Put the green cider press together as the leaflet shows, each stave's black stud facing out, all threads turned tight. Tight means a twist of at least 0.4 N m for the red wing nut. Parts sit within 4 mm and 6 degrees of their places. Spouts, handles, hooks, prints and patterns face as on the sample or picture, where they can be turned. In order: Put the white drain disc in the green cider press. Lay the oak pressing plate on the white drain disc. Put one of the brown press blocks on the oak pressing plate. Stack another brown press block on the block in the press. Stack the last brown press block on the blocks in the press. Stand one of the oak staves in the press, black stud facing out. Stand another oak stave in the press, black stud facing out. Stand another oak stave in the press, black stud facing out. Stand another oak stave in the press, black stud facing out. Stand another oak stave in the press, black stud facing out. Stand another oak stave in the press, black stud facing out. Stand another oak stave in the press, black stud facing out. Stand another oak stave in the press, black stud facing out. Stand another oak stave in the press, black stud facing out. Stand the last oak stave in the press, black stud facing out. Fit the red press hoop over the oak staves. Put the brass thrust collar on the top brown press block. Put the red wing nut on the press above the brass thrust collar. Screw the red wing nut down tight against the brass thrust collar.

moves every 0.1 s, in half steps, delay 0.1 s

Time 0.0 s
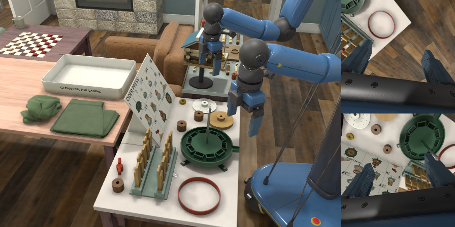C539 R538672537500600500545500411094e611638556 L552657433500600500544500410094e627617452

hold
R505506497499498502500
R515518491496496505500
R531534484491496511500
R552548480485496519500
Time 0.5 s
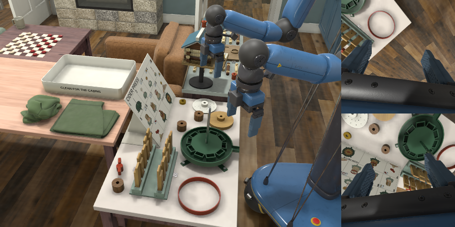C539 R540675536497600498547499412094e614638556 L552657433500600500544500410094e627617452

R569554478481496523500
R580554477479496527500
R584548478477496525500
R587542480476498524500
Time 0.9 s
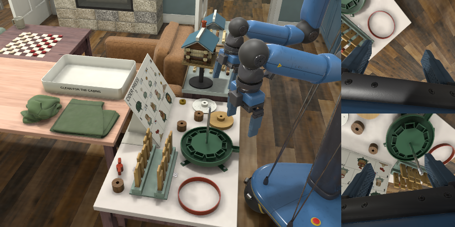C539 R555687531480597483550495413094e638643563 L552657433500600500544500410094e627617452

R588536483477498522500
R591532486478496524500
R593526490481494523500
R596522495483492522500
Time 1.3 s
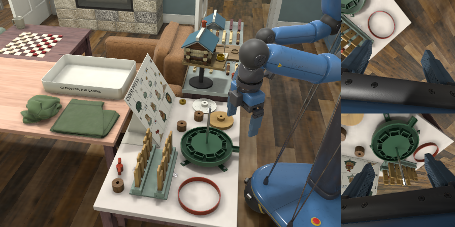C539 R575694528465588467553490416094e667638573 L552657433500600501544500410094e627617452

R598516502488490521500
R599512507491486521500
R596506515494482521500
R591502521498480522500
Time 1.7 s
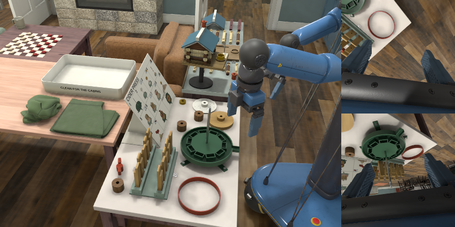C539 R597698529455578456562492422094e688626586 L552657433500600500544500410094e627617452

R573494520498484519500
R547490517497490513500
R524492512499494507500
R509496505500498503500
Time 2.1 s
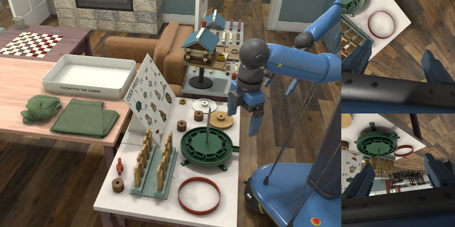C539 R611696534451572451571499429094e696614601 L552657433500600500544500410094e627617452

hold
hold
hold
R500500500 B501500498
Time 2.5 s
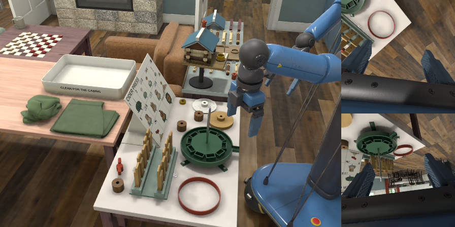C539 R611696534451572450571500429094e696612602 L552657433500600500544500410094e627617452

L502498501 B505502492
B510503483
B515505475
B520506468
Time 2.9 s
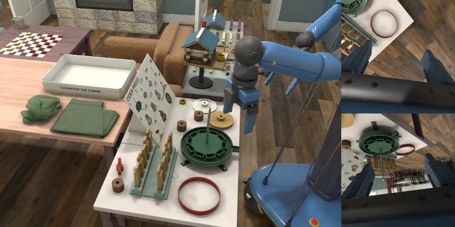C539 R610696535449571452568500427094e696612600 L547656436500600500541500409094e624617451

B524508460
B528508454
B531509448
B534510443
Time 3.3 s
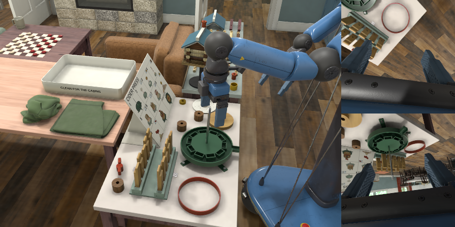C539 R603696535444572459558500419094e697612591 L528657445500600501529500404094e608617452

B536511439
B538511437
B540510435
B541511434
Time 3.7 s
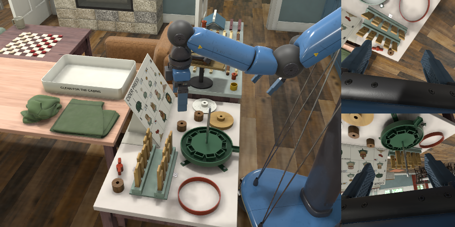C539 R593696539437572470542500409094e697612576 L503657465500600500511500401094e583617456

B540511434
B539511435
B537510437
B535510441
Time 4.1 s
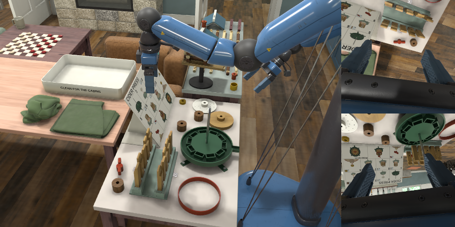C539 R584696545432572484523500403094e693612560 L480657491500600500490500400094e557617466

B533509445
B530509450
B526508456
B522507463
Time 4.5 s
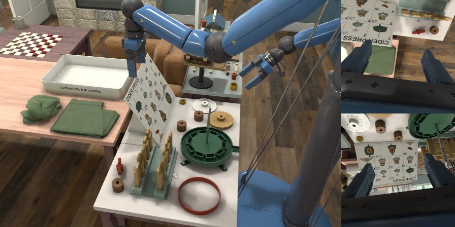C539 R578696552430572495507499400094e687612548 L467657515501600500474500403094e538617478

B518506470
B513504478
B508503485
hold
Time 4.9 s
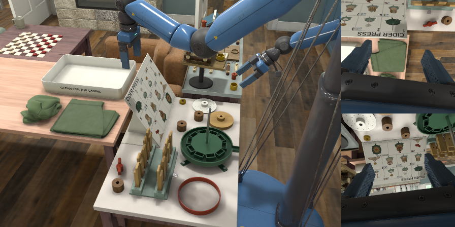C539 R575696555430572501498499400094e683612542 L461657528501600500466500406094e527617486

hold
hold
hold
hold
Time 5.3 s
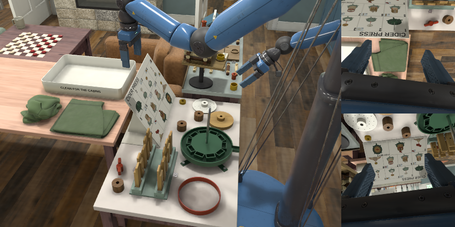C539 R575696555430572501498499400094e683612541 L461657528500600500466500406094e527617487

hold
hold
R500506500e500506500 L500506500e500506500
R501518498e500518500 L501516498e500518500
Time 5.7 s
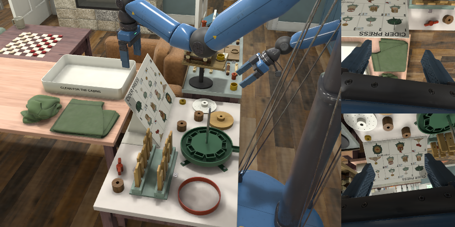C539 R575696555430572501498499400094e683612541 L461657529500600500466500406094e527617487

R501530498e500532500 L501530498e500532500
R500540500e500540500 L500542500e500540500
R499550502e498546503 L500552500e501544498
R499550502e498544503 L499550502e501544498
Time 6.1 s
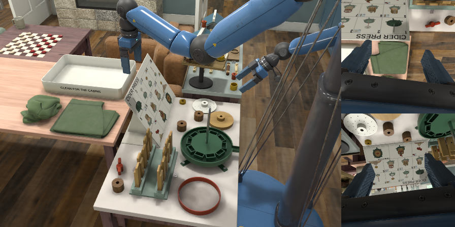C539 R575704555430572501498500400094e683619541 L461665528500600500466500406094e527623487

R500544500e500542500 L500542500e500542500
R500538500e501540498 L500538500e500540500
R501538498e500540500 L501538498e500540500
R501538498e500540500 L501538498e500540500
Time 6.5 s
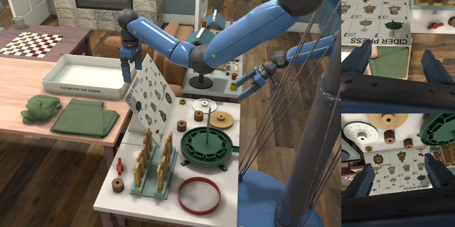C539 R575714555430572501498500400094e682628541 L461675528500600500466500406094e527632487

R500542500e500540500 L500540500e500540500
R500540500e500540500 L500540500e500540500
R500538500e500540500 L500538500e500540500
R500538500e500540500 L502538501e500540500
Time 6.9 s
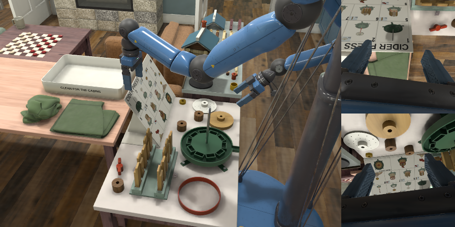C539 R575723555430572501498499400094e682637541 L461684528500600500466500406094e527641487

R500538500e500540500 L502540501e500540500
R500532500e501538498 L500534500e499538502
R500522500e504532495 L500522500e497534500
R500510500
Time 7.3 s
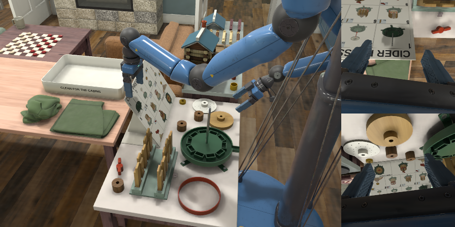C539 R575731555430572501498499400094e682646541 L461692528500600500466500406094e527650487

hold
L500500500
hold
hold
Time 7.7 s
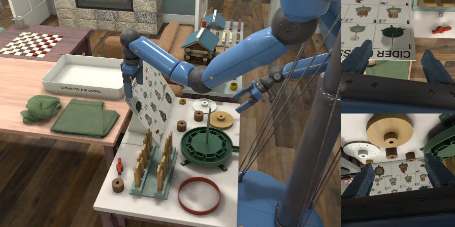C539 R575731555430572501498500400094e683648541 L461692529500600500466500406094e527652487

L506508512502506501463
L514516527504512501500
L531530548509520502500
L546540565512528502500
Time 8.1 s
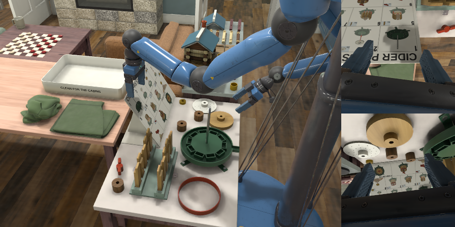C539 R575731555430572501498500400094e683648541 L463695533500600503460502408081e528653488

L557544573513532503500
L562546576514532501500
L567548574514532501500
L566548571516534502500
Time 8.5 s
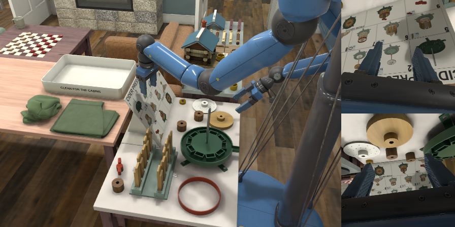C539 R575732555430572501498500400094e683648541 L476705549500599513439510421057e535657490

L566548568519532502500
L567550567520532503500
L567550564522530505500
L568550562522530505500
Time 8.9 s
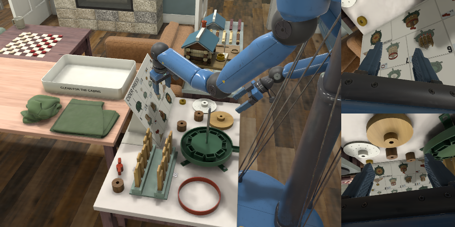C539 R575732555430572501498500400094e683648541 L491716564502597526421518441057e543661491

L568550559523528506500
L569550558525526507500
L570552556527526508500
L570550553525524510500
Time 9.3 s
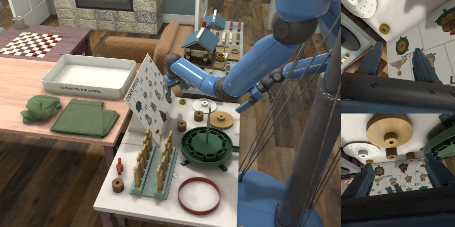C539 R575732555430572501498500400094e683648541 L506727577505591542410522462057e551664490

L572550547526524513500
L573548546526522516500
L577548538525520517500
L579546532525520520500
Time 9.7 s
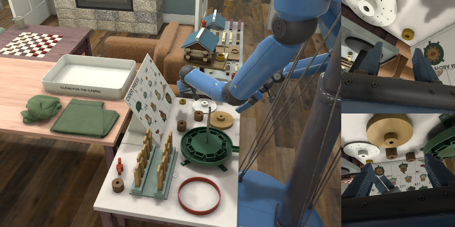C539 R575732555430572501498500400094e683648541 L522738588504582557403517482057e558667489

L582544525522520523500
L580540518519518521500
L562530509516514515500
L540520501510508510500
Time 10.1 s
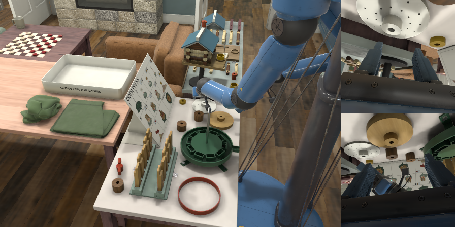C539 R575732555430572501498500400094e683648541 L539748593501573568400503498057e566670487

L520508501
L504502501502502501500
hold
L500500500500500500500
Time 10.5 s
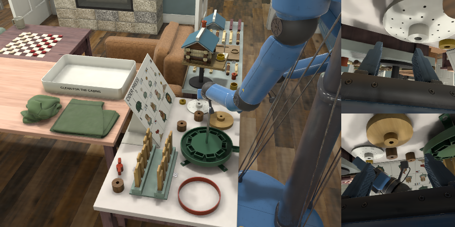C539 R575732555430572501498500400094e683648541 L543749593500571571400500501057e568671486

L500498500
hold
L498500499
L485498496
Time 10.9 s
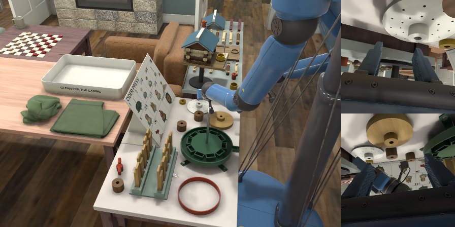C539 R575732555430572501498500400094e683648541 L543749593500571571400500501057e568671486

L472498493500498500500
L468498489
L469500488
L481500492
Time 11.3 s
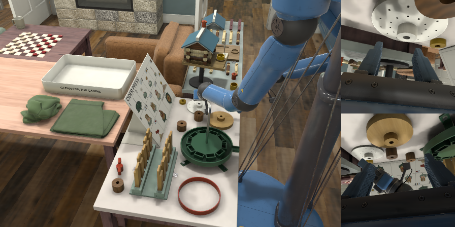C539 R575732555430572501498500400094e683648541 L537749592500571571400500500057e566671485

L494500498
hold
hold
L500514500
L499528502
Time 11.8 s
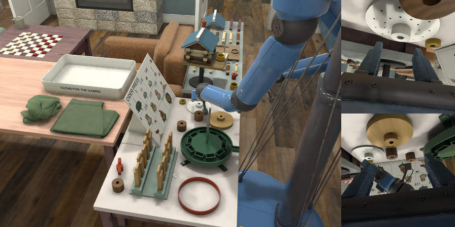C539 R575732555430572501498500400094e683648541 L535749591500571571400500500057e565671485

L499534502
L500532500
L500520500
hold
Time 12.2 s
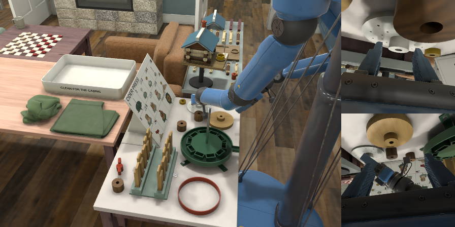C539 R575732555430572501498500400094e683648541 L535756591500571571400500500057e563668490

hold
hold
hold
R495510503500502500466e500508536 L500500500500500500460
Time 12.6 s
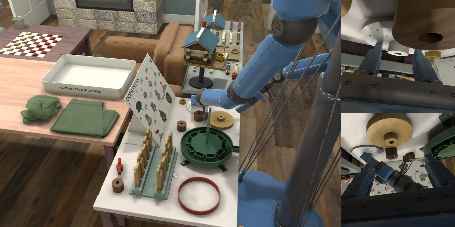C539 R575732555430572501498500400094e683648541 L535757591500571571400500500057e562667491

R487518507500504500500e495518570 L500500500500500500460
R471528510500506500500e479530581 L500500500500500500460
R462536513501508498500e463538560
R453542514502512501500e451542535 L500500500500500500460
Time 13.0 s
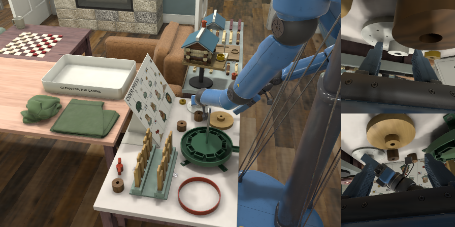C539 R572735556430572503495500400094e681652553 L535757591500571571400500500048e562668491

R448546514502514501500e444544522 L500498500500500500465
R452538513502514501500
R465524508499510502500
R483512505499506502500 L500494500
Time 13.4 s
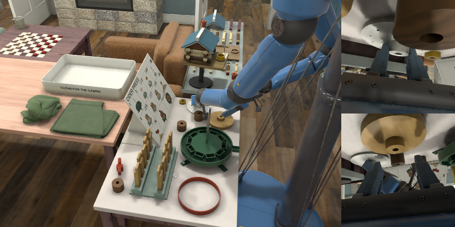C539 R561745559430571510486501401060e669661559 L535757591500571571400500500034e562667491

R495504503 L500486500
R500500500 L500474500
L500462500501500498500
L499448494500504497500
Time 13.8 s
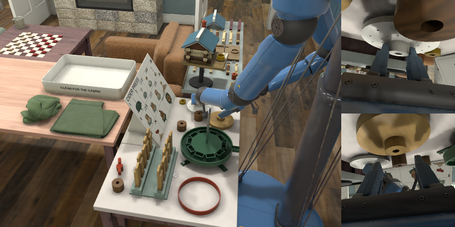C539 R558746560430570512483500401060e667662559 L535754591500571571400500500034e564669489

L499436489498512496500
L496422479498516496500
L493410467502516497500
L491404454506512499500
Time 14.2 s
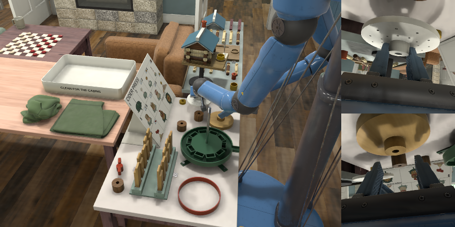C539 R559746560430571512484500401060e667662559 L535740589507572569400502507034e566672481

L491406447507508501500
L493410441507506501500
L497414436509504502500
L499418430507502503500
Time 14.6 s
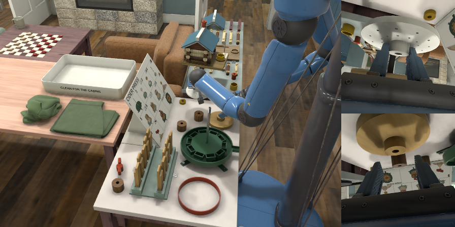C539 R559746560430571512484500401060e667662559 L533720577511569572401502514034e570676468

L502422427507502503500
L506426423507500503500
L508430419506498505500
L509434418503496505500
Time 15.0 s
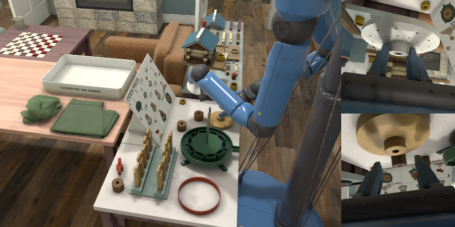C539 R559746560430571512484500401060e667662559 L533703561510565575401498514034e578678456

L510438413503494505500
L513444410503492505500
L512450408502488504500
L511462403500484500500
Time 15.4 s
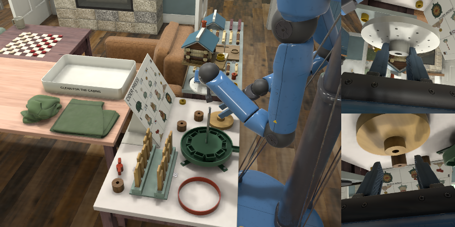C539 R559746560430571512484500401060e667662559 L536689541503564577401493509034e589677444

L510478398497480498500
L505504401492476494500
L498534409489472491500
L499542428490476490500
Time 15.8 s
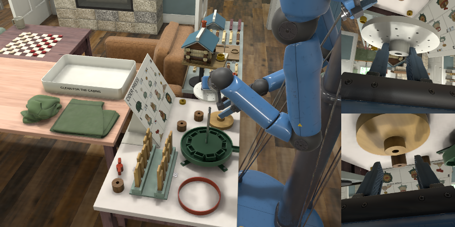C539 R559746560430571512484500401060e667662559 L538684520493566575400495494034e607672437

L503526451493486492500
L504510475495492496500
L502504491
hold
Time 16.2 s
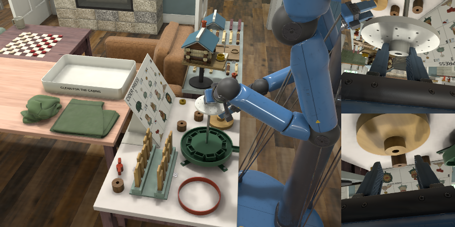C539 R559746560430571512484500401060e667662559 L538690508487571570402500482034e617668437

L500500500
hold
R500508500 L499502502
R497522500 L496510502
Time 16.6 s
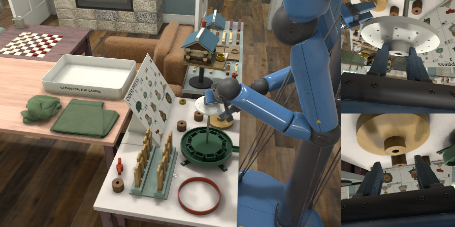C539 R559747560430571512484500401060e667662559 L538690508487571569402500482034e617668437

R496530502 L494518501
R496532502 L497524500
R500526500 L500538500
L500558500
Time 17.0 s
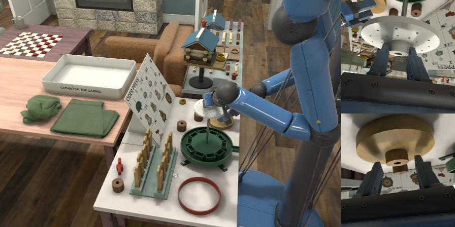C539 R558753560430571512484500401060e664664558 L538695508487571570402500482034e618668437

L500574500
R500500500 L501584498
L501586498
L500586500
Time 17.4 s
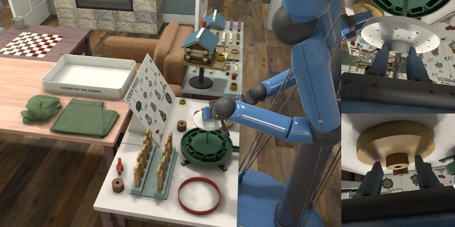C539 R558754560430571512484500401060e663665558 L538712508487571570402500482034e619668437

L498586499
L501586498
L501578498
L501566498
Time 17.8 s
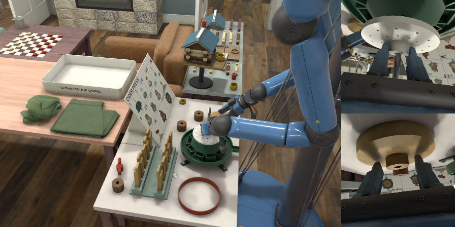C539 R558754560430571512484500401060e663665558 L538732508487571570402500482034e617669438

L501550498
L501532498
L500514500
hold
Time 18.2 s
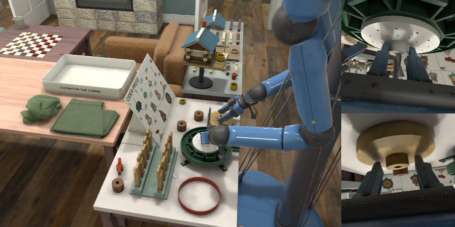C539 R558754560430571512484500401060e663665558 L538742508487571570402500481034e614670439

L500500500
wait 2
R500500500500500500460 L500500500500500500522
R500500500500500500460
R500500500500500500460
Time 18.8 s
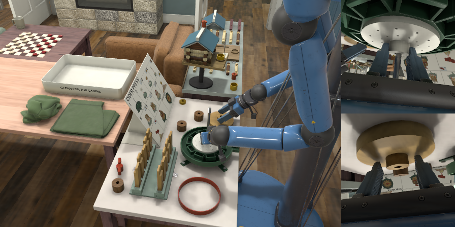C539 R558754560430571512484500401060e663665558 L538742508487571569402500481034e614670439

hold
R500498500500500500460
R500498500500500500462
hold
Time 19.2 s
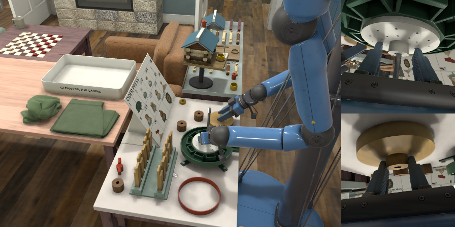C539 R558754560430571512484500401038e663665558 L538742508487571569402500481056e614670439

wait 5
L501492496
L503480487
R500490500 L504466475
R500474500 L508454468
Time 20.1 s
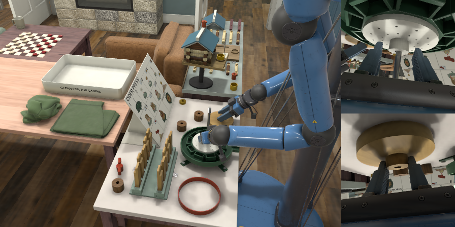C539 R558754560430571512484500401038e663665558 L538740507487571569402500481056e615670439

R500450500503498500500 L507452469499506502500
R498426496506494499500 L507458475495514506500
R490410487507488501500 L498464483491520511500
R479402475506482502500 L486468489489526514500
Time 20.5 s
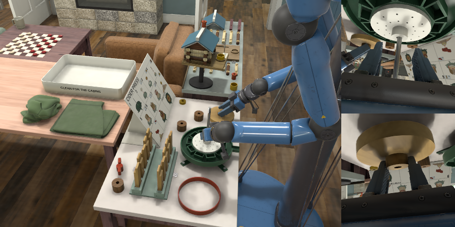C539 R558744560430571512486502401038e668662559 L539730501488572569401497486056e622667444

R469400462504478508500 L462470490488526516500
R466404453500478510500 L433468490486518517500
R466406447497478510500 L413470490489508514500
R466408440497476510500 L401474490493494509500
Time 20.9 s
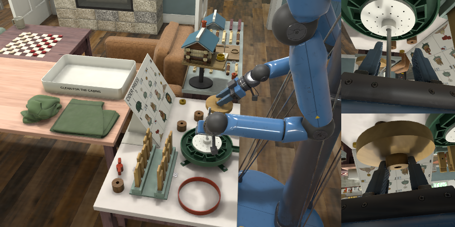C539 R552722552426567503500504400038e671659565 L531723498491577564401485504056e615671447

R470410432494476511500 L393478486496484505500
R475412429491476511500 L391482482497478500500
R477416426490474510500 L391486477498472499500
R481420421491472508500 L393488473501468496500
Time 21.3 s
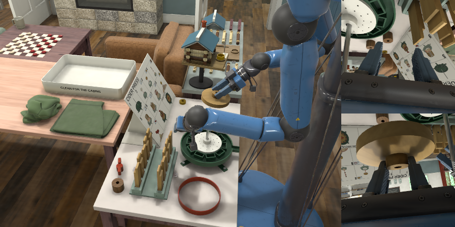C539 R546702538422561486518501402038e667661572 L508718495482579559402481496056e598676451

R485424413492472507500 L394490469502466494500
R487430408492470504500 L397494466501464493500
R486450412496468499500 L402500463502464491500
R481478421503466493500 L406502461502464491500
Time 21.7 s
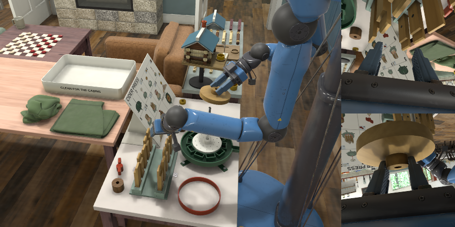C539 R542686519425557466539496408038e656666575 L485716488472579554405486471056e581678453

R476504440510470488500 L413506458502464488500
R473526466518476484500 L417512457502464488500
R477530484517480485500 L421518455500464487500
R489514491510484490500 L428522455497466485500
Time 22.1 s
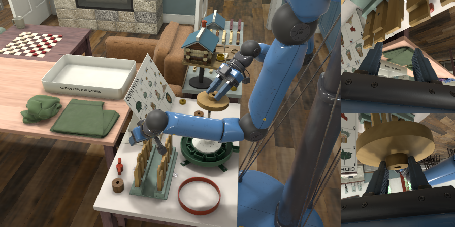C539 R538685506439565455558498418038e641674567 L465718479465581547416494446056e566677453

R498502496507490495500 L434528455494468485500
L441534455492468484500
L450542457489470481500
L458548459485474480500
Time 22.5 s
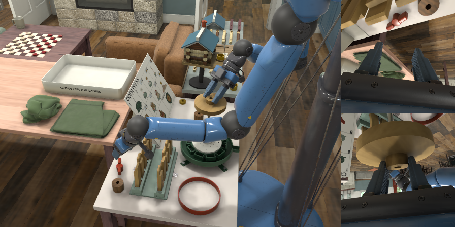C539 R536687504446571454565500424038e635675563 L450724469465587535432502427056e551673452

L469540465485482483500
L477522474489488488500
L487508484492492494500
hold
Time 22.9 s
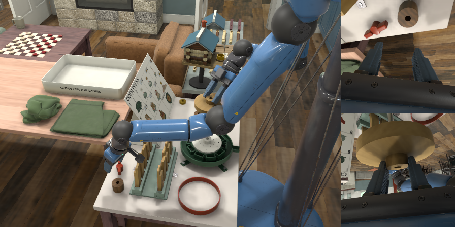C539 R536687504446571454564500423038e635675563 L443733461472594522444503417056e538668451

hold
L500498500
hold
R500504500
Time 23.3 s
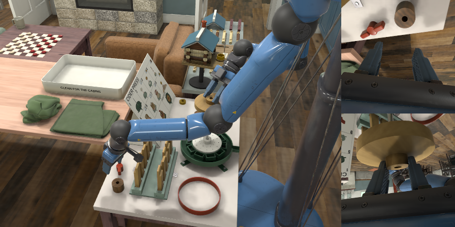C539 R536687504446571454564500423038e635675563 L442733460473594520445502416056e537667451

R499510502
R499516504499500502500
R500520503
R502532501
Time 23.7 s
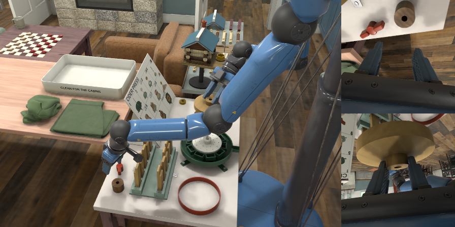C539 R536690505446570454564500423038e636675564 L442733460473594520445502416056e537667451

R500548500
R500562500
R500572500
R503578500
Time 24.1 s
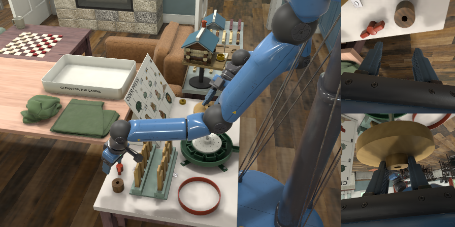C539 R536700505446570454564500423038e639674565 L442733460473594520445502416056e537667451

R503580500
R502580501
R502578501
R500570500
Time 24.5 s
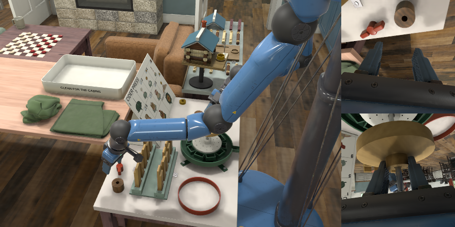C539 R536718505446570454564500423038e640674566 L442733460473594520445502416056e537667451

R500556500
R502540501
R502526501
R502514501
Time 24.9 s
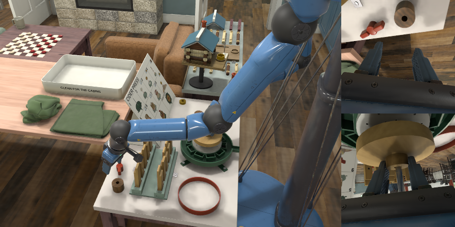C539 R536731505445570454564500423038e639674565 L442733460473594520445502416056e537667451

hold
hold
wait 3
R503498500
hold
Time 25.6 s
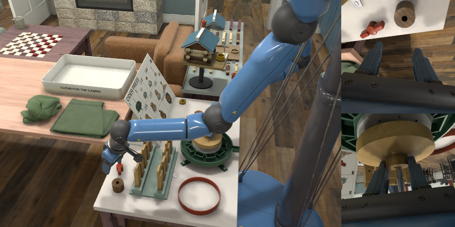C539 R536733505446570454564500423038e639674565 L442733460473594520445502416056e537667451

hold
R500500500500500500530
hold
hold
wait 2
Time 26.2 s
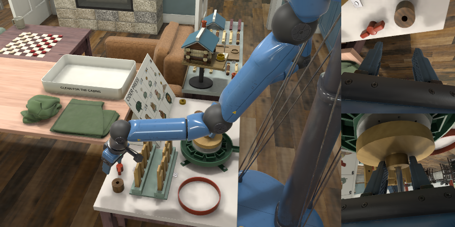C539 R536733505446570454564500423049e639674565 L442733460473594520445502416056e537667451

hold
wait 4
R501498498
R507486503
R514472511
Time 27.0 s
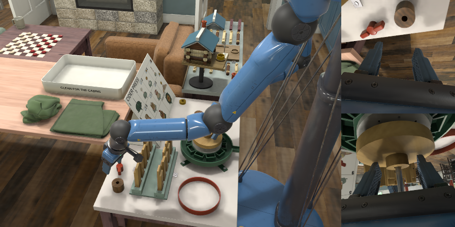C539 R536733505446570454564500423068e639674565 L442733460473594520445502416056e537667451

R521460519
R524454524
R516462538502504501500
R499476553503510502500
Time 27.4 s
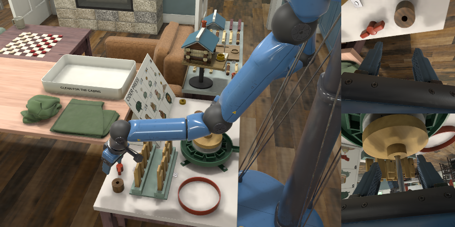C539 R540725509446570454564500423068e645672567 L442733460473594520445502416056e537667451

R474496571500516503500
R452516582497522500500
R438536578496524499500
R431548567493522499500
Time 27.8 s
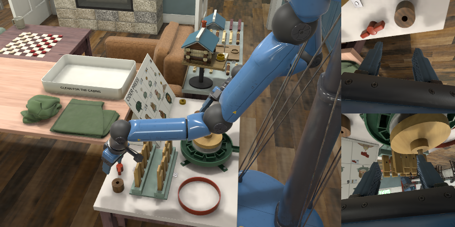C539 R536723523440570461555500417068e649672560 L442733460473594520445502416056e537667451

R427556559493520499500
R426560554497520498500
R431564547502518497500
R439564544507514498500
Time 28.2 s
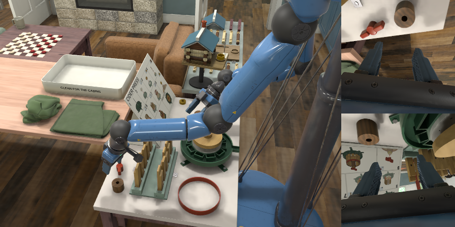C539 R520735537435569467542496409068e635676554 L442733460473594520445502416056e537667451

R458550536508510499500
R477532525506506499500
R492514514503504500500
hold
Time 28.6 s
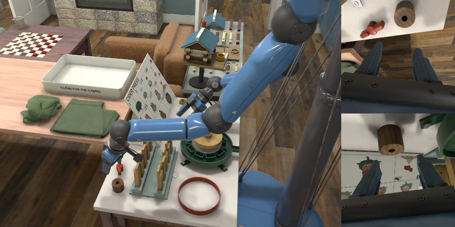C539 R510746544434570475535499406068e624678554 L442733460473594520445502416056e537667451

hold
R501500498
hold
R500508500
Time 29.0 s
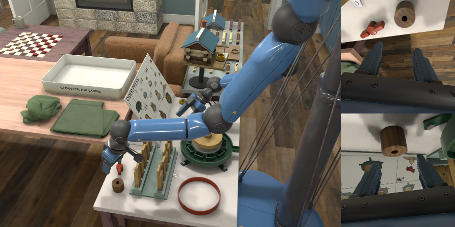C539 R510747545433571476534500406068e624678554 L442733460473594520445502416056e537667451

R499516502
R499526502
R499532502
R500530503
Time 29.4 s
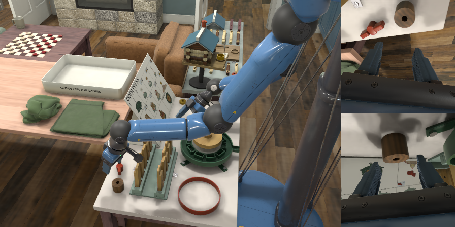C539 R510751545433571476534500406068e622678554 L442733460473594520445502416056e537667451

R502522501
hold
R500502500
hold
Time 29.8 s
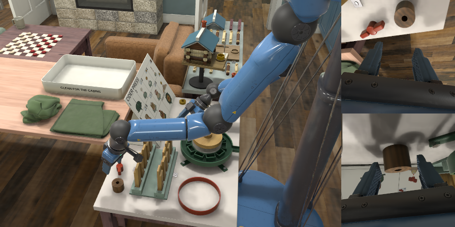C539 R510755545433571476534500406068e620678554 L442733460473594520445502416056e537667451

hold
R500500500500500500460 L502512497500498500511
R500500500500500500460 L505528494498496499500
R500498500500500500460 L510548488497496498500
L512558484496494499500
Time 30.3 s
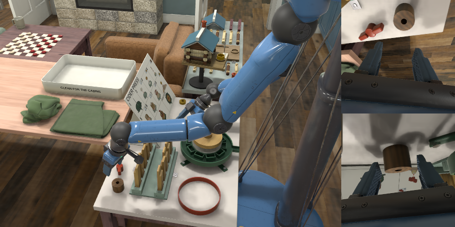C539 R509755545433571476534500406068e620678554 L443736460473594519446502416056e537667451

R501500498500500500460 L512552484496494499500
R501500498500500500460 L510534490
R500500500500500500490 L505514497
R500498500500500500490 L503504500500498500500
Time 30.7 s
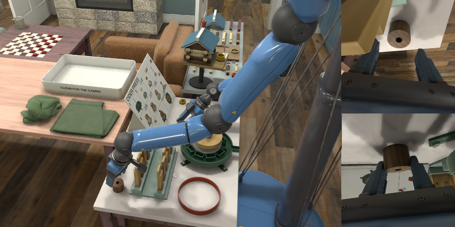C539 R509755545433571476534500406045e620678554 L445747457473595516449500414067e537667451

R500484500500500500490
R501466498
R507446495505496504500
R514432488509490507500
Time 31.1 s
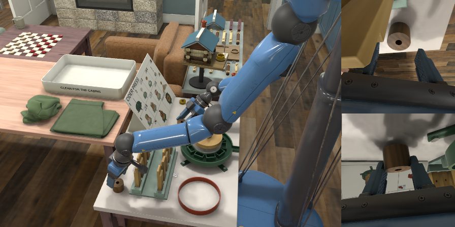C539 R509752545433571476534500406045e622678554 L445747457473595516450500413067e537667451

R520416475510488510500
R523404462508486512500
R523400455504486514500
R523402452498488512500
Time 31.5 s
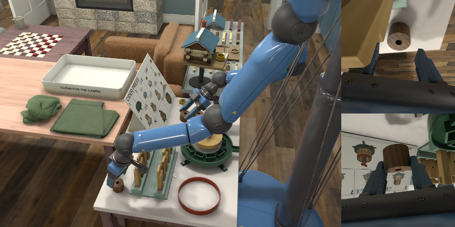C539 R514734540431568475541509409045e632676554 L445747457473595516450500413067e537667451

R524402450494490508500
R526404449491490505500
R528406446488490503500
R531408445486490502500
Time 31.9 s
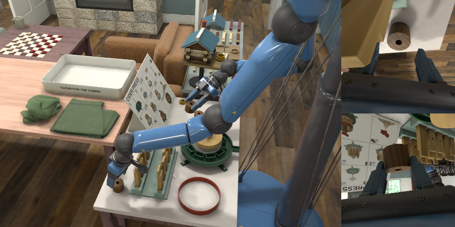C539 R519712529429562468548509412045e641675557 L445747457473595516450500413067e537667451

R538412443486488499500
R542418438487488494500
R546432437490486490500
R546450437496484486500
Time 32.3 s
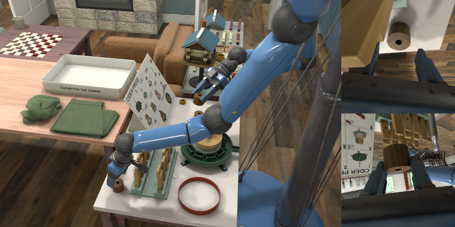C539 R528693517433560456554500416045e643674561 L445747457473595516450500413067e537667451

R534480448504486485500
R520510462513488487500
R512516476515492491500
R507508488512494497500
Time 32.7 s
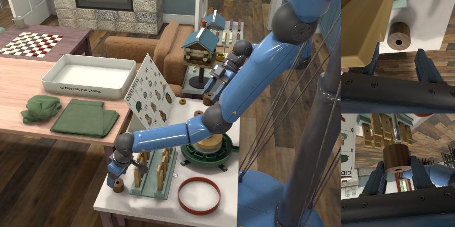C539 R535688506443567452562497422045e638675563 L445747457473595516450500413067e537667451

R505502497
hold
hold
hold
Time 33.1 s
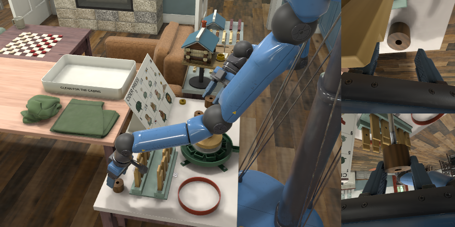C539 R536689505446570455564500423045e636675564 L445747457473595516450500413067e537667451

R497508500 L498506499
R497516500 L497514500
R499520502 L499524502
R500524500 L500530503
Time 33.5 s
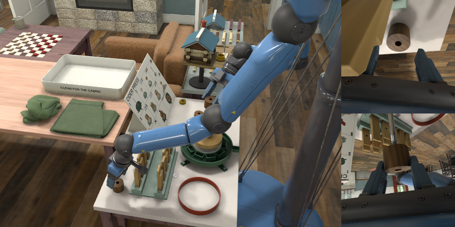C539 R536691505446570454564500423045e636675564 L445749457473595516450500413067e536666451

R500540500 L502526501
R502556501 L500518500
R502568501
R500576500
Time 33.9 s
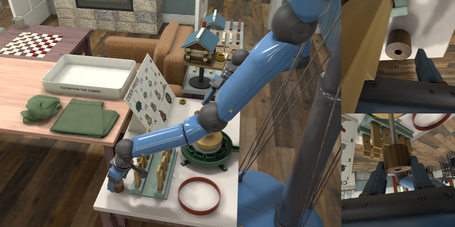C539 R536699505446570454564500423045e639674565 L445755457473595516450500413067e533665451

R500580500 L500500500
R502578501
R503564500
R502548501
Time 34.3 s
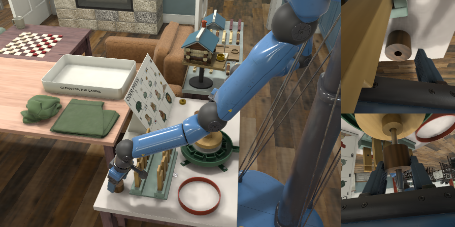C539 R536717505446570454564500423045e640674565 L445755457473595516450500413067e533664451

R500532500501500498500
R500520500
hold
hold
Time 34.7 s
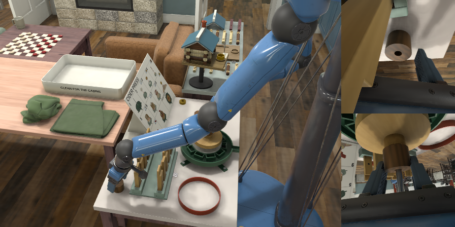C539 R536725505446571455564500423045e640674565 L445755457473595516450500413067e533664451

R500502500500500500522 L500500500500500500460
L500500500500500500460
L500498500500500500460
hold
R500498500
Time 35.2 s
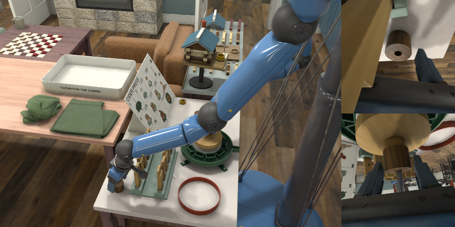C539 R536725505446571455564500423064e640674565 L445755457473595516450500413067e533664451

L501500498500500500460
L501500498500500500460
L500500500500500500490
L500500500500500500490
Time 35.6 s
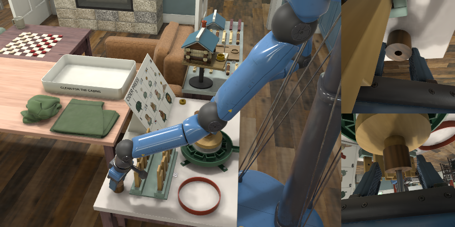C539 R536725505446571455564500423067e640674565 L445755457473595516450500413045e533664451

L500500500500500500490
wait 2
R502498501
R506488505
R514474511 L500498500
R520460516 L500490500
R524456522 L500476500
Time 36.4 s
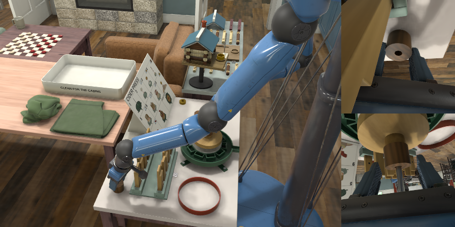C539 R537722506446571455564500423067e642674566 L445755457473595516450500413045e533665451

R519466531501504498500 L502454501
R512484543502510494500 L503436505
R494512562502520491500 L508420516499500502500
R480534579503530490500 L513410528498500503500
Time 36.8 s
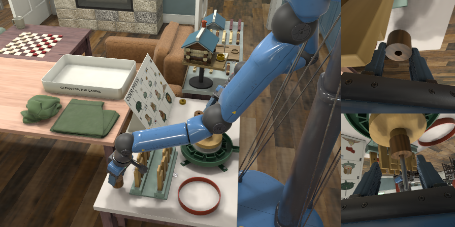C539 R541715513446572457561499421067e648671566 L445746457473595516450500413045e538667451

R476546588503534490500 L521410537496498505500
R473552591503534490500 L529414544496496505500
R473552594505536491500 L542422547498492506500
R478552595505536491500 L554430548499488507500
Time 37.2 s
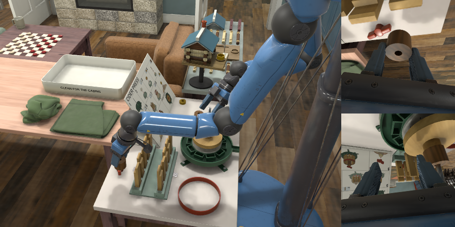C539 R536725531443577471541496409067e649672559 L450726465470594513451496413045e547672454

R486550591502534491500 L568444547501482506500
R494546587500532490500 L579458545502480504500
R498532567502524491500 L588478540503480502500
R502520542502516494500 L595494535503480500500
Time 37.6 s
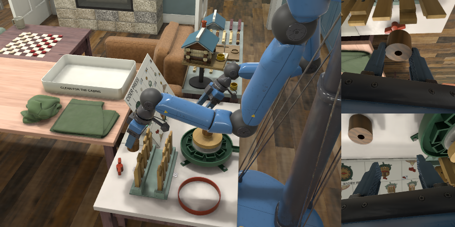C539 R533735551444582486517495402067e644673552 L464713475464593508462494407045e562676456

R502510520 L597502532502484497500
R501502506 L599508530504488495500
L600510526502492494500
L601510524501494493500
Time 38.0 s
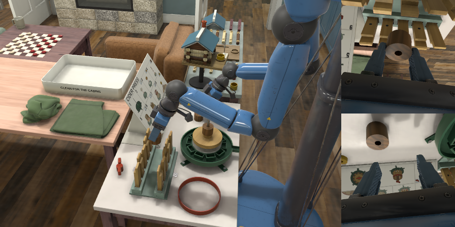C539 R533738557445583491510496401067e643674550 L485713482464593506474496403045e579678453

L600506519499496494500
L592500512499498494500
L569494507
L542492502
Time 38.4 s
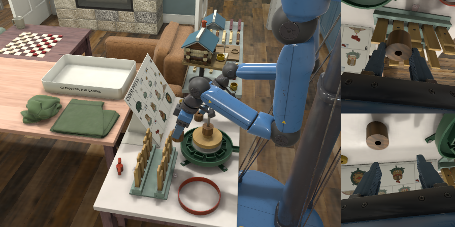C539 R533738557445583491510496401067e643674550 L507714486468595504478497403045e593677445

L518494499
L504498501500498500500
hold
L500500500500500500500
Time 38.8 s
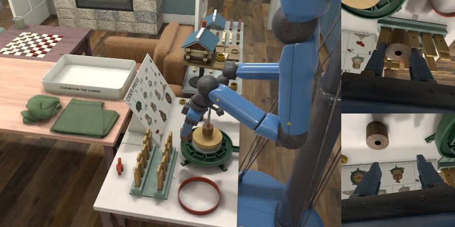C539 R533738557445583491510496401067e643674550 L513713487469595504478497402045e596676442

L500498500
R500490500e500492500 L500488500e499492502
R500472500e500474500 L500472500e499474502
R500458500e500460500 L500458500e499462502
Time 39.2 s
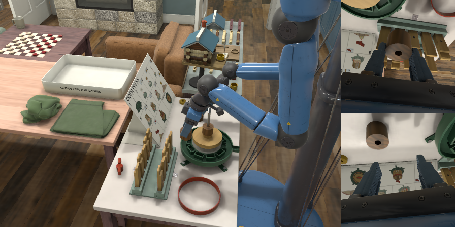C539 R533737557445583491510496401067e643673550 L513712487469595504478497402045e596675443

R500452500e500458500 L500452500e499458502
R503454500e500460500 L500454500e499460502
R502464501e500460500 L500462500e500460500
R500478500e497468500 L500478500e501468498
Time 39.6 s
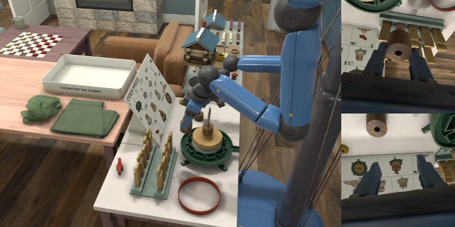C539 R533727557445583491510496401067e643664550 L512702487469595504478497402045e596667443

hold
hold
hold
hold
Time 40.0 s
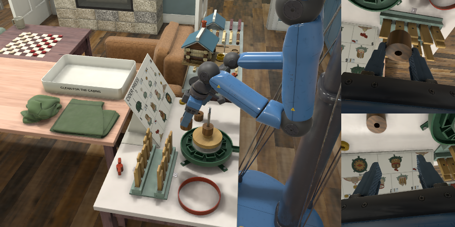C539 R533725557445583491510496401067e643660550 L512699487469595504478497402045e596662443

hold
R499510504500502500500 L511492509500502500500
R495526509501504498500 L523484519502502501500
R493548518501506498500 L542468531504500498500
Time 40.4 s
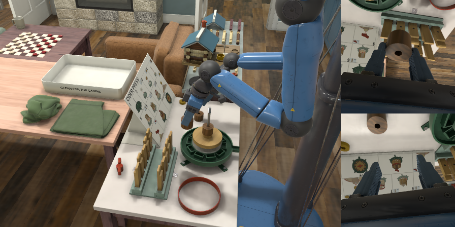C539 R533726557445583492509496400067e643661550 L514698488468595504477497403045e596662442

R493566525503508500500 L556454542508496493500
R495574529506510499500 L565448547507492491500
R496570527506510499500 L569450548506488489500
R499554520503508500500 L562472547502492494500
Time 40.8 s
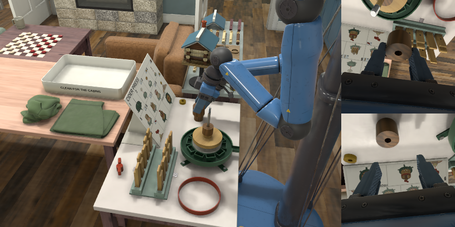C539 R531741563445584498502499400067e637662551 L526688497472596507482502402045e594662439

R500532513 L549496544497498500500
R502514507 L534508535496502505500
R502502501501500498500 L521510522498504506500
hold
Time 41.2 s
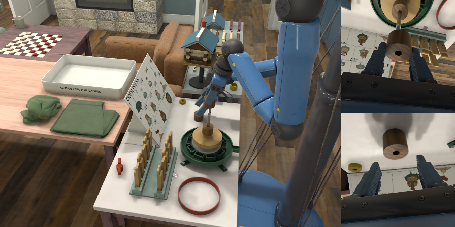C539 R531747565445584500500499400067e634663551 L536687506471595505483500401045e588663438

L502502501
R500500500
hold
R500502500
R500514500 L501506498
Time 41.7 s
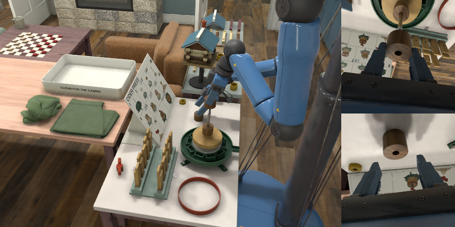C539 R531747565446584500500500400067e633663551 L536688506470595505482500402045e588663438

R500526500 L501516498
R500532500 L501520498
R500532500 L500524500
R500518500 L500538500
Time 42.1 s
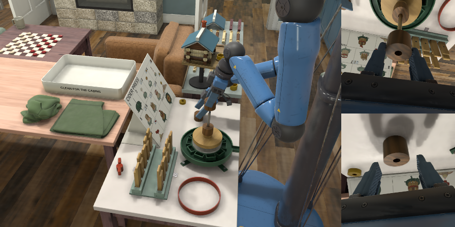C539 R531752565446584500500500400067e631663551 L537691506470595505482500402045e589663436

L500554500
R502500501 L503568500
L503574500
L500566500
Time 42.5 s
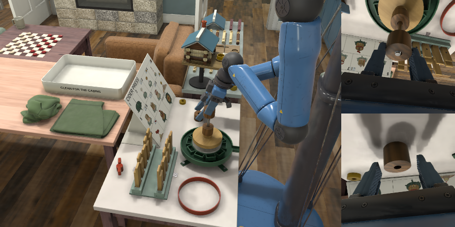C539 R531755565446584500500500400067e630663552 L537703506470595505483500402045e590662433

L500552500
L500534500
L500518500
L500508500
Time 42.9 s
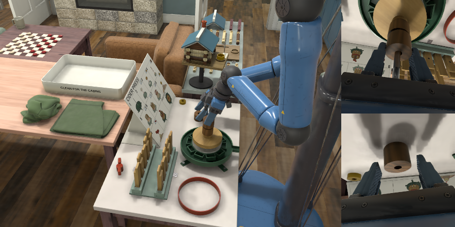C539 R531755565446584500500500400067e630664552 L537715506470595505482500402045e591661432

hold
hold
R500500500502500501460 L500500500500500500523
R500500500502500501460
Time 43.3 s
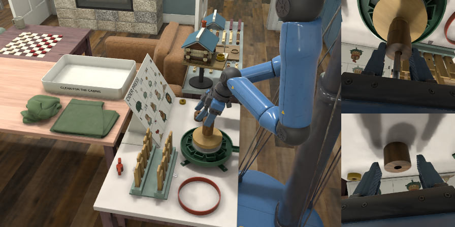C539 R531755565446584500500500400067e630663552 L537716506470595505482500402045e591661432

R500500500500500500460
R498498499500500500460
R500498500500500500460
R500500500500500500490
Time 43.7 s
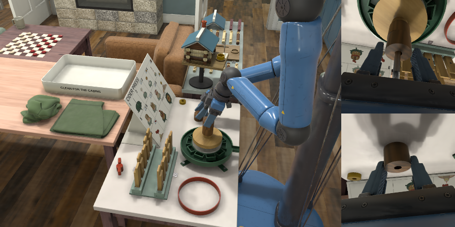C539 R531755565446584500500500400046e630664552 L537716506470595505482500402060e591661432

R500500500500500500490
R500498500500500500490
hold
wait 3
L500492500
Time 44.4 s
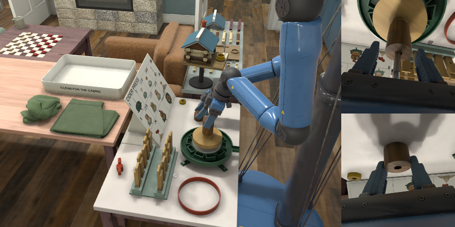C539 R531755565446584500500500400045e630663552 L536716506470595505482500402068e591661432

L500474500
L500460500
L500454500
R500492500 L494462498500496500500
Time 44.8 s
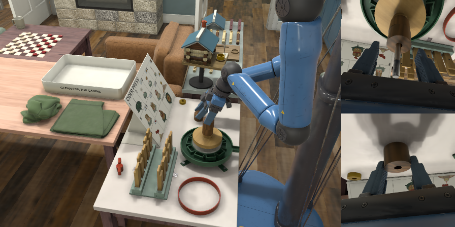C539 R531755565446584500500500400045e630663552 L536709506470595506482500402068e591661432

R500478500 L481484495501486498500
R502456497498500499500 L469504491501476496500
R503434490499496494500 L461512484502468494500
R507422475499488489500 L455514479505464494500
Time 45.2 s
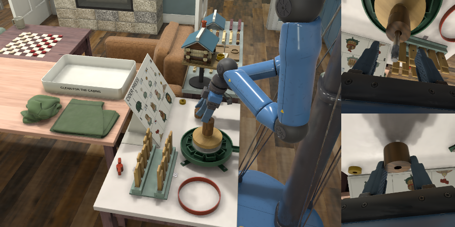C539 R532748565447585500500500400045e633663551 L532707504472596503495501400068e591662436

R511420455497482482500 L455514477505462494500
R510420439495478481500 L457514473503462493500
R507420431494476485500 L457514471503464493500
R503422428495478491500 L458516469505464494500
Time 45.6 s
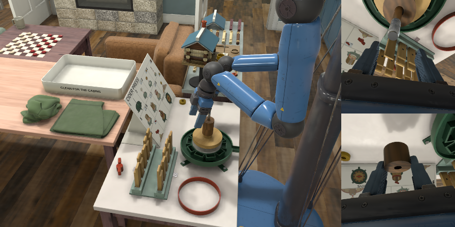C539 R534730554458590492514497401045e637662552 L522710499477597498524504403068e590663442

R503422428494480495500 L459516468505462494500
R503422428492480501500 L462514467505462494500
R503420426492482504500 L462512467505464494500
R506422425492482507500 L463514463505464494500
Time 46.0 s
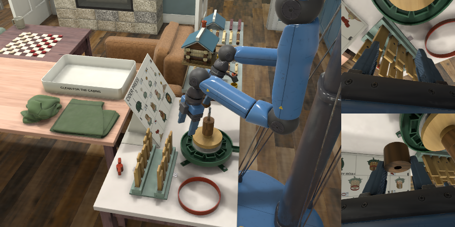C539 R535713539462591482528492404045e637662556 L513714492483599497551506414068e588664447

R506422425490482510500 L464514461505464494500
R509422425488482511500 L466512460502464494500
R510422423490480512500 L466510460502462494500
R509430425492478514500 L467512458505462494500
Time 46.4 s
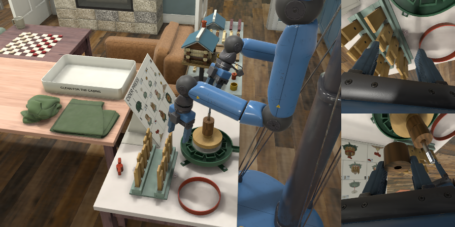C539 R537695523458586470541489410045e637662559 L505717483489599496573505432068e584664451

R505444427496478515500 L467512458505464494500
R497468436502478514500 L469510455502464494500
R488500454511478509500 L469508455502464494500
R488516470515480504500 L471508453504464495500
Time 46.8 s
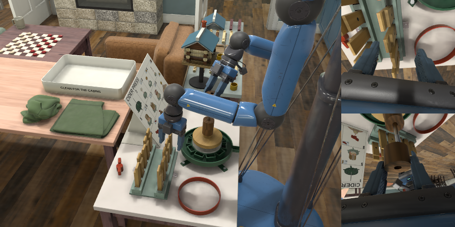C539 R537686508456582463557494418045e633663562 L498719473495600497589503455068e578664453

R495512483512486502500 L472508455504464495500
R501504493 L478506460502470497500
R502502497503498500500 L485502470501478498500
L492500484500488497500
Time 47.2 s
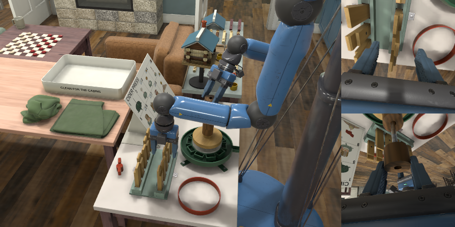C539 R536688505458584465564500423045e628663561 L493721464499600500598501479068e573664454

hold
hold
hold
hold
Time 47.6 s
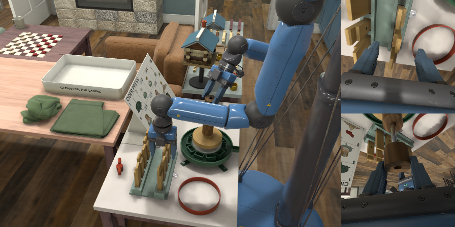C539 R536688505458584466564500423045e628664561 L492721463500600499598500482068e571664454

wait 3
R499508502 L503510500
R497516500 L501522498
R498520499 L500532500
R500524500 L500536500
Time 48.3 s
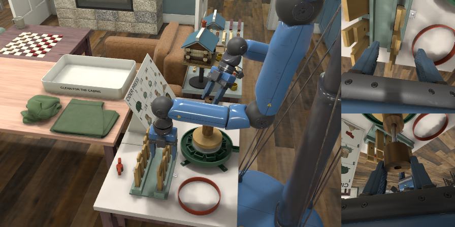C539 R536690505458584466564500423045e628664561 L492723463500600499598500482068e571664454

R502538501 L500534500
R500552500 L500524500
R500554500 L500512500
R502546501
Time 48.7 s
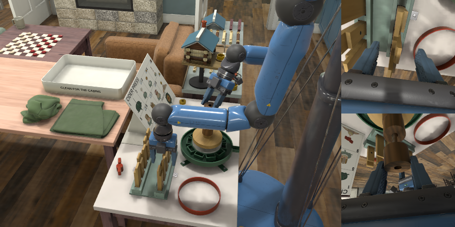C539 R536699505458584466564500423045e630663562 L492730463500600499598499482068e571664454

R502532501
R500520500
R500510500
hold
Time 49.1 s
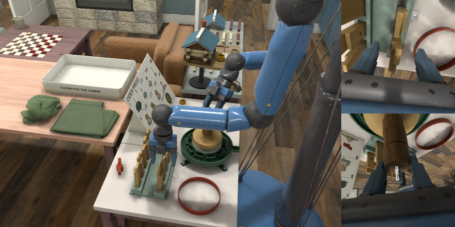C539 R536707505458584466564500423045e631663562 L492731463500600499598500482068e571664454

hold
R500502500501500498522 L500500500500498500460
L500500500500498500460
L500500500500500500460
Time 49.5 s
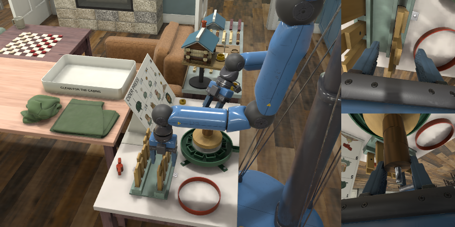C539 R536707505458584466564500423045e631663562 L492731463500600499598500483068e571664454

L500500500500502500460
L500500500500500500460
R500498500 L500500500500500500463
hold
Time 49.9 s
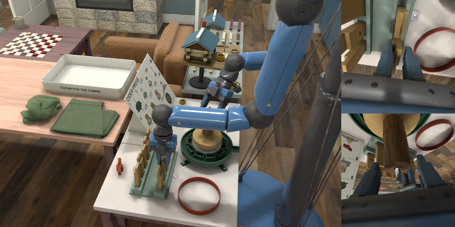C539 R536707505458584466564500423067e631663562 L492731463500600499598500482015e571664454

hold
hold
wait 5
R503492502
R508476506
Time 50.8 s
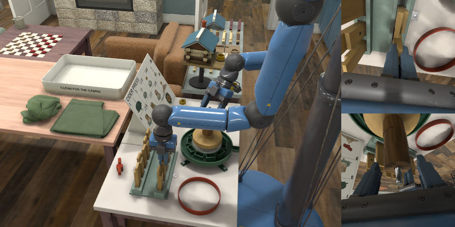C539 R536707505458584466564500423067e631663562 L492731463500600499598500482007e571664454

R514460511 L500490500
R519448515 L500474500
R514450524500504500500 L503458500
R503464541500512500500 L503444500500498500500
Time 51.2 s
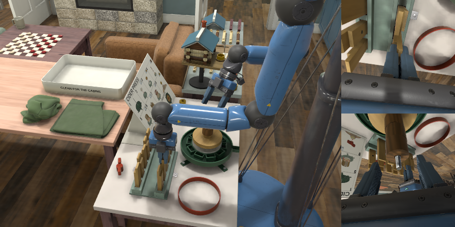C539 R539697508458584466563500423067e633663563 L492727463500600499598500482007e571664454

R488484557500522500500 L513438500498492499500
R472504570502532501500 L532436502496482499500
R465520579502538501500 L544446512496474499500
R462530582500538500500 L552464528496468499500
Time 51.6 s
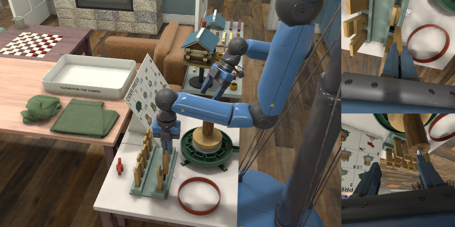C539 R535695521452584475548501412067e637662562 L497714463500600498600499491007e574664454

R462538582501538498500 L552480550497464500500
R463544581501538498500 L548492574500464503500
R468550579498538499500 L541498589503464502500
R469556580498538499500 L536500596506464502500
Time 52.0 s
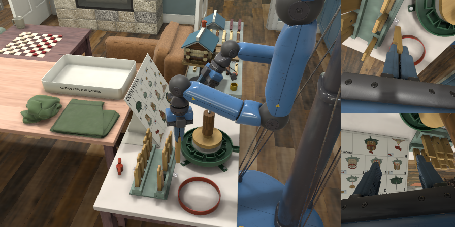C539 R527704539448585489521500402067e636662558 L508710476500600496598501518007e581664452

R472560580498540499500 L540506591507466501500
R475564580498540499500 L552518580506470499500
R477566577498538499500 L552524560504478501500
R480570576498538499500 L541522535503490500500
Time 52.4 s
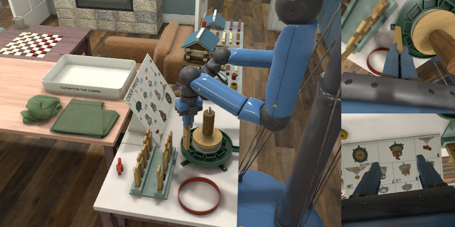C539 R521718556448585503492498400067e632663555 L517713494500600499591501541007e583664451

R484570574497538500500 L526516516
R485572573499538502500
R489574571499538502500
R492570571500538503500
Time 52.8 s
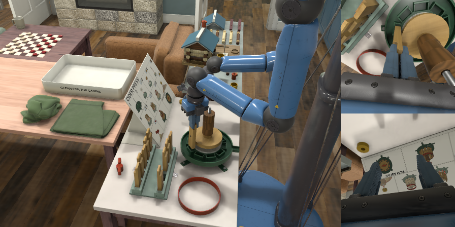C539 R517733573450585516464496407067e625664553 L522715498500600500590500543007e585664449

R497556559502532504500
R502536542502522504500
R504518527502512501500
R503506510
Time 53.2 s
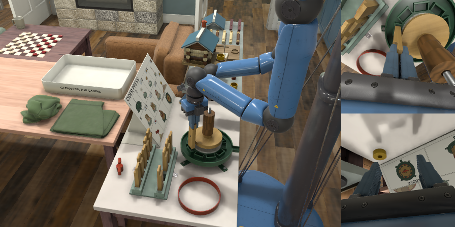C539 R517744584453584526445495416067e618664554 L522715498500600500590500543007e585664449

hold
hold
L502506501
L502514501
L501518498
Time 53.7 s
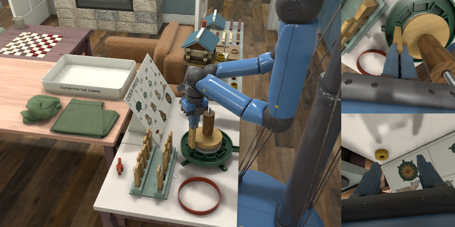C539 R517745585453584527445496417067e617665554 L522716498500600500590500543007e585664449

L501520498
L500520500
L500522500
L500518500
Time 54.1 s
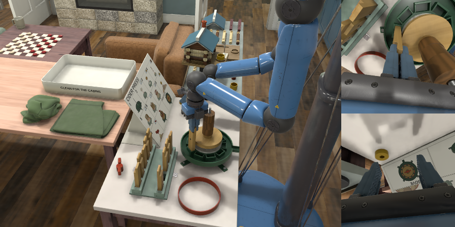C539 R517745585453584527445496417067e617665554 L522720498500600500590500543007e585664449

L500512500
hold
hold
hold
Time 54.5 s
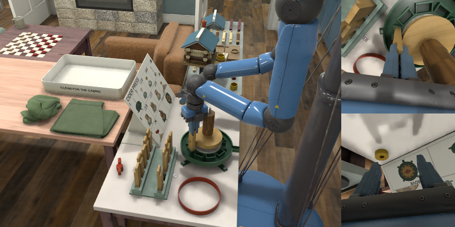C539 R517745585453584527445496417067e617665554 L522723498500600500590500543007e585664449

L500500500498500499529
hold
hold
hold
hold
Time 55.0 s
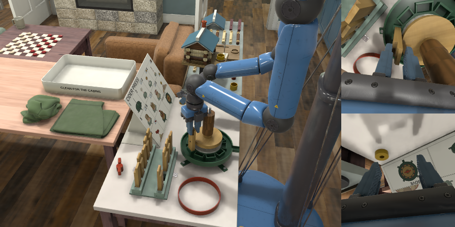C539 R517745585453584527445496417067e617665554 L522723498501600499590500543030e585664449

hold
hold
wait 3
L500490500
L501476498
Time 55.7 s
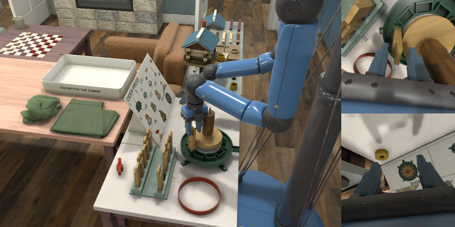C539 R517745585453584527445496417067e617665554 L522723498501600499590500543036e585664449

L500466500
L500464500500502500500
L492466501502510501500
L481472498503520500500
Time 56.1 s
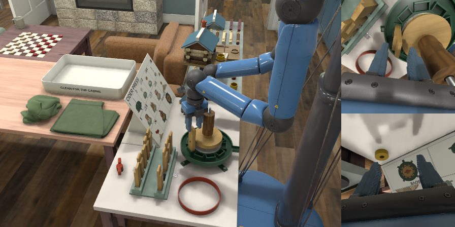C539 R517745585453584527445496417067e617665554 L522717498500600499590500543036e585664449

L471480498501528498500
L462484500501534498500
L455494502501536498500
L449506503501536498500
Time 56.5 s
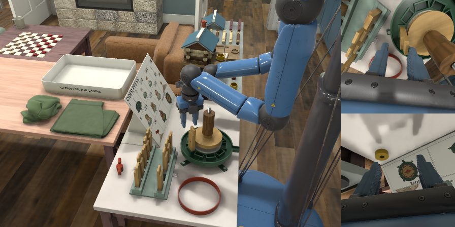C539 R517744585453584527445496417067e617665554 L516712498501600501597499524036e581665452

L447516506500536500500
L445524508499536502500
L449530506499532502500
L461534504499526504500
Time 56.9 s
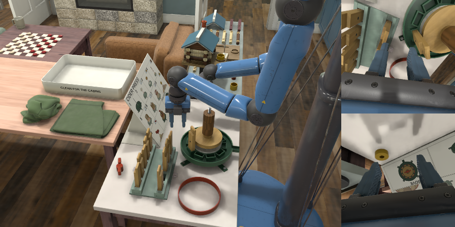C539 R517745585453584527445496417067e617665554 L504715499502600501600498496036e572664458

L478540503499518504500
L492550501
L497550500
L500542500
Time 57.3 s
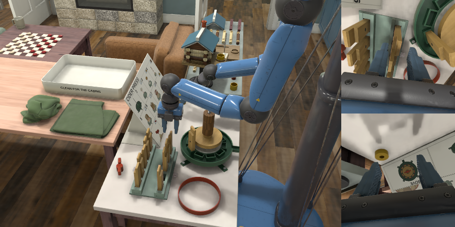C539 R517745585453584527445496417067e617665554 L499725499500600500598500482036e568663460

L500528500
hold
hold
hold
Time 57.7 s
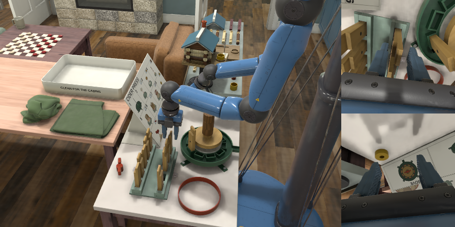C539 R517745585453584527445496417067e617665554 L498731499500600500598500483036e568663460

hold
L501500498500502500463
hold
hold
hold
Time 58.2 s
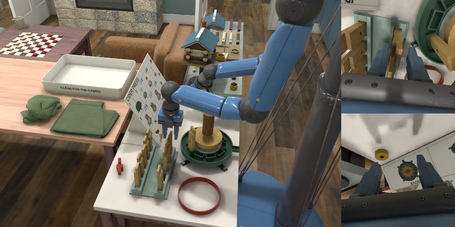C539 R517745585453584527445496417067e617665554 L499731499500600500598500482028e568663460

hold
hold
hold
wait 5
L500490500
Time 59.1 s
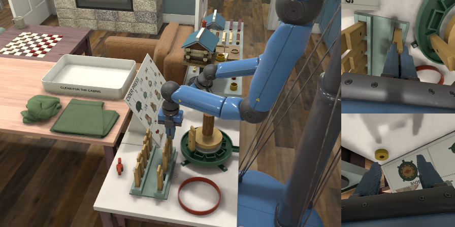C539 R517745585453584527445496417067e617665554 L499731499500600500598500482007e568663460

L500476500
L502466501
L502462504500502500500
L503464512500508503500
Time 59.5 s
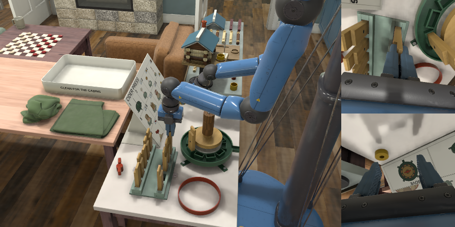C539 R517745585453584527445496417067e617665554 L499726499500600500598500482007e568663460

L504468524499518504500
L513470536499528507500
L526468544499532507500
L545470546499534504500
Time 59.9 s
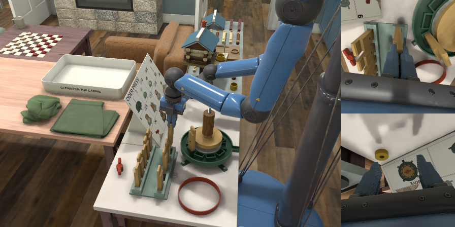C539 R517745585453584527445496417067e617665554 L501719505495600500594504466007e569664460

L558476546499536502500
L566486542498538496500
L570494538498536493500
L566498532498532493500
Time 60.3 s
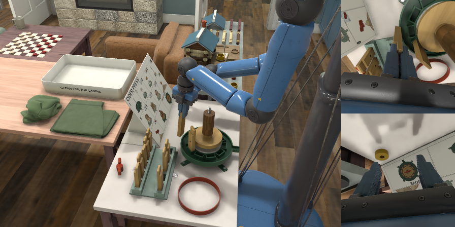C539 R517744585453584527445496417067e617665554 L513714515495600500581504442007e573664460

L554502525501528493500
L541504512501520493500
L526506500
L512506494500502500500
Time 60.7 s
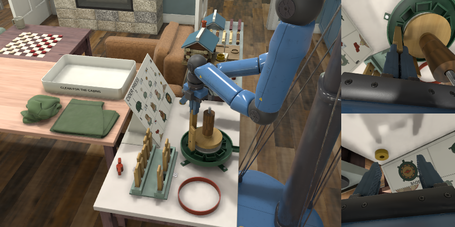C539 R517745585453584527445495417067e617665554 L524715520500600500569500428007e575664459

hold
hold
L500500500
hold
L501504498
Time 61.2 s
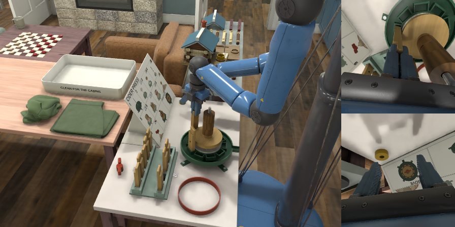C539 R517745585453584527445496417067e617665554 L525716519500600500569500428007e576664458

L501510498
L501514498
L500518500
L500520500
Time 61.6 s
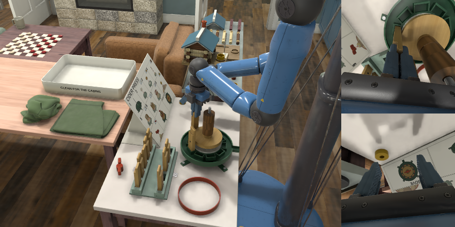C539 R517744585453584527445496417067e617665554 L525718519500600500569500428007e576664457

L500522500
L500520500
L500514500
L500508500
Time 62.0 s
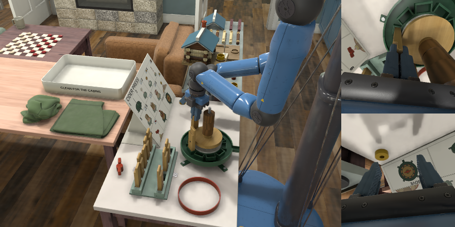C539 R517745585453584527445496417067e617665554 L525723519500600500569500428007e577664457

hold
hold
L500502500498500499529
hold
hold
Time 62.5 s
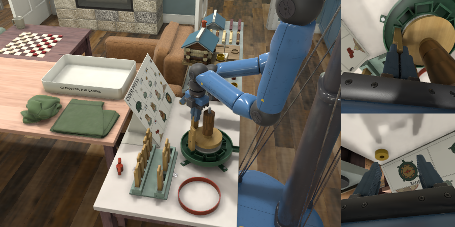C539 R517744585453584527445496417067e617664554 L525723519500600500569500428007e576664458

hold
hold
hold
hold
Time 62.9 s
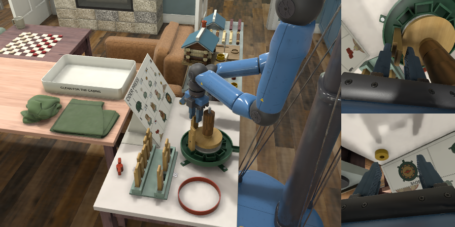C539 R517745585453584527445496417067e617665554 L525724519500600499569499428034e576664458

hold
hold
hold
hold
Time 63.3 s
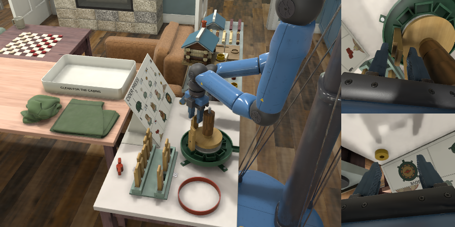C539 R517745585453584527445496417067e617665554 L525724519500600499569499428036e576664458

hold
L500492500
L500478500
L498468499
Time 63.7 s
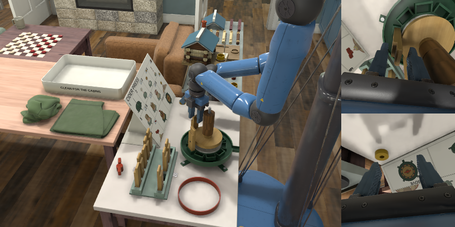C539 R517745585453584527445496417067e617665554 L525723519500600499569499428036e576664458

L496462499
L483462499503492500500
L460466499504482498500
L437476493502476497500
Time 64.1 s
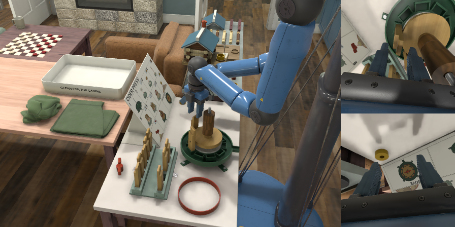C539 R517744585453584527445495417067e617665554 L524715519500600500571500429036e575664458

L418488488502470497500
L407502482501468498500
L403516477498470499500
L407526472497470500500
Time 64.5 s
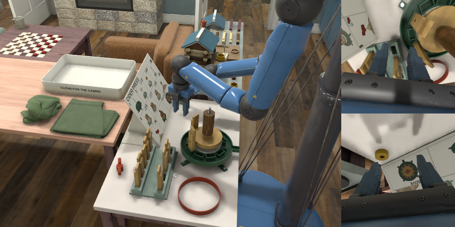C539 R517745585453584527445495417067e617665554 L507713516502600503584499446036e567663464

L410528469498470503500
L412526466498470503500
L415522463498468503500
L428518468498472503500
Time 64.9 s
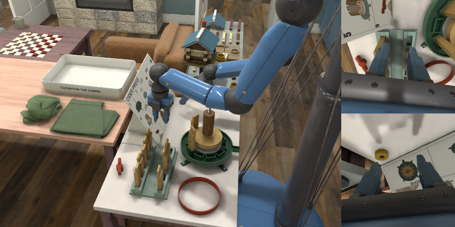C539 R517744585453584527445495417067e617665554 L487718509502600501594499467036e555660468

L452514477498482503500
L474520487498490503500
L491536495
L498544499
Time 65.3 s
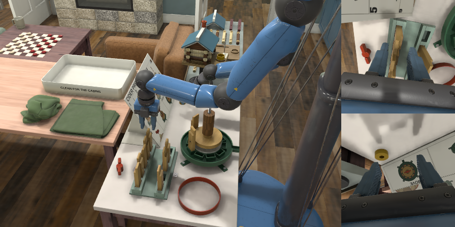C539 R517745585453584527445496417067e617665554 L475723504501600500598499482036e547657469

L500538500
L500524500
L500510500
hold
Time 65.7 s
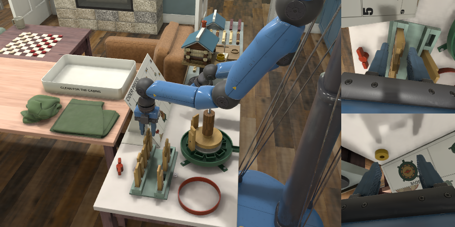C539 R517745585453584527445496417067e617665554 L475731503500600499598500482036e545656470

hold
L502500501500500500463
hold
hold
hold
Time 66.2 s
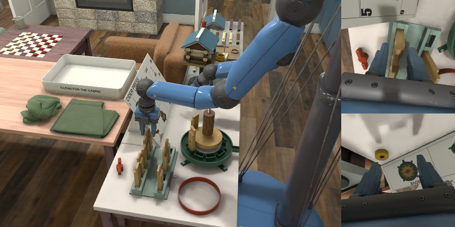C539 R517745585453584527445496417067e617665554 L475731504500600499598500482036e545656470

hold
hold
hold
hold
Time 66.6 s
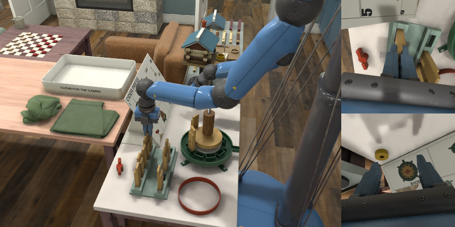C539 R517745585453584527445496417067e617665554 L475731504500600499598500482007e545656470

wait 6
L500496500
L500482500
L500466500
L501450498502502501500
L504438501503506502500
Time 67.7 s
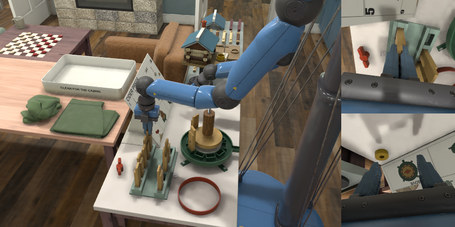C539 R517745585453584527445496417067e617665554 L475728504500600499598500482007e546656469

L512430502502516507500
L519426502504526511500
L524434499504532514500
L528444494503534515500
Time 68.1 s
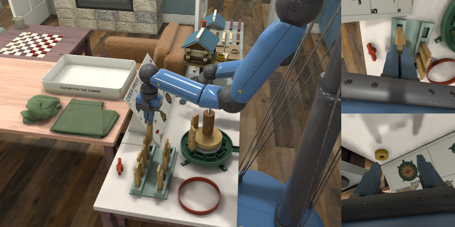C539 R517745585453584527445496417067e617665554 L477713504494600503595506471007e552659467

L530452491502534514500
L533458488501534511500
L537462483500534513500
L537464479498534512500
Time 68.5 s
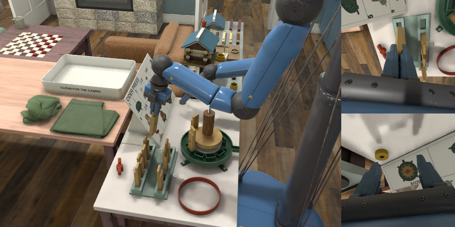C539 R517745585453584527445495417067e617665554 L484701502485599507583517447007e562662462

L539468477497534510500
L541474474495534509500
L542480473494536508500
L542484473492536507500
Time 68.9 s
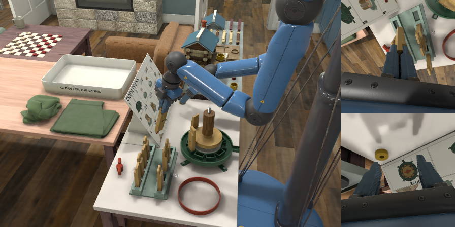C539 R517745585453584527445495417067e617665554 L492694497479597510565522427007e572664457

L543490475490534503500
L543496475489534501500
L542502477490536500500
L540508478490536500500
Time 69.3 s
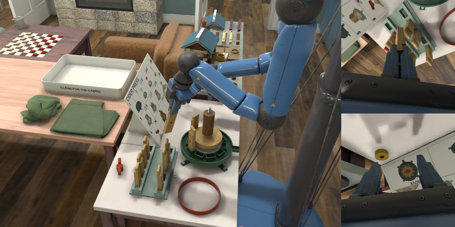C539 R517745585453584527445496417067e617665554 L502692491478597509542518411007e581664452

L539514480490534497500
L539518483489534494500
L537524486491534493500
L535528492491534493500
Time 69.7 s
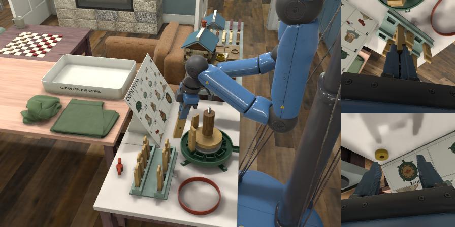C539 R517744585453584527445496417067e617665554 L511695487483598507517510402007e588664449

L533532493491534493500
L534534496492534491500
L533536501492536491500
L532538505492536491500
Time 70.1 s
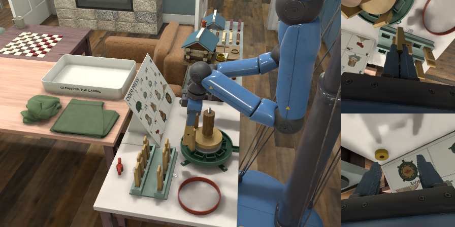C539 R517745585453584527445496417067e617665554 L518702486490599505491504400007e592663446

L529538508493534492500
L527538508496532492500
L525534510496530492500
L523530513497526495500
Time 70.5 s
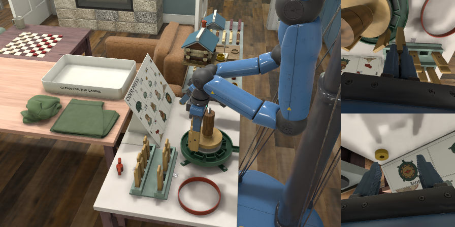C539 R517745585453584527445496417067e617665554 L525711487497600501465500406007e594663445

L517522514500516497500
L513514513501508498500
L507506508
L502500504
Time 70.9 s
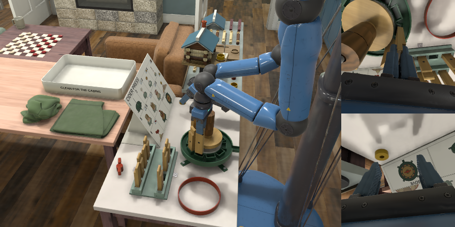C539 R517745585453584527445496417067e617665554 L529716490500600500453500412007e593663443

hold
hold
L501506498
L503512500
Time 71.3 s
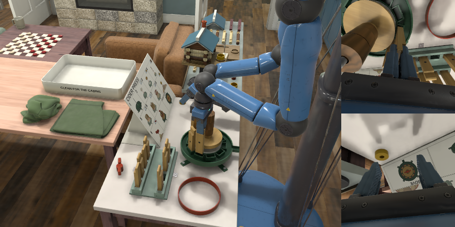C539 R517745585453584527445496417067e617665554 L529716490500600500453500412007e593663443

L503518500
L503520500
L501520498
L501520498
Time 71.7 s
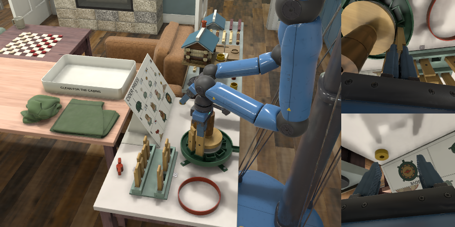C539 R517745585453584527445496417067e617665554 L529720490500600501453500412007e594663443

L500516500
L500512500
L500506500
hold
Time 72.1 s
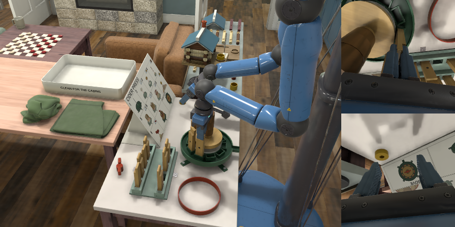C539 R517744585453584527445496417067e617665554 L529723490500600501453500412007e594663443

hold
L500502500500500500529
hold
hold
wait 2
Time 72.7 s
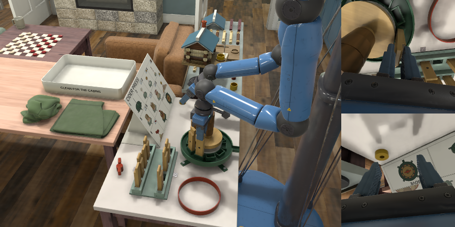C539 R517745585453584527445496417067e617665554 L529724490500600500453500412023e594663443

hold
hold
hold
hold
hold
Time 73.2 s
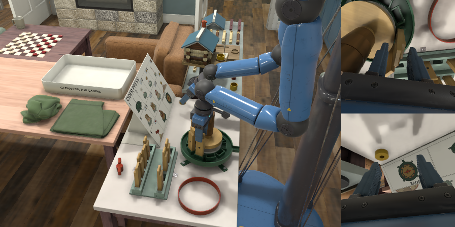C539 R517744585453584527445496417067e617665554 L529724490500600501453500412036e594663443

L500490500
L500474500
L500464500
L497462498500504500500
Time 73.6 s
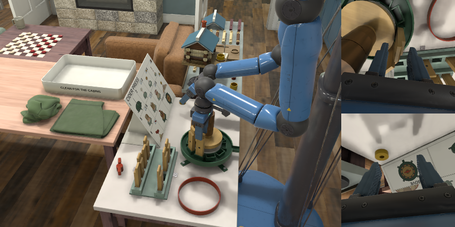C539 R517745585453584527445496417067e617665554 L529720490500600501453500412036e594663443

L487466494497514500500
L470472489496524502500
L457480483496532502500
L448488479496536502500
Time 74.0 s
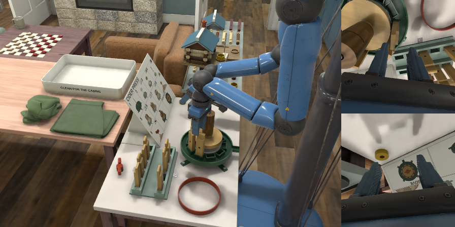C539 R517744585453584527445495417067e617665554 L525713488499600499441499419036e592663445

L442496477496536499500
L436502474496538499500
L433506469496538499500
L429512467497538498500
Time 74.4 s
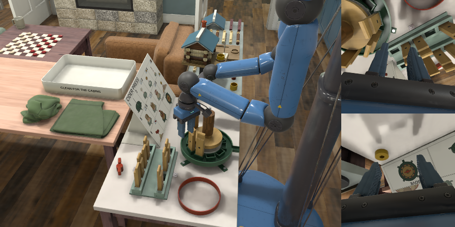C539 R517744585453584527445495417067e617665554 L512713483499600497421497439036e585664450

L429514464497538498500
L427516460498538499500
L427516457500538497500
L428516455500538497500
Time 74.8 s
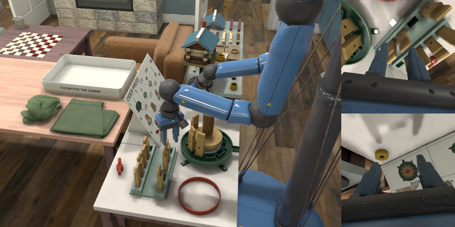C539 R517745585453584527445495417067e617665554 L496716474500600496407499464036e574664455

L428514453501538498500
L429514451503538500500
L432512451503536500500
L433510452503536500500
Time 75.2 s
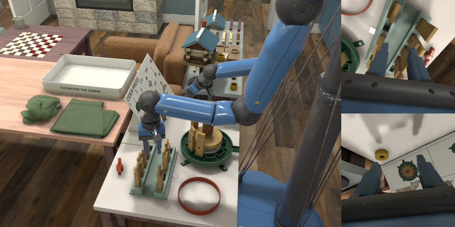C539 R517745585453584527445495417067e617665554 L480720464501600498400501492036e561662456

L441508455502534501500
L455504467503528502500
L472514480503518502500
L491532493
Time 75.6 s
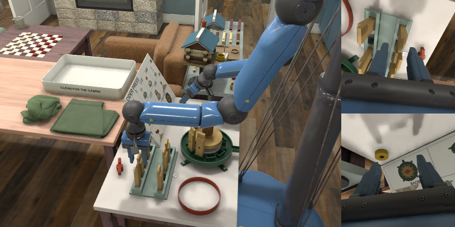C539 R517745585453584527445496417067e617665554 L468722455500600500401500515036e549659454

L500544500
L499542502
L499528502
L500512500
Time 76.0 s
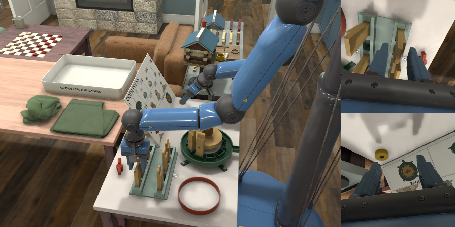C539 R517744585453584527445495417067e617665554 L468730455500600501401500516036e547658453

hold
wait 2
L502498501500500500463
hold
L500500500
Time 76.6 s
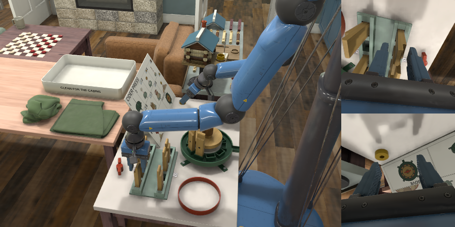C539 R517745585453584527445496417067e617665554 L468731455500600501401500516036e547658453

hold
hold
hold
hold
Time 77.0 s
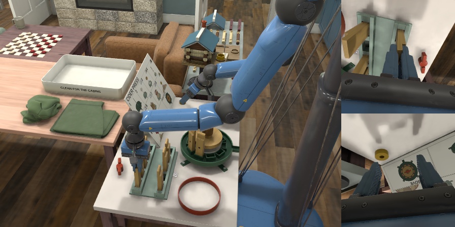C539 R517745585453584527445496417067e617665554 L468731455500600501401500516008e547658453

hold
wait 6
L500490500
L500476500
L500460500
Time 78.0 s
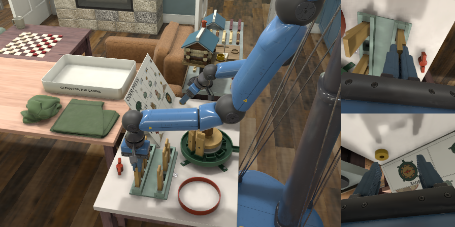C539 R517745585453584527445496417067e617665554 L468730455500600501401500516007e547658453

L501444498
L504428498498500499500
L507412495497502500500
L508402496496506502500
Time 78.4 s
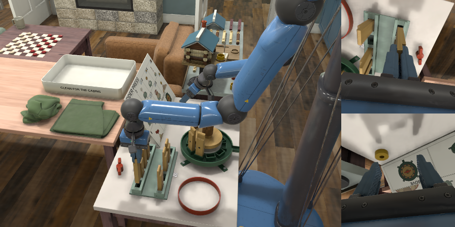C539 R517745585453584527445496417067e617665554 L468716454500600500401500516007e548659453

L507400498493510505500
L503410512494518511500
L498426534494526513500
L496446556496530515500
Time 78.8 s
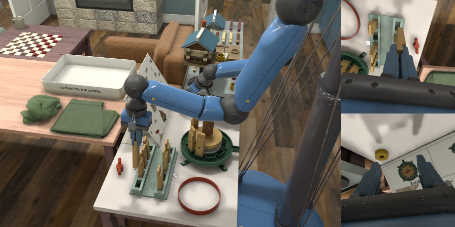C539 R517745585453584527445496417067e617665554 L469696456493600496404494527007e550659454

L497464574499532514500
L503476587502532514500
L512484594502534514500
L521490599503534512500
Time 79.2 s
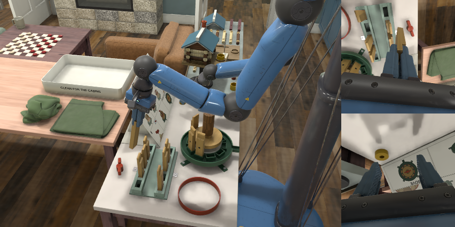C539 R517745585453584527445496417067e617665554 L469688473481598498414485549007e552660458

L530496601504534508500
L540504601505534504500
L548508597503532502500
L554512592503530500500
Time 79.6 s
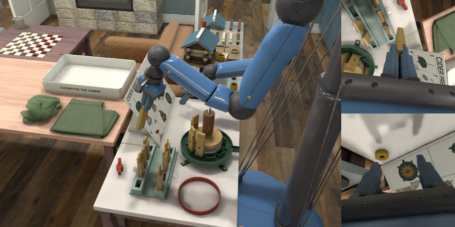C539 R517745585453584527445496417067e617665554 L476688495476597506431479569007e558661462

L562516586501530498500
L568520578501530496500
L575524573499530494500
L581530565499528494500
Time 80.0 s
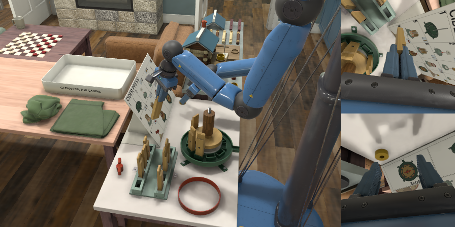C539 R517745585453584527445496417067e617665554 L490692513480597511448480583007e563662464

L585534557498528493500
L589536548495526491500
L591540540493526489500
L594544527492526488500
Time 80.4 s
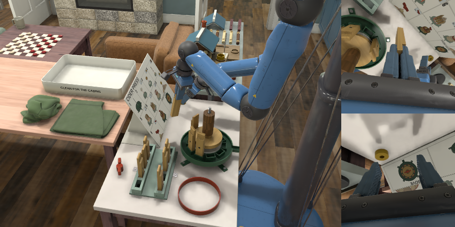C539 R517745585453584527445496417067e617665554 L509700526487599511465485593007e569663464

L596548515489524488500
L588548502488522490500
L578546488488520490500
L557540479489514491500
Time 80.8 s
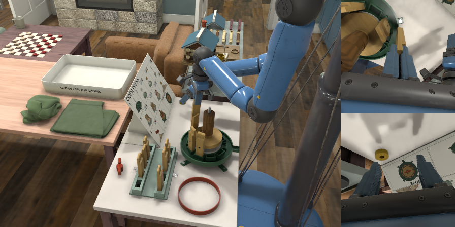C539 R517745585453584527445496417067e617665554 L529710528496600504482496598007e575664461

L530528475
L511514480
L503504490
hold
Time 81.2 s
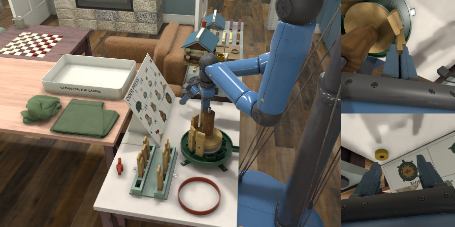C539 R517745585453584527445496417067e617665554 L535716524500600500486500599007e578664457

L500500500498500499500
hold
hold
L500506500
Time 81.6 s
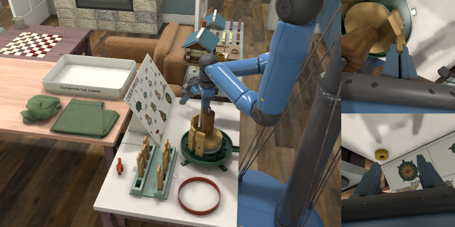C539 R517745585453584527445495417067e617665554 L535716524500600500486500599007e578664457

L501512498
L503516500500500497500
L503520500
L500522500
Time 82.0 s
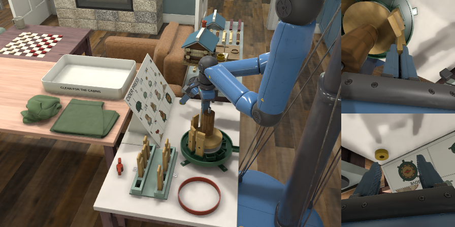C539 R517744585453584527445496417067e617665554 L536719524501600499486501599007e578664457

L501524498
L501518498
L501512498
hold
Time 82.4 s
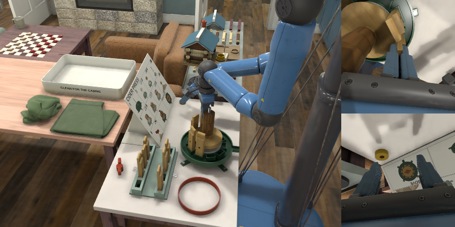C539 R517745585453584527445496417067e617665554 L535723524501600500486500599007e578664456

hold
L501502498498500499528
hold
hold
hold
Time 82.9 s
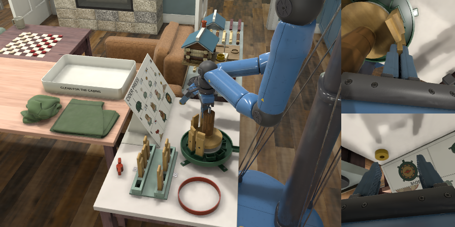C539 R517745585453584527445495417067e617664554 L535723524501600500486500599008e578664456

hold
hold
hold
hold
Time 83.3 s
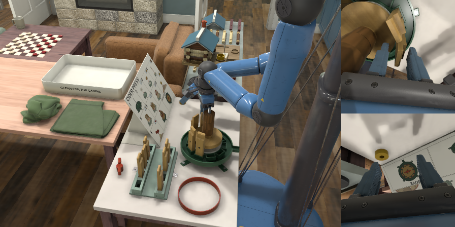C539 R517744585453584527445496417067e617665554 L536724523501600499486501599035e578664457

hold
hold
L500496500
L502484501
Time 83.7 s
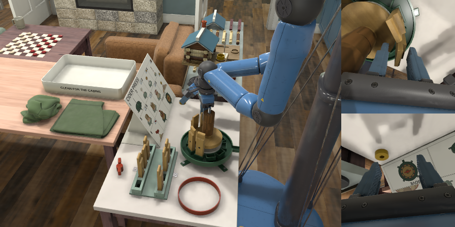C539 R517745585453584527445496417067e617665554 L536724524502600499486501599035e578664457

L500472500
L497464500
L492464501502496501500
L477470497503486502500
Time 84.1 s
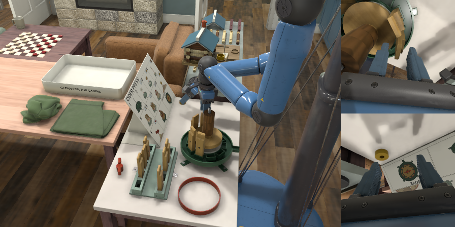C539 R517745585453584527445496417067e617665554 L535717524501600500486501599035e578664457

L461476492505476504500
L447480486506470502500
L441484481506466502500
L439488474504464501500
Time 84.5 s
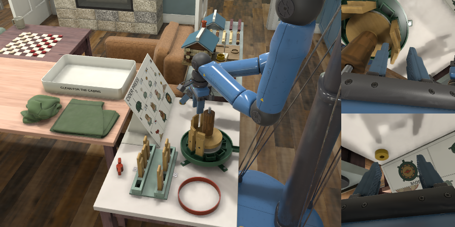C539 R517744585453584527445495417067e617665554 L526712521499600504468496595035e576664458

L438492466500464500500
L437500460498464499500
L437506457498464499500
L438510453497466498500
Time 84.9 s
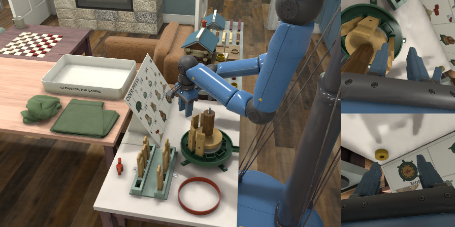C539 R517744585453584527445495417067e617665554 L512712514499600504443496582035e573664459

L438514450495466496500
L437516447495464496500
L438518446495464496500
L440520444497466498500
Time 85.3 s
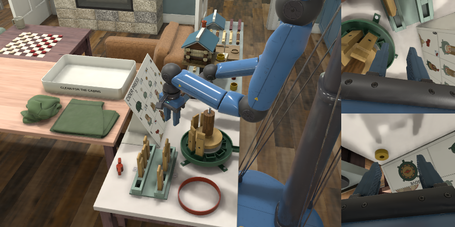C539 R517745585453584527445495417067e617665554 L498715502502600501423500563035e567663461

L440520444497466498500
L440518444497464500500
L437514444497464500500
L437512444498466503500
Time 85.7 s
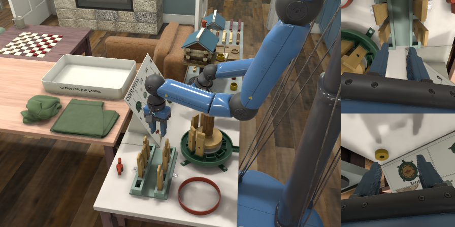C539 R517745585453584527445495417067e617665554 L485719490503600500409503540035e559662461

L440508450499468504500
L456508462501474506500
L469510475499482504500
L484524488
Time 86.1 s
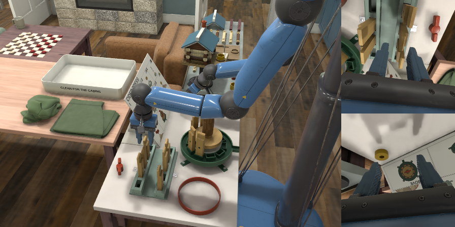C539 R517745585453584527445496417067e617664554 L474722480501600500402501520035e551659460

L495540496
L502544501
L502536501
L500518500
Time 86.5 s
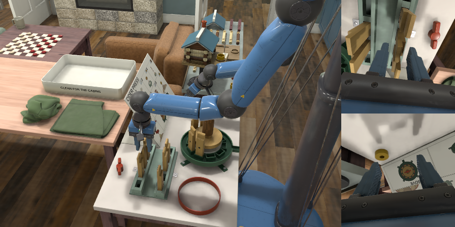C539 R517745585453584527445496417067e617665554 L472730479500600500402500518035e549659461

L500504500
hold
hold
L500500500502500501464
hold
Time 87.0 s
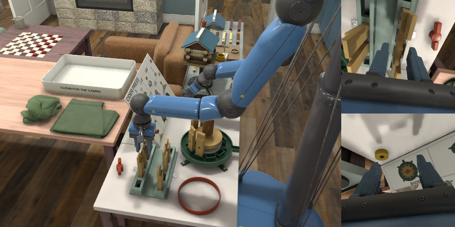C539 R517745585453584527445496417067e617665554 L472731479500600500402500518035e549658461

hold
hold
hold
hold
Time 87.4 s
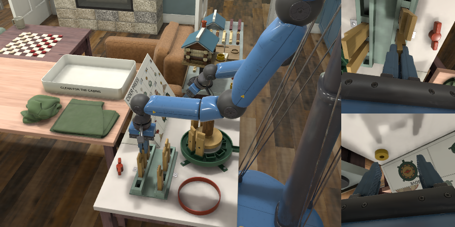C539 R517745585453584527445496417067e617665554 L472731479500600500402500518008e549659460

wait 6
L502492501
L502478501
L500464500
L504452498
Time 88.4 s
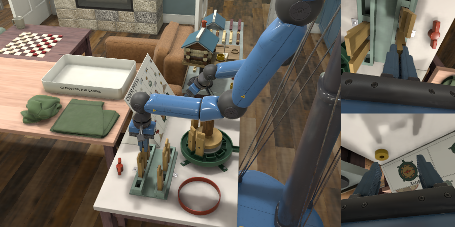C539 R517745585453584527445496417067e617665554 L472728479500600500402500518007e549659460

L517452504500498497500
L537462512499496494500
L549470529501494496500
L557476551504496498500
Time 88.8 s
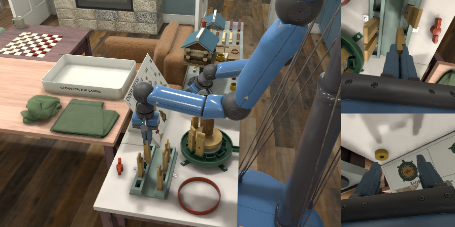C539 R517745585453584527445496417067e617665554 L478719481502600500401502516007e553660460

L556476568506498499500
L552476580506502502500
L553476581505504504500
L560480576502504504500
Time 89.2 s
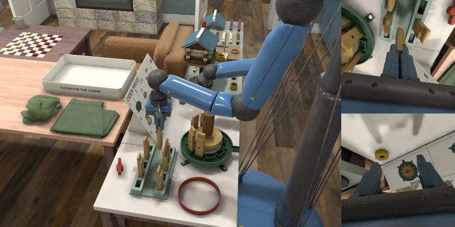C539 R517744585453584527445496417067e617665554 L489714497500600504401500516007e561662461

L570486563
L581494549500502500500
L589506530497502500500
L591516508494502498500
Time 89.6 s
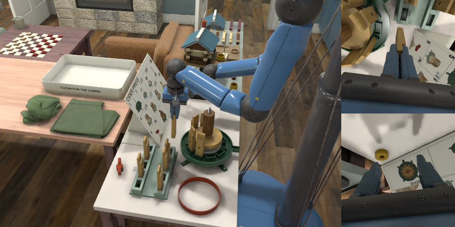C539 R517745585453584527445496417067e617665554 L506712509499600503402498517007e569663461

L575520496
L549518493498500499500
L525512494
hold
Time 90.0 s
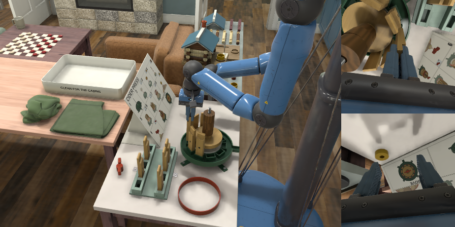C539 R517744585453584527445496417067e617665554 L520715509499600500402499518007e578664455

L502500501
hold
hold
L500506500
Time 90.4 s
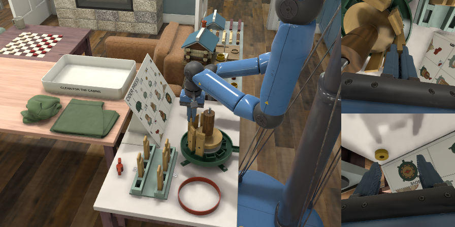C539 R517745585453584527445496417067e617665554 L520716509500600500402500518007e579664454

L500514500
L500518500
L500520500
L500520500
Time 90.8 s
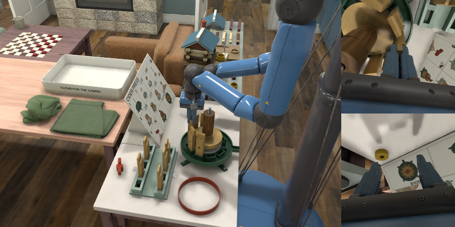C539 R517745585453584527445496417067e617665554 L520719509500600500402500518007e579664454

L500520500
L501516498
L501512498
hold
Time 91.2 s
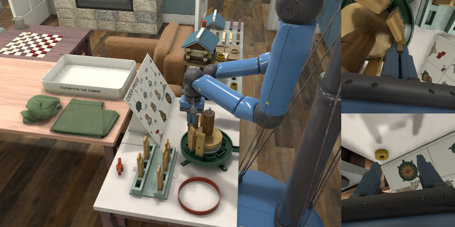C539 R517745585453584527445496417067e617665554 L520723509500600500402500518007e579664454

hold
L500500500498500499528
hold
hold
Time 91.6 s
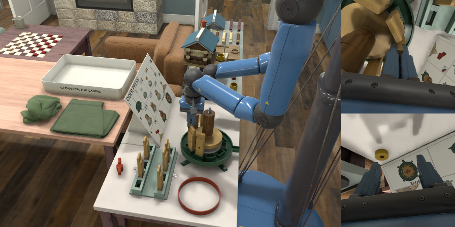C539 R517745585453584527445496417067e617665554 L520723509500600500402500518007e579664454

hold
hold
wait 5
L500498500
L500484500
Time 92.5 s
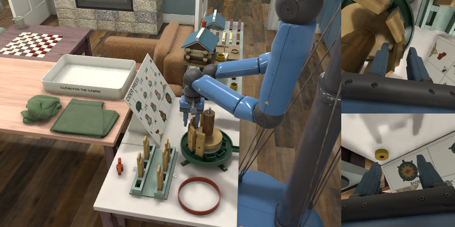C539 R517745585453584527445496417067e617665554 L520724509500600500402500518035e578664455

L500468500
L497462500
L490462500500502500500
L467464494503504500500
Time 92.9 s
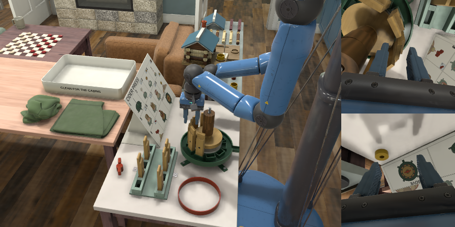C539 R517745585453584527445496417067e617665554 L520718509500600500402500518035e578664455

L443468485504504498500
L428486465504502498500
L422506448503498500500
L429528435
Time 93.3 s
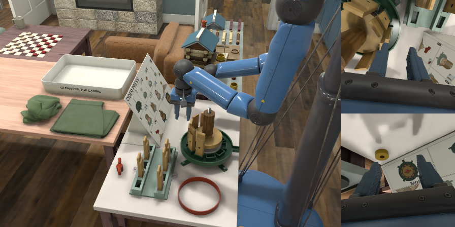C539 R517745585453584527445495417067e617664554 L509712505501600503402500520035e573664458

L442542428497498500500
L460540435494498501500
L476534450493498502500
L490540474
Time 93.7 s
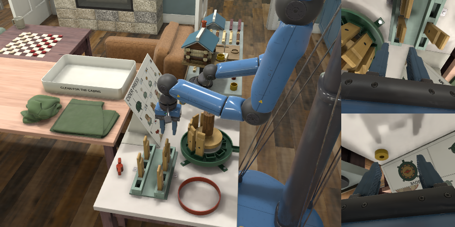C539 R517744585453584527445496417067e617665554 L496719491501600502402501519035e569664458

L498546493
L500544500
L500536500
L500520500
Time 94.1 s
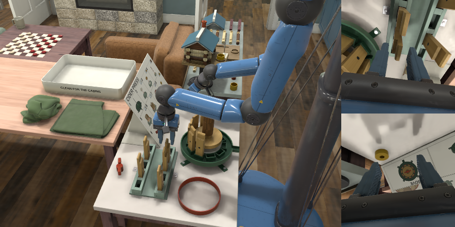C539 R517745585453584527445495417067e617665554 L495729487501600500402501518035e568664458

L500506500
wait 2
L500498500500500500464
hold
L500500500
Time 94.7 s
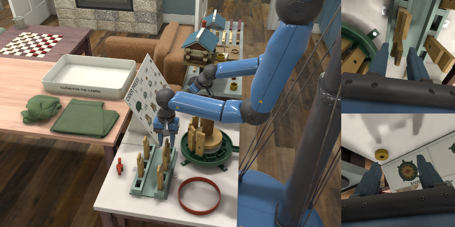C539 R517745585453584527445496417067e617665554 L495731487500600500402501518035e568664458

hold
hold
hold
hold
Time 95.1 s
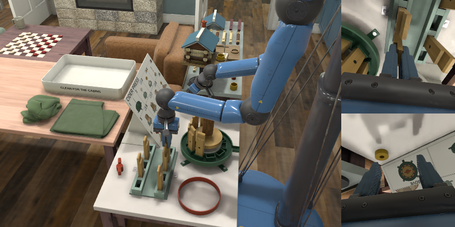C539 R517745585453584527445496417067e617665554 L495731487500600500402501518008e568664458

hold
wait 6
L500490500
L500476500
L501466498
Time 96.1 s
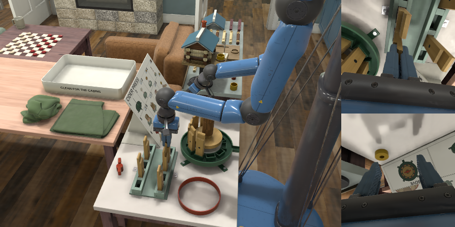C539 R517745585453584527445496417067e617665554 L495730487500600500402501518007e568664458

L505462497
L519462489502498501500
L539466480502496501500
L561468472
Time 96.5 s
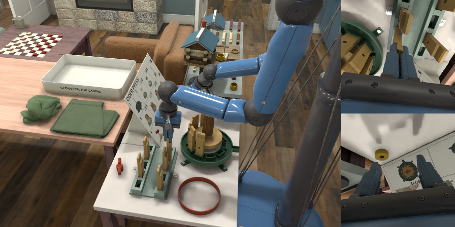C539 R517745585453584527445496417067e617665554 L498722486500600501401500517007e571664457

L581466470499502502500
L594466472497506500500
L600470477495512496500
L601474483494518495500
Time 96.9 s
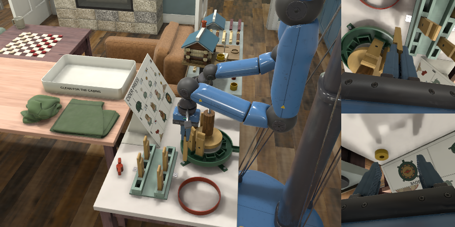C539 R517744585453584527445496417067e617665554 L516714480499600499402499520007e587664450

L601476489494524495500
L598480496497530495500
L592486500498534496500
L582490504500536497500
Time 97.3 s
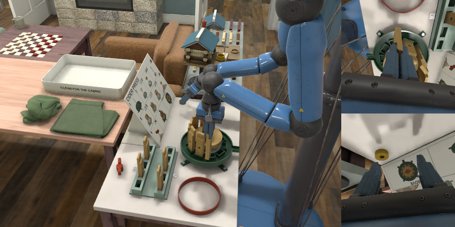C539 R517745585453584527445495417067e617665554 L538710478501600495408503539007e602661440

L569492509501536498500
L557498518503534500500
L544506528506534499500
L524518540506530499500
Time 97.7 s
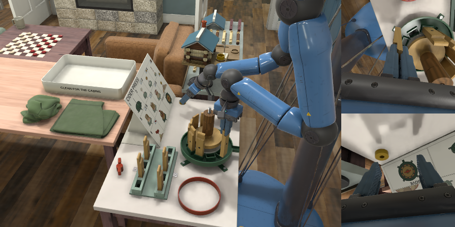C539 R517744585453584527445496417067e617665554 L552709481500600496421503562007e607656426

L500530554506522499500
L484532552506512499500
L479524539
L483514522
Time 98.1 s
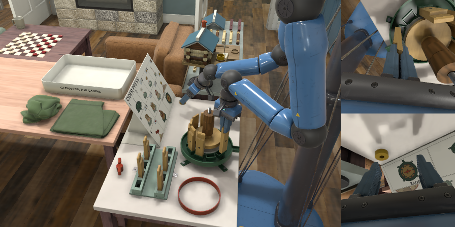C539 R517745585453584527445496417067e617665554 L552715491500600500431500572007e600658426

hold
L500500500
hold
hold
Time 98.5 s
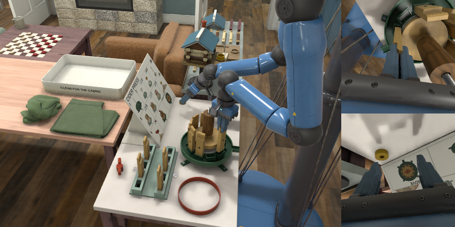C539 R517744585453584527445496417067e617665554 L550716493500600500431500572007e598659429

L502506501
L503514500
L503518500
L501520498
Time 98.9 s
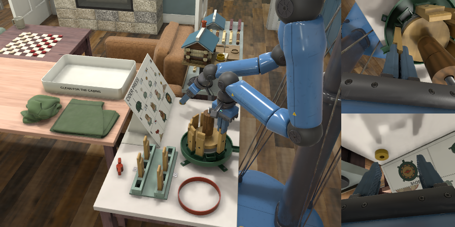C539 R517745585453584527445495417067e617665554 L551718493500600500431500572007e598659429

L501520498
L501522498500500500500
L500518500
L500512500
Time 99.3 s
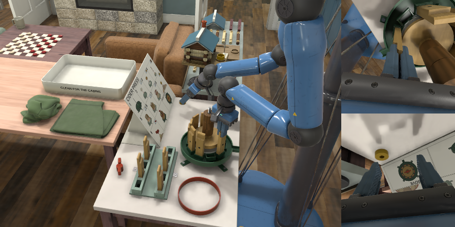C539 R517745585453584527445496417067e617665554 L551723493500600500431499572007e598659428

hold
hold
L500502500500500500529
hold
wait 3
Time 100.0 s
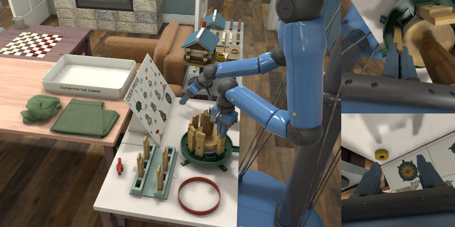C539 R517745585453584527445496417067e617664554 L551723493500600500431500572007e598659429

hold
hold
hold
hold
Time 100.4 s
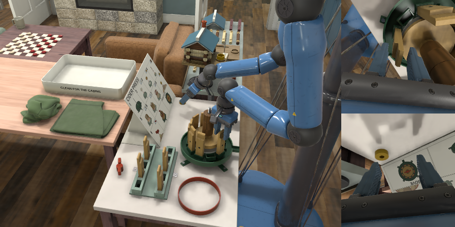C539 R517745585453584527445496417067e617665554 L551724493500600500431500572036e598659429

hold
hold
hold
L501498498
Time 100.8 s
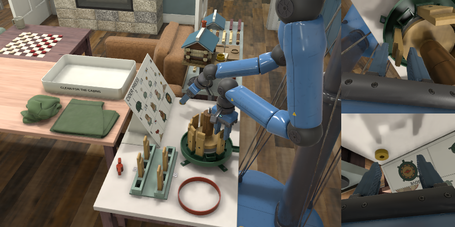C539 R517745585453584527445496417067e617665554 L551724493500600500431500572036e598659429

L501484498
L500470500
L497464498500498500500
L491464493498496499500
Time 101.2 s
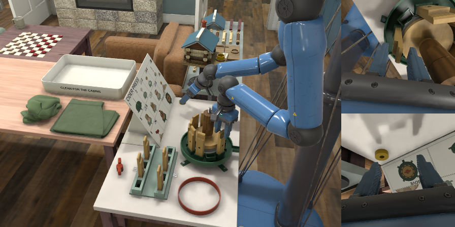C539 R517745585453584527445496417067e617665554 L551720493500600500431500572036e598659428

L470466476497486498500
L448470463497478498500
L427478460497474495500
L413486464501472493500
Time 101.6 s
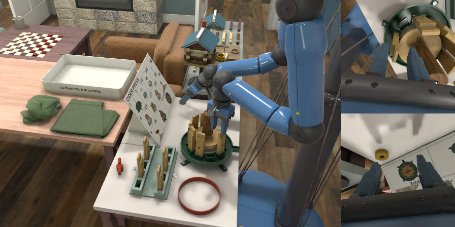C539 R517744585453584527445495417067e617665554 L544713488501600499424502565036e601660433

L403492468502472494500
L394498472502472497500
L391502477503472500500
L392504478502472501500
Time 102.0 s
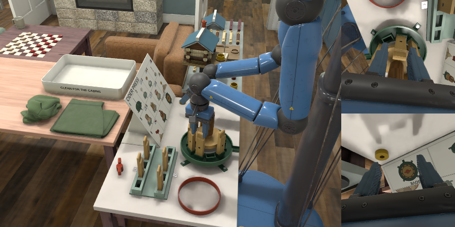C539 R517745585453584527445495417067e617665554 L524711481506600502412505548036e592664447

L393508481499472504500
L396514483497470507500
L415534488494474508500
L441554494494480508500
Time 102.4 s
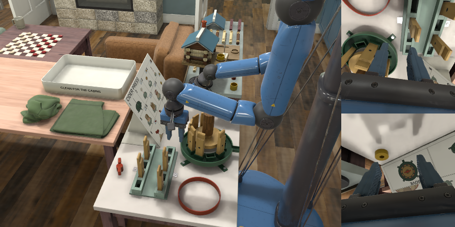C539 R517744585453584527445496417067e617665554 L501713476503600503404503528036e575664454

L468562498
L490562500
L500552500
L502538501
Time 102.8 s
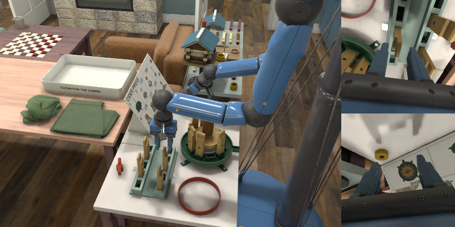C539 R517745585453584527445496417067e617665554 L492726475501600500402501519036e570664456

L502520501
L499506502
L500502500500498500500
L500500500
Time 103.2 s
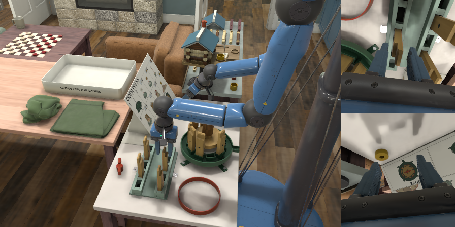C539 R517745585453584527445496417067e617665554 L493731475500600500402500519036e570664456

hold
L500498500500500500463
hold
hold
hold
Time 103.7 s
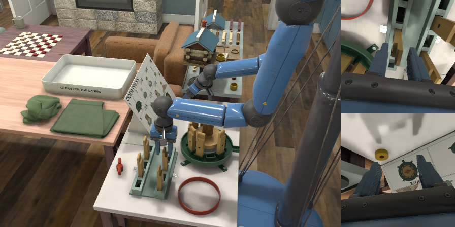C539 R517745585453584527445496417067e617665554 L493731475500600500402500518032e569664456

hold
hold
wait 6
L500498500
L500484500
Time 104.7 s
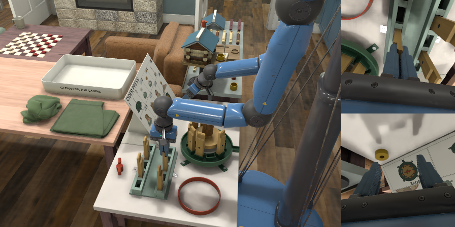C539 R517745585453584527445496417067e617665554 L492731475500600500402500518007e569664456

L500466500
L504448501
L509436505500498500500
L519424521503492500500
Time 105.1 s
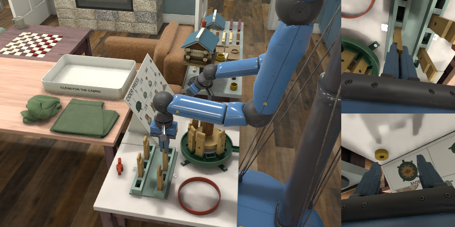C539 R517745585453584527445496417067e617665554 L493724475500600500402500518007e570664455

L534418537504486501500
L543422552506486505500
L546428565508486512500
L549432573512490514500
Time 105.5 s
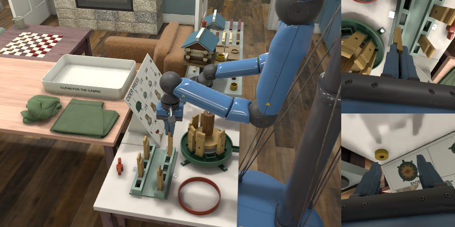C539 R517745585453584527445496417067e617665554 L499707483497600503401497510007e574664455

L552436572515492517500
L556442571515496517500
L562444570517498517500
L571450565518502512500
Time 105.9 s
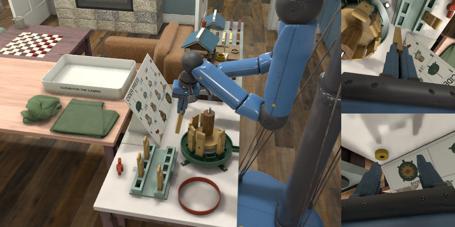C539 R517745585453584527445496417067e617665554 L510693498484598511401484503007e582664452

L581456559518504509500
L590468551516506505500
L598484540514510501500
L604506524507512495500
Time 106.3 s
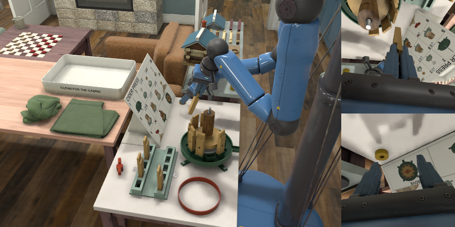C539 R517745585453584527445496417067e617665554 L527684511477594523403476503007e588664444

L603526508499512489500
L596550489490510487500
L584570472481510485500
L565584460475508483500
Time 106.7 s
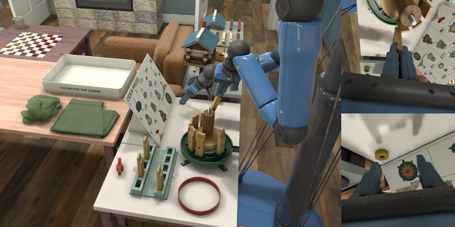C539 R517744585453584527445496417067e617665554 L549689513484596524402481510007e590661432

L546590455473506483500
L522588459474504484500
L499580469479502488500
L481556482487502494500
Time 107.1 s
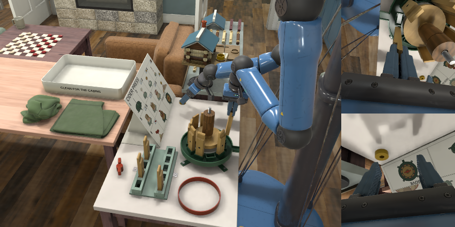C539 R517744585453584527445496417067e617665554 L560707505497600506402496517007e590660427

L474530497
L483510502
L494502501
hold
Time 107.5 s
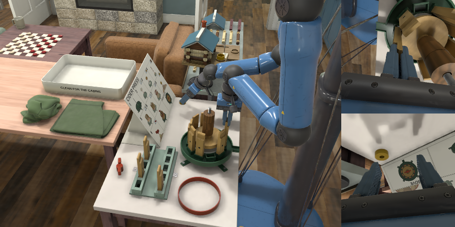C539 R517745585453584527445496417067e617665554 L556716503500600500402500518007e591661431

hold
L500506500
L500512500498500499500
L501518498
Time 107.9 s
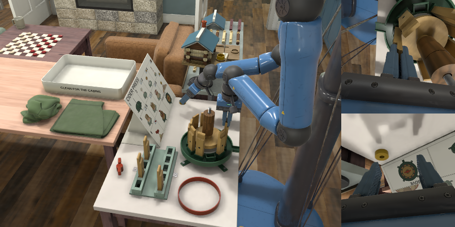C539 R517744585453584527445496417067e617665554 L556717503500600500402500518007e591661431

L503520500
L502520501
L500520500
L500514500
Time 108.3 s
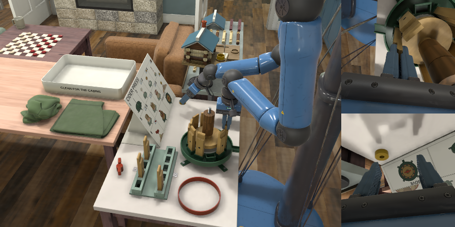C539 R517745585453584527445496417067e617665554 L556721503500600500402500518007e591661431

L500510500
L500506500
hold
hold
L500502500500500500529
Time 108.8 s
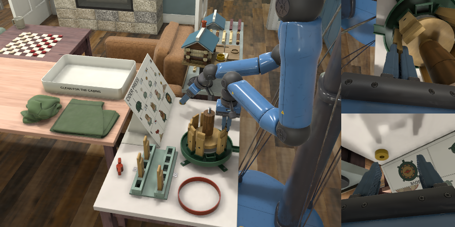C539 R517745585453584527445496417067e617664554 L556723503500600500402500518007e591661431

hold
hold
hold
hold
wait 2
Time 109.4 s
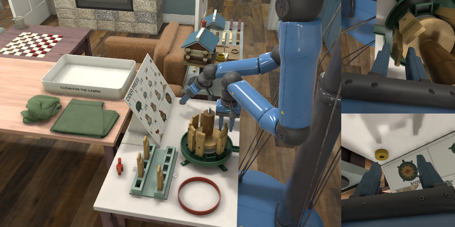C539 R517745585453584527445496417067e617665554 L556724503500600499402500518037e591661431

hold
hold
hold
hold
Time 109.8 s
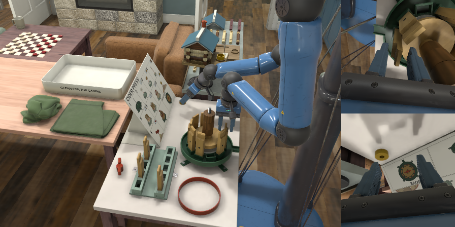C539 R517744585453584527445496417067e617665554 L556724503500600500402500518036e591661431

hold
L501492498
L501476498
L500454500
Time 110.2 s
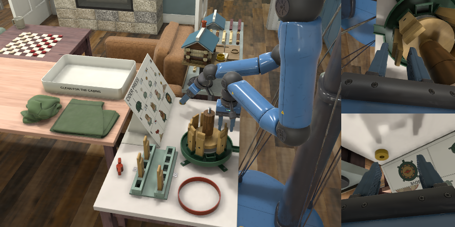C539 R517745585453584527445496417067e617665554 L556723503500600500402500518036e591661431

L498436499503502500500
L492420494504506501500
L481408485503514502500
L463414478505516504500
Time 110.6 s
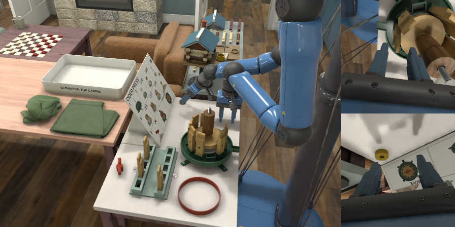C539 R517745585453584527445495417067e617665554 L555709502500600502402500521036e592661431

L442432477507512508500
L422462476505506507500
L404492479502498507500
L395514480501492506500
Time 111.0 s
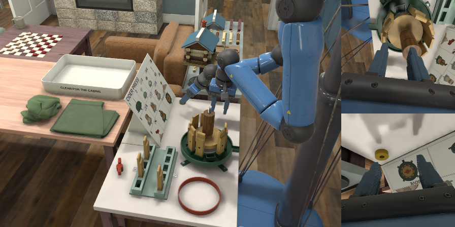C539 R517744585453584527445495417067e617665554 L543695497496600506404494529036e595662436

L395530480498488503500
L399538478497486500500
L402540475497488500500
L403540471497488500500
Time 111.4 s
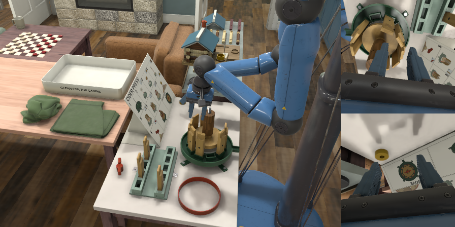C539 R517745585453584527445495417067e617665554 L521700492494600505403493521036e589664447

L404542467497488500500
L406542463497490500500
L409540460497492498500
L410538456497494498500
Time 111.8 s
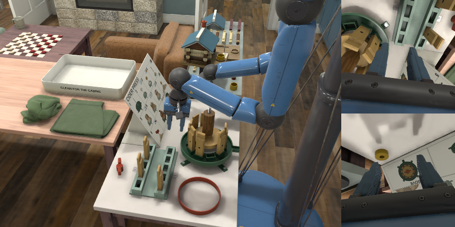C539 R517744585453584527445495417067e617665554 L501709485495600503401494513036e577664454

L409538453497498498500
L412536450497502498500
L412530447497504498500
L422524453497508498500
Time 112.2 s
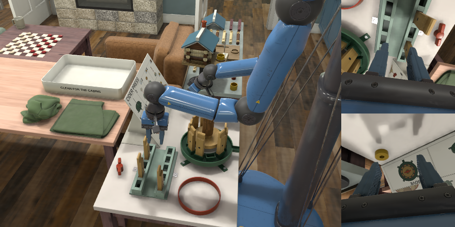C539 R517745585453584527445495417067e617665554 L482717475498600502401498512036e561662457

L441518465497510498500
L465522480498508499500
L486536492
L497544498
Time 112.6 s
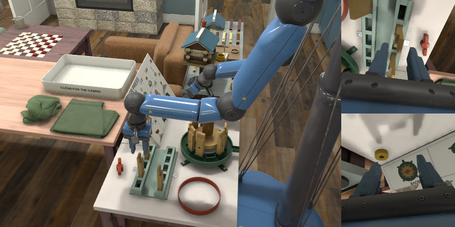C539 R517745585453584527445496417067e617664554 L469722467500600500402500518036e548658457

L500540500
L500528500
hold
hold
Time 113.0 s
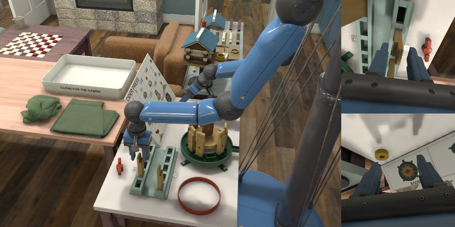C539 R517744585453584527445496417067e617665554 L468731467500600500402500518036e546658457

hold
hold
L503500500500502500463
hold
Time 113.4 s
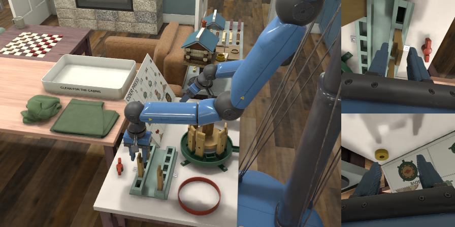C539 R517745585453584527445496417067e617665554 L468731467500600500402500518036e546658457

L500500500
hold
hold
hold
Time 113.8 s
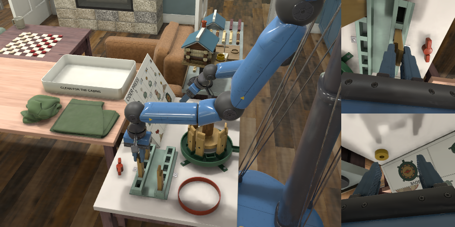C539 R517745585453584527445496417067e617665554 L468731467500600500402500519009e546658457

hold
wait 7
L500490500
L500476500
L502466501
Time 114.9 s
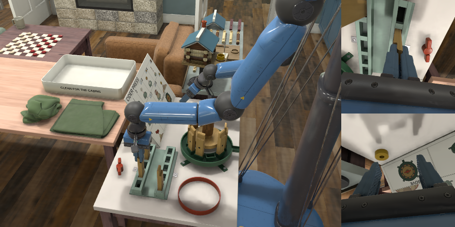C539 R517745585453584527445496417067e617665554 L468730467500600500402500519007e547658457

L504464501
L517468504499506502500
L537478509498514503500
L555484511498522503500
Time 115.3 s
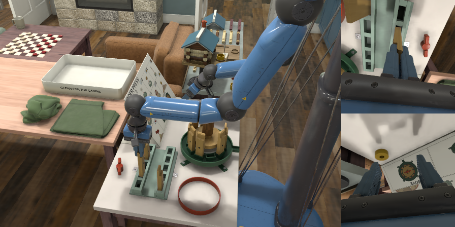C539 R517745585453584527445496417067e617665554 L470723468499600500402499521007e549659457

L571484511498528503500
L581484511496532505500
L584484511496534505500
L581484508498536503500
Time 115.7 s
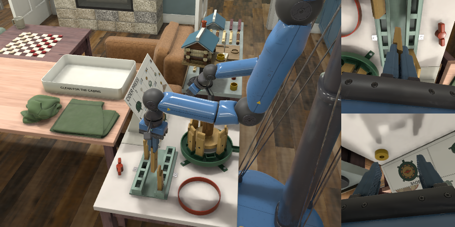C539 R517745585453584527445496417067e617665554 L485720470496600498408497540007e566663456

L579484507499536502500
L577484506497536500500
L577486506498536499500
L575486506498536499500
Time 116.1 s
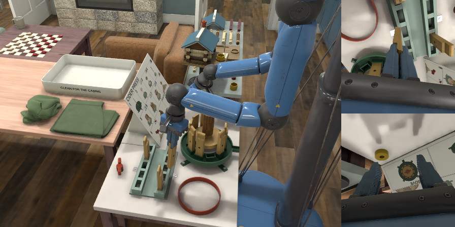C539 R517745585453584527445496417067e617665554 L502716472493600497423496563007e583664452

L572486506498534499500
L569486507500534497500
L568486508500536497500
L565488508500536497500
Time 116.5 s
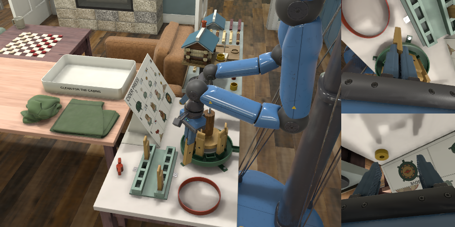C539 R517744585453584527445495417067e617665554 L518713473493600498442497582007e597663447

L564490510501536496500
L560494515501534493500
L558498521501534493500
L549506532499532494500
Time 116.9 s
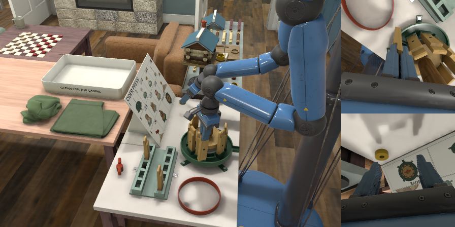C539 R517744585453584527445496417067e617665554 L532711476496600500467499594007e606660440

L536516544499526494500
L521522547499518494500
L506520541
L499514527
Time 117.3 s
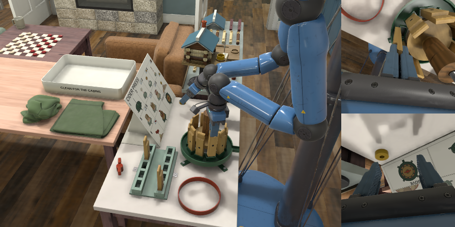C539 R517744585453584527445496417067e617665554 L541714484500600500486500599007e603660435

hold
L499500502
hold
hold
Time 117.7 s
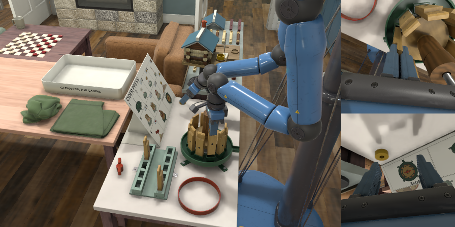C539 R517745585453584527445496417067e617665554 L540716488500600500487500599007e600661435

hold
hold
hold
hold
L500506500
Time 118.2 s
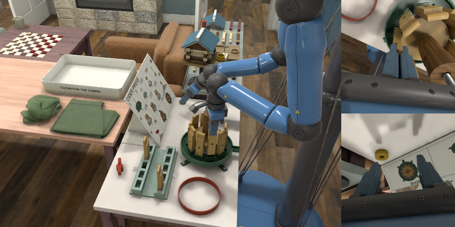C539 R517745585453584527445496417067e617665554 L540716488500600500487500599007e600661435

L500514500
L500518500
L501520498501500498500
L501520498
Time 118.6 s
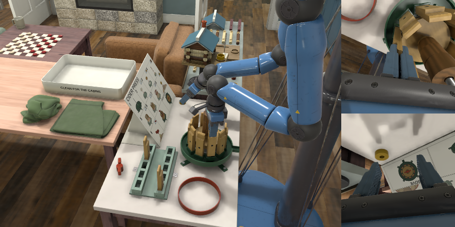C539 R517744585453584527445496417067e617665554 L540718488500600500487500599007e600661435

L501520498
L502518501
L500512500
L500506500
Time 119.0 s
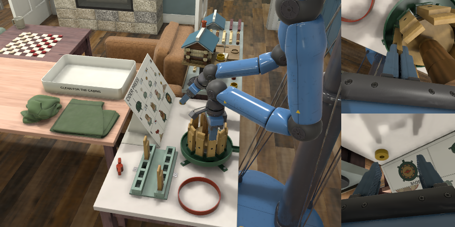C539 R517745585453584527445496417067e617665554 L540723488500600501487499599007e600661435

hold
hold
L501502498500500500529
hold
hold
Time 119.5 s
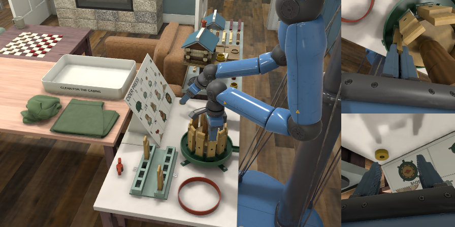C539 R517745585453584527445495417067e617664554 L540723488500600500487500599007e600661435

hold
hold
hold
hold
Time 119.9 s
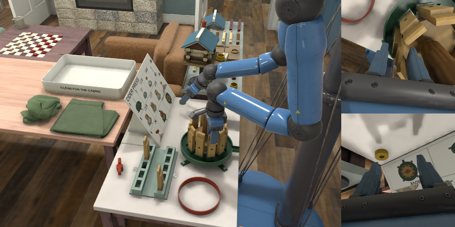C539 R517744585453584527445496417067e617665554 L540724488501600500487500599036e600661435

hold
hold
hold
L500490500
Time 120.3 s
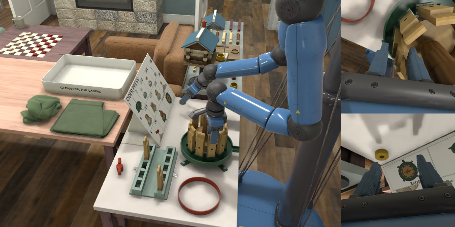C539 R517745585453584527445496417067e617665554 L540724488501600500487500599036e600661435

L500474500
L497464500
L496464499502496501500
L484468495503488502500
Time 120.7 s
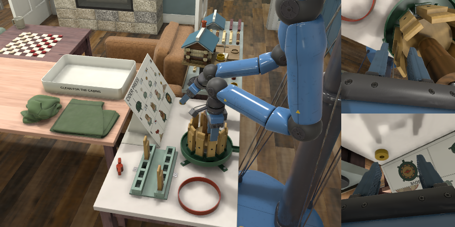C539 R517745585453584527445496417067e617665554 L540719488500600500487500599036e600661436

L468472489506478502500
L453476485509470502500
L444478481507464503500
L440482475506462502500
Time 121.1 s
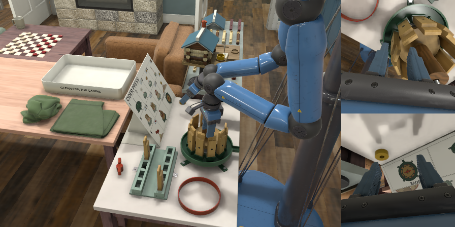C539 R517744585453584527445495417067e617665554 L534713486498600505472495596036e601661439

L440488470504462501500
L441494465503462500500
L439500464500462500500
L439506461500462500500
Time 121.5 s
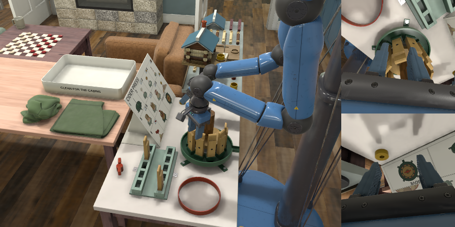C539 R517745585453584527445495417067e617665554 L520710479496600508445491583036e597663447

L440510457500462497500
L441514453498462496500
L442516454497462498500
L445520453495462496500
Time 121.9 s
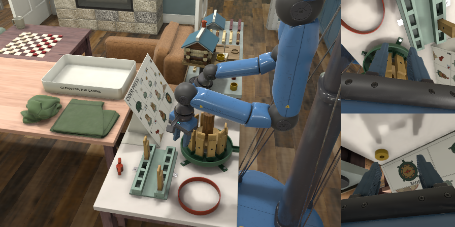C539 R517744585453584527445495417067e617665554 L507712470496600507423493564036e587664452

L448522450497462495500
L450522450495462496500
L452524451495464496500
L458522456495466496500
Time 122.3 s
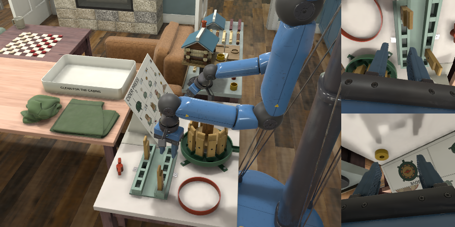C539 R517745585453584527445495417067e617665554 L495717459498600503408497539036e576664453

L468518464494472498500
L480522477496482499500
L493536489
L500544497
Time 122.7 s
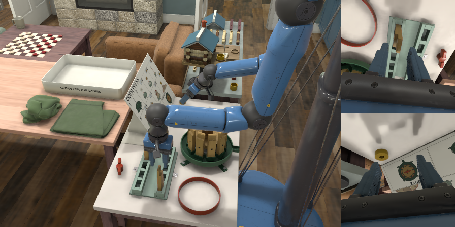C539 R517745585453584527445496417067e617665554 L488722451500600500402500519036e568664453

L502544501
L500530500
L500512500
L500502500
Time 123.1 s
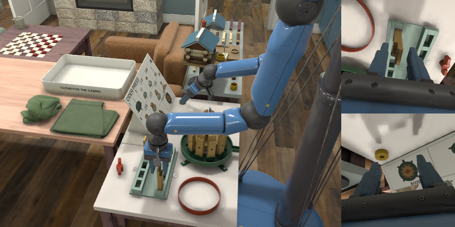C539 R517745585453584527445496417067e617665554 L488731451500600500402500519036e567664453

hold
hold
L500498500500500500463
hold
hold
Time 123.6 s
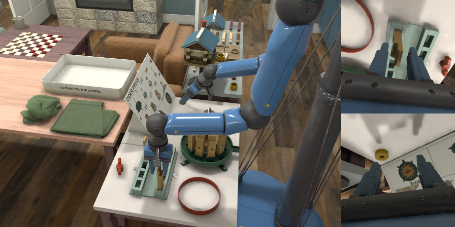C539 R517745585453584527445496417067e617665554 L488731451500600500402500519036e567664453

hold
hold
hold
hold
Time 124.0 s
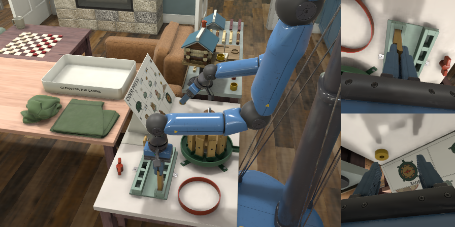C539 R517745585453584527445496417067e617665554 L488731451500600500402500519007e567664453

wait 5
L500492500
L500476500
L502464501500498500500
L503464505
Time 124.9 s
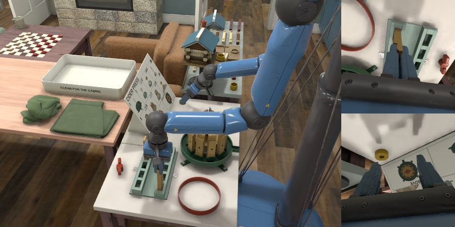C539 R517745585453584527445496417067e617665554 L488728451500600500402500519007e568664453

L505470522503494500500
L508478547506490499500
L509478569506486499500
L510474587506484502500
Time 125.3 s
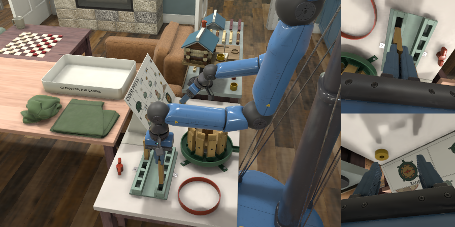C539 R517744585453584527445496417067e617665554 L489722458500600502401500513007e569664453

L511468598508486506500
L516464602509488507500
L520462600509490507500
L527462598509490507500
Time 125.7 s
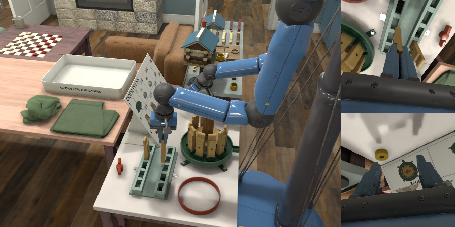C539 R517745585453584527445496417067e617665554 L492715480495600507400495502007e571664455

L532462597512492507500
L538462597512494507500
L546462593512494504500
L554464587512494504500
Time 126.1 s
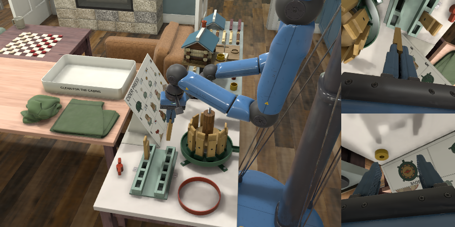C539 R517745585453584527445496417067e617665554 L499706501489598514401489496007e575664456

L562466583512494502500
L571468577513492500500
L580472569511492499500
L587478562508492496500
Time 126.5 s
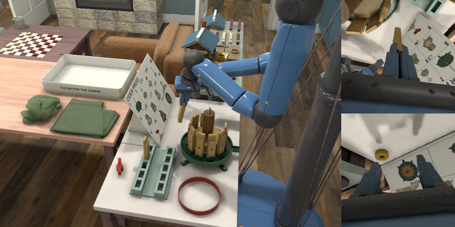C539 R517745585453584527445496417067e617665554 L514699518486597521401489489007e578664455

L594484552506490492500
L600494539505488491500
L603506521500486487500
L606518502494484485500
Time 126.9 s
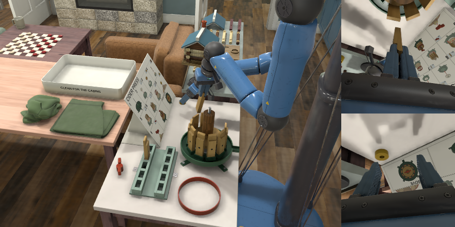C539 R517745585453584527445496417067e617665554 L535697529489597523402494480007e581664452

L599534482488480486500
L585550461482478488500
L559558445477478487500
L532562438478478490500
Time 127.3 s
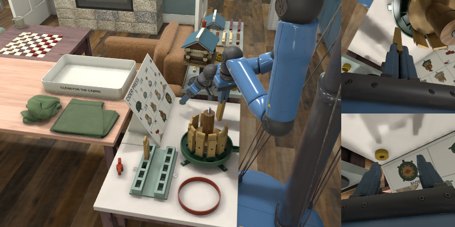C539 R517744585453584527445495417067e617665554 L555705523496599511406500466007e583664444

L504554447482484493500
L485536465490492497500
L483520483
L491508495
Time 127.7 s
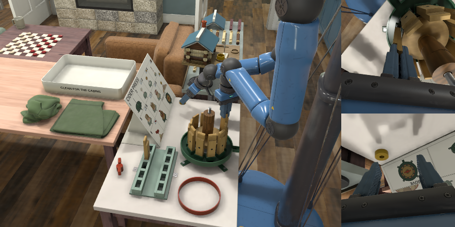C539 R517744585453584527445496417067e617665554 L555715514500600500410500456007e585663440

L498500499
hold
L500498500
L500502500
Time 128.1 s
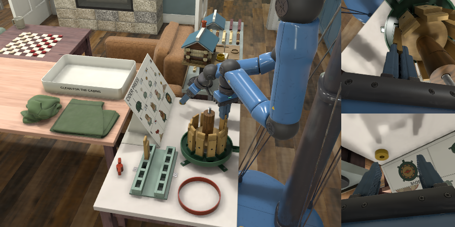C539 R517745585453584527445495417067e617665554 L554716513500600500410500456007e586663440

L500510500
L500516500
L500518500
L500520500
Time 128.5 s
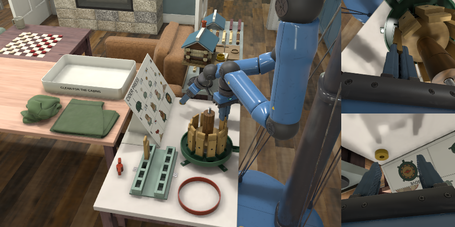C539 R517745585453584527445496417067e617665554 L554719513500600500410500457007e586663440

L500520500
L500518500
L500512500
L500508500
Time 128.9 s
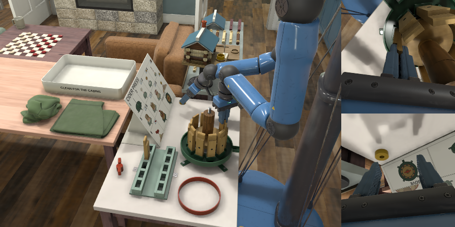C539 R517745585453584527445496417067e617665554 L554723513500600500410500456007e586663440

hold
hold
L500502500500500500528
hold
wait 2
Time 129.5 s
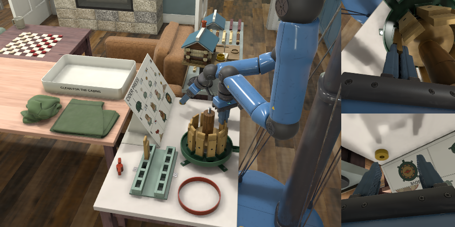C539 R517745585453584527445496417067e617664554 L554723513500600500410500456007e586663440

hold
hold
hold
hold
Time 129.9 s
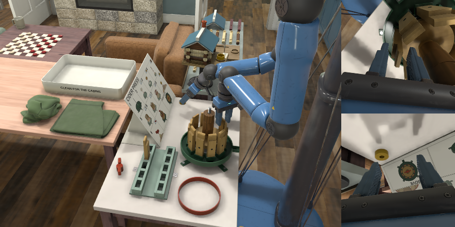C539 R517745585453584527445496417067e617665554 L554724513500600500410500456035e586663440

hold
hold
hold
hold
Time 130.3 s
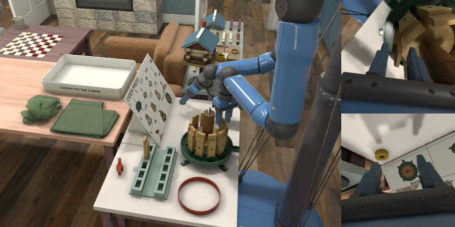C539 R517745585453584527445496417067e617665554 L554724513500600500410500456035e586663440

L501490498
L501474498
L500466503500502500500
L497464507
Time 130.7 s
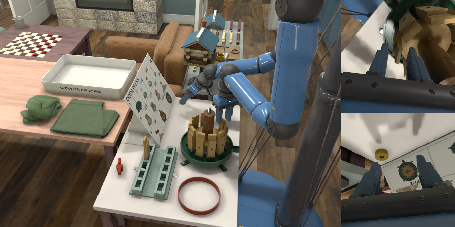C539 R517745585453584527445496417067e617665554 L554720513500600500410500457035e586663440

L488464521504508501500
L475462541512518502500
L459466552512526502500
L441470548507532503500
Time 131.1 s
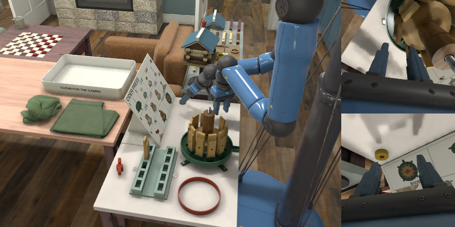C539 R517744585453584527445496417067e617665554 L550712520500600506406502466035e584664443

L424480531500536503500
L408494509494536501500
L401504490490532500500
L399512476488526498500
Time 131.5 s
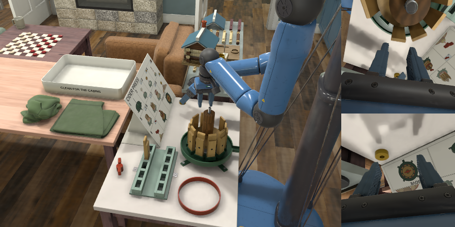C539 R517745585453584527445495417067e617665554 L532709525501600505400501491035e578664456

L398514464490522497500
L401516457490518497500
L403516451493514497500
L406516448497512498500
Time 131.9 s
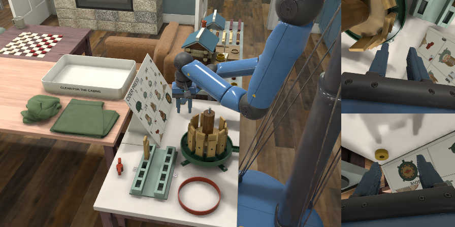C539 R517745585453584527445495417067e617665554 L510712517504600497400504507035e568663464

L408516445498510499500
L410514443499508502500
L409514440502508504500
L412516437503506505500
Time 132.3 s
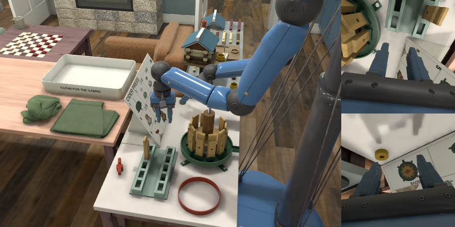C539 R517745585453584527445495417067e617665554 L490715504505600497401505515035e558661466

L419518441503504505500
L435522450503502505500
L456534465503502505500
L481548485
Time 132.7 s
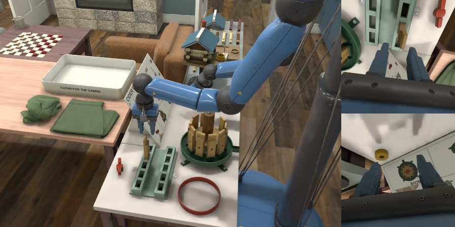C539 R517745585453584527445496417067e617665554 L474720492502600500402502518035e549658465

L497550498
L502544501
L502530501499500502500
hold
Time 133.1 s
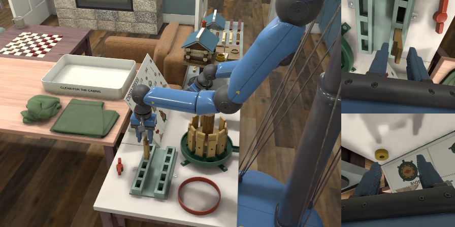C539 R517745585453584527445495417067e617665554 L473730491501600500402501518035e546657465

hold
hold
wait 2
L500500500500500500464
hold
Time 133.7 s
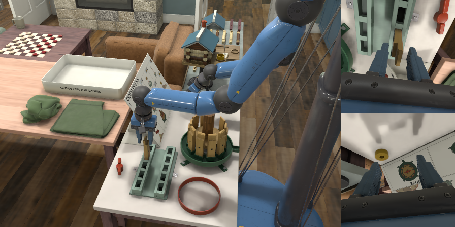C539 R517745585453584527445496417067e617665554 L473731491500600500402500518035e546657465

hold
hold
hold
hold
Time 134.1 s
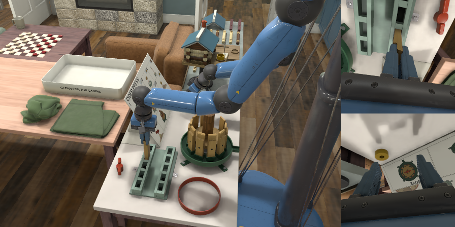C539 R517745585453584527445496417067e617665554 L473731491500600500402500518008e546657465

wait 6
L500496500
L500482500
L502468501
L503464502500498500500
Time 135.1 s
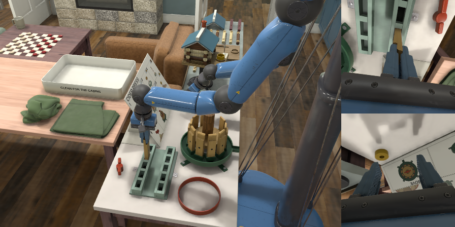C539 R517745585453584527445496417067e617665554 L473729491500600500402500518007e547657465

L509468507498496499500
L523476519498490499500
L541482532500482497500
L555482547498474499500
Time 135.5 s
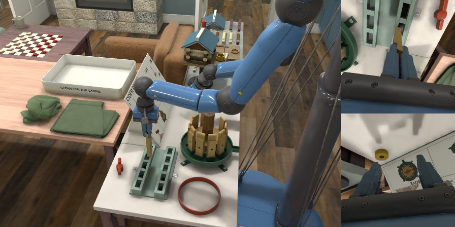C539 R517745585453584527445496417067e617665554 L476723494501600499401501512007e549658465

L562476560497470500500
L569472568499468502500
L572468570500464503500
L575468570502462504500
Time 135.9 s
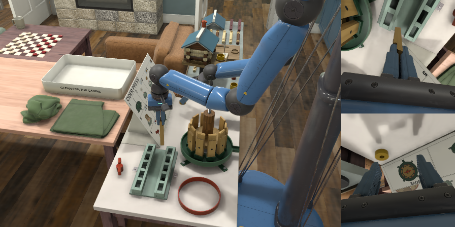C539 R517745585453584527445496417067e617665554 L490717508500600498401500489007e557660467

L577468567503464505500
L580468564506464505500
L583470559507464503500
L586474553506464502500
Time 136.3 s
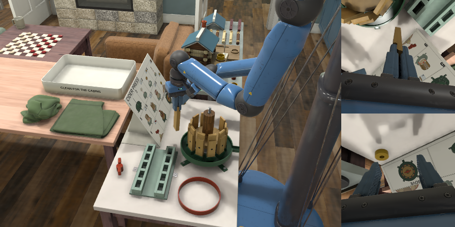C539 R517745585453584527445496417067e617665554 L507710522496600500408497462007e565662467

L587476549507462501500
L588480540506462499500
L591486534507464498500
L589494523505464497500
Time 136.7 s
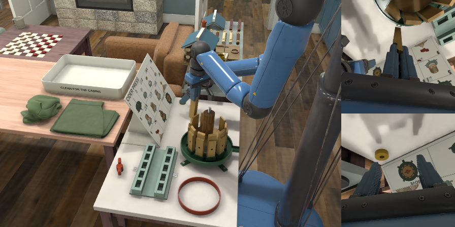C539 R517745585453584527445496417067e617665554 L527705532495600503422497437007e572663465

L587500510504462495500
L581512495499464494500
L567524480498466493500
L541536458496472492500
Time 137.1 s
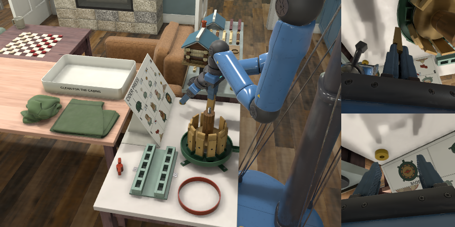C539 R517745585453584527445495417067e617665554 L545707533497600502442500419007e577664461

L514544444497482495500
L494538449497490498500
L487524464
L491510483
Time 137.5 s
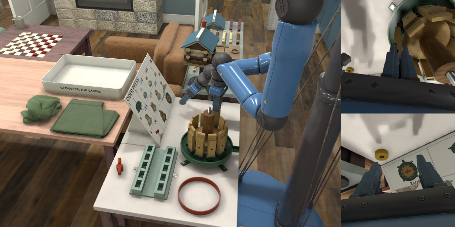C539 R517744585453584527445496417067e617665554 L547715523500600500453500412007e581665452

hold
hold
hold
L500506500
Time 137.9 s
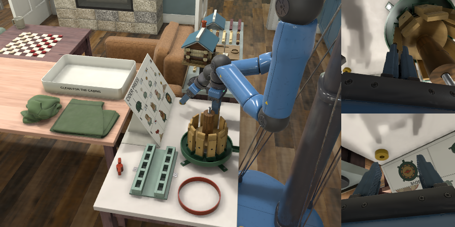C539 R517745585453584527445495417067e617665554 L547716522500600500453500412007e581664450

L498514499
L500518497497500500500
L500520500
L500520503
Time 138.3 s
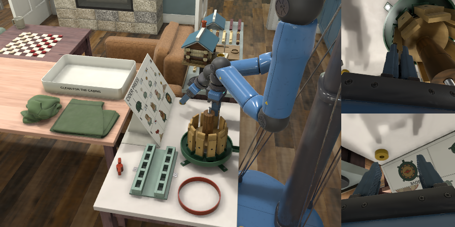C539 R517744585453584527445496417067e617665554 L547718521500600499453499412007e581664450

L500528500
L498534499
L500536497
L500534497
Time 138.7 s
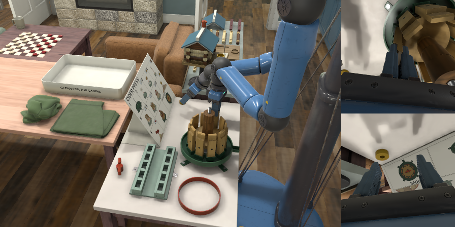C539 R518744585453584527445495417067e617664554 L547719522499600498453498412008e581664451

hold
L499532494502502497500
hold
hold
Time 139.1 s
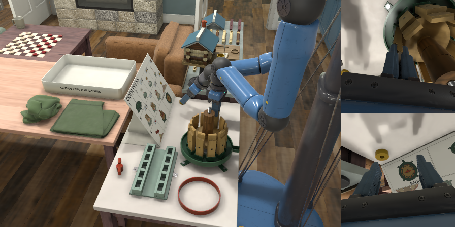C539 R517744585453584527445495417067e617664554 L547719522499600499453498412008e581664451

L500518497
L500502497
L500486497
L501474498
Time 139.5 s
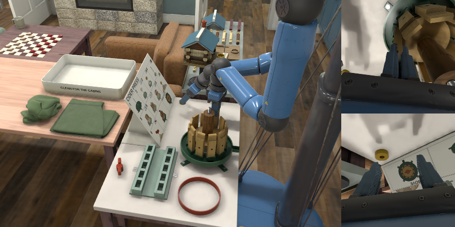C539 R517745585453584527445496417067e617665554 L547719522500600499452499412008e581665450

L503478500
hold
L500498500
hold
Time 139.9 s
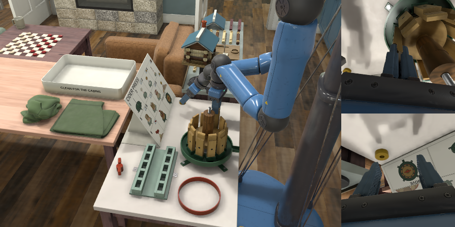C539 R517744585453584527445495417067e617665554 L547715522500600499452499412007e581665450

hold
L500500500500500503500
L501498498501500506500
L501496498504500508500
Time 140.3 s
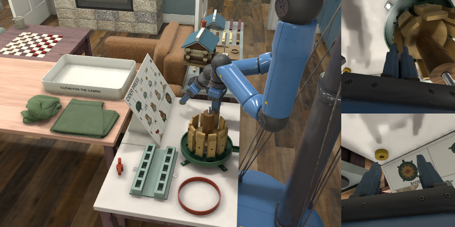C539 R517745585453584527445496417067e617665554 L547716522498600499452498412007e581664450

L501496498503500510500
L501496498503500510500
L500498500502500507500
hold
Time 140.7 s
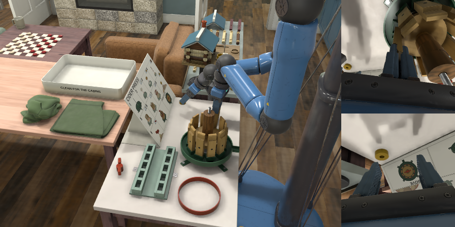C539 R517744585453584527445496417067e617665554 L547715521492600501452497412007e582664448

hold
hold
L500502500498500499500
L500504500498500496500
L500506500498500493500
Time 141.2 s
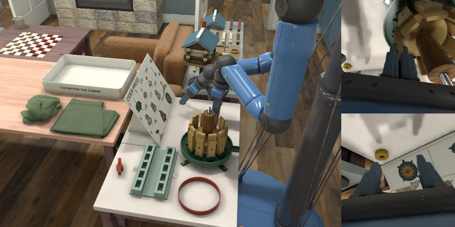C539 R517744585453584527445496417067e617665554 L547715521492600501452497412007e582664447

L499508502499500492500
L499510502499500492500
L497510500498500493500
L497512500498500493500
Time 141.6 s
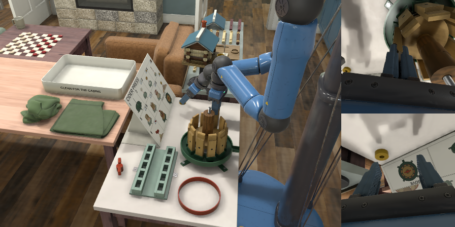C539 R517744585453584527445496417067e617665554 L546717522498600500452499412007e582664449

L499512502498500493500
L499514502
L500514500
L501508498
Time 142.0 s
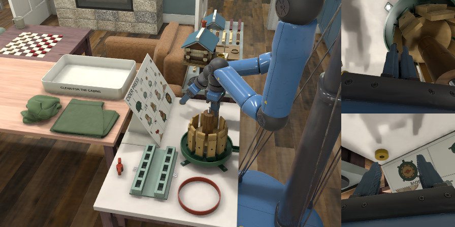C539 R517745585453584527445496417067e617665554 L546720522502600499452500412007e581664451

L501502498
hold
hold
L500506500498500499500
L500514500
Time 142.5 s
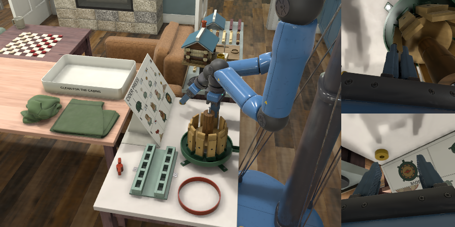C539 R517744585453584527445496417067e617665554 L546721522501600499452500412007e581664451

L501516498
L501514498
L501508498
hold
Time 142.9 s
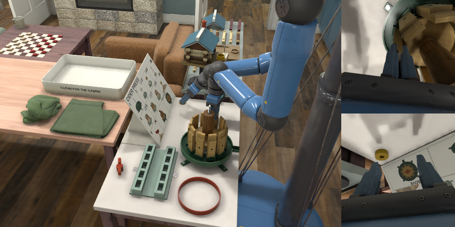C539 R517745585453584527445496417067e617665554 L546724522502600499452500412007e581664451

hold
L501502498500500500529
hold
hold
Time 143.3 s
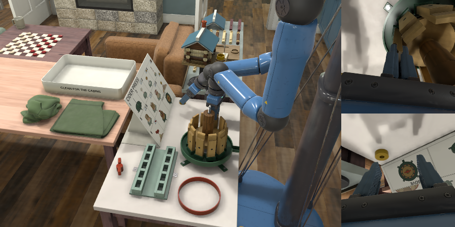C539 R517745585453584527445495417067e617664554 L546724522501600499452500412008e581664451

L500502500
hold
hold
hold
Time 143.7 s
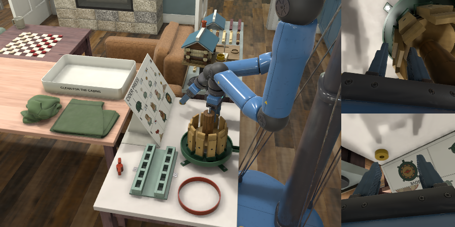C539 R517745585453584527445496417067e617665554 L546724522502600499452500412036e581665451

hold
hold
hold
L500492500
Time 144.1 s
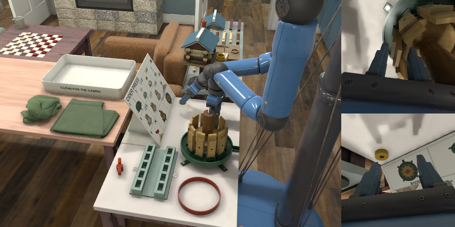C539 R517744585453584527445496417067e617665554 L546724522502600499452500412036e581664451

L500476500
L497462500
L493456505503502500500
L473452512509506502500
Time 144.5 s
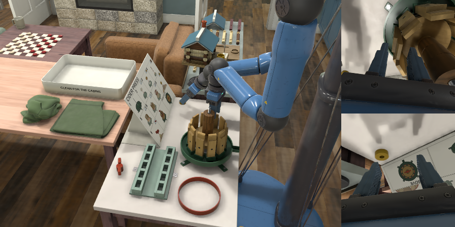C539 R517745585453584527445496417067e617665554 L546718522502600499452500412036e581664451

L443452516513512506500
L420460510518518509500
L405470493520520511500
L403484471518520509500
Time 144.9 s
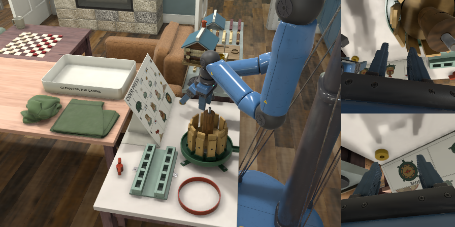C539 R517745585453584527445495417067e617665554 L532709524497599511443508418036e580664454

L408496452514520511500
L419508435511518512500
L430518424510514510500
L441524417508512509500
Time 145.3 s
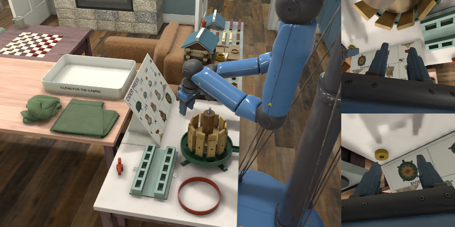C539 R517745585453584527445495417067e617665554 L513709513493597523431511428036e580665453

L452530413505512509500
L463536409504510508500
L470540407503508505500
L478544406503506505500
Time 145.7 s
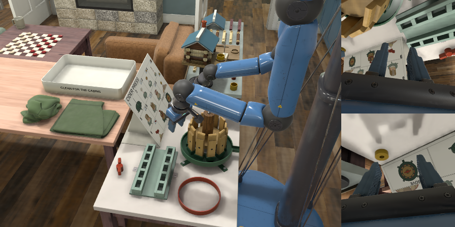C539 R517745585453584527445495417067e617665554 L503715493489595528425511435036e584664451

L489548404505504507500
L498550406505504507500
L502552407505504507500
L510554408505502507500
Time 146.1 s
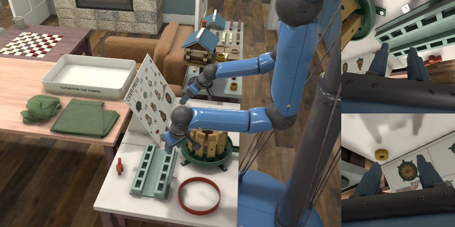C539 R517744585453584527445495417067e617665554 L500725473486593533422510439036e588664453

L516556410505500507500
L519556413504498508500
L523556413505496509500
L526556416506496512500
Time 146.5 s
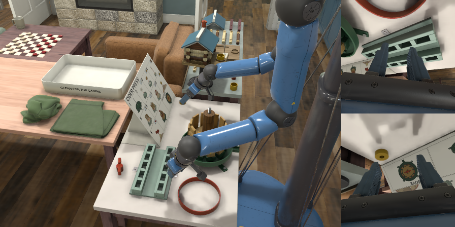C539 R517745585453584527445495417067e617665554 L503737453480591537421508439036e589664455

L525552418504496514500
L523542429500496513500
L517528450498496509500
L510516472498498506500
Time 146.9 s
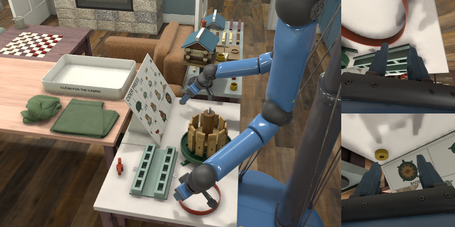C539 R517744585453584527445495417067e617665554 L508747437470587539423502437036e586664457

L504506488
hold
hold
hold
L499514502
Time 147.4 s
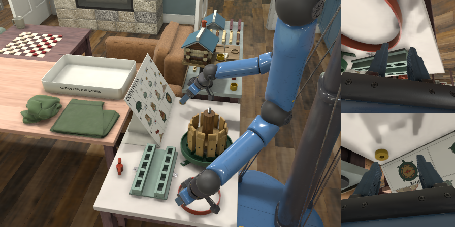C539 R517745585453584527445495417067e617665554 L509748434468587539423500436036e585664457

L499526502
L502532501502500501500
L503530500
L501518498
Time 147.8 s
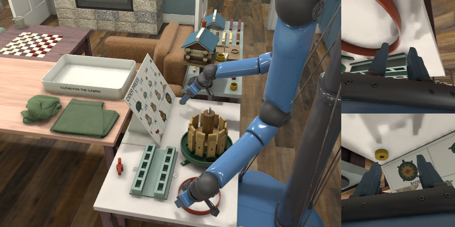C539 R517745585453584527445496417067e617665554 L509753434468586539423500436036e583664455

hold
hold
hold
hold
R496506512500504500490 L500500500500500500463
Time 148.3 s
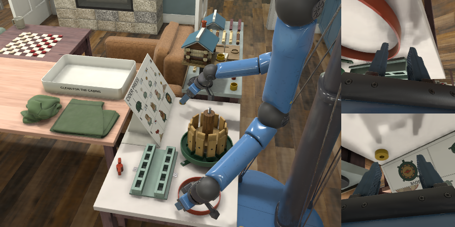C539 R517745585453584527445496417067e617665554 L509755434468586539423500436036e582664454

R489514530500508497500
R483524553501510493500
R482530567502514491500
R487524558501512493500
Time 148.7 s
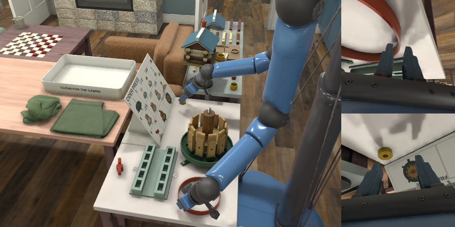C539 R515748591456585529441497419057e611664556 L509756434468586539423500436014e582664454

R493514541501508496500
R498506522
L502496501
L502482501
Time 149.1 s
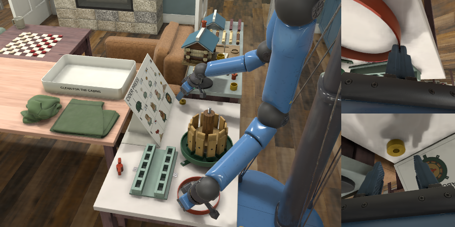C539 R513752601461586532435500424057e602663559 L509756434468586539423500436002e582664454

L499468502
L495460506
L490454515503502500500
L478440528504504498500
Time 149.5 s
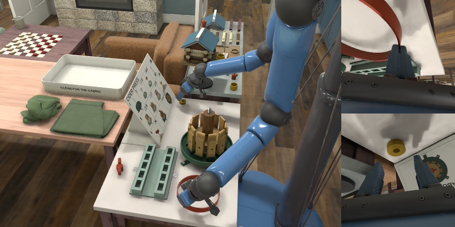C539 R513752601461586532435500424057e602663559 L509750435467586538423499436002e585664456

L466426539504504498500
L462416544504504498500
L464410545504504498500
L467404545501504498500
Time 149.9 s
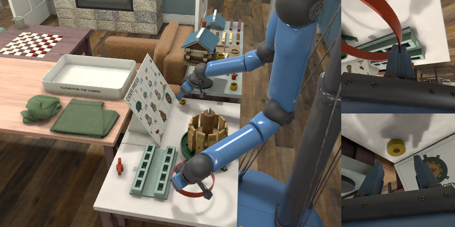C539 R513752601461586532435500424057e602663559 L502735443469586540421501438002e588664457

L471402546498502496500
L478404547497498498500
L484406549496496499500
L495408555496494499500
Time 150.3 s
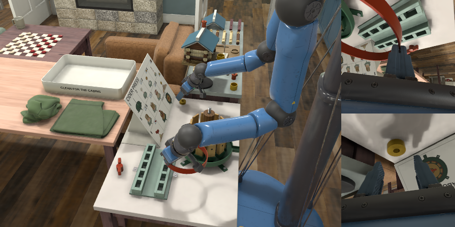C539 R513752601461586532435500424057e602663559 L496714453471588538421500439002e589664456

L503410561496492499500
L514416565498490499500
L526424570502490501500
L541436574504490501500
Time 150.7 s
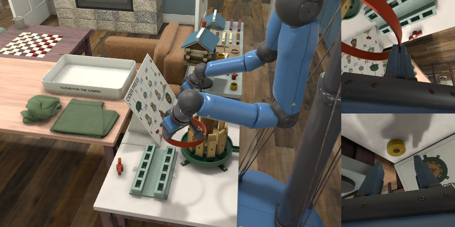C539 R513752601461586532435500424057e602663559 L496695466469589532425497434002e591664454

L554446577506492499500
L567464577508494499500
L577482574511498499500
L578506565512502497500
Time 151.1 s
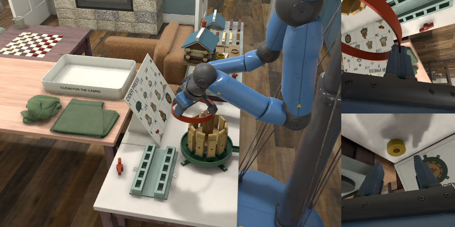C539 R513752601461586532435500424057e602663559 L507683482465588532429498429002e600662449

L571530552511504496500
L546552529507504495500
L521570512
L506578502
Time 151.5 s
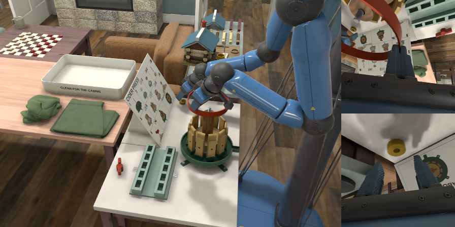C539 R513751601461586532435500424057e602663559 L521689493467587538428503430002e610658439

L500576500
L501562498
L503542500
L503520500
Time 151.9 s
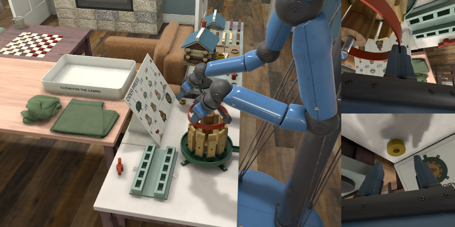C539 R513752601461586532436500424057e602663559 L522705494468587538428504430002e613657437

hold
hold
L500498500504500498500
hold
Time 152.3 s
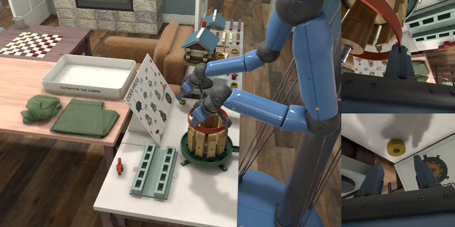C539 R513752601461586532436500424057e602663559 L522708494468587538428504430002e613657437

hold
hold
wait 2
L503496500
hold
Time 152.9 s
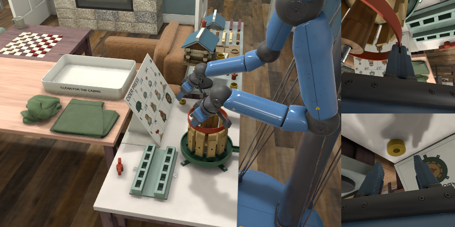C539 R513752601461586532436500424057e602663559 L522708494468586539428505430002e613657438

L502498501
hold
hold
R498514499 L503504500504500495500
R498528499 L505512497505500494500
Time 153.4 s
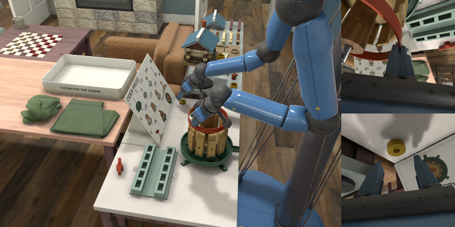C539 R513752601461586532435500424057e602663559 L522708494468586539428505431002e613657438

R498534499 L504518495504500495500
R498530499 L502520497502500497500
R501518498 L503522500
L503522500500500500500
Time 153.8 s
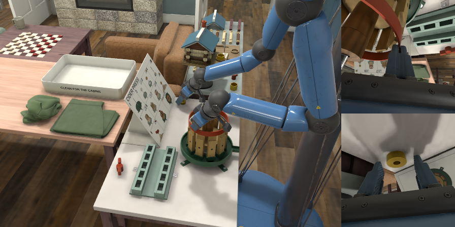C539 R512759600461586532435500424057e598662561 L522713493471587541428508431002e614657439

L503518500499500502500
L503512502499500502500
L503506502
hold
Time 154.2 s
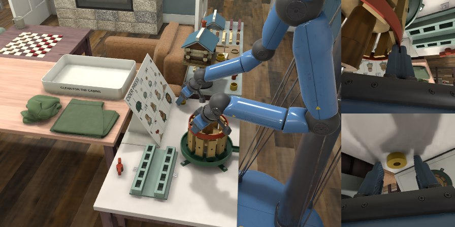C539 R512759600461586532435500424057e597662561 L523716493469587539428506430002e614657438

L501504498
hold
hold
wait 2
R497500500
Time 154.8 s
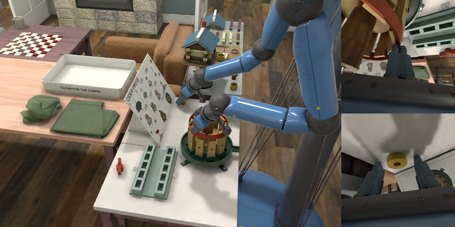C539 R512759600461586532435500424057e597662561 L523716493469587539428506430002e614657438

hold
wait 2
L503500500
hold
hold
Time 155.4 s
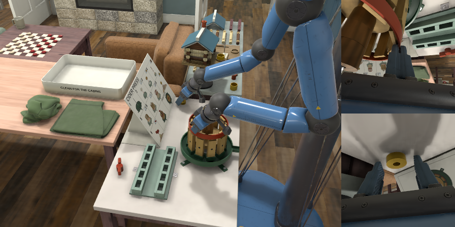C539 R512759600461586532436500424057e597662561 L523716493469587539428506430002e614657438

R500500500500500500460 L500500500500500500512
R500500500500500500460
R500498500500500500460
R500498500500500500460
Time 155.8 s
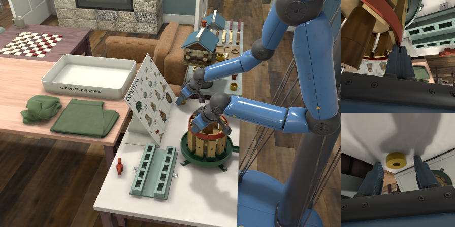C539 R512759600461586532436500424053e597662561 L523716493469587539428505430006e614657438

R500500500500500500461
R500500500
hold
hold
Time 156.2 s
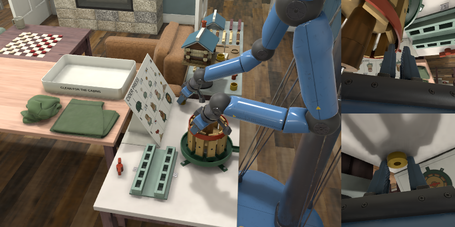C539 R512759600461586532435500424035e597662561 L523716493469587539428506430014e614657438

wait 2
L500498500
L500484500
R500498500 L500470500
R500488500 L497466500
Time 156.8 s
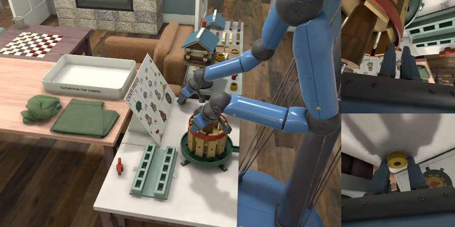C539 R512759600461586532436500424035e597662561 L523714493469587539428506431014e614657438

R500476500 L488472498500498503500
R501468498500500497500 L459486493499498507500
R499462492500498497500 L431502491498498512500
R496454473499492494500 L409510486496502515500
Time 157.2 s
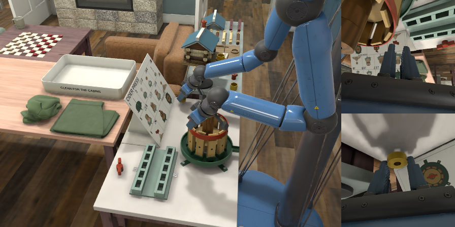C539 R512753600462587532436500423035e600663560 L517709492465586539429503430014e612658440

R493446454499484489500 L396508483492506514500
R495434439499478489500 L393504481488510511500
R497424431498474493500 L394502479488516508500
R500420426497472500500 L398498480492518501500
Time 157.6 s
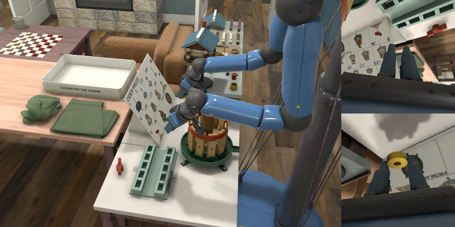C539 R511740589464590527446504416035e606664557 L494711488460584536425492434014e598663448

R503418426498470506500 L408496480494516495500
R506420428497470510500 L431496483497510495500
R507426434497472513500 L457496486500504497500
R506442451497478513500 L481498492
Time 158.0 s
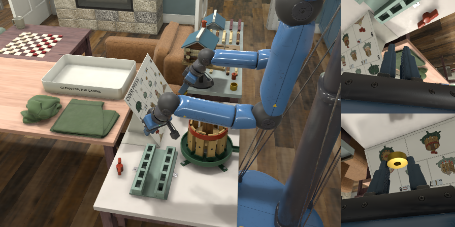C539 R512723574455588516466500406035e616665554 L476711484466586537418492443014e577664453

R507462469498486509500 L497498498
R504482485
hold
hold
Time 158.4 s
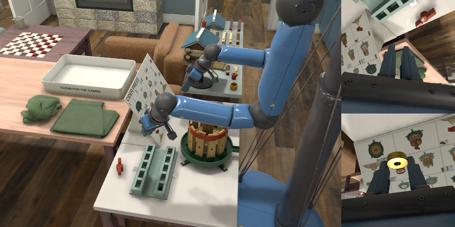C539 R514716568450586511474498403035e623664554 L475711484466586537418492443014e574664454

hold
hold
R500502500 L500502500
R501512498e500514500 L502514501e500514500
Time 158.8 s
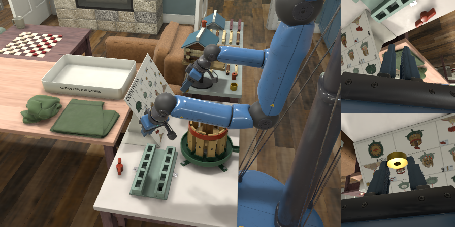C539 R513716568450586511474498403035e623664554 L475711484466586537418492443014e574664454

R501526498e500530500 L500528500e500532500
R500540500e500542500 L500542500e500542500
R499550502e500542500 L500550500e500542500
R500550500e500542500 L500550500e500542500
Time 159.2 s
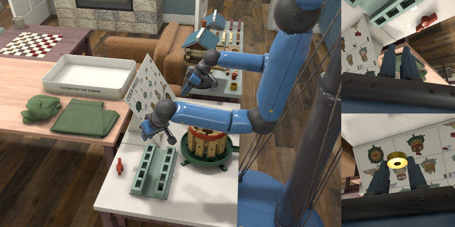C539 R513724568450586511474498403035e623670554 L475718484466586537418492443014e574670454

R500544500e500542500 L500544500e500542500
R501540498e500542500 L501538498e500542500
R500538500e500542500 L501538498e500542500
R502540501e500542500 L500540500e500542500
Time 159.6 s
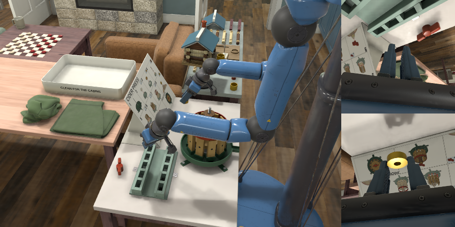C539 R513734567450586511474497403035e622679554 L475728484466586537418492443014e574679454

R500540500e500542500 L500542500e500542500
R501536498e500542500 L500538500e500542500
R500526500e501542498 L500528500e500542500
R502512501 L500512500
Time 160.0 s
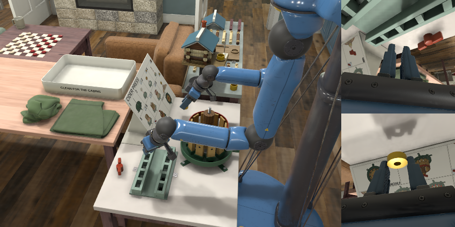C539 R513742568450586511474498403035e622688554 L475737484466586537418492443014e574688454

hold
hold
hold
hold
R500490487498494499500 L490508500498504499535
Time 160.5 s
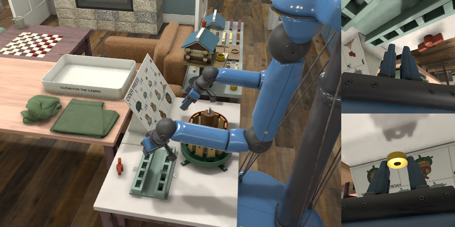C539 R513743568450586511474498403035e623691554 L475738484466586537418492443014e574691454

R501476473500486497500 L477516500498508499500
R506456451499478494500 L453524501499512494500
R511438435498472493500 L433530500499512492500
R513426426498468496500 L419528499500506490500
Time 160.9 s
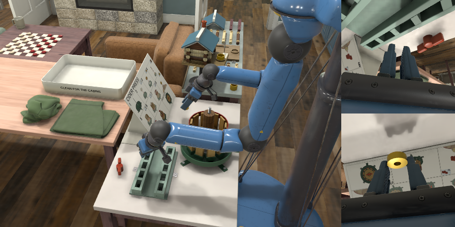C539 R514738562451587506484498401035e623691554 L469741484470587538415493448016e567691454

R514422424497468498500 L417524498502500488500
R517420424497468500500 L423518497499498492500
R520420424496468502500 L433514495497500495500
R526422423495468503500 L454508494495504496500
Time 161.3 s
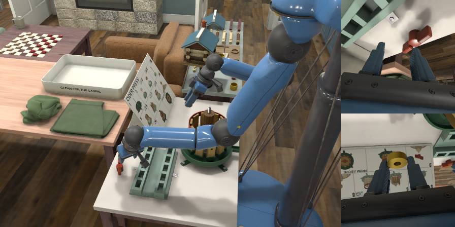C539 R517721546452588494507497400035e622691555 L451747483477589539414500450049e544684455

R528422423496466505500 L472502493496504499500
R533424424496466505500 L490502497
R537426425496464505500
R540432427498462506500 L500498500
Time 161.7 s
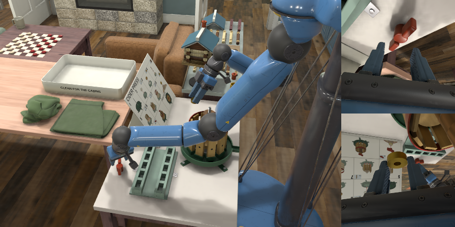C539 R524704529453586480531495405035e620692555 L444748482480591537413500452049e534679456

R542440428501462506500 L500498500
R540452434502464504500
R533466442500464503500 L500500500500502500500
R519490451504464501500
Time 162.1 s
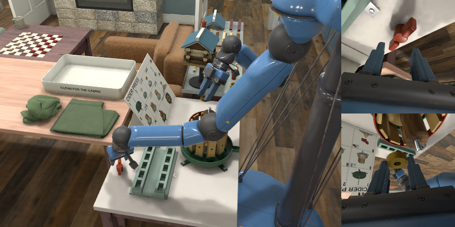C539 R533692514457584467556497417035e617692554 L444748482479591537413500451049e534679456

R508512461507466498500
R504514475508476496500
R506508487504484498500
R505502494
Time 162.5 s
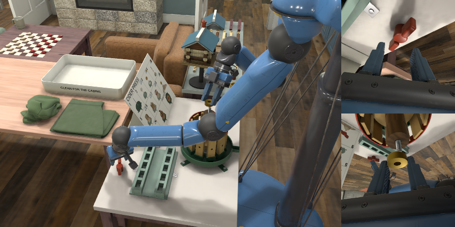C539 R535692505466586462574499433035e612691552 L444748482480591537412500452049e534679456

R503500500500498500500
hold
R500498500
hold
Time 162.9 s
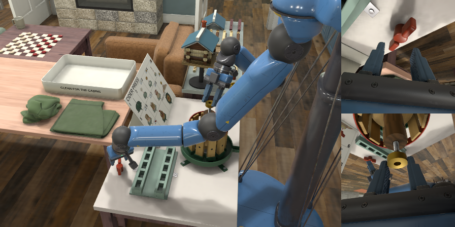C539 R536692505468587461577500436035e612691552 L444748482480591537412500452049e534679456

hold
L500500500
hold
L500500500
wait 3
R500506500 L500510500
R498514499502500501500 L500522500
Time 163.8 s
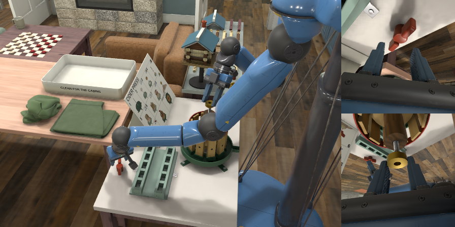C539 R536692505468587461577500436035e612691552 L444748482480591537412500452049e534679456

R498520499 L498532499
R500522500 L498538499500502500500
R502528501 L501536498
R502540501 L500528500
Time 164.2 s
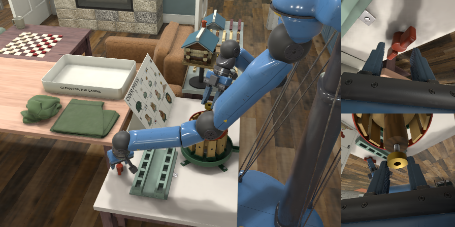C539 R536695504467586461577501436035e614691553 L444755482480591538412500453049e531677456

R502544501 L500516500
R498526499501500498500
R497510500
hold
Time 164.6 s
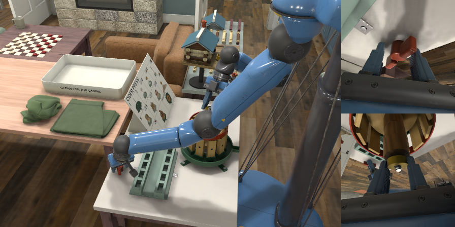C539 R536702505468587462577500436035e618692555 L444759482480591538412500453049e530676456

hold
R497500500500500500522 L500500500500500500460
L500500500500500500460
L500500500500500500460
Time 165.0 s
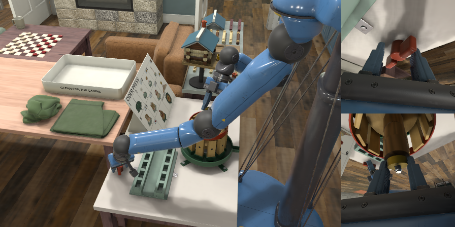C539 R536702505468587462577500436035e618692555 L444759482480591538412500453049e530676456

hold
L500500500500500500462
hold
hold
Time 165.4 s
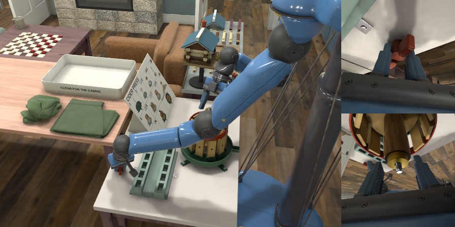C539 R536702505468587462577500436057e618692555 L444759482480591537412500453028e530677456

hold
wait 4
R503492502
R506480505
R510466510 L500494500
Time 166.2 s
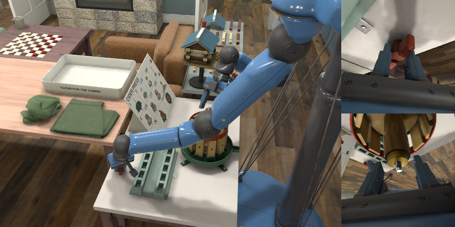C539 R536701505468587462577500436057e617692555 L444759482480591537412500453028e530677456

R512454514 L499480502
R508456516500502500500 L499468502
R498470519502504501500 L503466500
R478482528500508503500 L516466500500500503500
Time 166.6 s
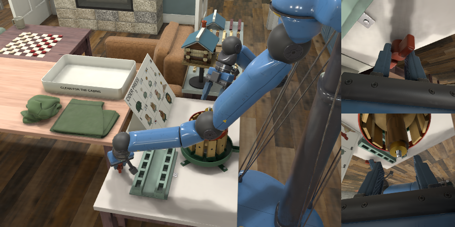C539 R538692508468587462576500435057e615692554 L444755482480591537412500453028e532678456

R449488541499512504500 L536468503503498505500
R430490552500514503500 L562472509506494502500
R423488558500514503500 L582470512504490498500
R422488563500516503500 L594466514498490496500
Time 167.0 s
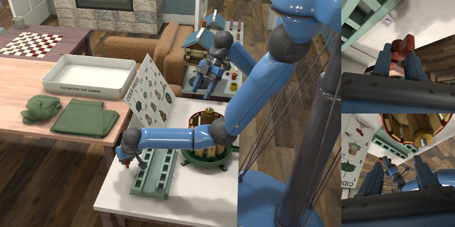C539 R526689518462586465570502429057e608691552 L454748483477589539413500450028e544684455

R420488564500514503500 L601466514495492496500
R422486566499512502500 L601464512495494496500
R423486567499512502500 L599464507493496497500
R426486567499514502500 L584468503491498498500
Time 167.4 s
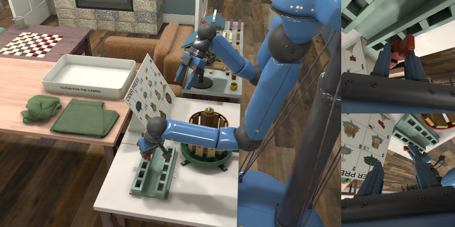C539 R508687532458585468563502422057e595689553 L476740486478591534416500445028e566690455

R430488565500514500500 L560476502
R443490555500510500500 L533486501
R462494538499508502500 L513494500498502499500
R480496522
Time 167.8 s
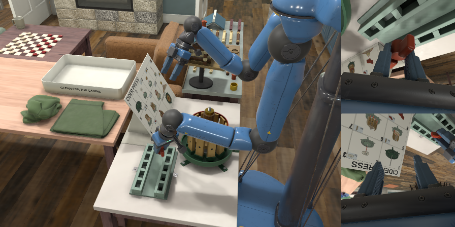C539 R494684545456585471556501417057e583685557 L488736486478593531417499445028e578692453

L498498499500500500500
L500498500
hold
hold
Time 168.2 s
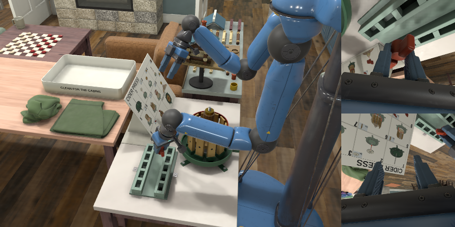C539 R492684546455585471555501416057e581684558 L487736486478593530416499445028e578692453

hold
R500498500
R500492500 L500492500
R500482500e500484500 L500480500e500484500
R500472500e503470500 L500468500e500468500
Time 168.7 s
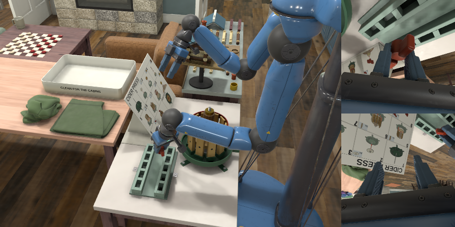C539 R492683546455585471555501416057e581684558 L487736486478593530416499445028e578692453

R503462500e503460500 L501458498e501460498
R503454500e497458500 L501452498e500460500
R500446500e492456501 L500446500e500460500
R500452500e494458501 L500450500e500460500
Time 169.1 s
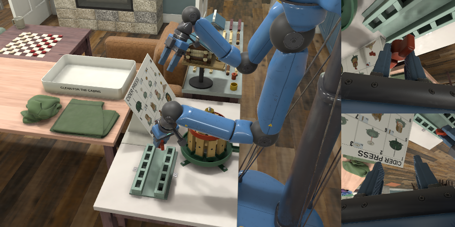C539 R492674546455585471555501416057e581676558 L487726486478593530416499445028e578684453

R502458501e500460500 L500456500e500460500
R503460500e500460500 L500460500e500460500
R501462498e500460500 L502460501e503460500
R500462500e500460500 L503458500e503460500
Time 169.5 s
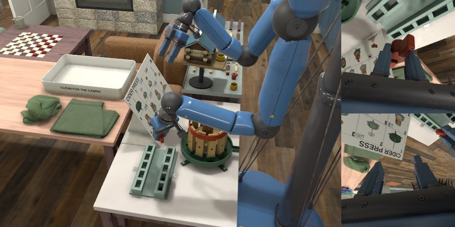C539 R492664546455585471555501416057e580667558 L487717486478593530416499445028e578675453

R502462501e502460501 L501460498e503460500
R502460501e500460500 L500460500e500460500
R500460500e500460500 L500458500e500460500
R500460500e500460500 L500458500e500460500
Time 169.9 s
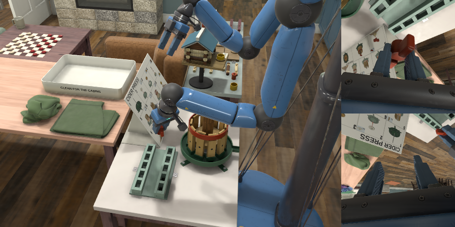C539 R492656547455585471555501416057e580658558 L487708486478593530416499445028e578666453

R501460498e500460500 L500460500e501460498
R501460498e500460500 L500458500e501460498
R503458500e500460500 L501456498e500460500
R502460501e500460500 L501458498e503460500
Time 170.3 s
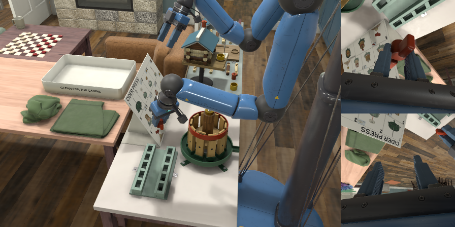C539 R492647546455585471555501416057e580650558 L487699486478593530416499445028e578657453

R500462500e500460500 L502460501e503460500
R500468500e506462499 L502466501e503460500
R500478500e508470499 L500476500e503466500
R502488501 L501488498
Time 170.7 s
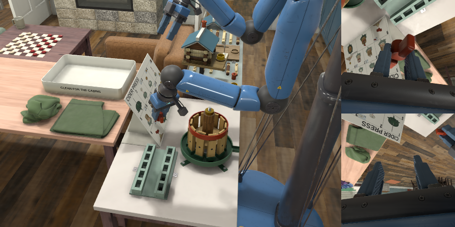C539 R492639546455585471555501416057e580641558 L487692486478593530416499445028e578648453

R503496500 L501494498
hold
hold
hold
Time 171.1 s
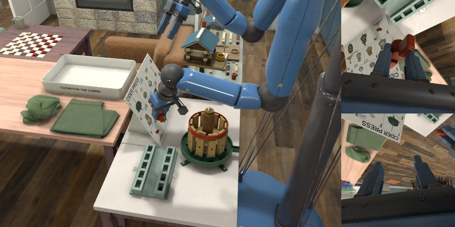C539 R493639546455585471555501416057e581639558 L487691486478593530416499445028e578646453

R500498500 L514498511500498503500
L531498522500494503500
L557494535501490506500
L576490546503490510500
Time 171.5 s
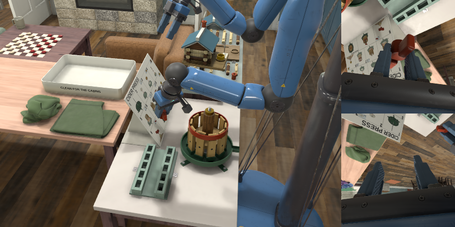C539 R492639546455585471555501416057e581639558 L491691490476592530418497442028e581646453

L589486548506492512500
L594482549507494511500
L596484546506498505500
L597492542507504501500
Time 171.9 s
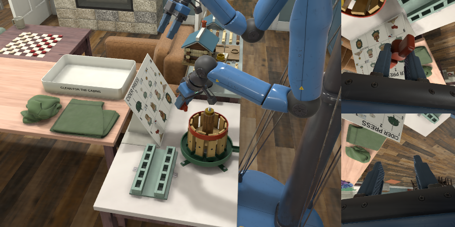C539 R493639546455584471555501416057e581639558 L511688501467589530422493437028e597644443

L599506536505504494500
L596516528502504488500
L575514519500502490500
L548510510501502493500
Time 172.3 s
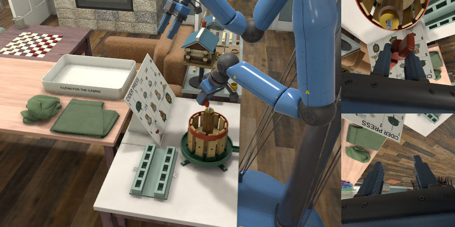C539 R492639546455585471555501416057e581639558 L532690508472590533421498439028e602641430

L523506503
L507500501500500497500
hold
L500498500
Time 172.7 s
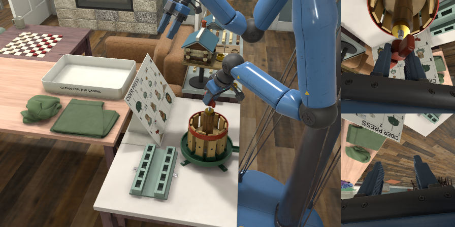C539 R492639546455585471555501416057e581639558 L536691509474591534421500439028e601640426

hold
L502504497
L502510494
L502514494
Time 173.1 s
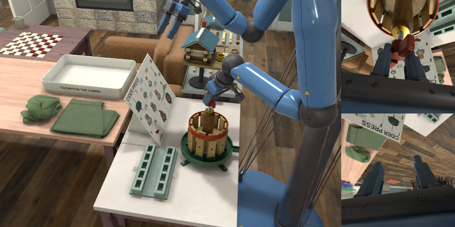C539 R492639546455585471555501416057e581639558 L537692508475591533421500439028e601640426

L502514497
L501512498
L500510500
hold
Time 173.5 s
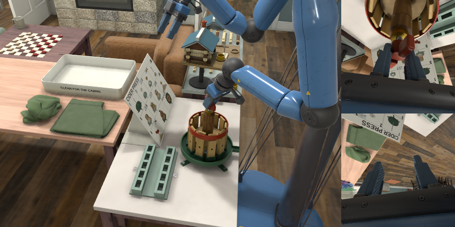C539 R493639546455585471555501416057e581639558 L537695507475591533421500439028e602639426

hold
hold
L500502503500516500500
L502500504500530500500
L502500504500536500500
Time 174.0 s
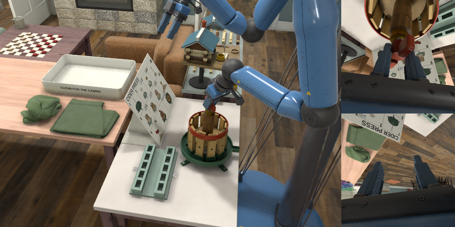C539 R493639546455585471555501416057e581639558 L537696507476591534418500443028e603639426

L503502502500538500500
L503502502500538500500
L503500502500536500500
L503496502500532500500
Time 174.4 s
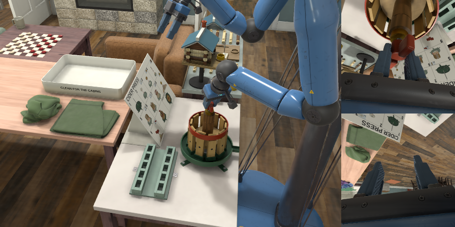C539 R492639546455585471555501416057e581639558 L537696508486591540405500467028e605640431

L503494502500526500500
L503492502500514500500
hold
hold
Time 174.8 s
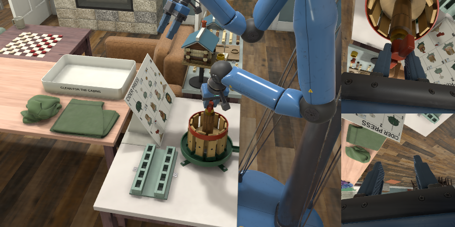C539 R492639546455585471555501416057e581639558 L538696508494591541401500485027e604641434

L500494503500500500540
L500494503500500500540
L500494503500500500540
L500494503500500500540
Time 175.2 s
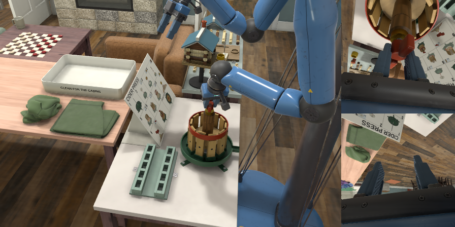C539 R492639546455585471555501416057e581639558 L538695508494591541401500485031e604641434

L503498500500500500540
L503500500500500500540
hold
hold
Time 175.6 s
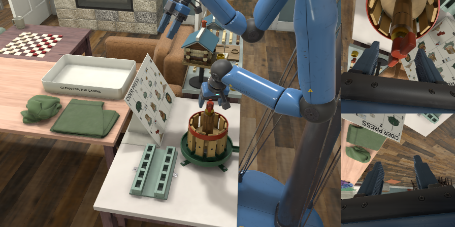C539 R493639547455584471555501416057e581639558 L538695508494591541401500485071e604641434

hold
hold
hold
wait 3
L490498484496500502500
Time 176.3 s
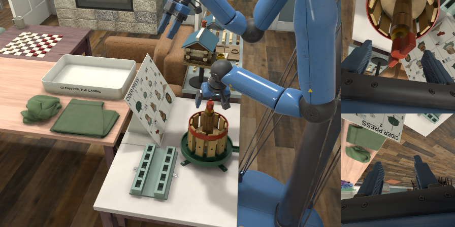C539 R492639546455585471555501416057e581639558 L538695508494591541401500485093e604641434

L473494460491500505500
L460494445488498506500
L453496440485498506500
L444498458481498505500
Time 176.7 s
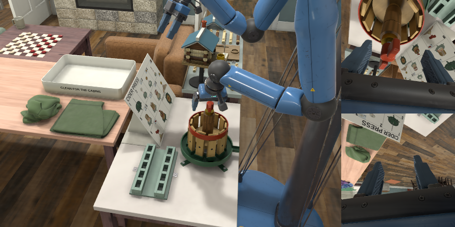C539 R492639546455585471555501416057e581639558 L533694501491593536401497485093e605641437

L435500489474496500500
L437500524473496496500
L448498556474496497500
L474498574480496499500
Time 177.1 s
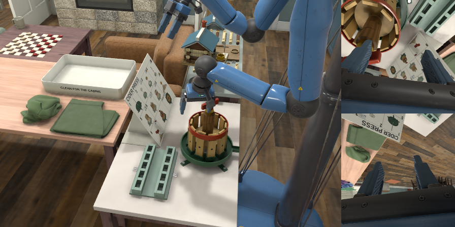C539 R493638546455584472555501416057e581639558 L521694497491598520401494484093e594645445

L508500580
L540500562
L562498534
L567498497
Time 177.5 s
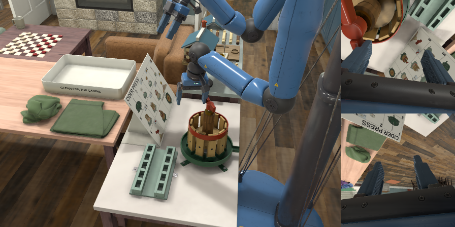C539 R492639547455585471555501416057e581639558 L520694512491599510402493483093e583646450

L562500460
L540502434
L512502420
L481502428
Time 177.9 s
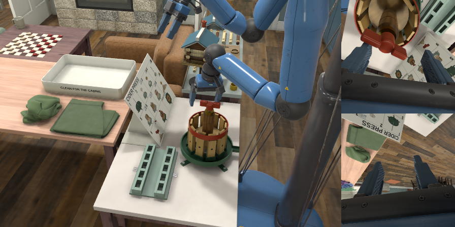C539 R493639547455584471555501416057e581639558 L532694506491599511402493483093e591645441

L453502447
L437500483
L433500520
L444500550
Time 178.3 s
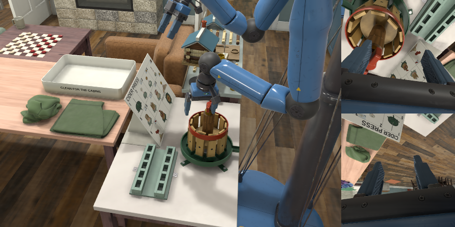C539 R493638546455584471555501416057e581639558 L525695495492599511402494483093e595645443

L467500573
L500498580
L533498567
L556498539
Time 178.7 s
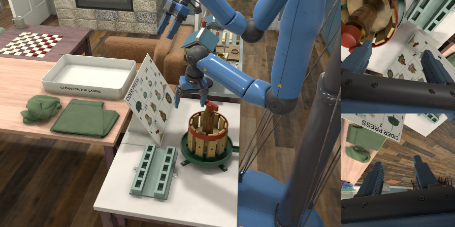C539 R492639546455585471555501416057e581639558 L518695508491599511402493483093e583646450

L567500505
L563500469
L547502438
L518502423
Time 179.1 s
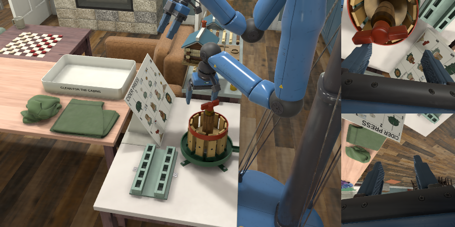C539 R492639547455585471555501416057e581639558 L530695511491599511402493483093e588646444

L488502422
L459500442
L439500474
L433500510
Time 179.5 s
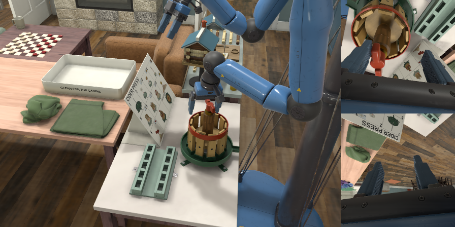C539 R493638546455584471555501416057e581639558 L529695496491599511402493483094e597644440

L440500547
L462500570
L493500579
L526500570
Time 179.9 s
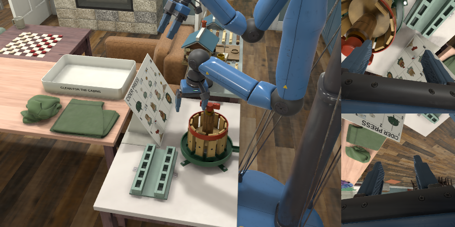C539 R492639546455585471555501416057e581639558 L517695503492599511402494483093e586646449

L552498547
L564500513
L566500478
L552500447
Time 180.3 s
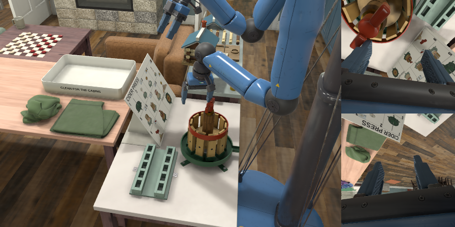C539 R492639547455585471555501416057e581639558 L526695513491599511402493483093e585646448

L527502424
L495502419
L466500434
L443500465
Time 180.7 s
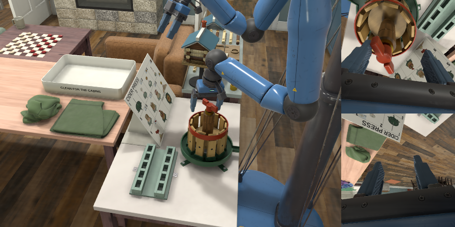C539 R493639547455584471555501416057e581639558 L532696499491599511402493483093e596644439

L432502502
L437500537
L455500566
L481500575
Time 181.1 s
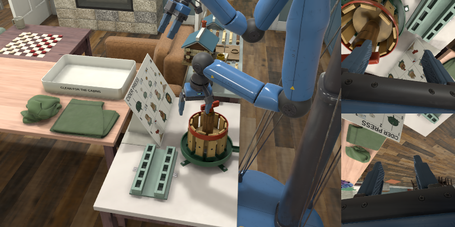C539 R493638546455584471555501416057e581639558 L520696498492599511402494483093e590646446

L508498567
L522498546
L527500524
L522492510
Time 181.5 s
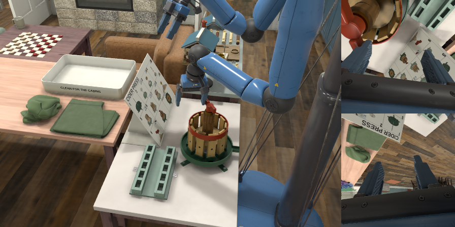C539 R492639546455585471555501416057e581639558 L519696511491599510402493483093e582646451

L510480503
L507470498500500497500
L509466495
L526474490495500496500
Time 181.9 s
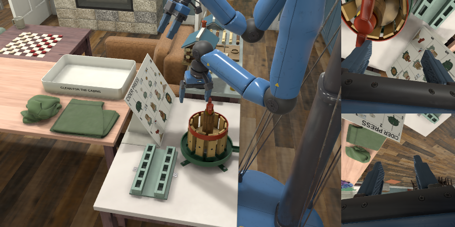C539 R492639546455585471555501416057e581639558 L522692512491599511402493483093e583646450

L552490480489500491500
L564502474488500490500
L562504473488500490500
L547516479491500493500
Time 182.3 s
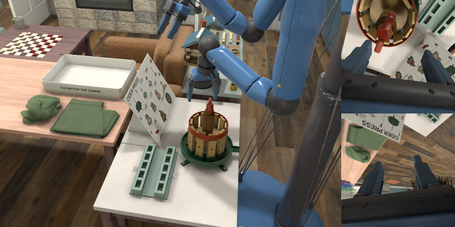C539 R492639546455585471555501416057e581639558 L531689509496600505401497483093e585646447

L523534490495500496500
L508542496
L501536498
L500524500
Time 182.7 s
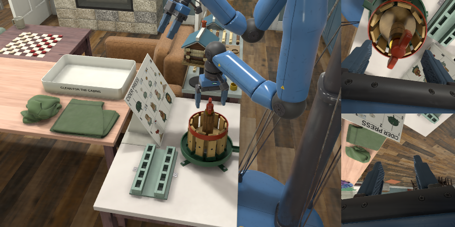C539 R493639546455585471555501416057e581639558 L538695506500600500401500483093e587646444

hold
L500502500
hold
hold
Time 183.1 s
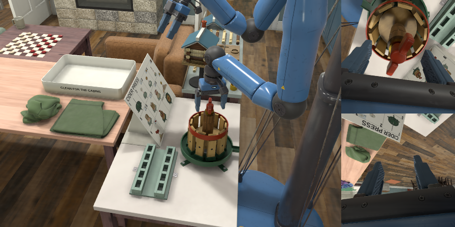C539 R493639546455585471555501416057e581639558 L538699506500600500401500483093e588645443

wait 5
L503498502500498500500
L514494514507488503500
L524490524514476508500
L516492528515470510500
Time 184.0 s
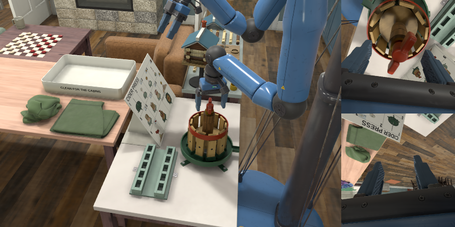C539 R492639546455585471555501416057e581639558 L539698507499600502402499479093e588645442

L502496530514470508500
L495500529510472503500
L493500528506472499500
L494498526502470497500
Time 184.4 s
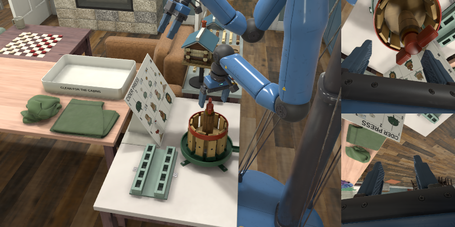C539 R493639546455585471555501416057e581639558 L541697514491599511409497458093e588645440

L496498525502470497500
L495498522504472495500
L495498522504472495500
L497498520502470497500
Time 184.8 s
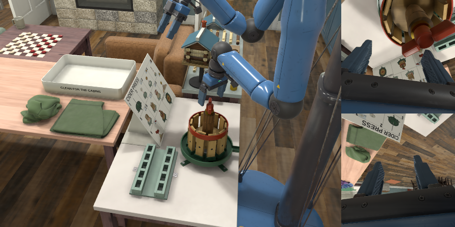C539 R492639547455585471555501416057e581639558 L539697519492599511421500439093e585646444

L495498519502472497500
L496498517502472497500
L498498516502470497500
L500498513502470497500
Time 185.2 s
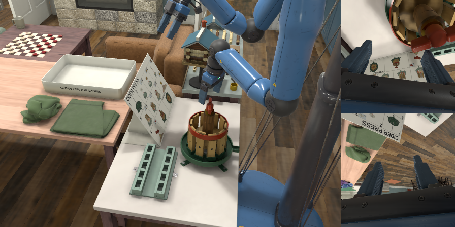C539 R492639546455585471555501416057e581639558 L538697523492599511437503423093e583646448

L500498510502472497500
L500498510504472498500
L501496511504472498500
L501496508502472497500
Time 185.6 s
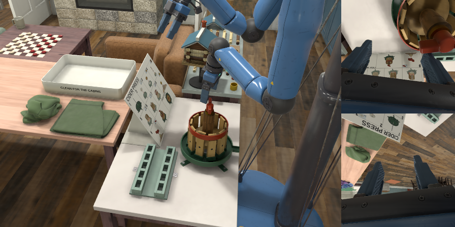C539 R492639546455585471555501416057e581639558 L538696526491599511456506411093e582646450

L502498507502470497500
L503500505502470497500
L505498504502472497500
L504498501502472497500
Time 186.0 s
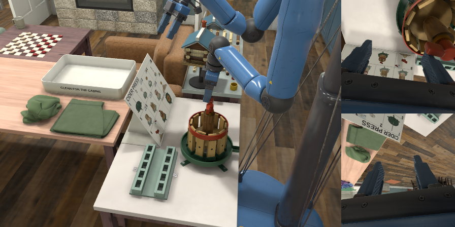C539 R492639546455585471555501416057e581639558 L538696528491599511477508403093e581646451

L504498501502470497500
L504500501504470495500
L504500498504470495500
L504498495502470497500
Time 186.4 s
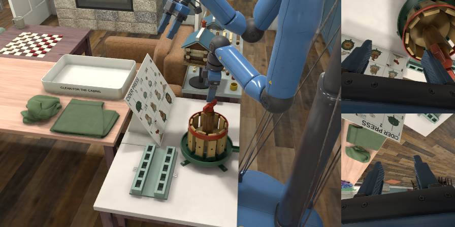C539 R492639546455585471555501416057e581639558 L539696528492599511499511401093e581646451

L504498495502472497500
L502498494502472497500
L501498493502470497500
L501500493502470497500
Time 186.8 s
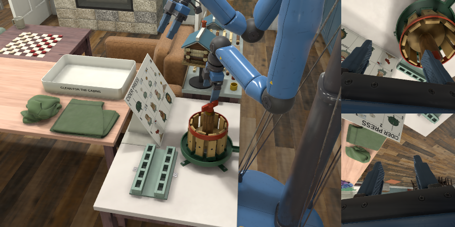C539 R492639546455585471555501416057e581639558 L540696527492599511521512403093e582646450

L499500492502472497500
L499500492502476497500
L500500490501480498500
L499500489
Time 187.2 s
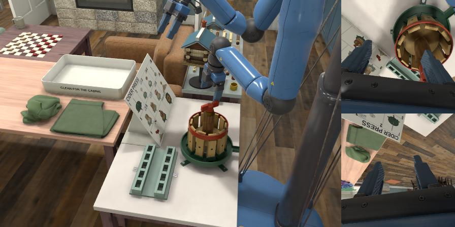C539 R492639546455585471555501416057e581639558 L539696525492599511541513410093e582646449

L497498490
L498486493500500500500
L499474494
L499468492498500499500
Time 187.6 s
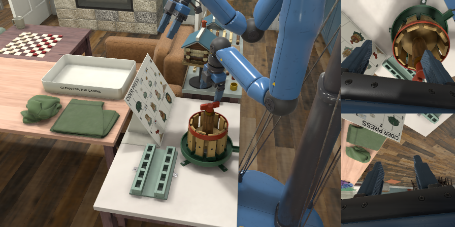C539 R493639547455584471555501416057e581639558 L539694524491599511546514412093e583646448

L498470483497500498500
L498484460492500494500
L496500438488500493500
L495506432486500492500
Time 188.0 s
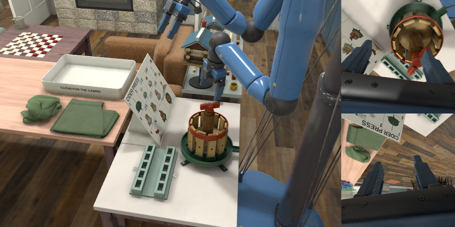C539 R492639546455585471555501416057e581639558 L539689519494599508547510412093e584646447

L497510436489500491500
L498526460492500494500
L500542484
L500542497
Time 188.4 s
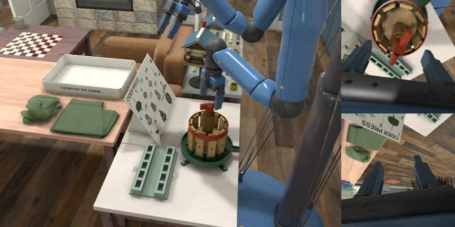C539 R493639546455585471555501416057e581639558 L538692506500600501547501412093e587646444

L500530500
L500516500
hold
hold
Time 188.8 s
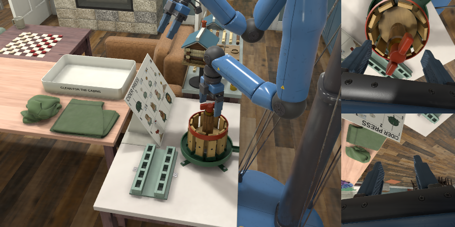C539 R492639547455585471555501416057e581639558 L538699506500600500547500412093e587646444

hold
hold
hold
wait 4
L499498504502502501500
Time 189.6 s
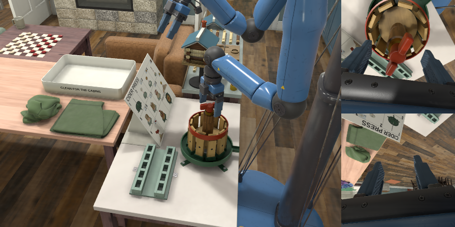C539 R492639546455585471555501416057e581639558 L538699506500600500547500412093e588646444

L495488516506514505500
L489478527510524510500
L487480520513528513500
L489488507511530512500
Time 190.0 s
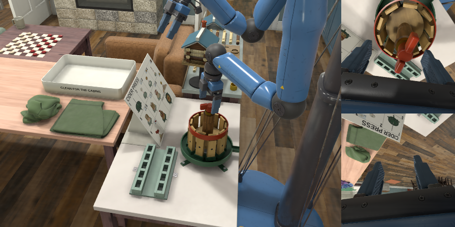C539 R492639546455585471555501416057e581639558 L536696510495600506535507407093e587646444

L492496501507530508500
L492500501501530506500
L492502504498528503500
L491502508498528503500
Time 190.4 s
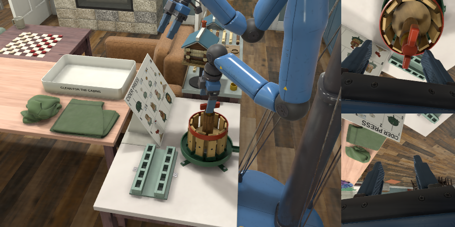C539 R493639546455585471555501416057e581639558 L534695510491599511512512402093e589645442

L493502509498530503500
L494502511498530503500
L497500513498528503500
L499500514498528503500
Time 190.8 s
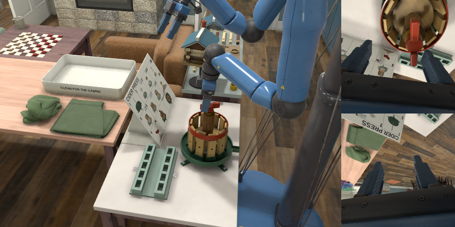C539 R492639546455585471555501416057e581639558 L533696513492599511490510401093e587646444

L502502514498528503500
L503502515498530503500
L505500517498530503500
L505500517498528503500
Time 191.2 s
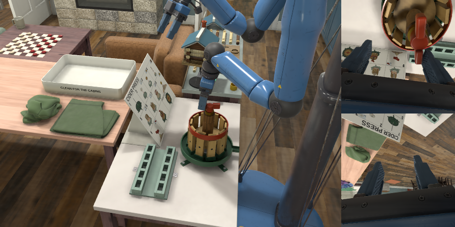C539 R493639546455585471555501416057e581639558 L533696516492599511468507406093e586646446

L506502518498528503500
L512502517498530503500
L513502513498528503500
L512500510500524503500
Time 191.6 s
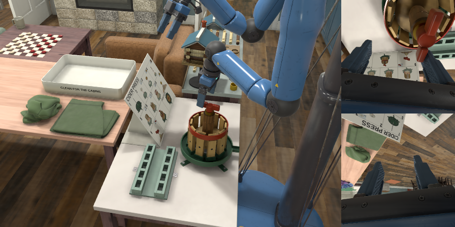C539 R492639546455585471555501416057e581639558 L535697519492599510448504415093e584646447

L512500507500514503500
L513500503500504500500
L510502490498500496500
L506504477494498495500
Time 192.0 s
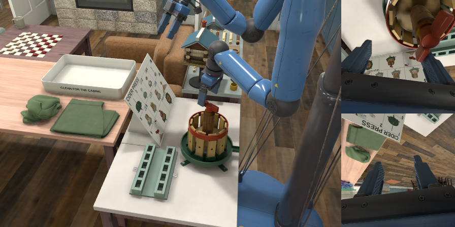C539 R492639546455585471555501416057e581639558 L537697520491599511440504420093e584646446

L503504467492498494500
L502506463492500494500
L500506462492500494500
L502506463492500494500
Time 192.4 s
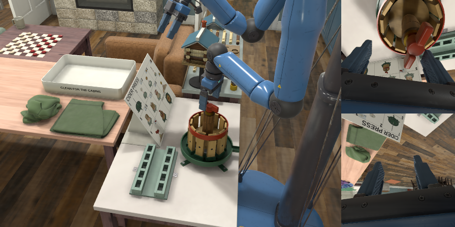C539 R493639546455584471555501416057e581639558 L538698513496600505441502420093e586646445

L502504466492500494500
L502504471494500495500
L500502484
L501500496
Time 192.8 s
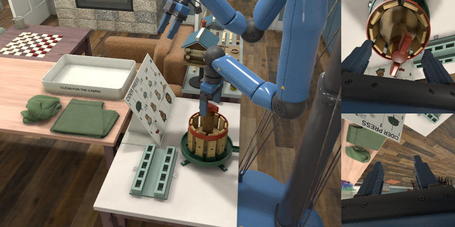C539 R492639546455585471555501416057e581639558 L538699506500600501441501420093e588646443

hold
hold
L500500500498500499460
L500500500498500499460
L500498500500500500460
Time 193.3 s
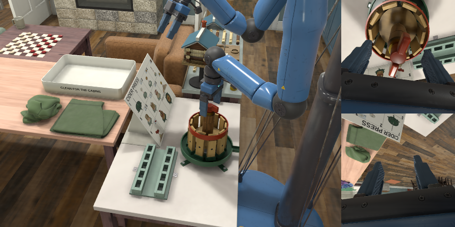C539 R492639546455585471555501416057e581639558 L538699506500600500441500420093e588646443

L500498500500500500460
L500500500500500500460
L500500500500500500460
L500500500500500500460
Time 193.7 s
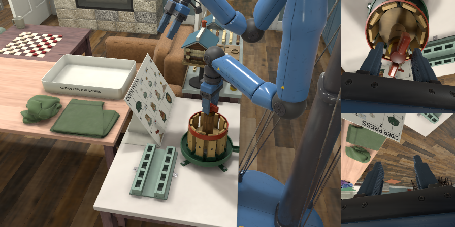C539 R492639546455585471555501416057e581639558 L538699506501600500441500420051e588646444

L500500500500500500464
hold
hold
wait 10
L500500500500506500500
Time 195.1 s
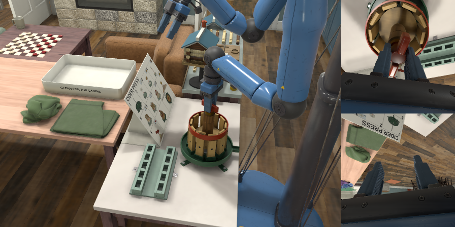C539 R493639546455585471555501416057e581639558 L538699506501600500441500420028e588646444

L500500500500542500500
L500500500500580500500
L500500500500598500500
L500500500500600500500
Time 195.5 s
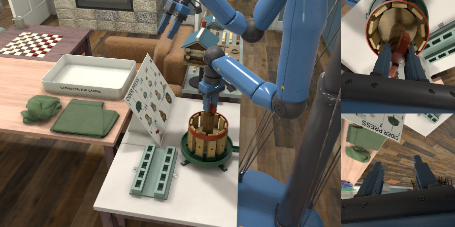C539 R492639546455585471555501416057e581639558 L538699506500600500414500449028e588646444

L500500500500600500500
L502500501500602500500
L502500501500602500500
L502500501500602500500
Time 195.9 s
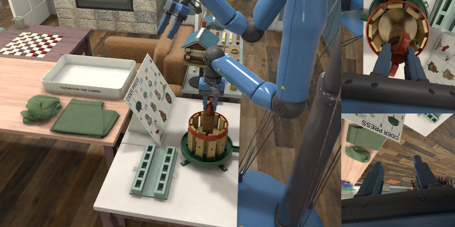C539 R492639546455585471555501416057e581639558 L538699506500600500403500523028e588646444

L502500501500602500500
L502500501500602500500
L502500501500600500500
L502500501500600500500
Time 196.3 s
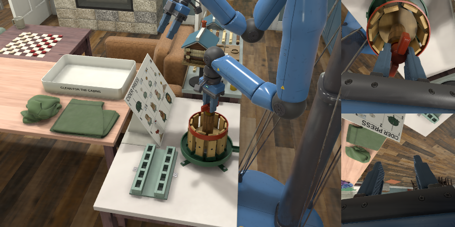C539 R492639546455585471555501416057e581639558 L538699506500600500447500585028e588646444

L503500500498602499500
L503500500498602499500
L503500500497602500500
L503500500499594502500
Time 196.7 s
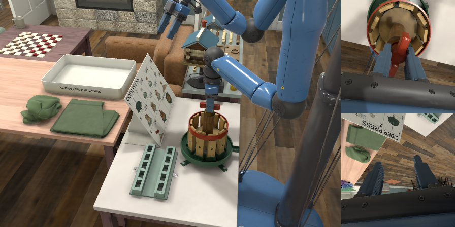C539 R492639546455585471555501416057e581639558 L538699506500600500520500598028e587646444

L503500500500558500500
L503500500498520499500
hold
hold
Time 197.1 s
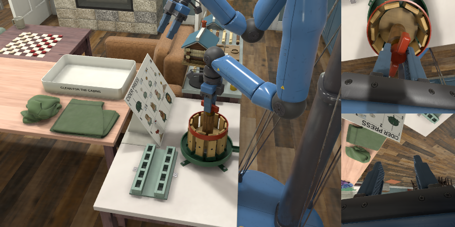C539 R492639546455585471555501416057e581639558 L538699506500600500553500585028e587646444

L503500500500520500500
L503498500500536500500
L503498500498526499500
hold
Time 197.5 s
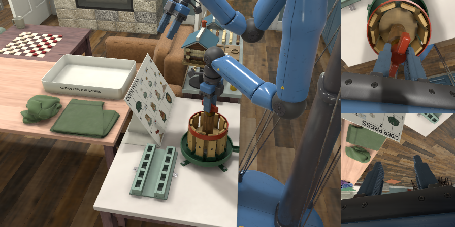C539 R492639546455585471555501416057e581639558 L538699506500600500565500576028e587646444

hold
L503498500499504502540
L503498500499504502540
L503498500500502500540
L503498500500502500540
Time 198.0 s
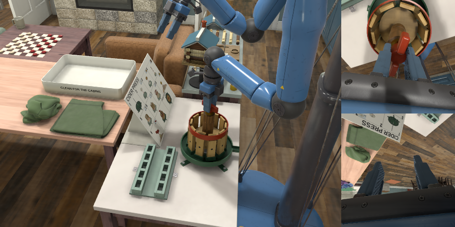C539 R492639546455585471555501416057e581639558 L538699506500600500566500575028e587646444

L500500500500502500540
L500500500500500500540
hold
hold
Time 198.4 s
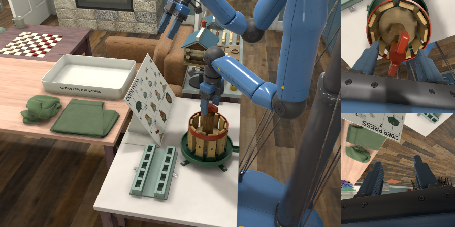C539 R493639546455584471555501416057e581639558 L538699506500600500567500575068e587646444

hold
hold
hold
hold
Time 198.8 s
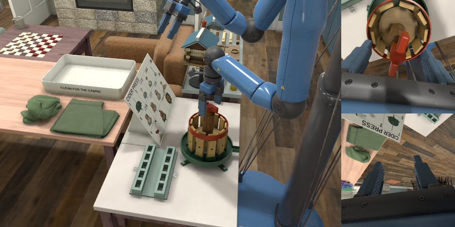C539 R492639546455585471555501416057e581639558 L538699506500600500566500575093e587646444

hold
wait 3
L500496500
L500484500
L500470500
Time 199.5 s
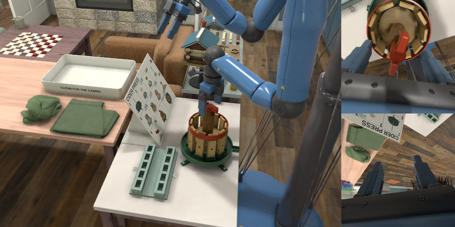C539 R492639546455585471555501416057e581639558 L538699506500600500566500575093e587646444

L500464500
L500466500500494500500
L500480500500460500500
L500494500500422500500
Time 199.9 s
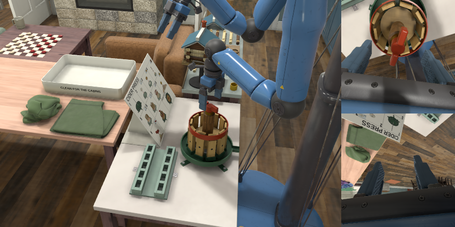C539 R492639546455585471555501416057e581639558 L538691506500600500562500578093e587646444

L500498500500406500500
L501500498500402500500
L503500500500402500500
L502500501500402500500
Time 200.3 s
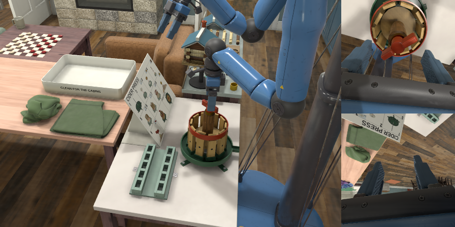C539 R492639546455585471555501416057e581639558 L538691506500600500496500600093e587646444

L500500500500402500500
L500500500500402500500
L500500500500402500500
L500498500500404500500
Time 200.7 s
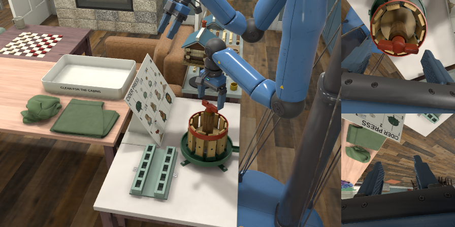C539 R492639546455585471555501416057e581639558 L538691506500600500429500571093e587646444

L500498500500404500500
L500500500500402500500
L500500500500402500500
L500500500500402500500
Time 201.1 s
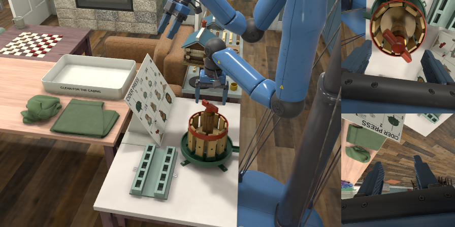C539 R492639546455585471555501416057e581639558 L538691506500600500400500504093e587646445

L500500500500402500500
L500500500502404501500
L500500500502404501500
L501502498500408500500
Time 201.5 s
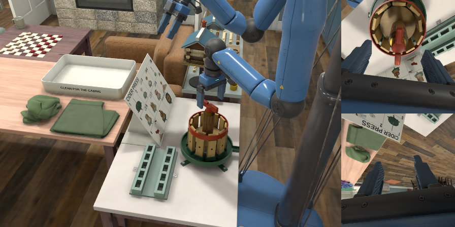C539 R492639546455585471555501416057e581639558 L538691506500600500423500436093e587646444

L501514498500444500500
L500528500500480500500
L500536500
L500534500
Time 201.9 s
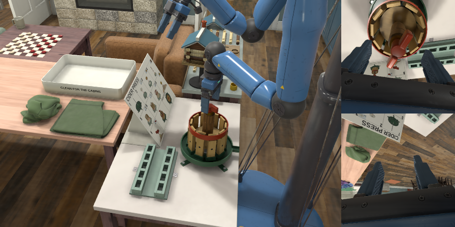C539 R493639546455585471555501416057e581639558 L538696506500600500450500413093e587646444

L500520500
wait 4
L500500500500500500460
L500500500500500500460
L502500501500500500460
hold
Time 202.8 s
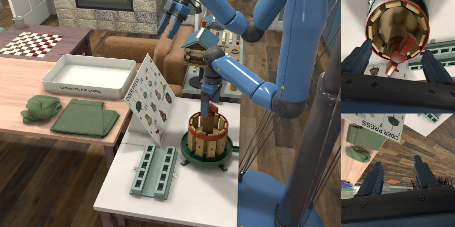C539 R492639546455585471555501416057e581639558 L538699506500600500450500413093e587646444

L500498500
L500498500500500500460
L500500500500500500460
L500500500500500500460
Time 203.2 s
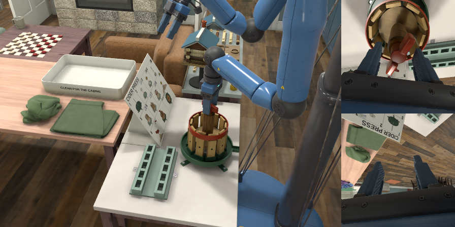C539 R492639546455585471555501416057e581639558 L538699506500600500450500413053e587646444

L500500500500500500460
L500498500500500500460
L501500498500500500460
L502500501500500500471
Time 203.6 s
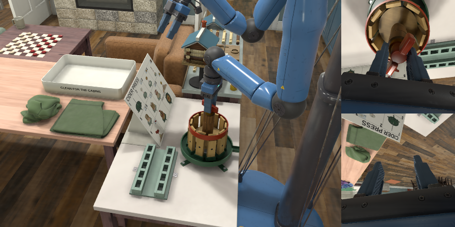C539 R492639546455585471555501416057e581639558 L538699506500600500450500413029e587646444

L502500501
hold
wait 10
L502500501500524500500
L502500501500566500500
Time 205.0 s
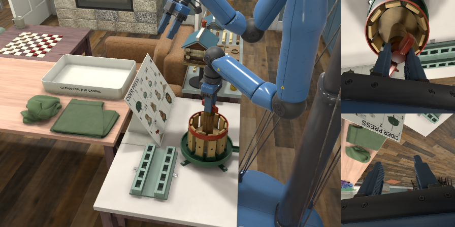C539 R492639546455585471555501416057e581639558 L538699506500600500450500413028e587646444

L503500502500596500500
L503500502500606500500
L503500502498584499500
L503500502497542500500
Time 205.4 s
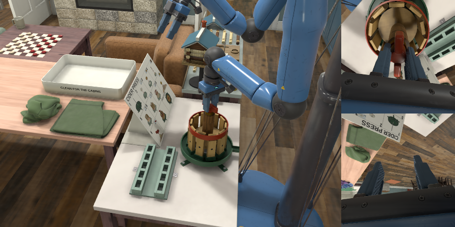C539 R492639546455585471555501416057e581639558 L538699506500600501410500457028e588646443

L503500502500514500500
hold
hold
L504500501500516500500
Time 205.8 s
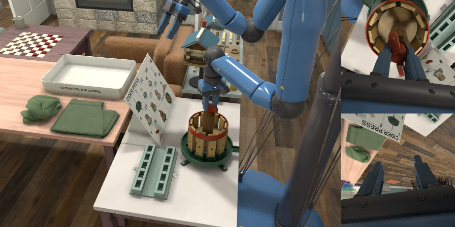C539 R492639546455585471555501416057e581639558 L538699506500600500404500473028e587646444

L504500501500528500500
L504500501500522500500
hold
hold
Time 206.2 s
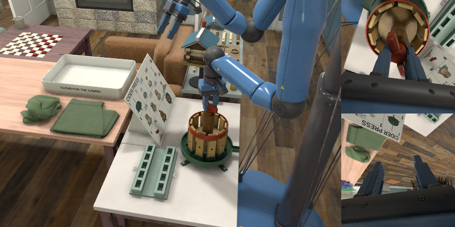C539 R492639546455585471555501416057e581639558 L538699506500600500401500483028e587646444

R502498501500500500537 L503500502500508500540
L503500502500506500540
L503500502500506500540
L504500501500506500540
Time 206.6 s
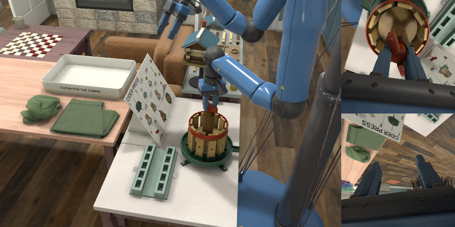C539 R492639546455585471555501416072e581639558 L538699506500600500401500484030e587646444

L502500501500504500540
L500498500500502500540
L500498500500502500527
hold
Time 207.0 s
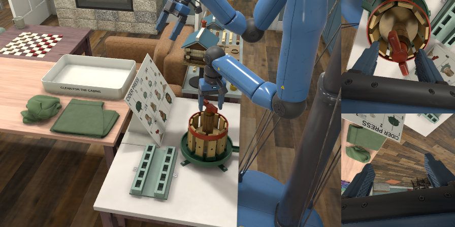C539 R493638547455585471555501416094e581639558 L538699506500600500401500486073e587646444

hold
hold
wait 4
L500498500
L500484500
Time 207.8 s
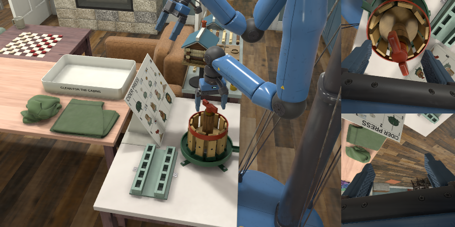C539 R492639547455585471555501416094e581639558 L538699506500600500401500486094e587646444

L500466500
L500454500
L502450497
L510448490506498502500
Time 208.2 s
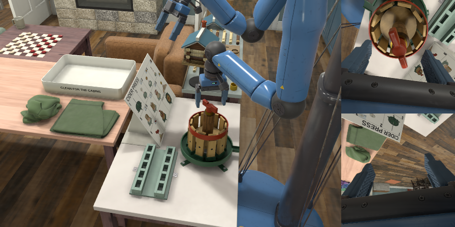C539 R492639547455585471555501416094e581639558 L538693506500600500401500486094e587646444

L523446480512498502500
L535438466515498504500
L541432458516500505500
L534444463512500504500
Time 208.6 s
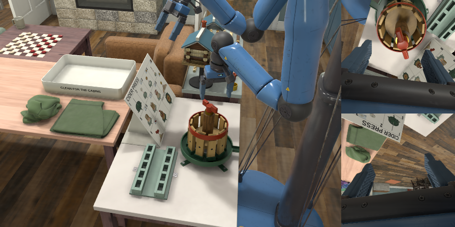C539 R492639547455585471555501416094e581639558 L543680502498600507401499485094e592644438

L522462476507500503500
L510482490
hold
hold
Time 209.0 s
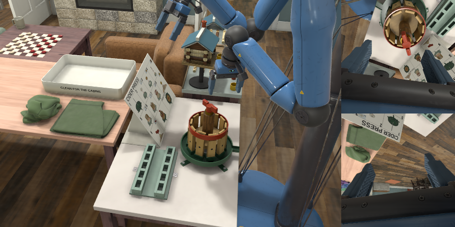C539 R493638546455585471555501416094e581639558 L548671496495599514401497485094e598642431

hold
R501500498 L494506498500494500500
L487514494498488499500
L476522488497478498500
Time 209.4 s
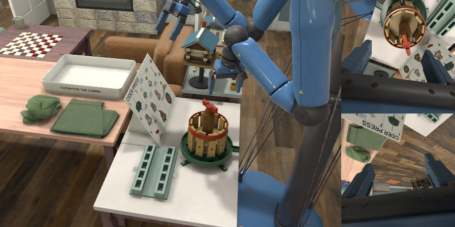C539 R492639547455585471555501416094e581639558 L548672497495599514401497484094e598642431

L466526485496468499500
L458530482496464502500
L456532478496462502500
L456534475496462502500
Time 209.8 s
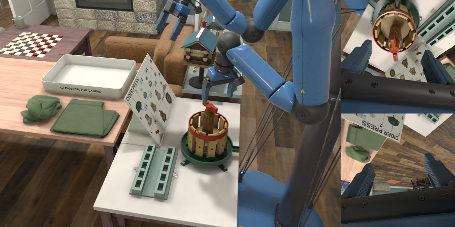C539 R493639546455585471555501416094e581639558 L541678493493599510407498463094e599642434

L458536476498464503500
L461540479498464503500
L463544478497462500500
L471550482497464498500
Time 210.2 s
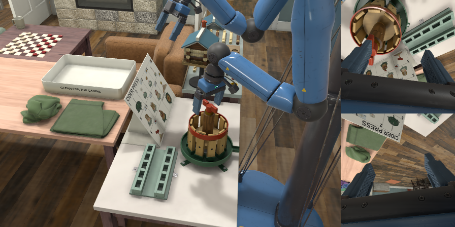C539 R493639546455585471555501416094e581639558 L531686488490599505422495438094e600643438

L480556484498464493500
L487564487497464490500
L492574488497466488500
L496578492499476489500
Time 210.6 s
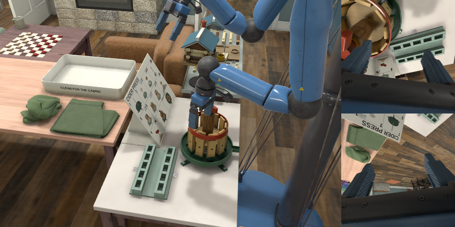C539 R492639546455585471555501416094e581639558 L526699485494600501442497419094e598644442

L498576496499484494500
L500560497
L501542498500498500500
L501530498
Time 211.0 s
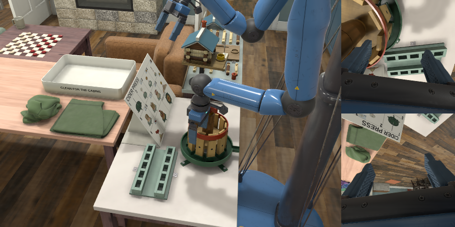C539 R492639546455585471555501416094e581639558 L526715483500600500453500412094e594645445

L500524500
L500514500
hold
hold
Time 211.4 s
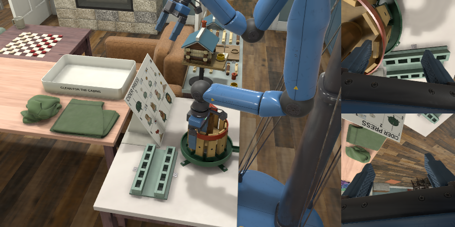C539 R493639546455585471555501416094e581639558 L526720483500600500453500411094e594645445

L500498497
L498500496
L497500495
L495500493
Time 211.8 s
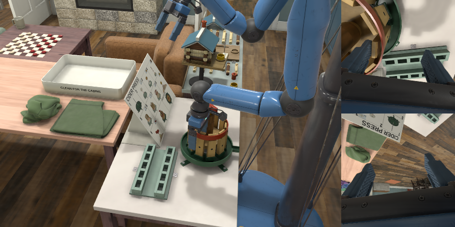C539 R493639546455585471555501416094e581639558 L525720483500600500453500412094e594645445

L496498492
hold
L500500497
hold
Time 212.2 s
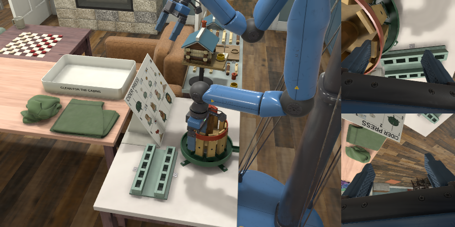C539 R492639546455585471555501416094e581639558 L525720481500600500453500412094e594645446

hold
hold
L500486503
L502474504
L499470507502498501500
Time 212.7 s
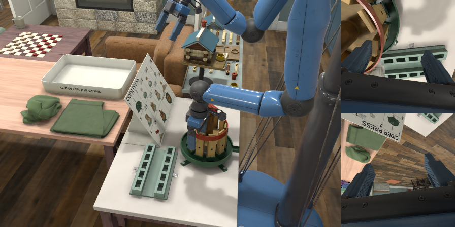C539 R492639546455585471555501416094e581639558 L525718482500600500453500412094e594645446

L491468511503496500500
L472460516507492498500
L453452521509488495500
L443446521503492487500
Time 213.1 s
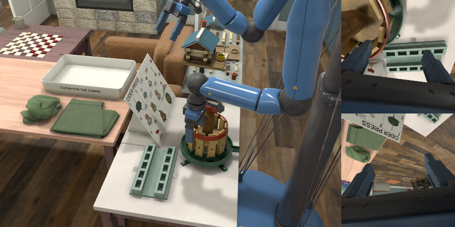C539 R493639546455585471555501416094e581639558 L520710484500600504458503410094e593645447

L437442518498498483500
L435442514498500486500
L440446511
L457458506501502498500
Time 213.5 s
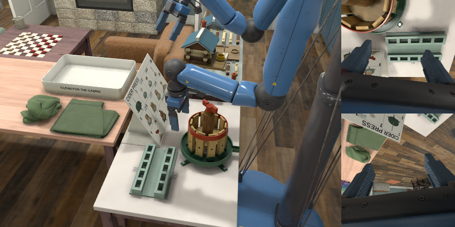C539 R492639547455585471555501416094e581639558 L507698488510599504460508409094e576646455

L475472503
L490488500
hold
L500500500
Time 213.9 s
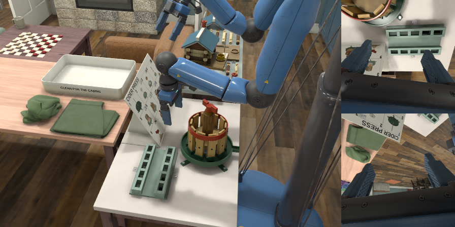C539 R493639546455585471555501416094e581639558 L502693488511599505459508409094e569646457

hold
hold
hold
hold
hold
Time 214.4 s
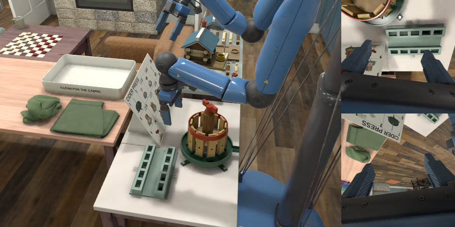C539 R492639546455585471555501416094e581639558 L501693489511599504459508409094e569646457

hold
hold
hold
hold
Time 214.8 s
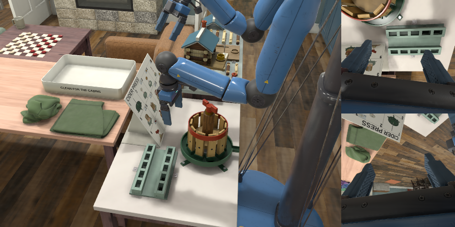C539 R493639546455585471555501416094e581639558 L502693489510599504459508409094e569646457

hold
hold
hold
hold
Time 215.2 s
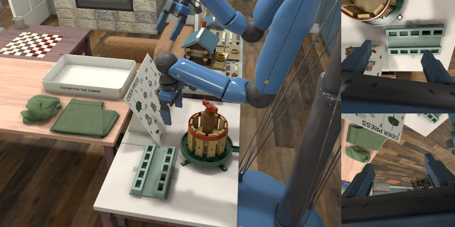C539 R492639546455585471555501416094e581639558 L502693489511599504459508409094e569646457

done
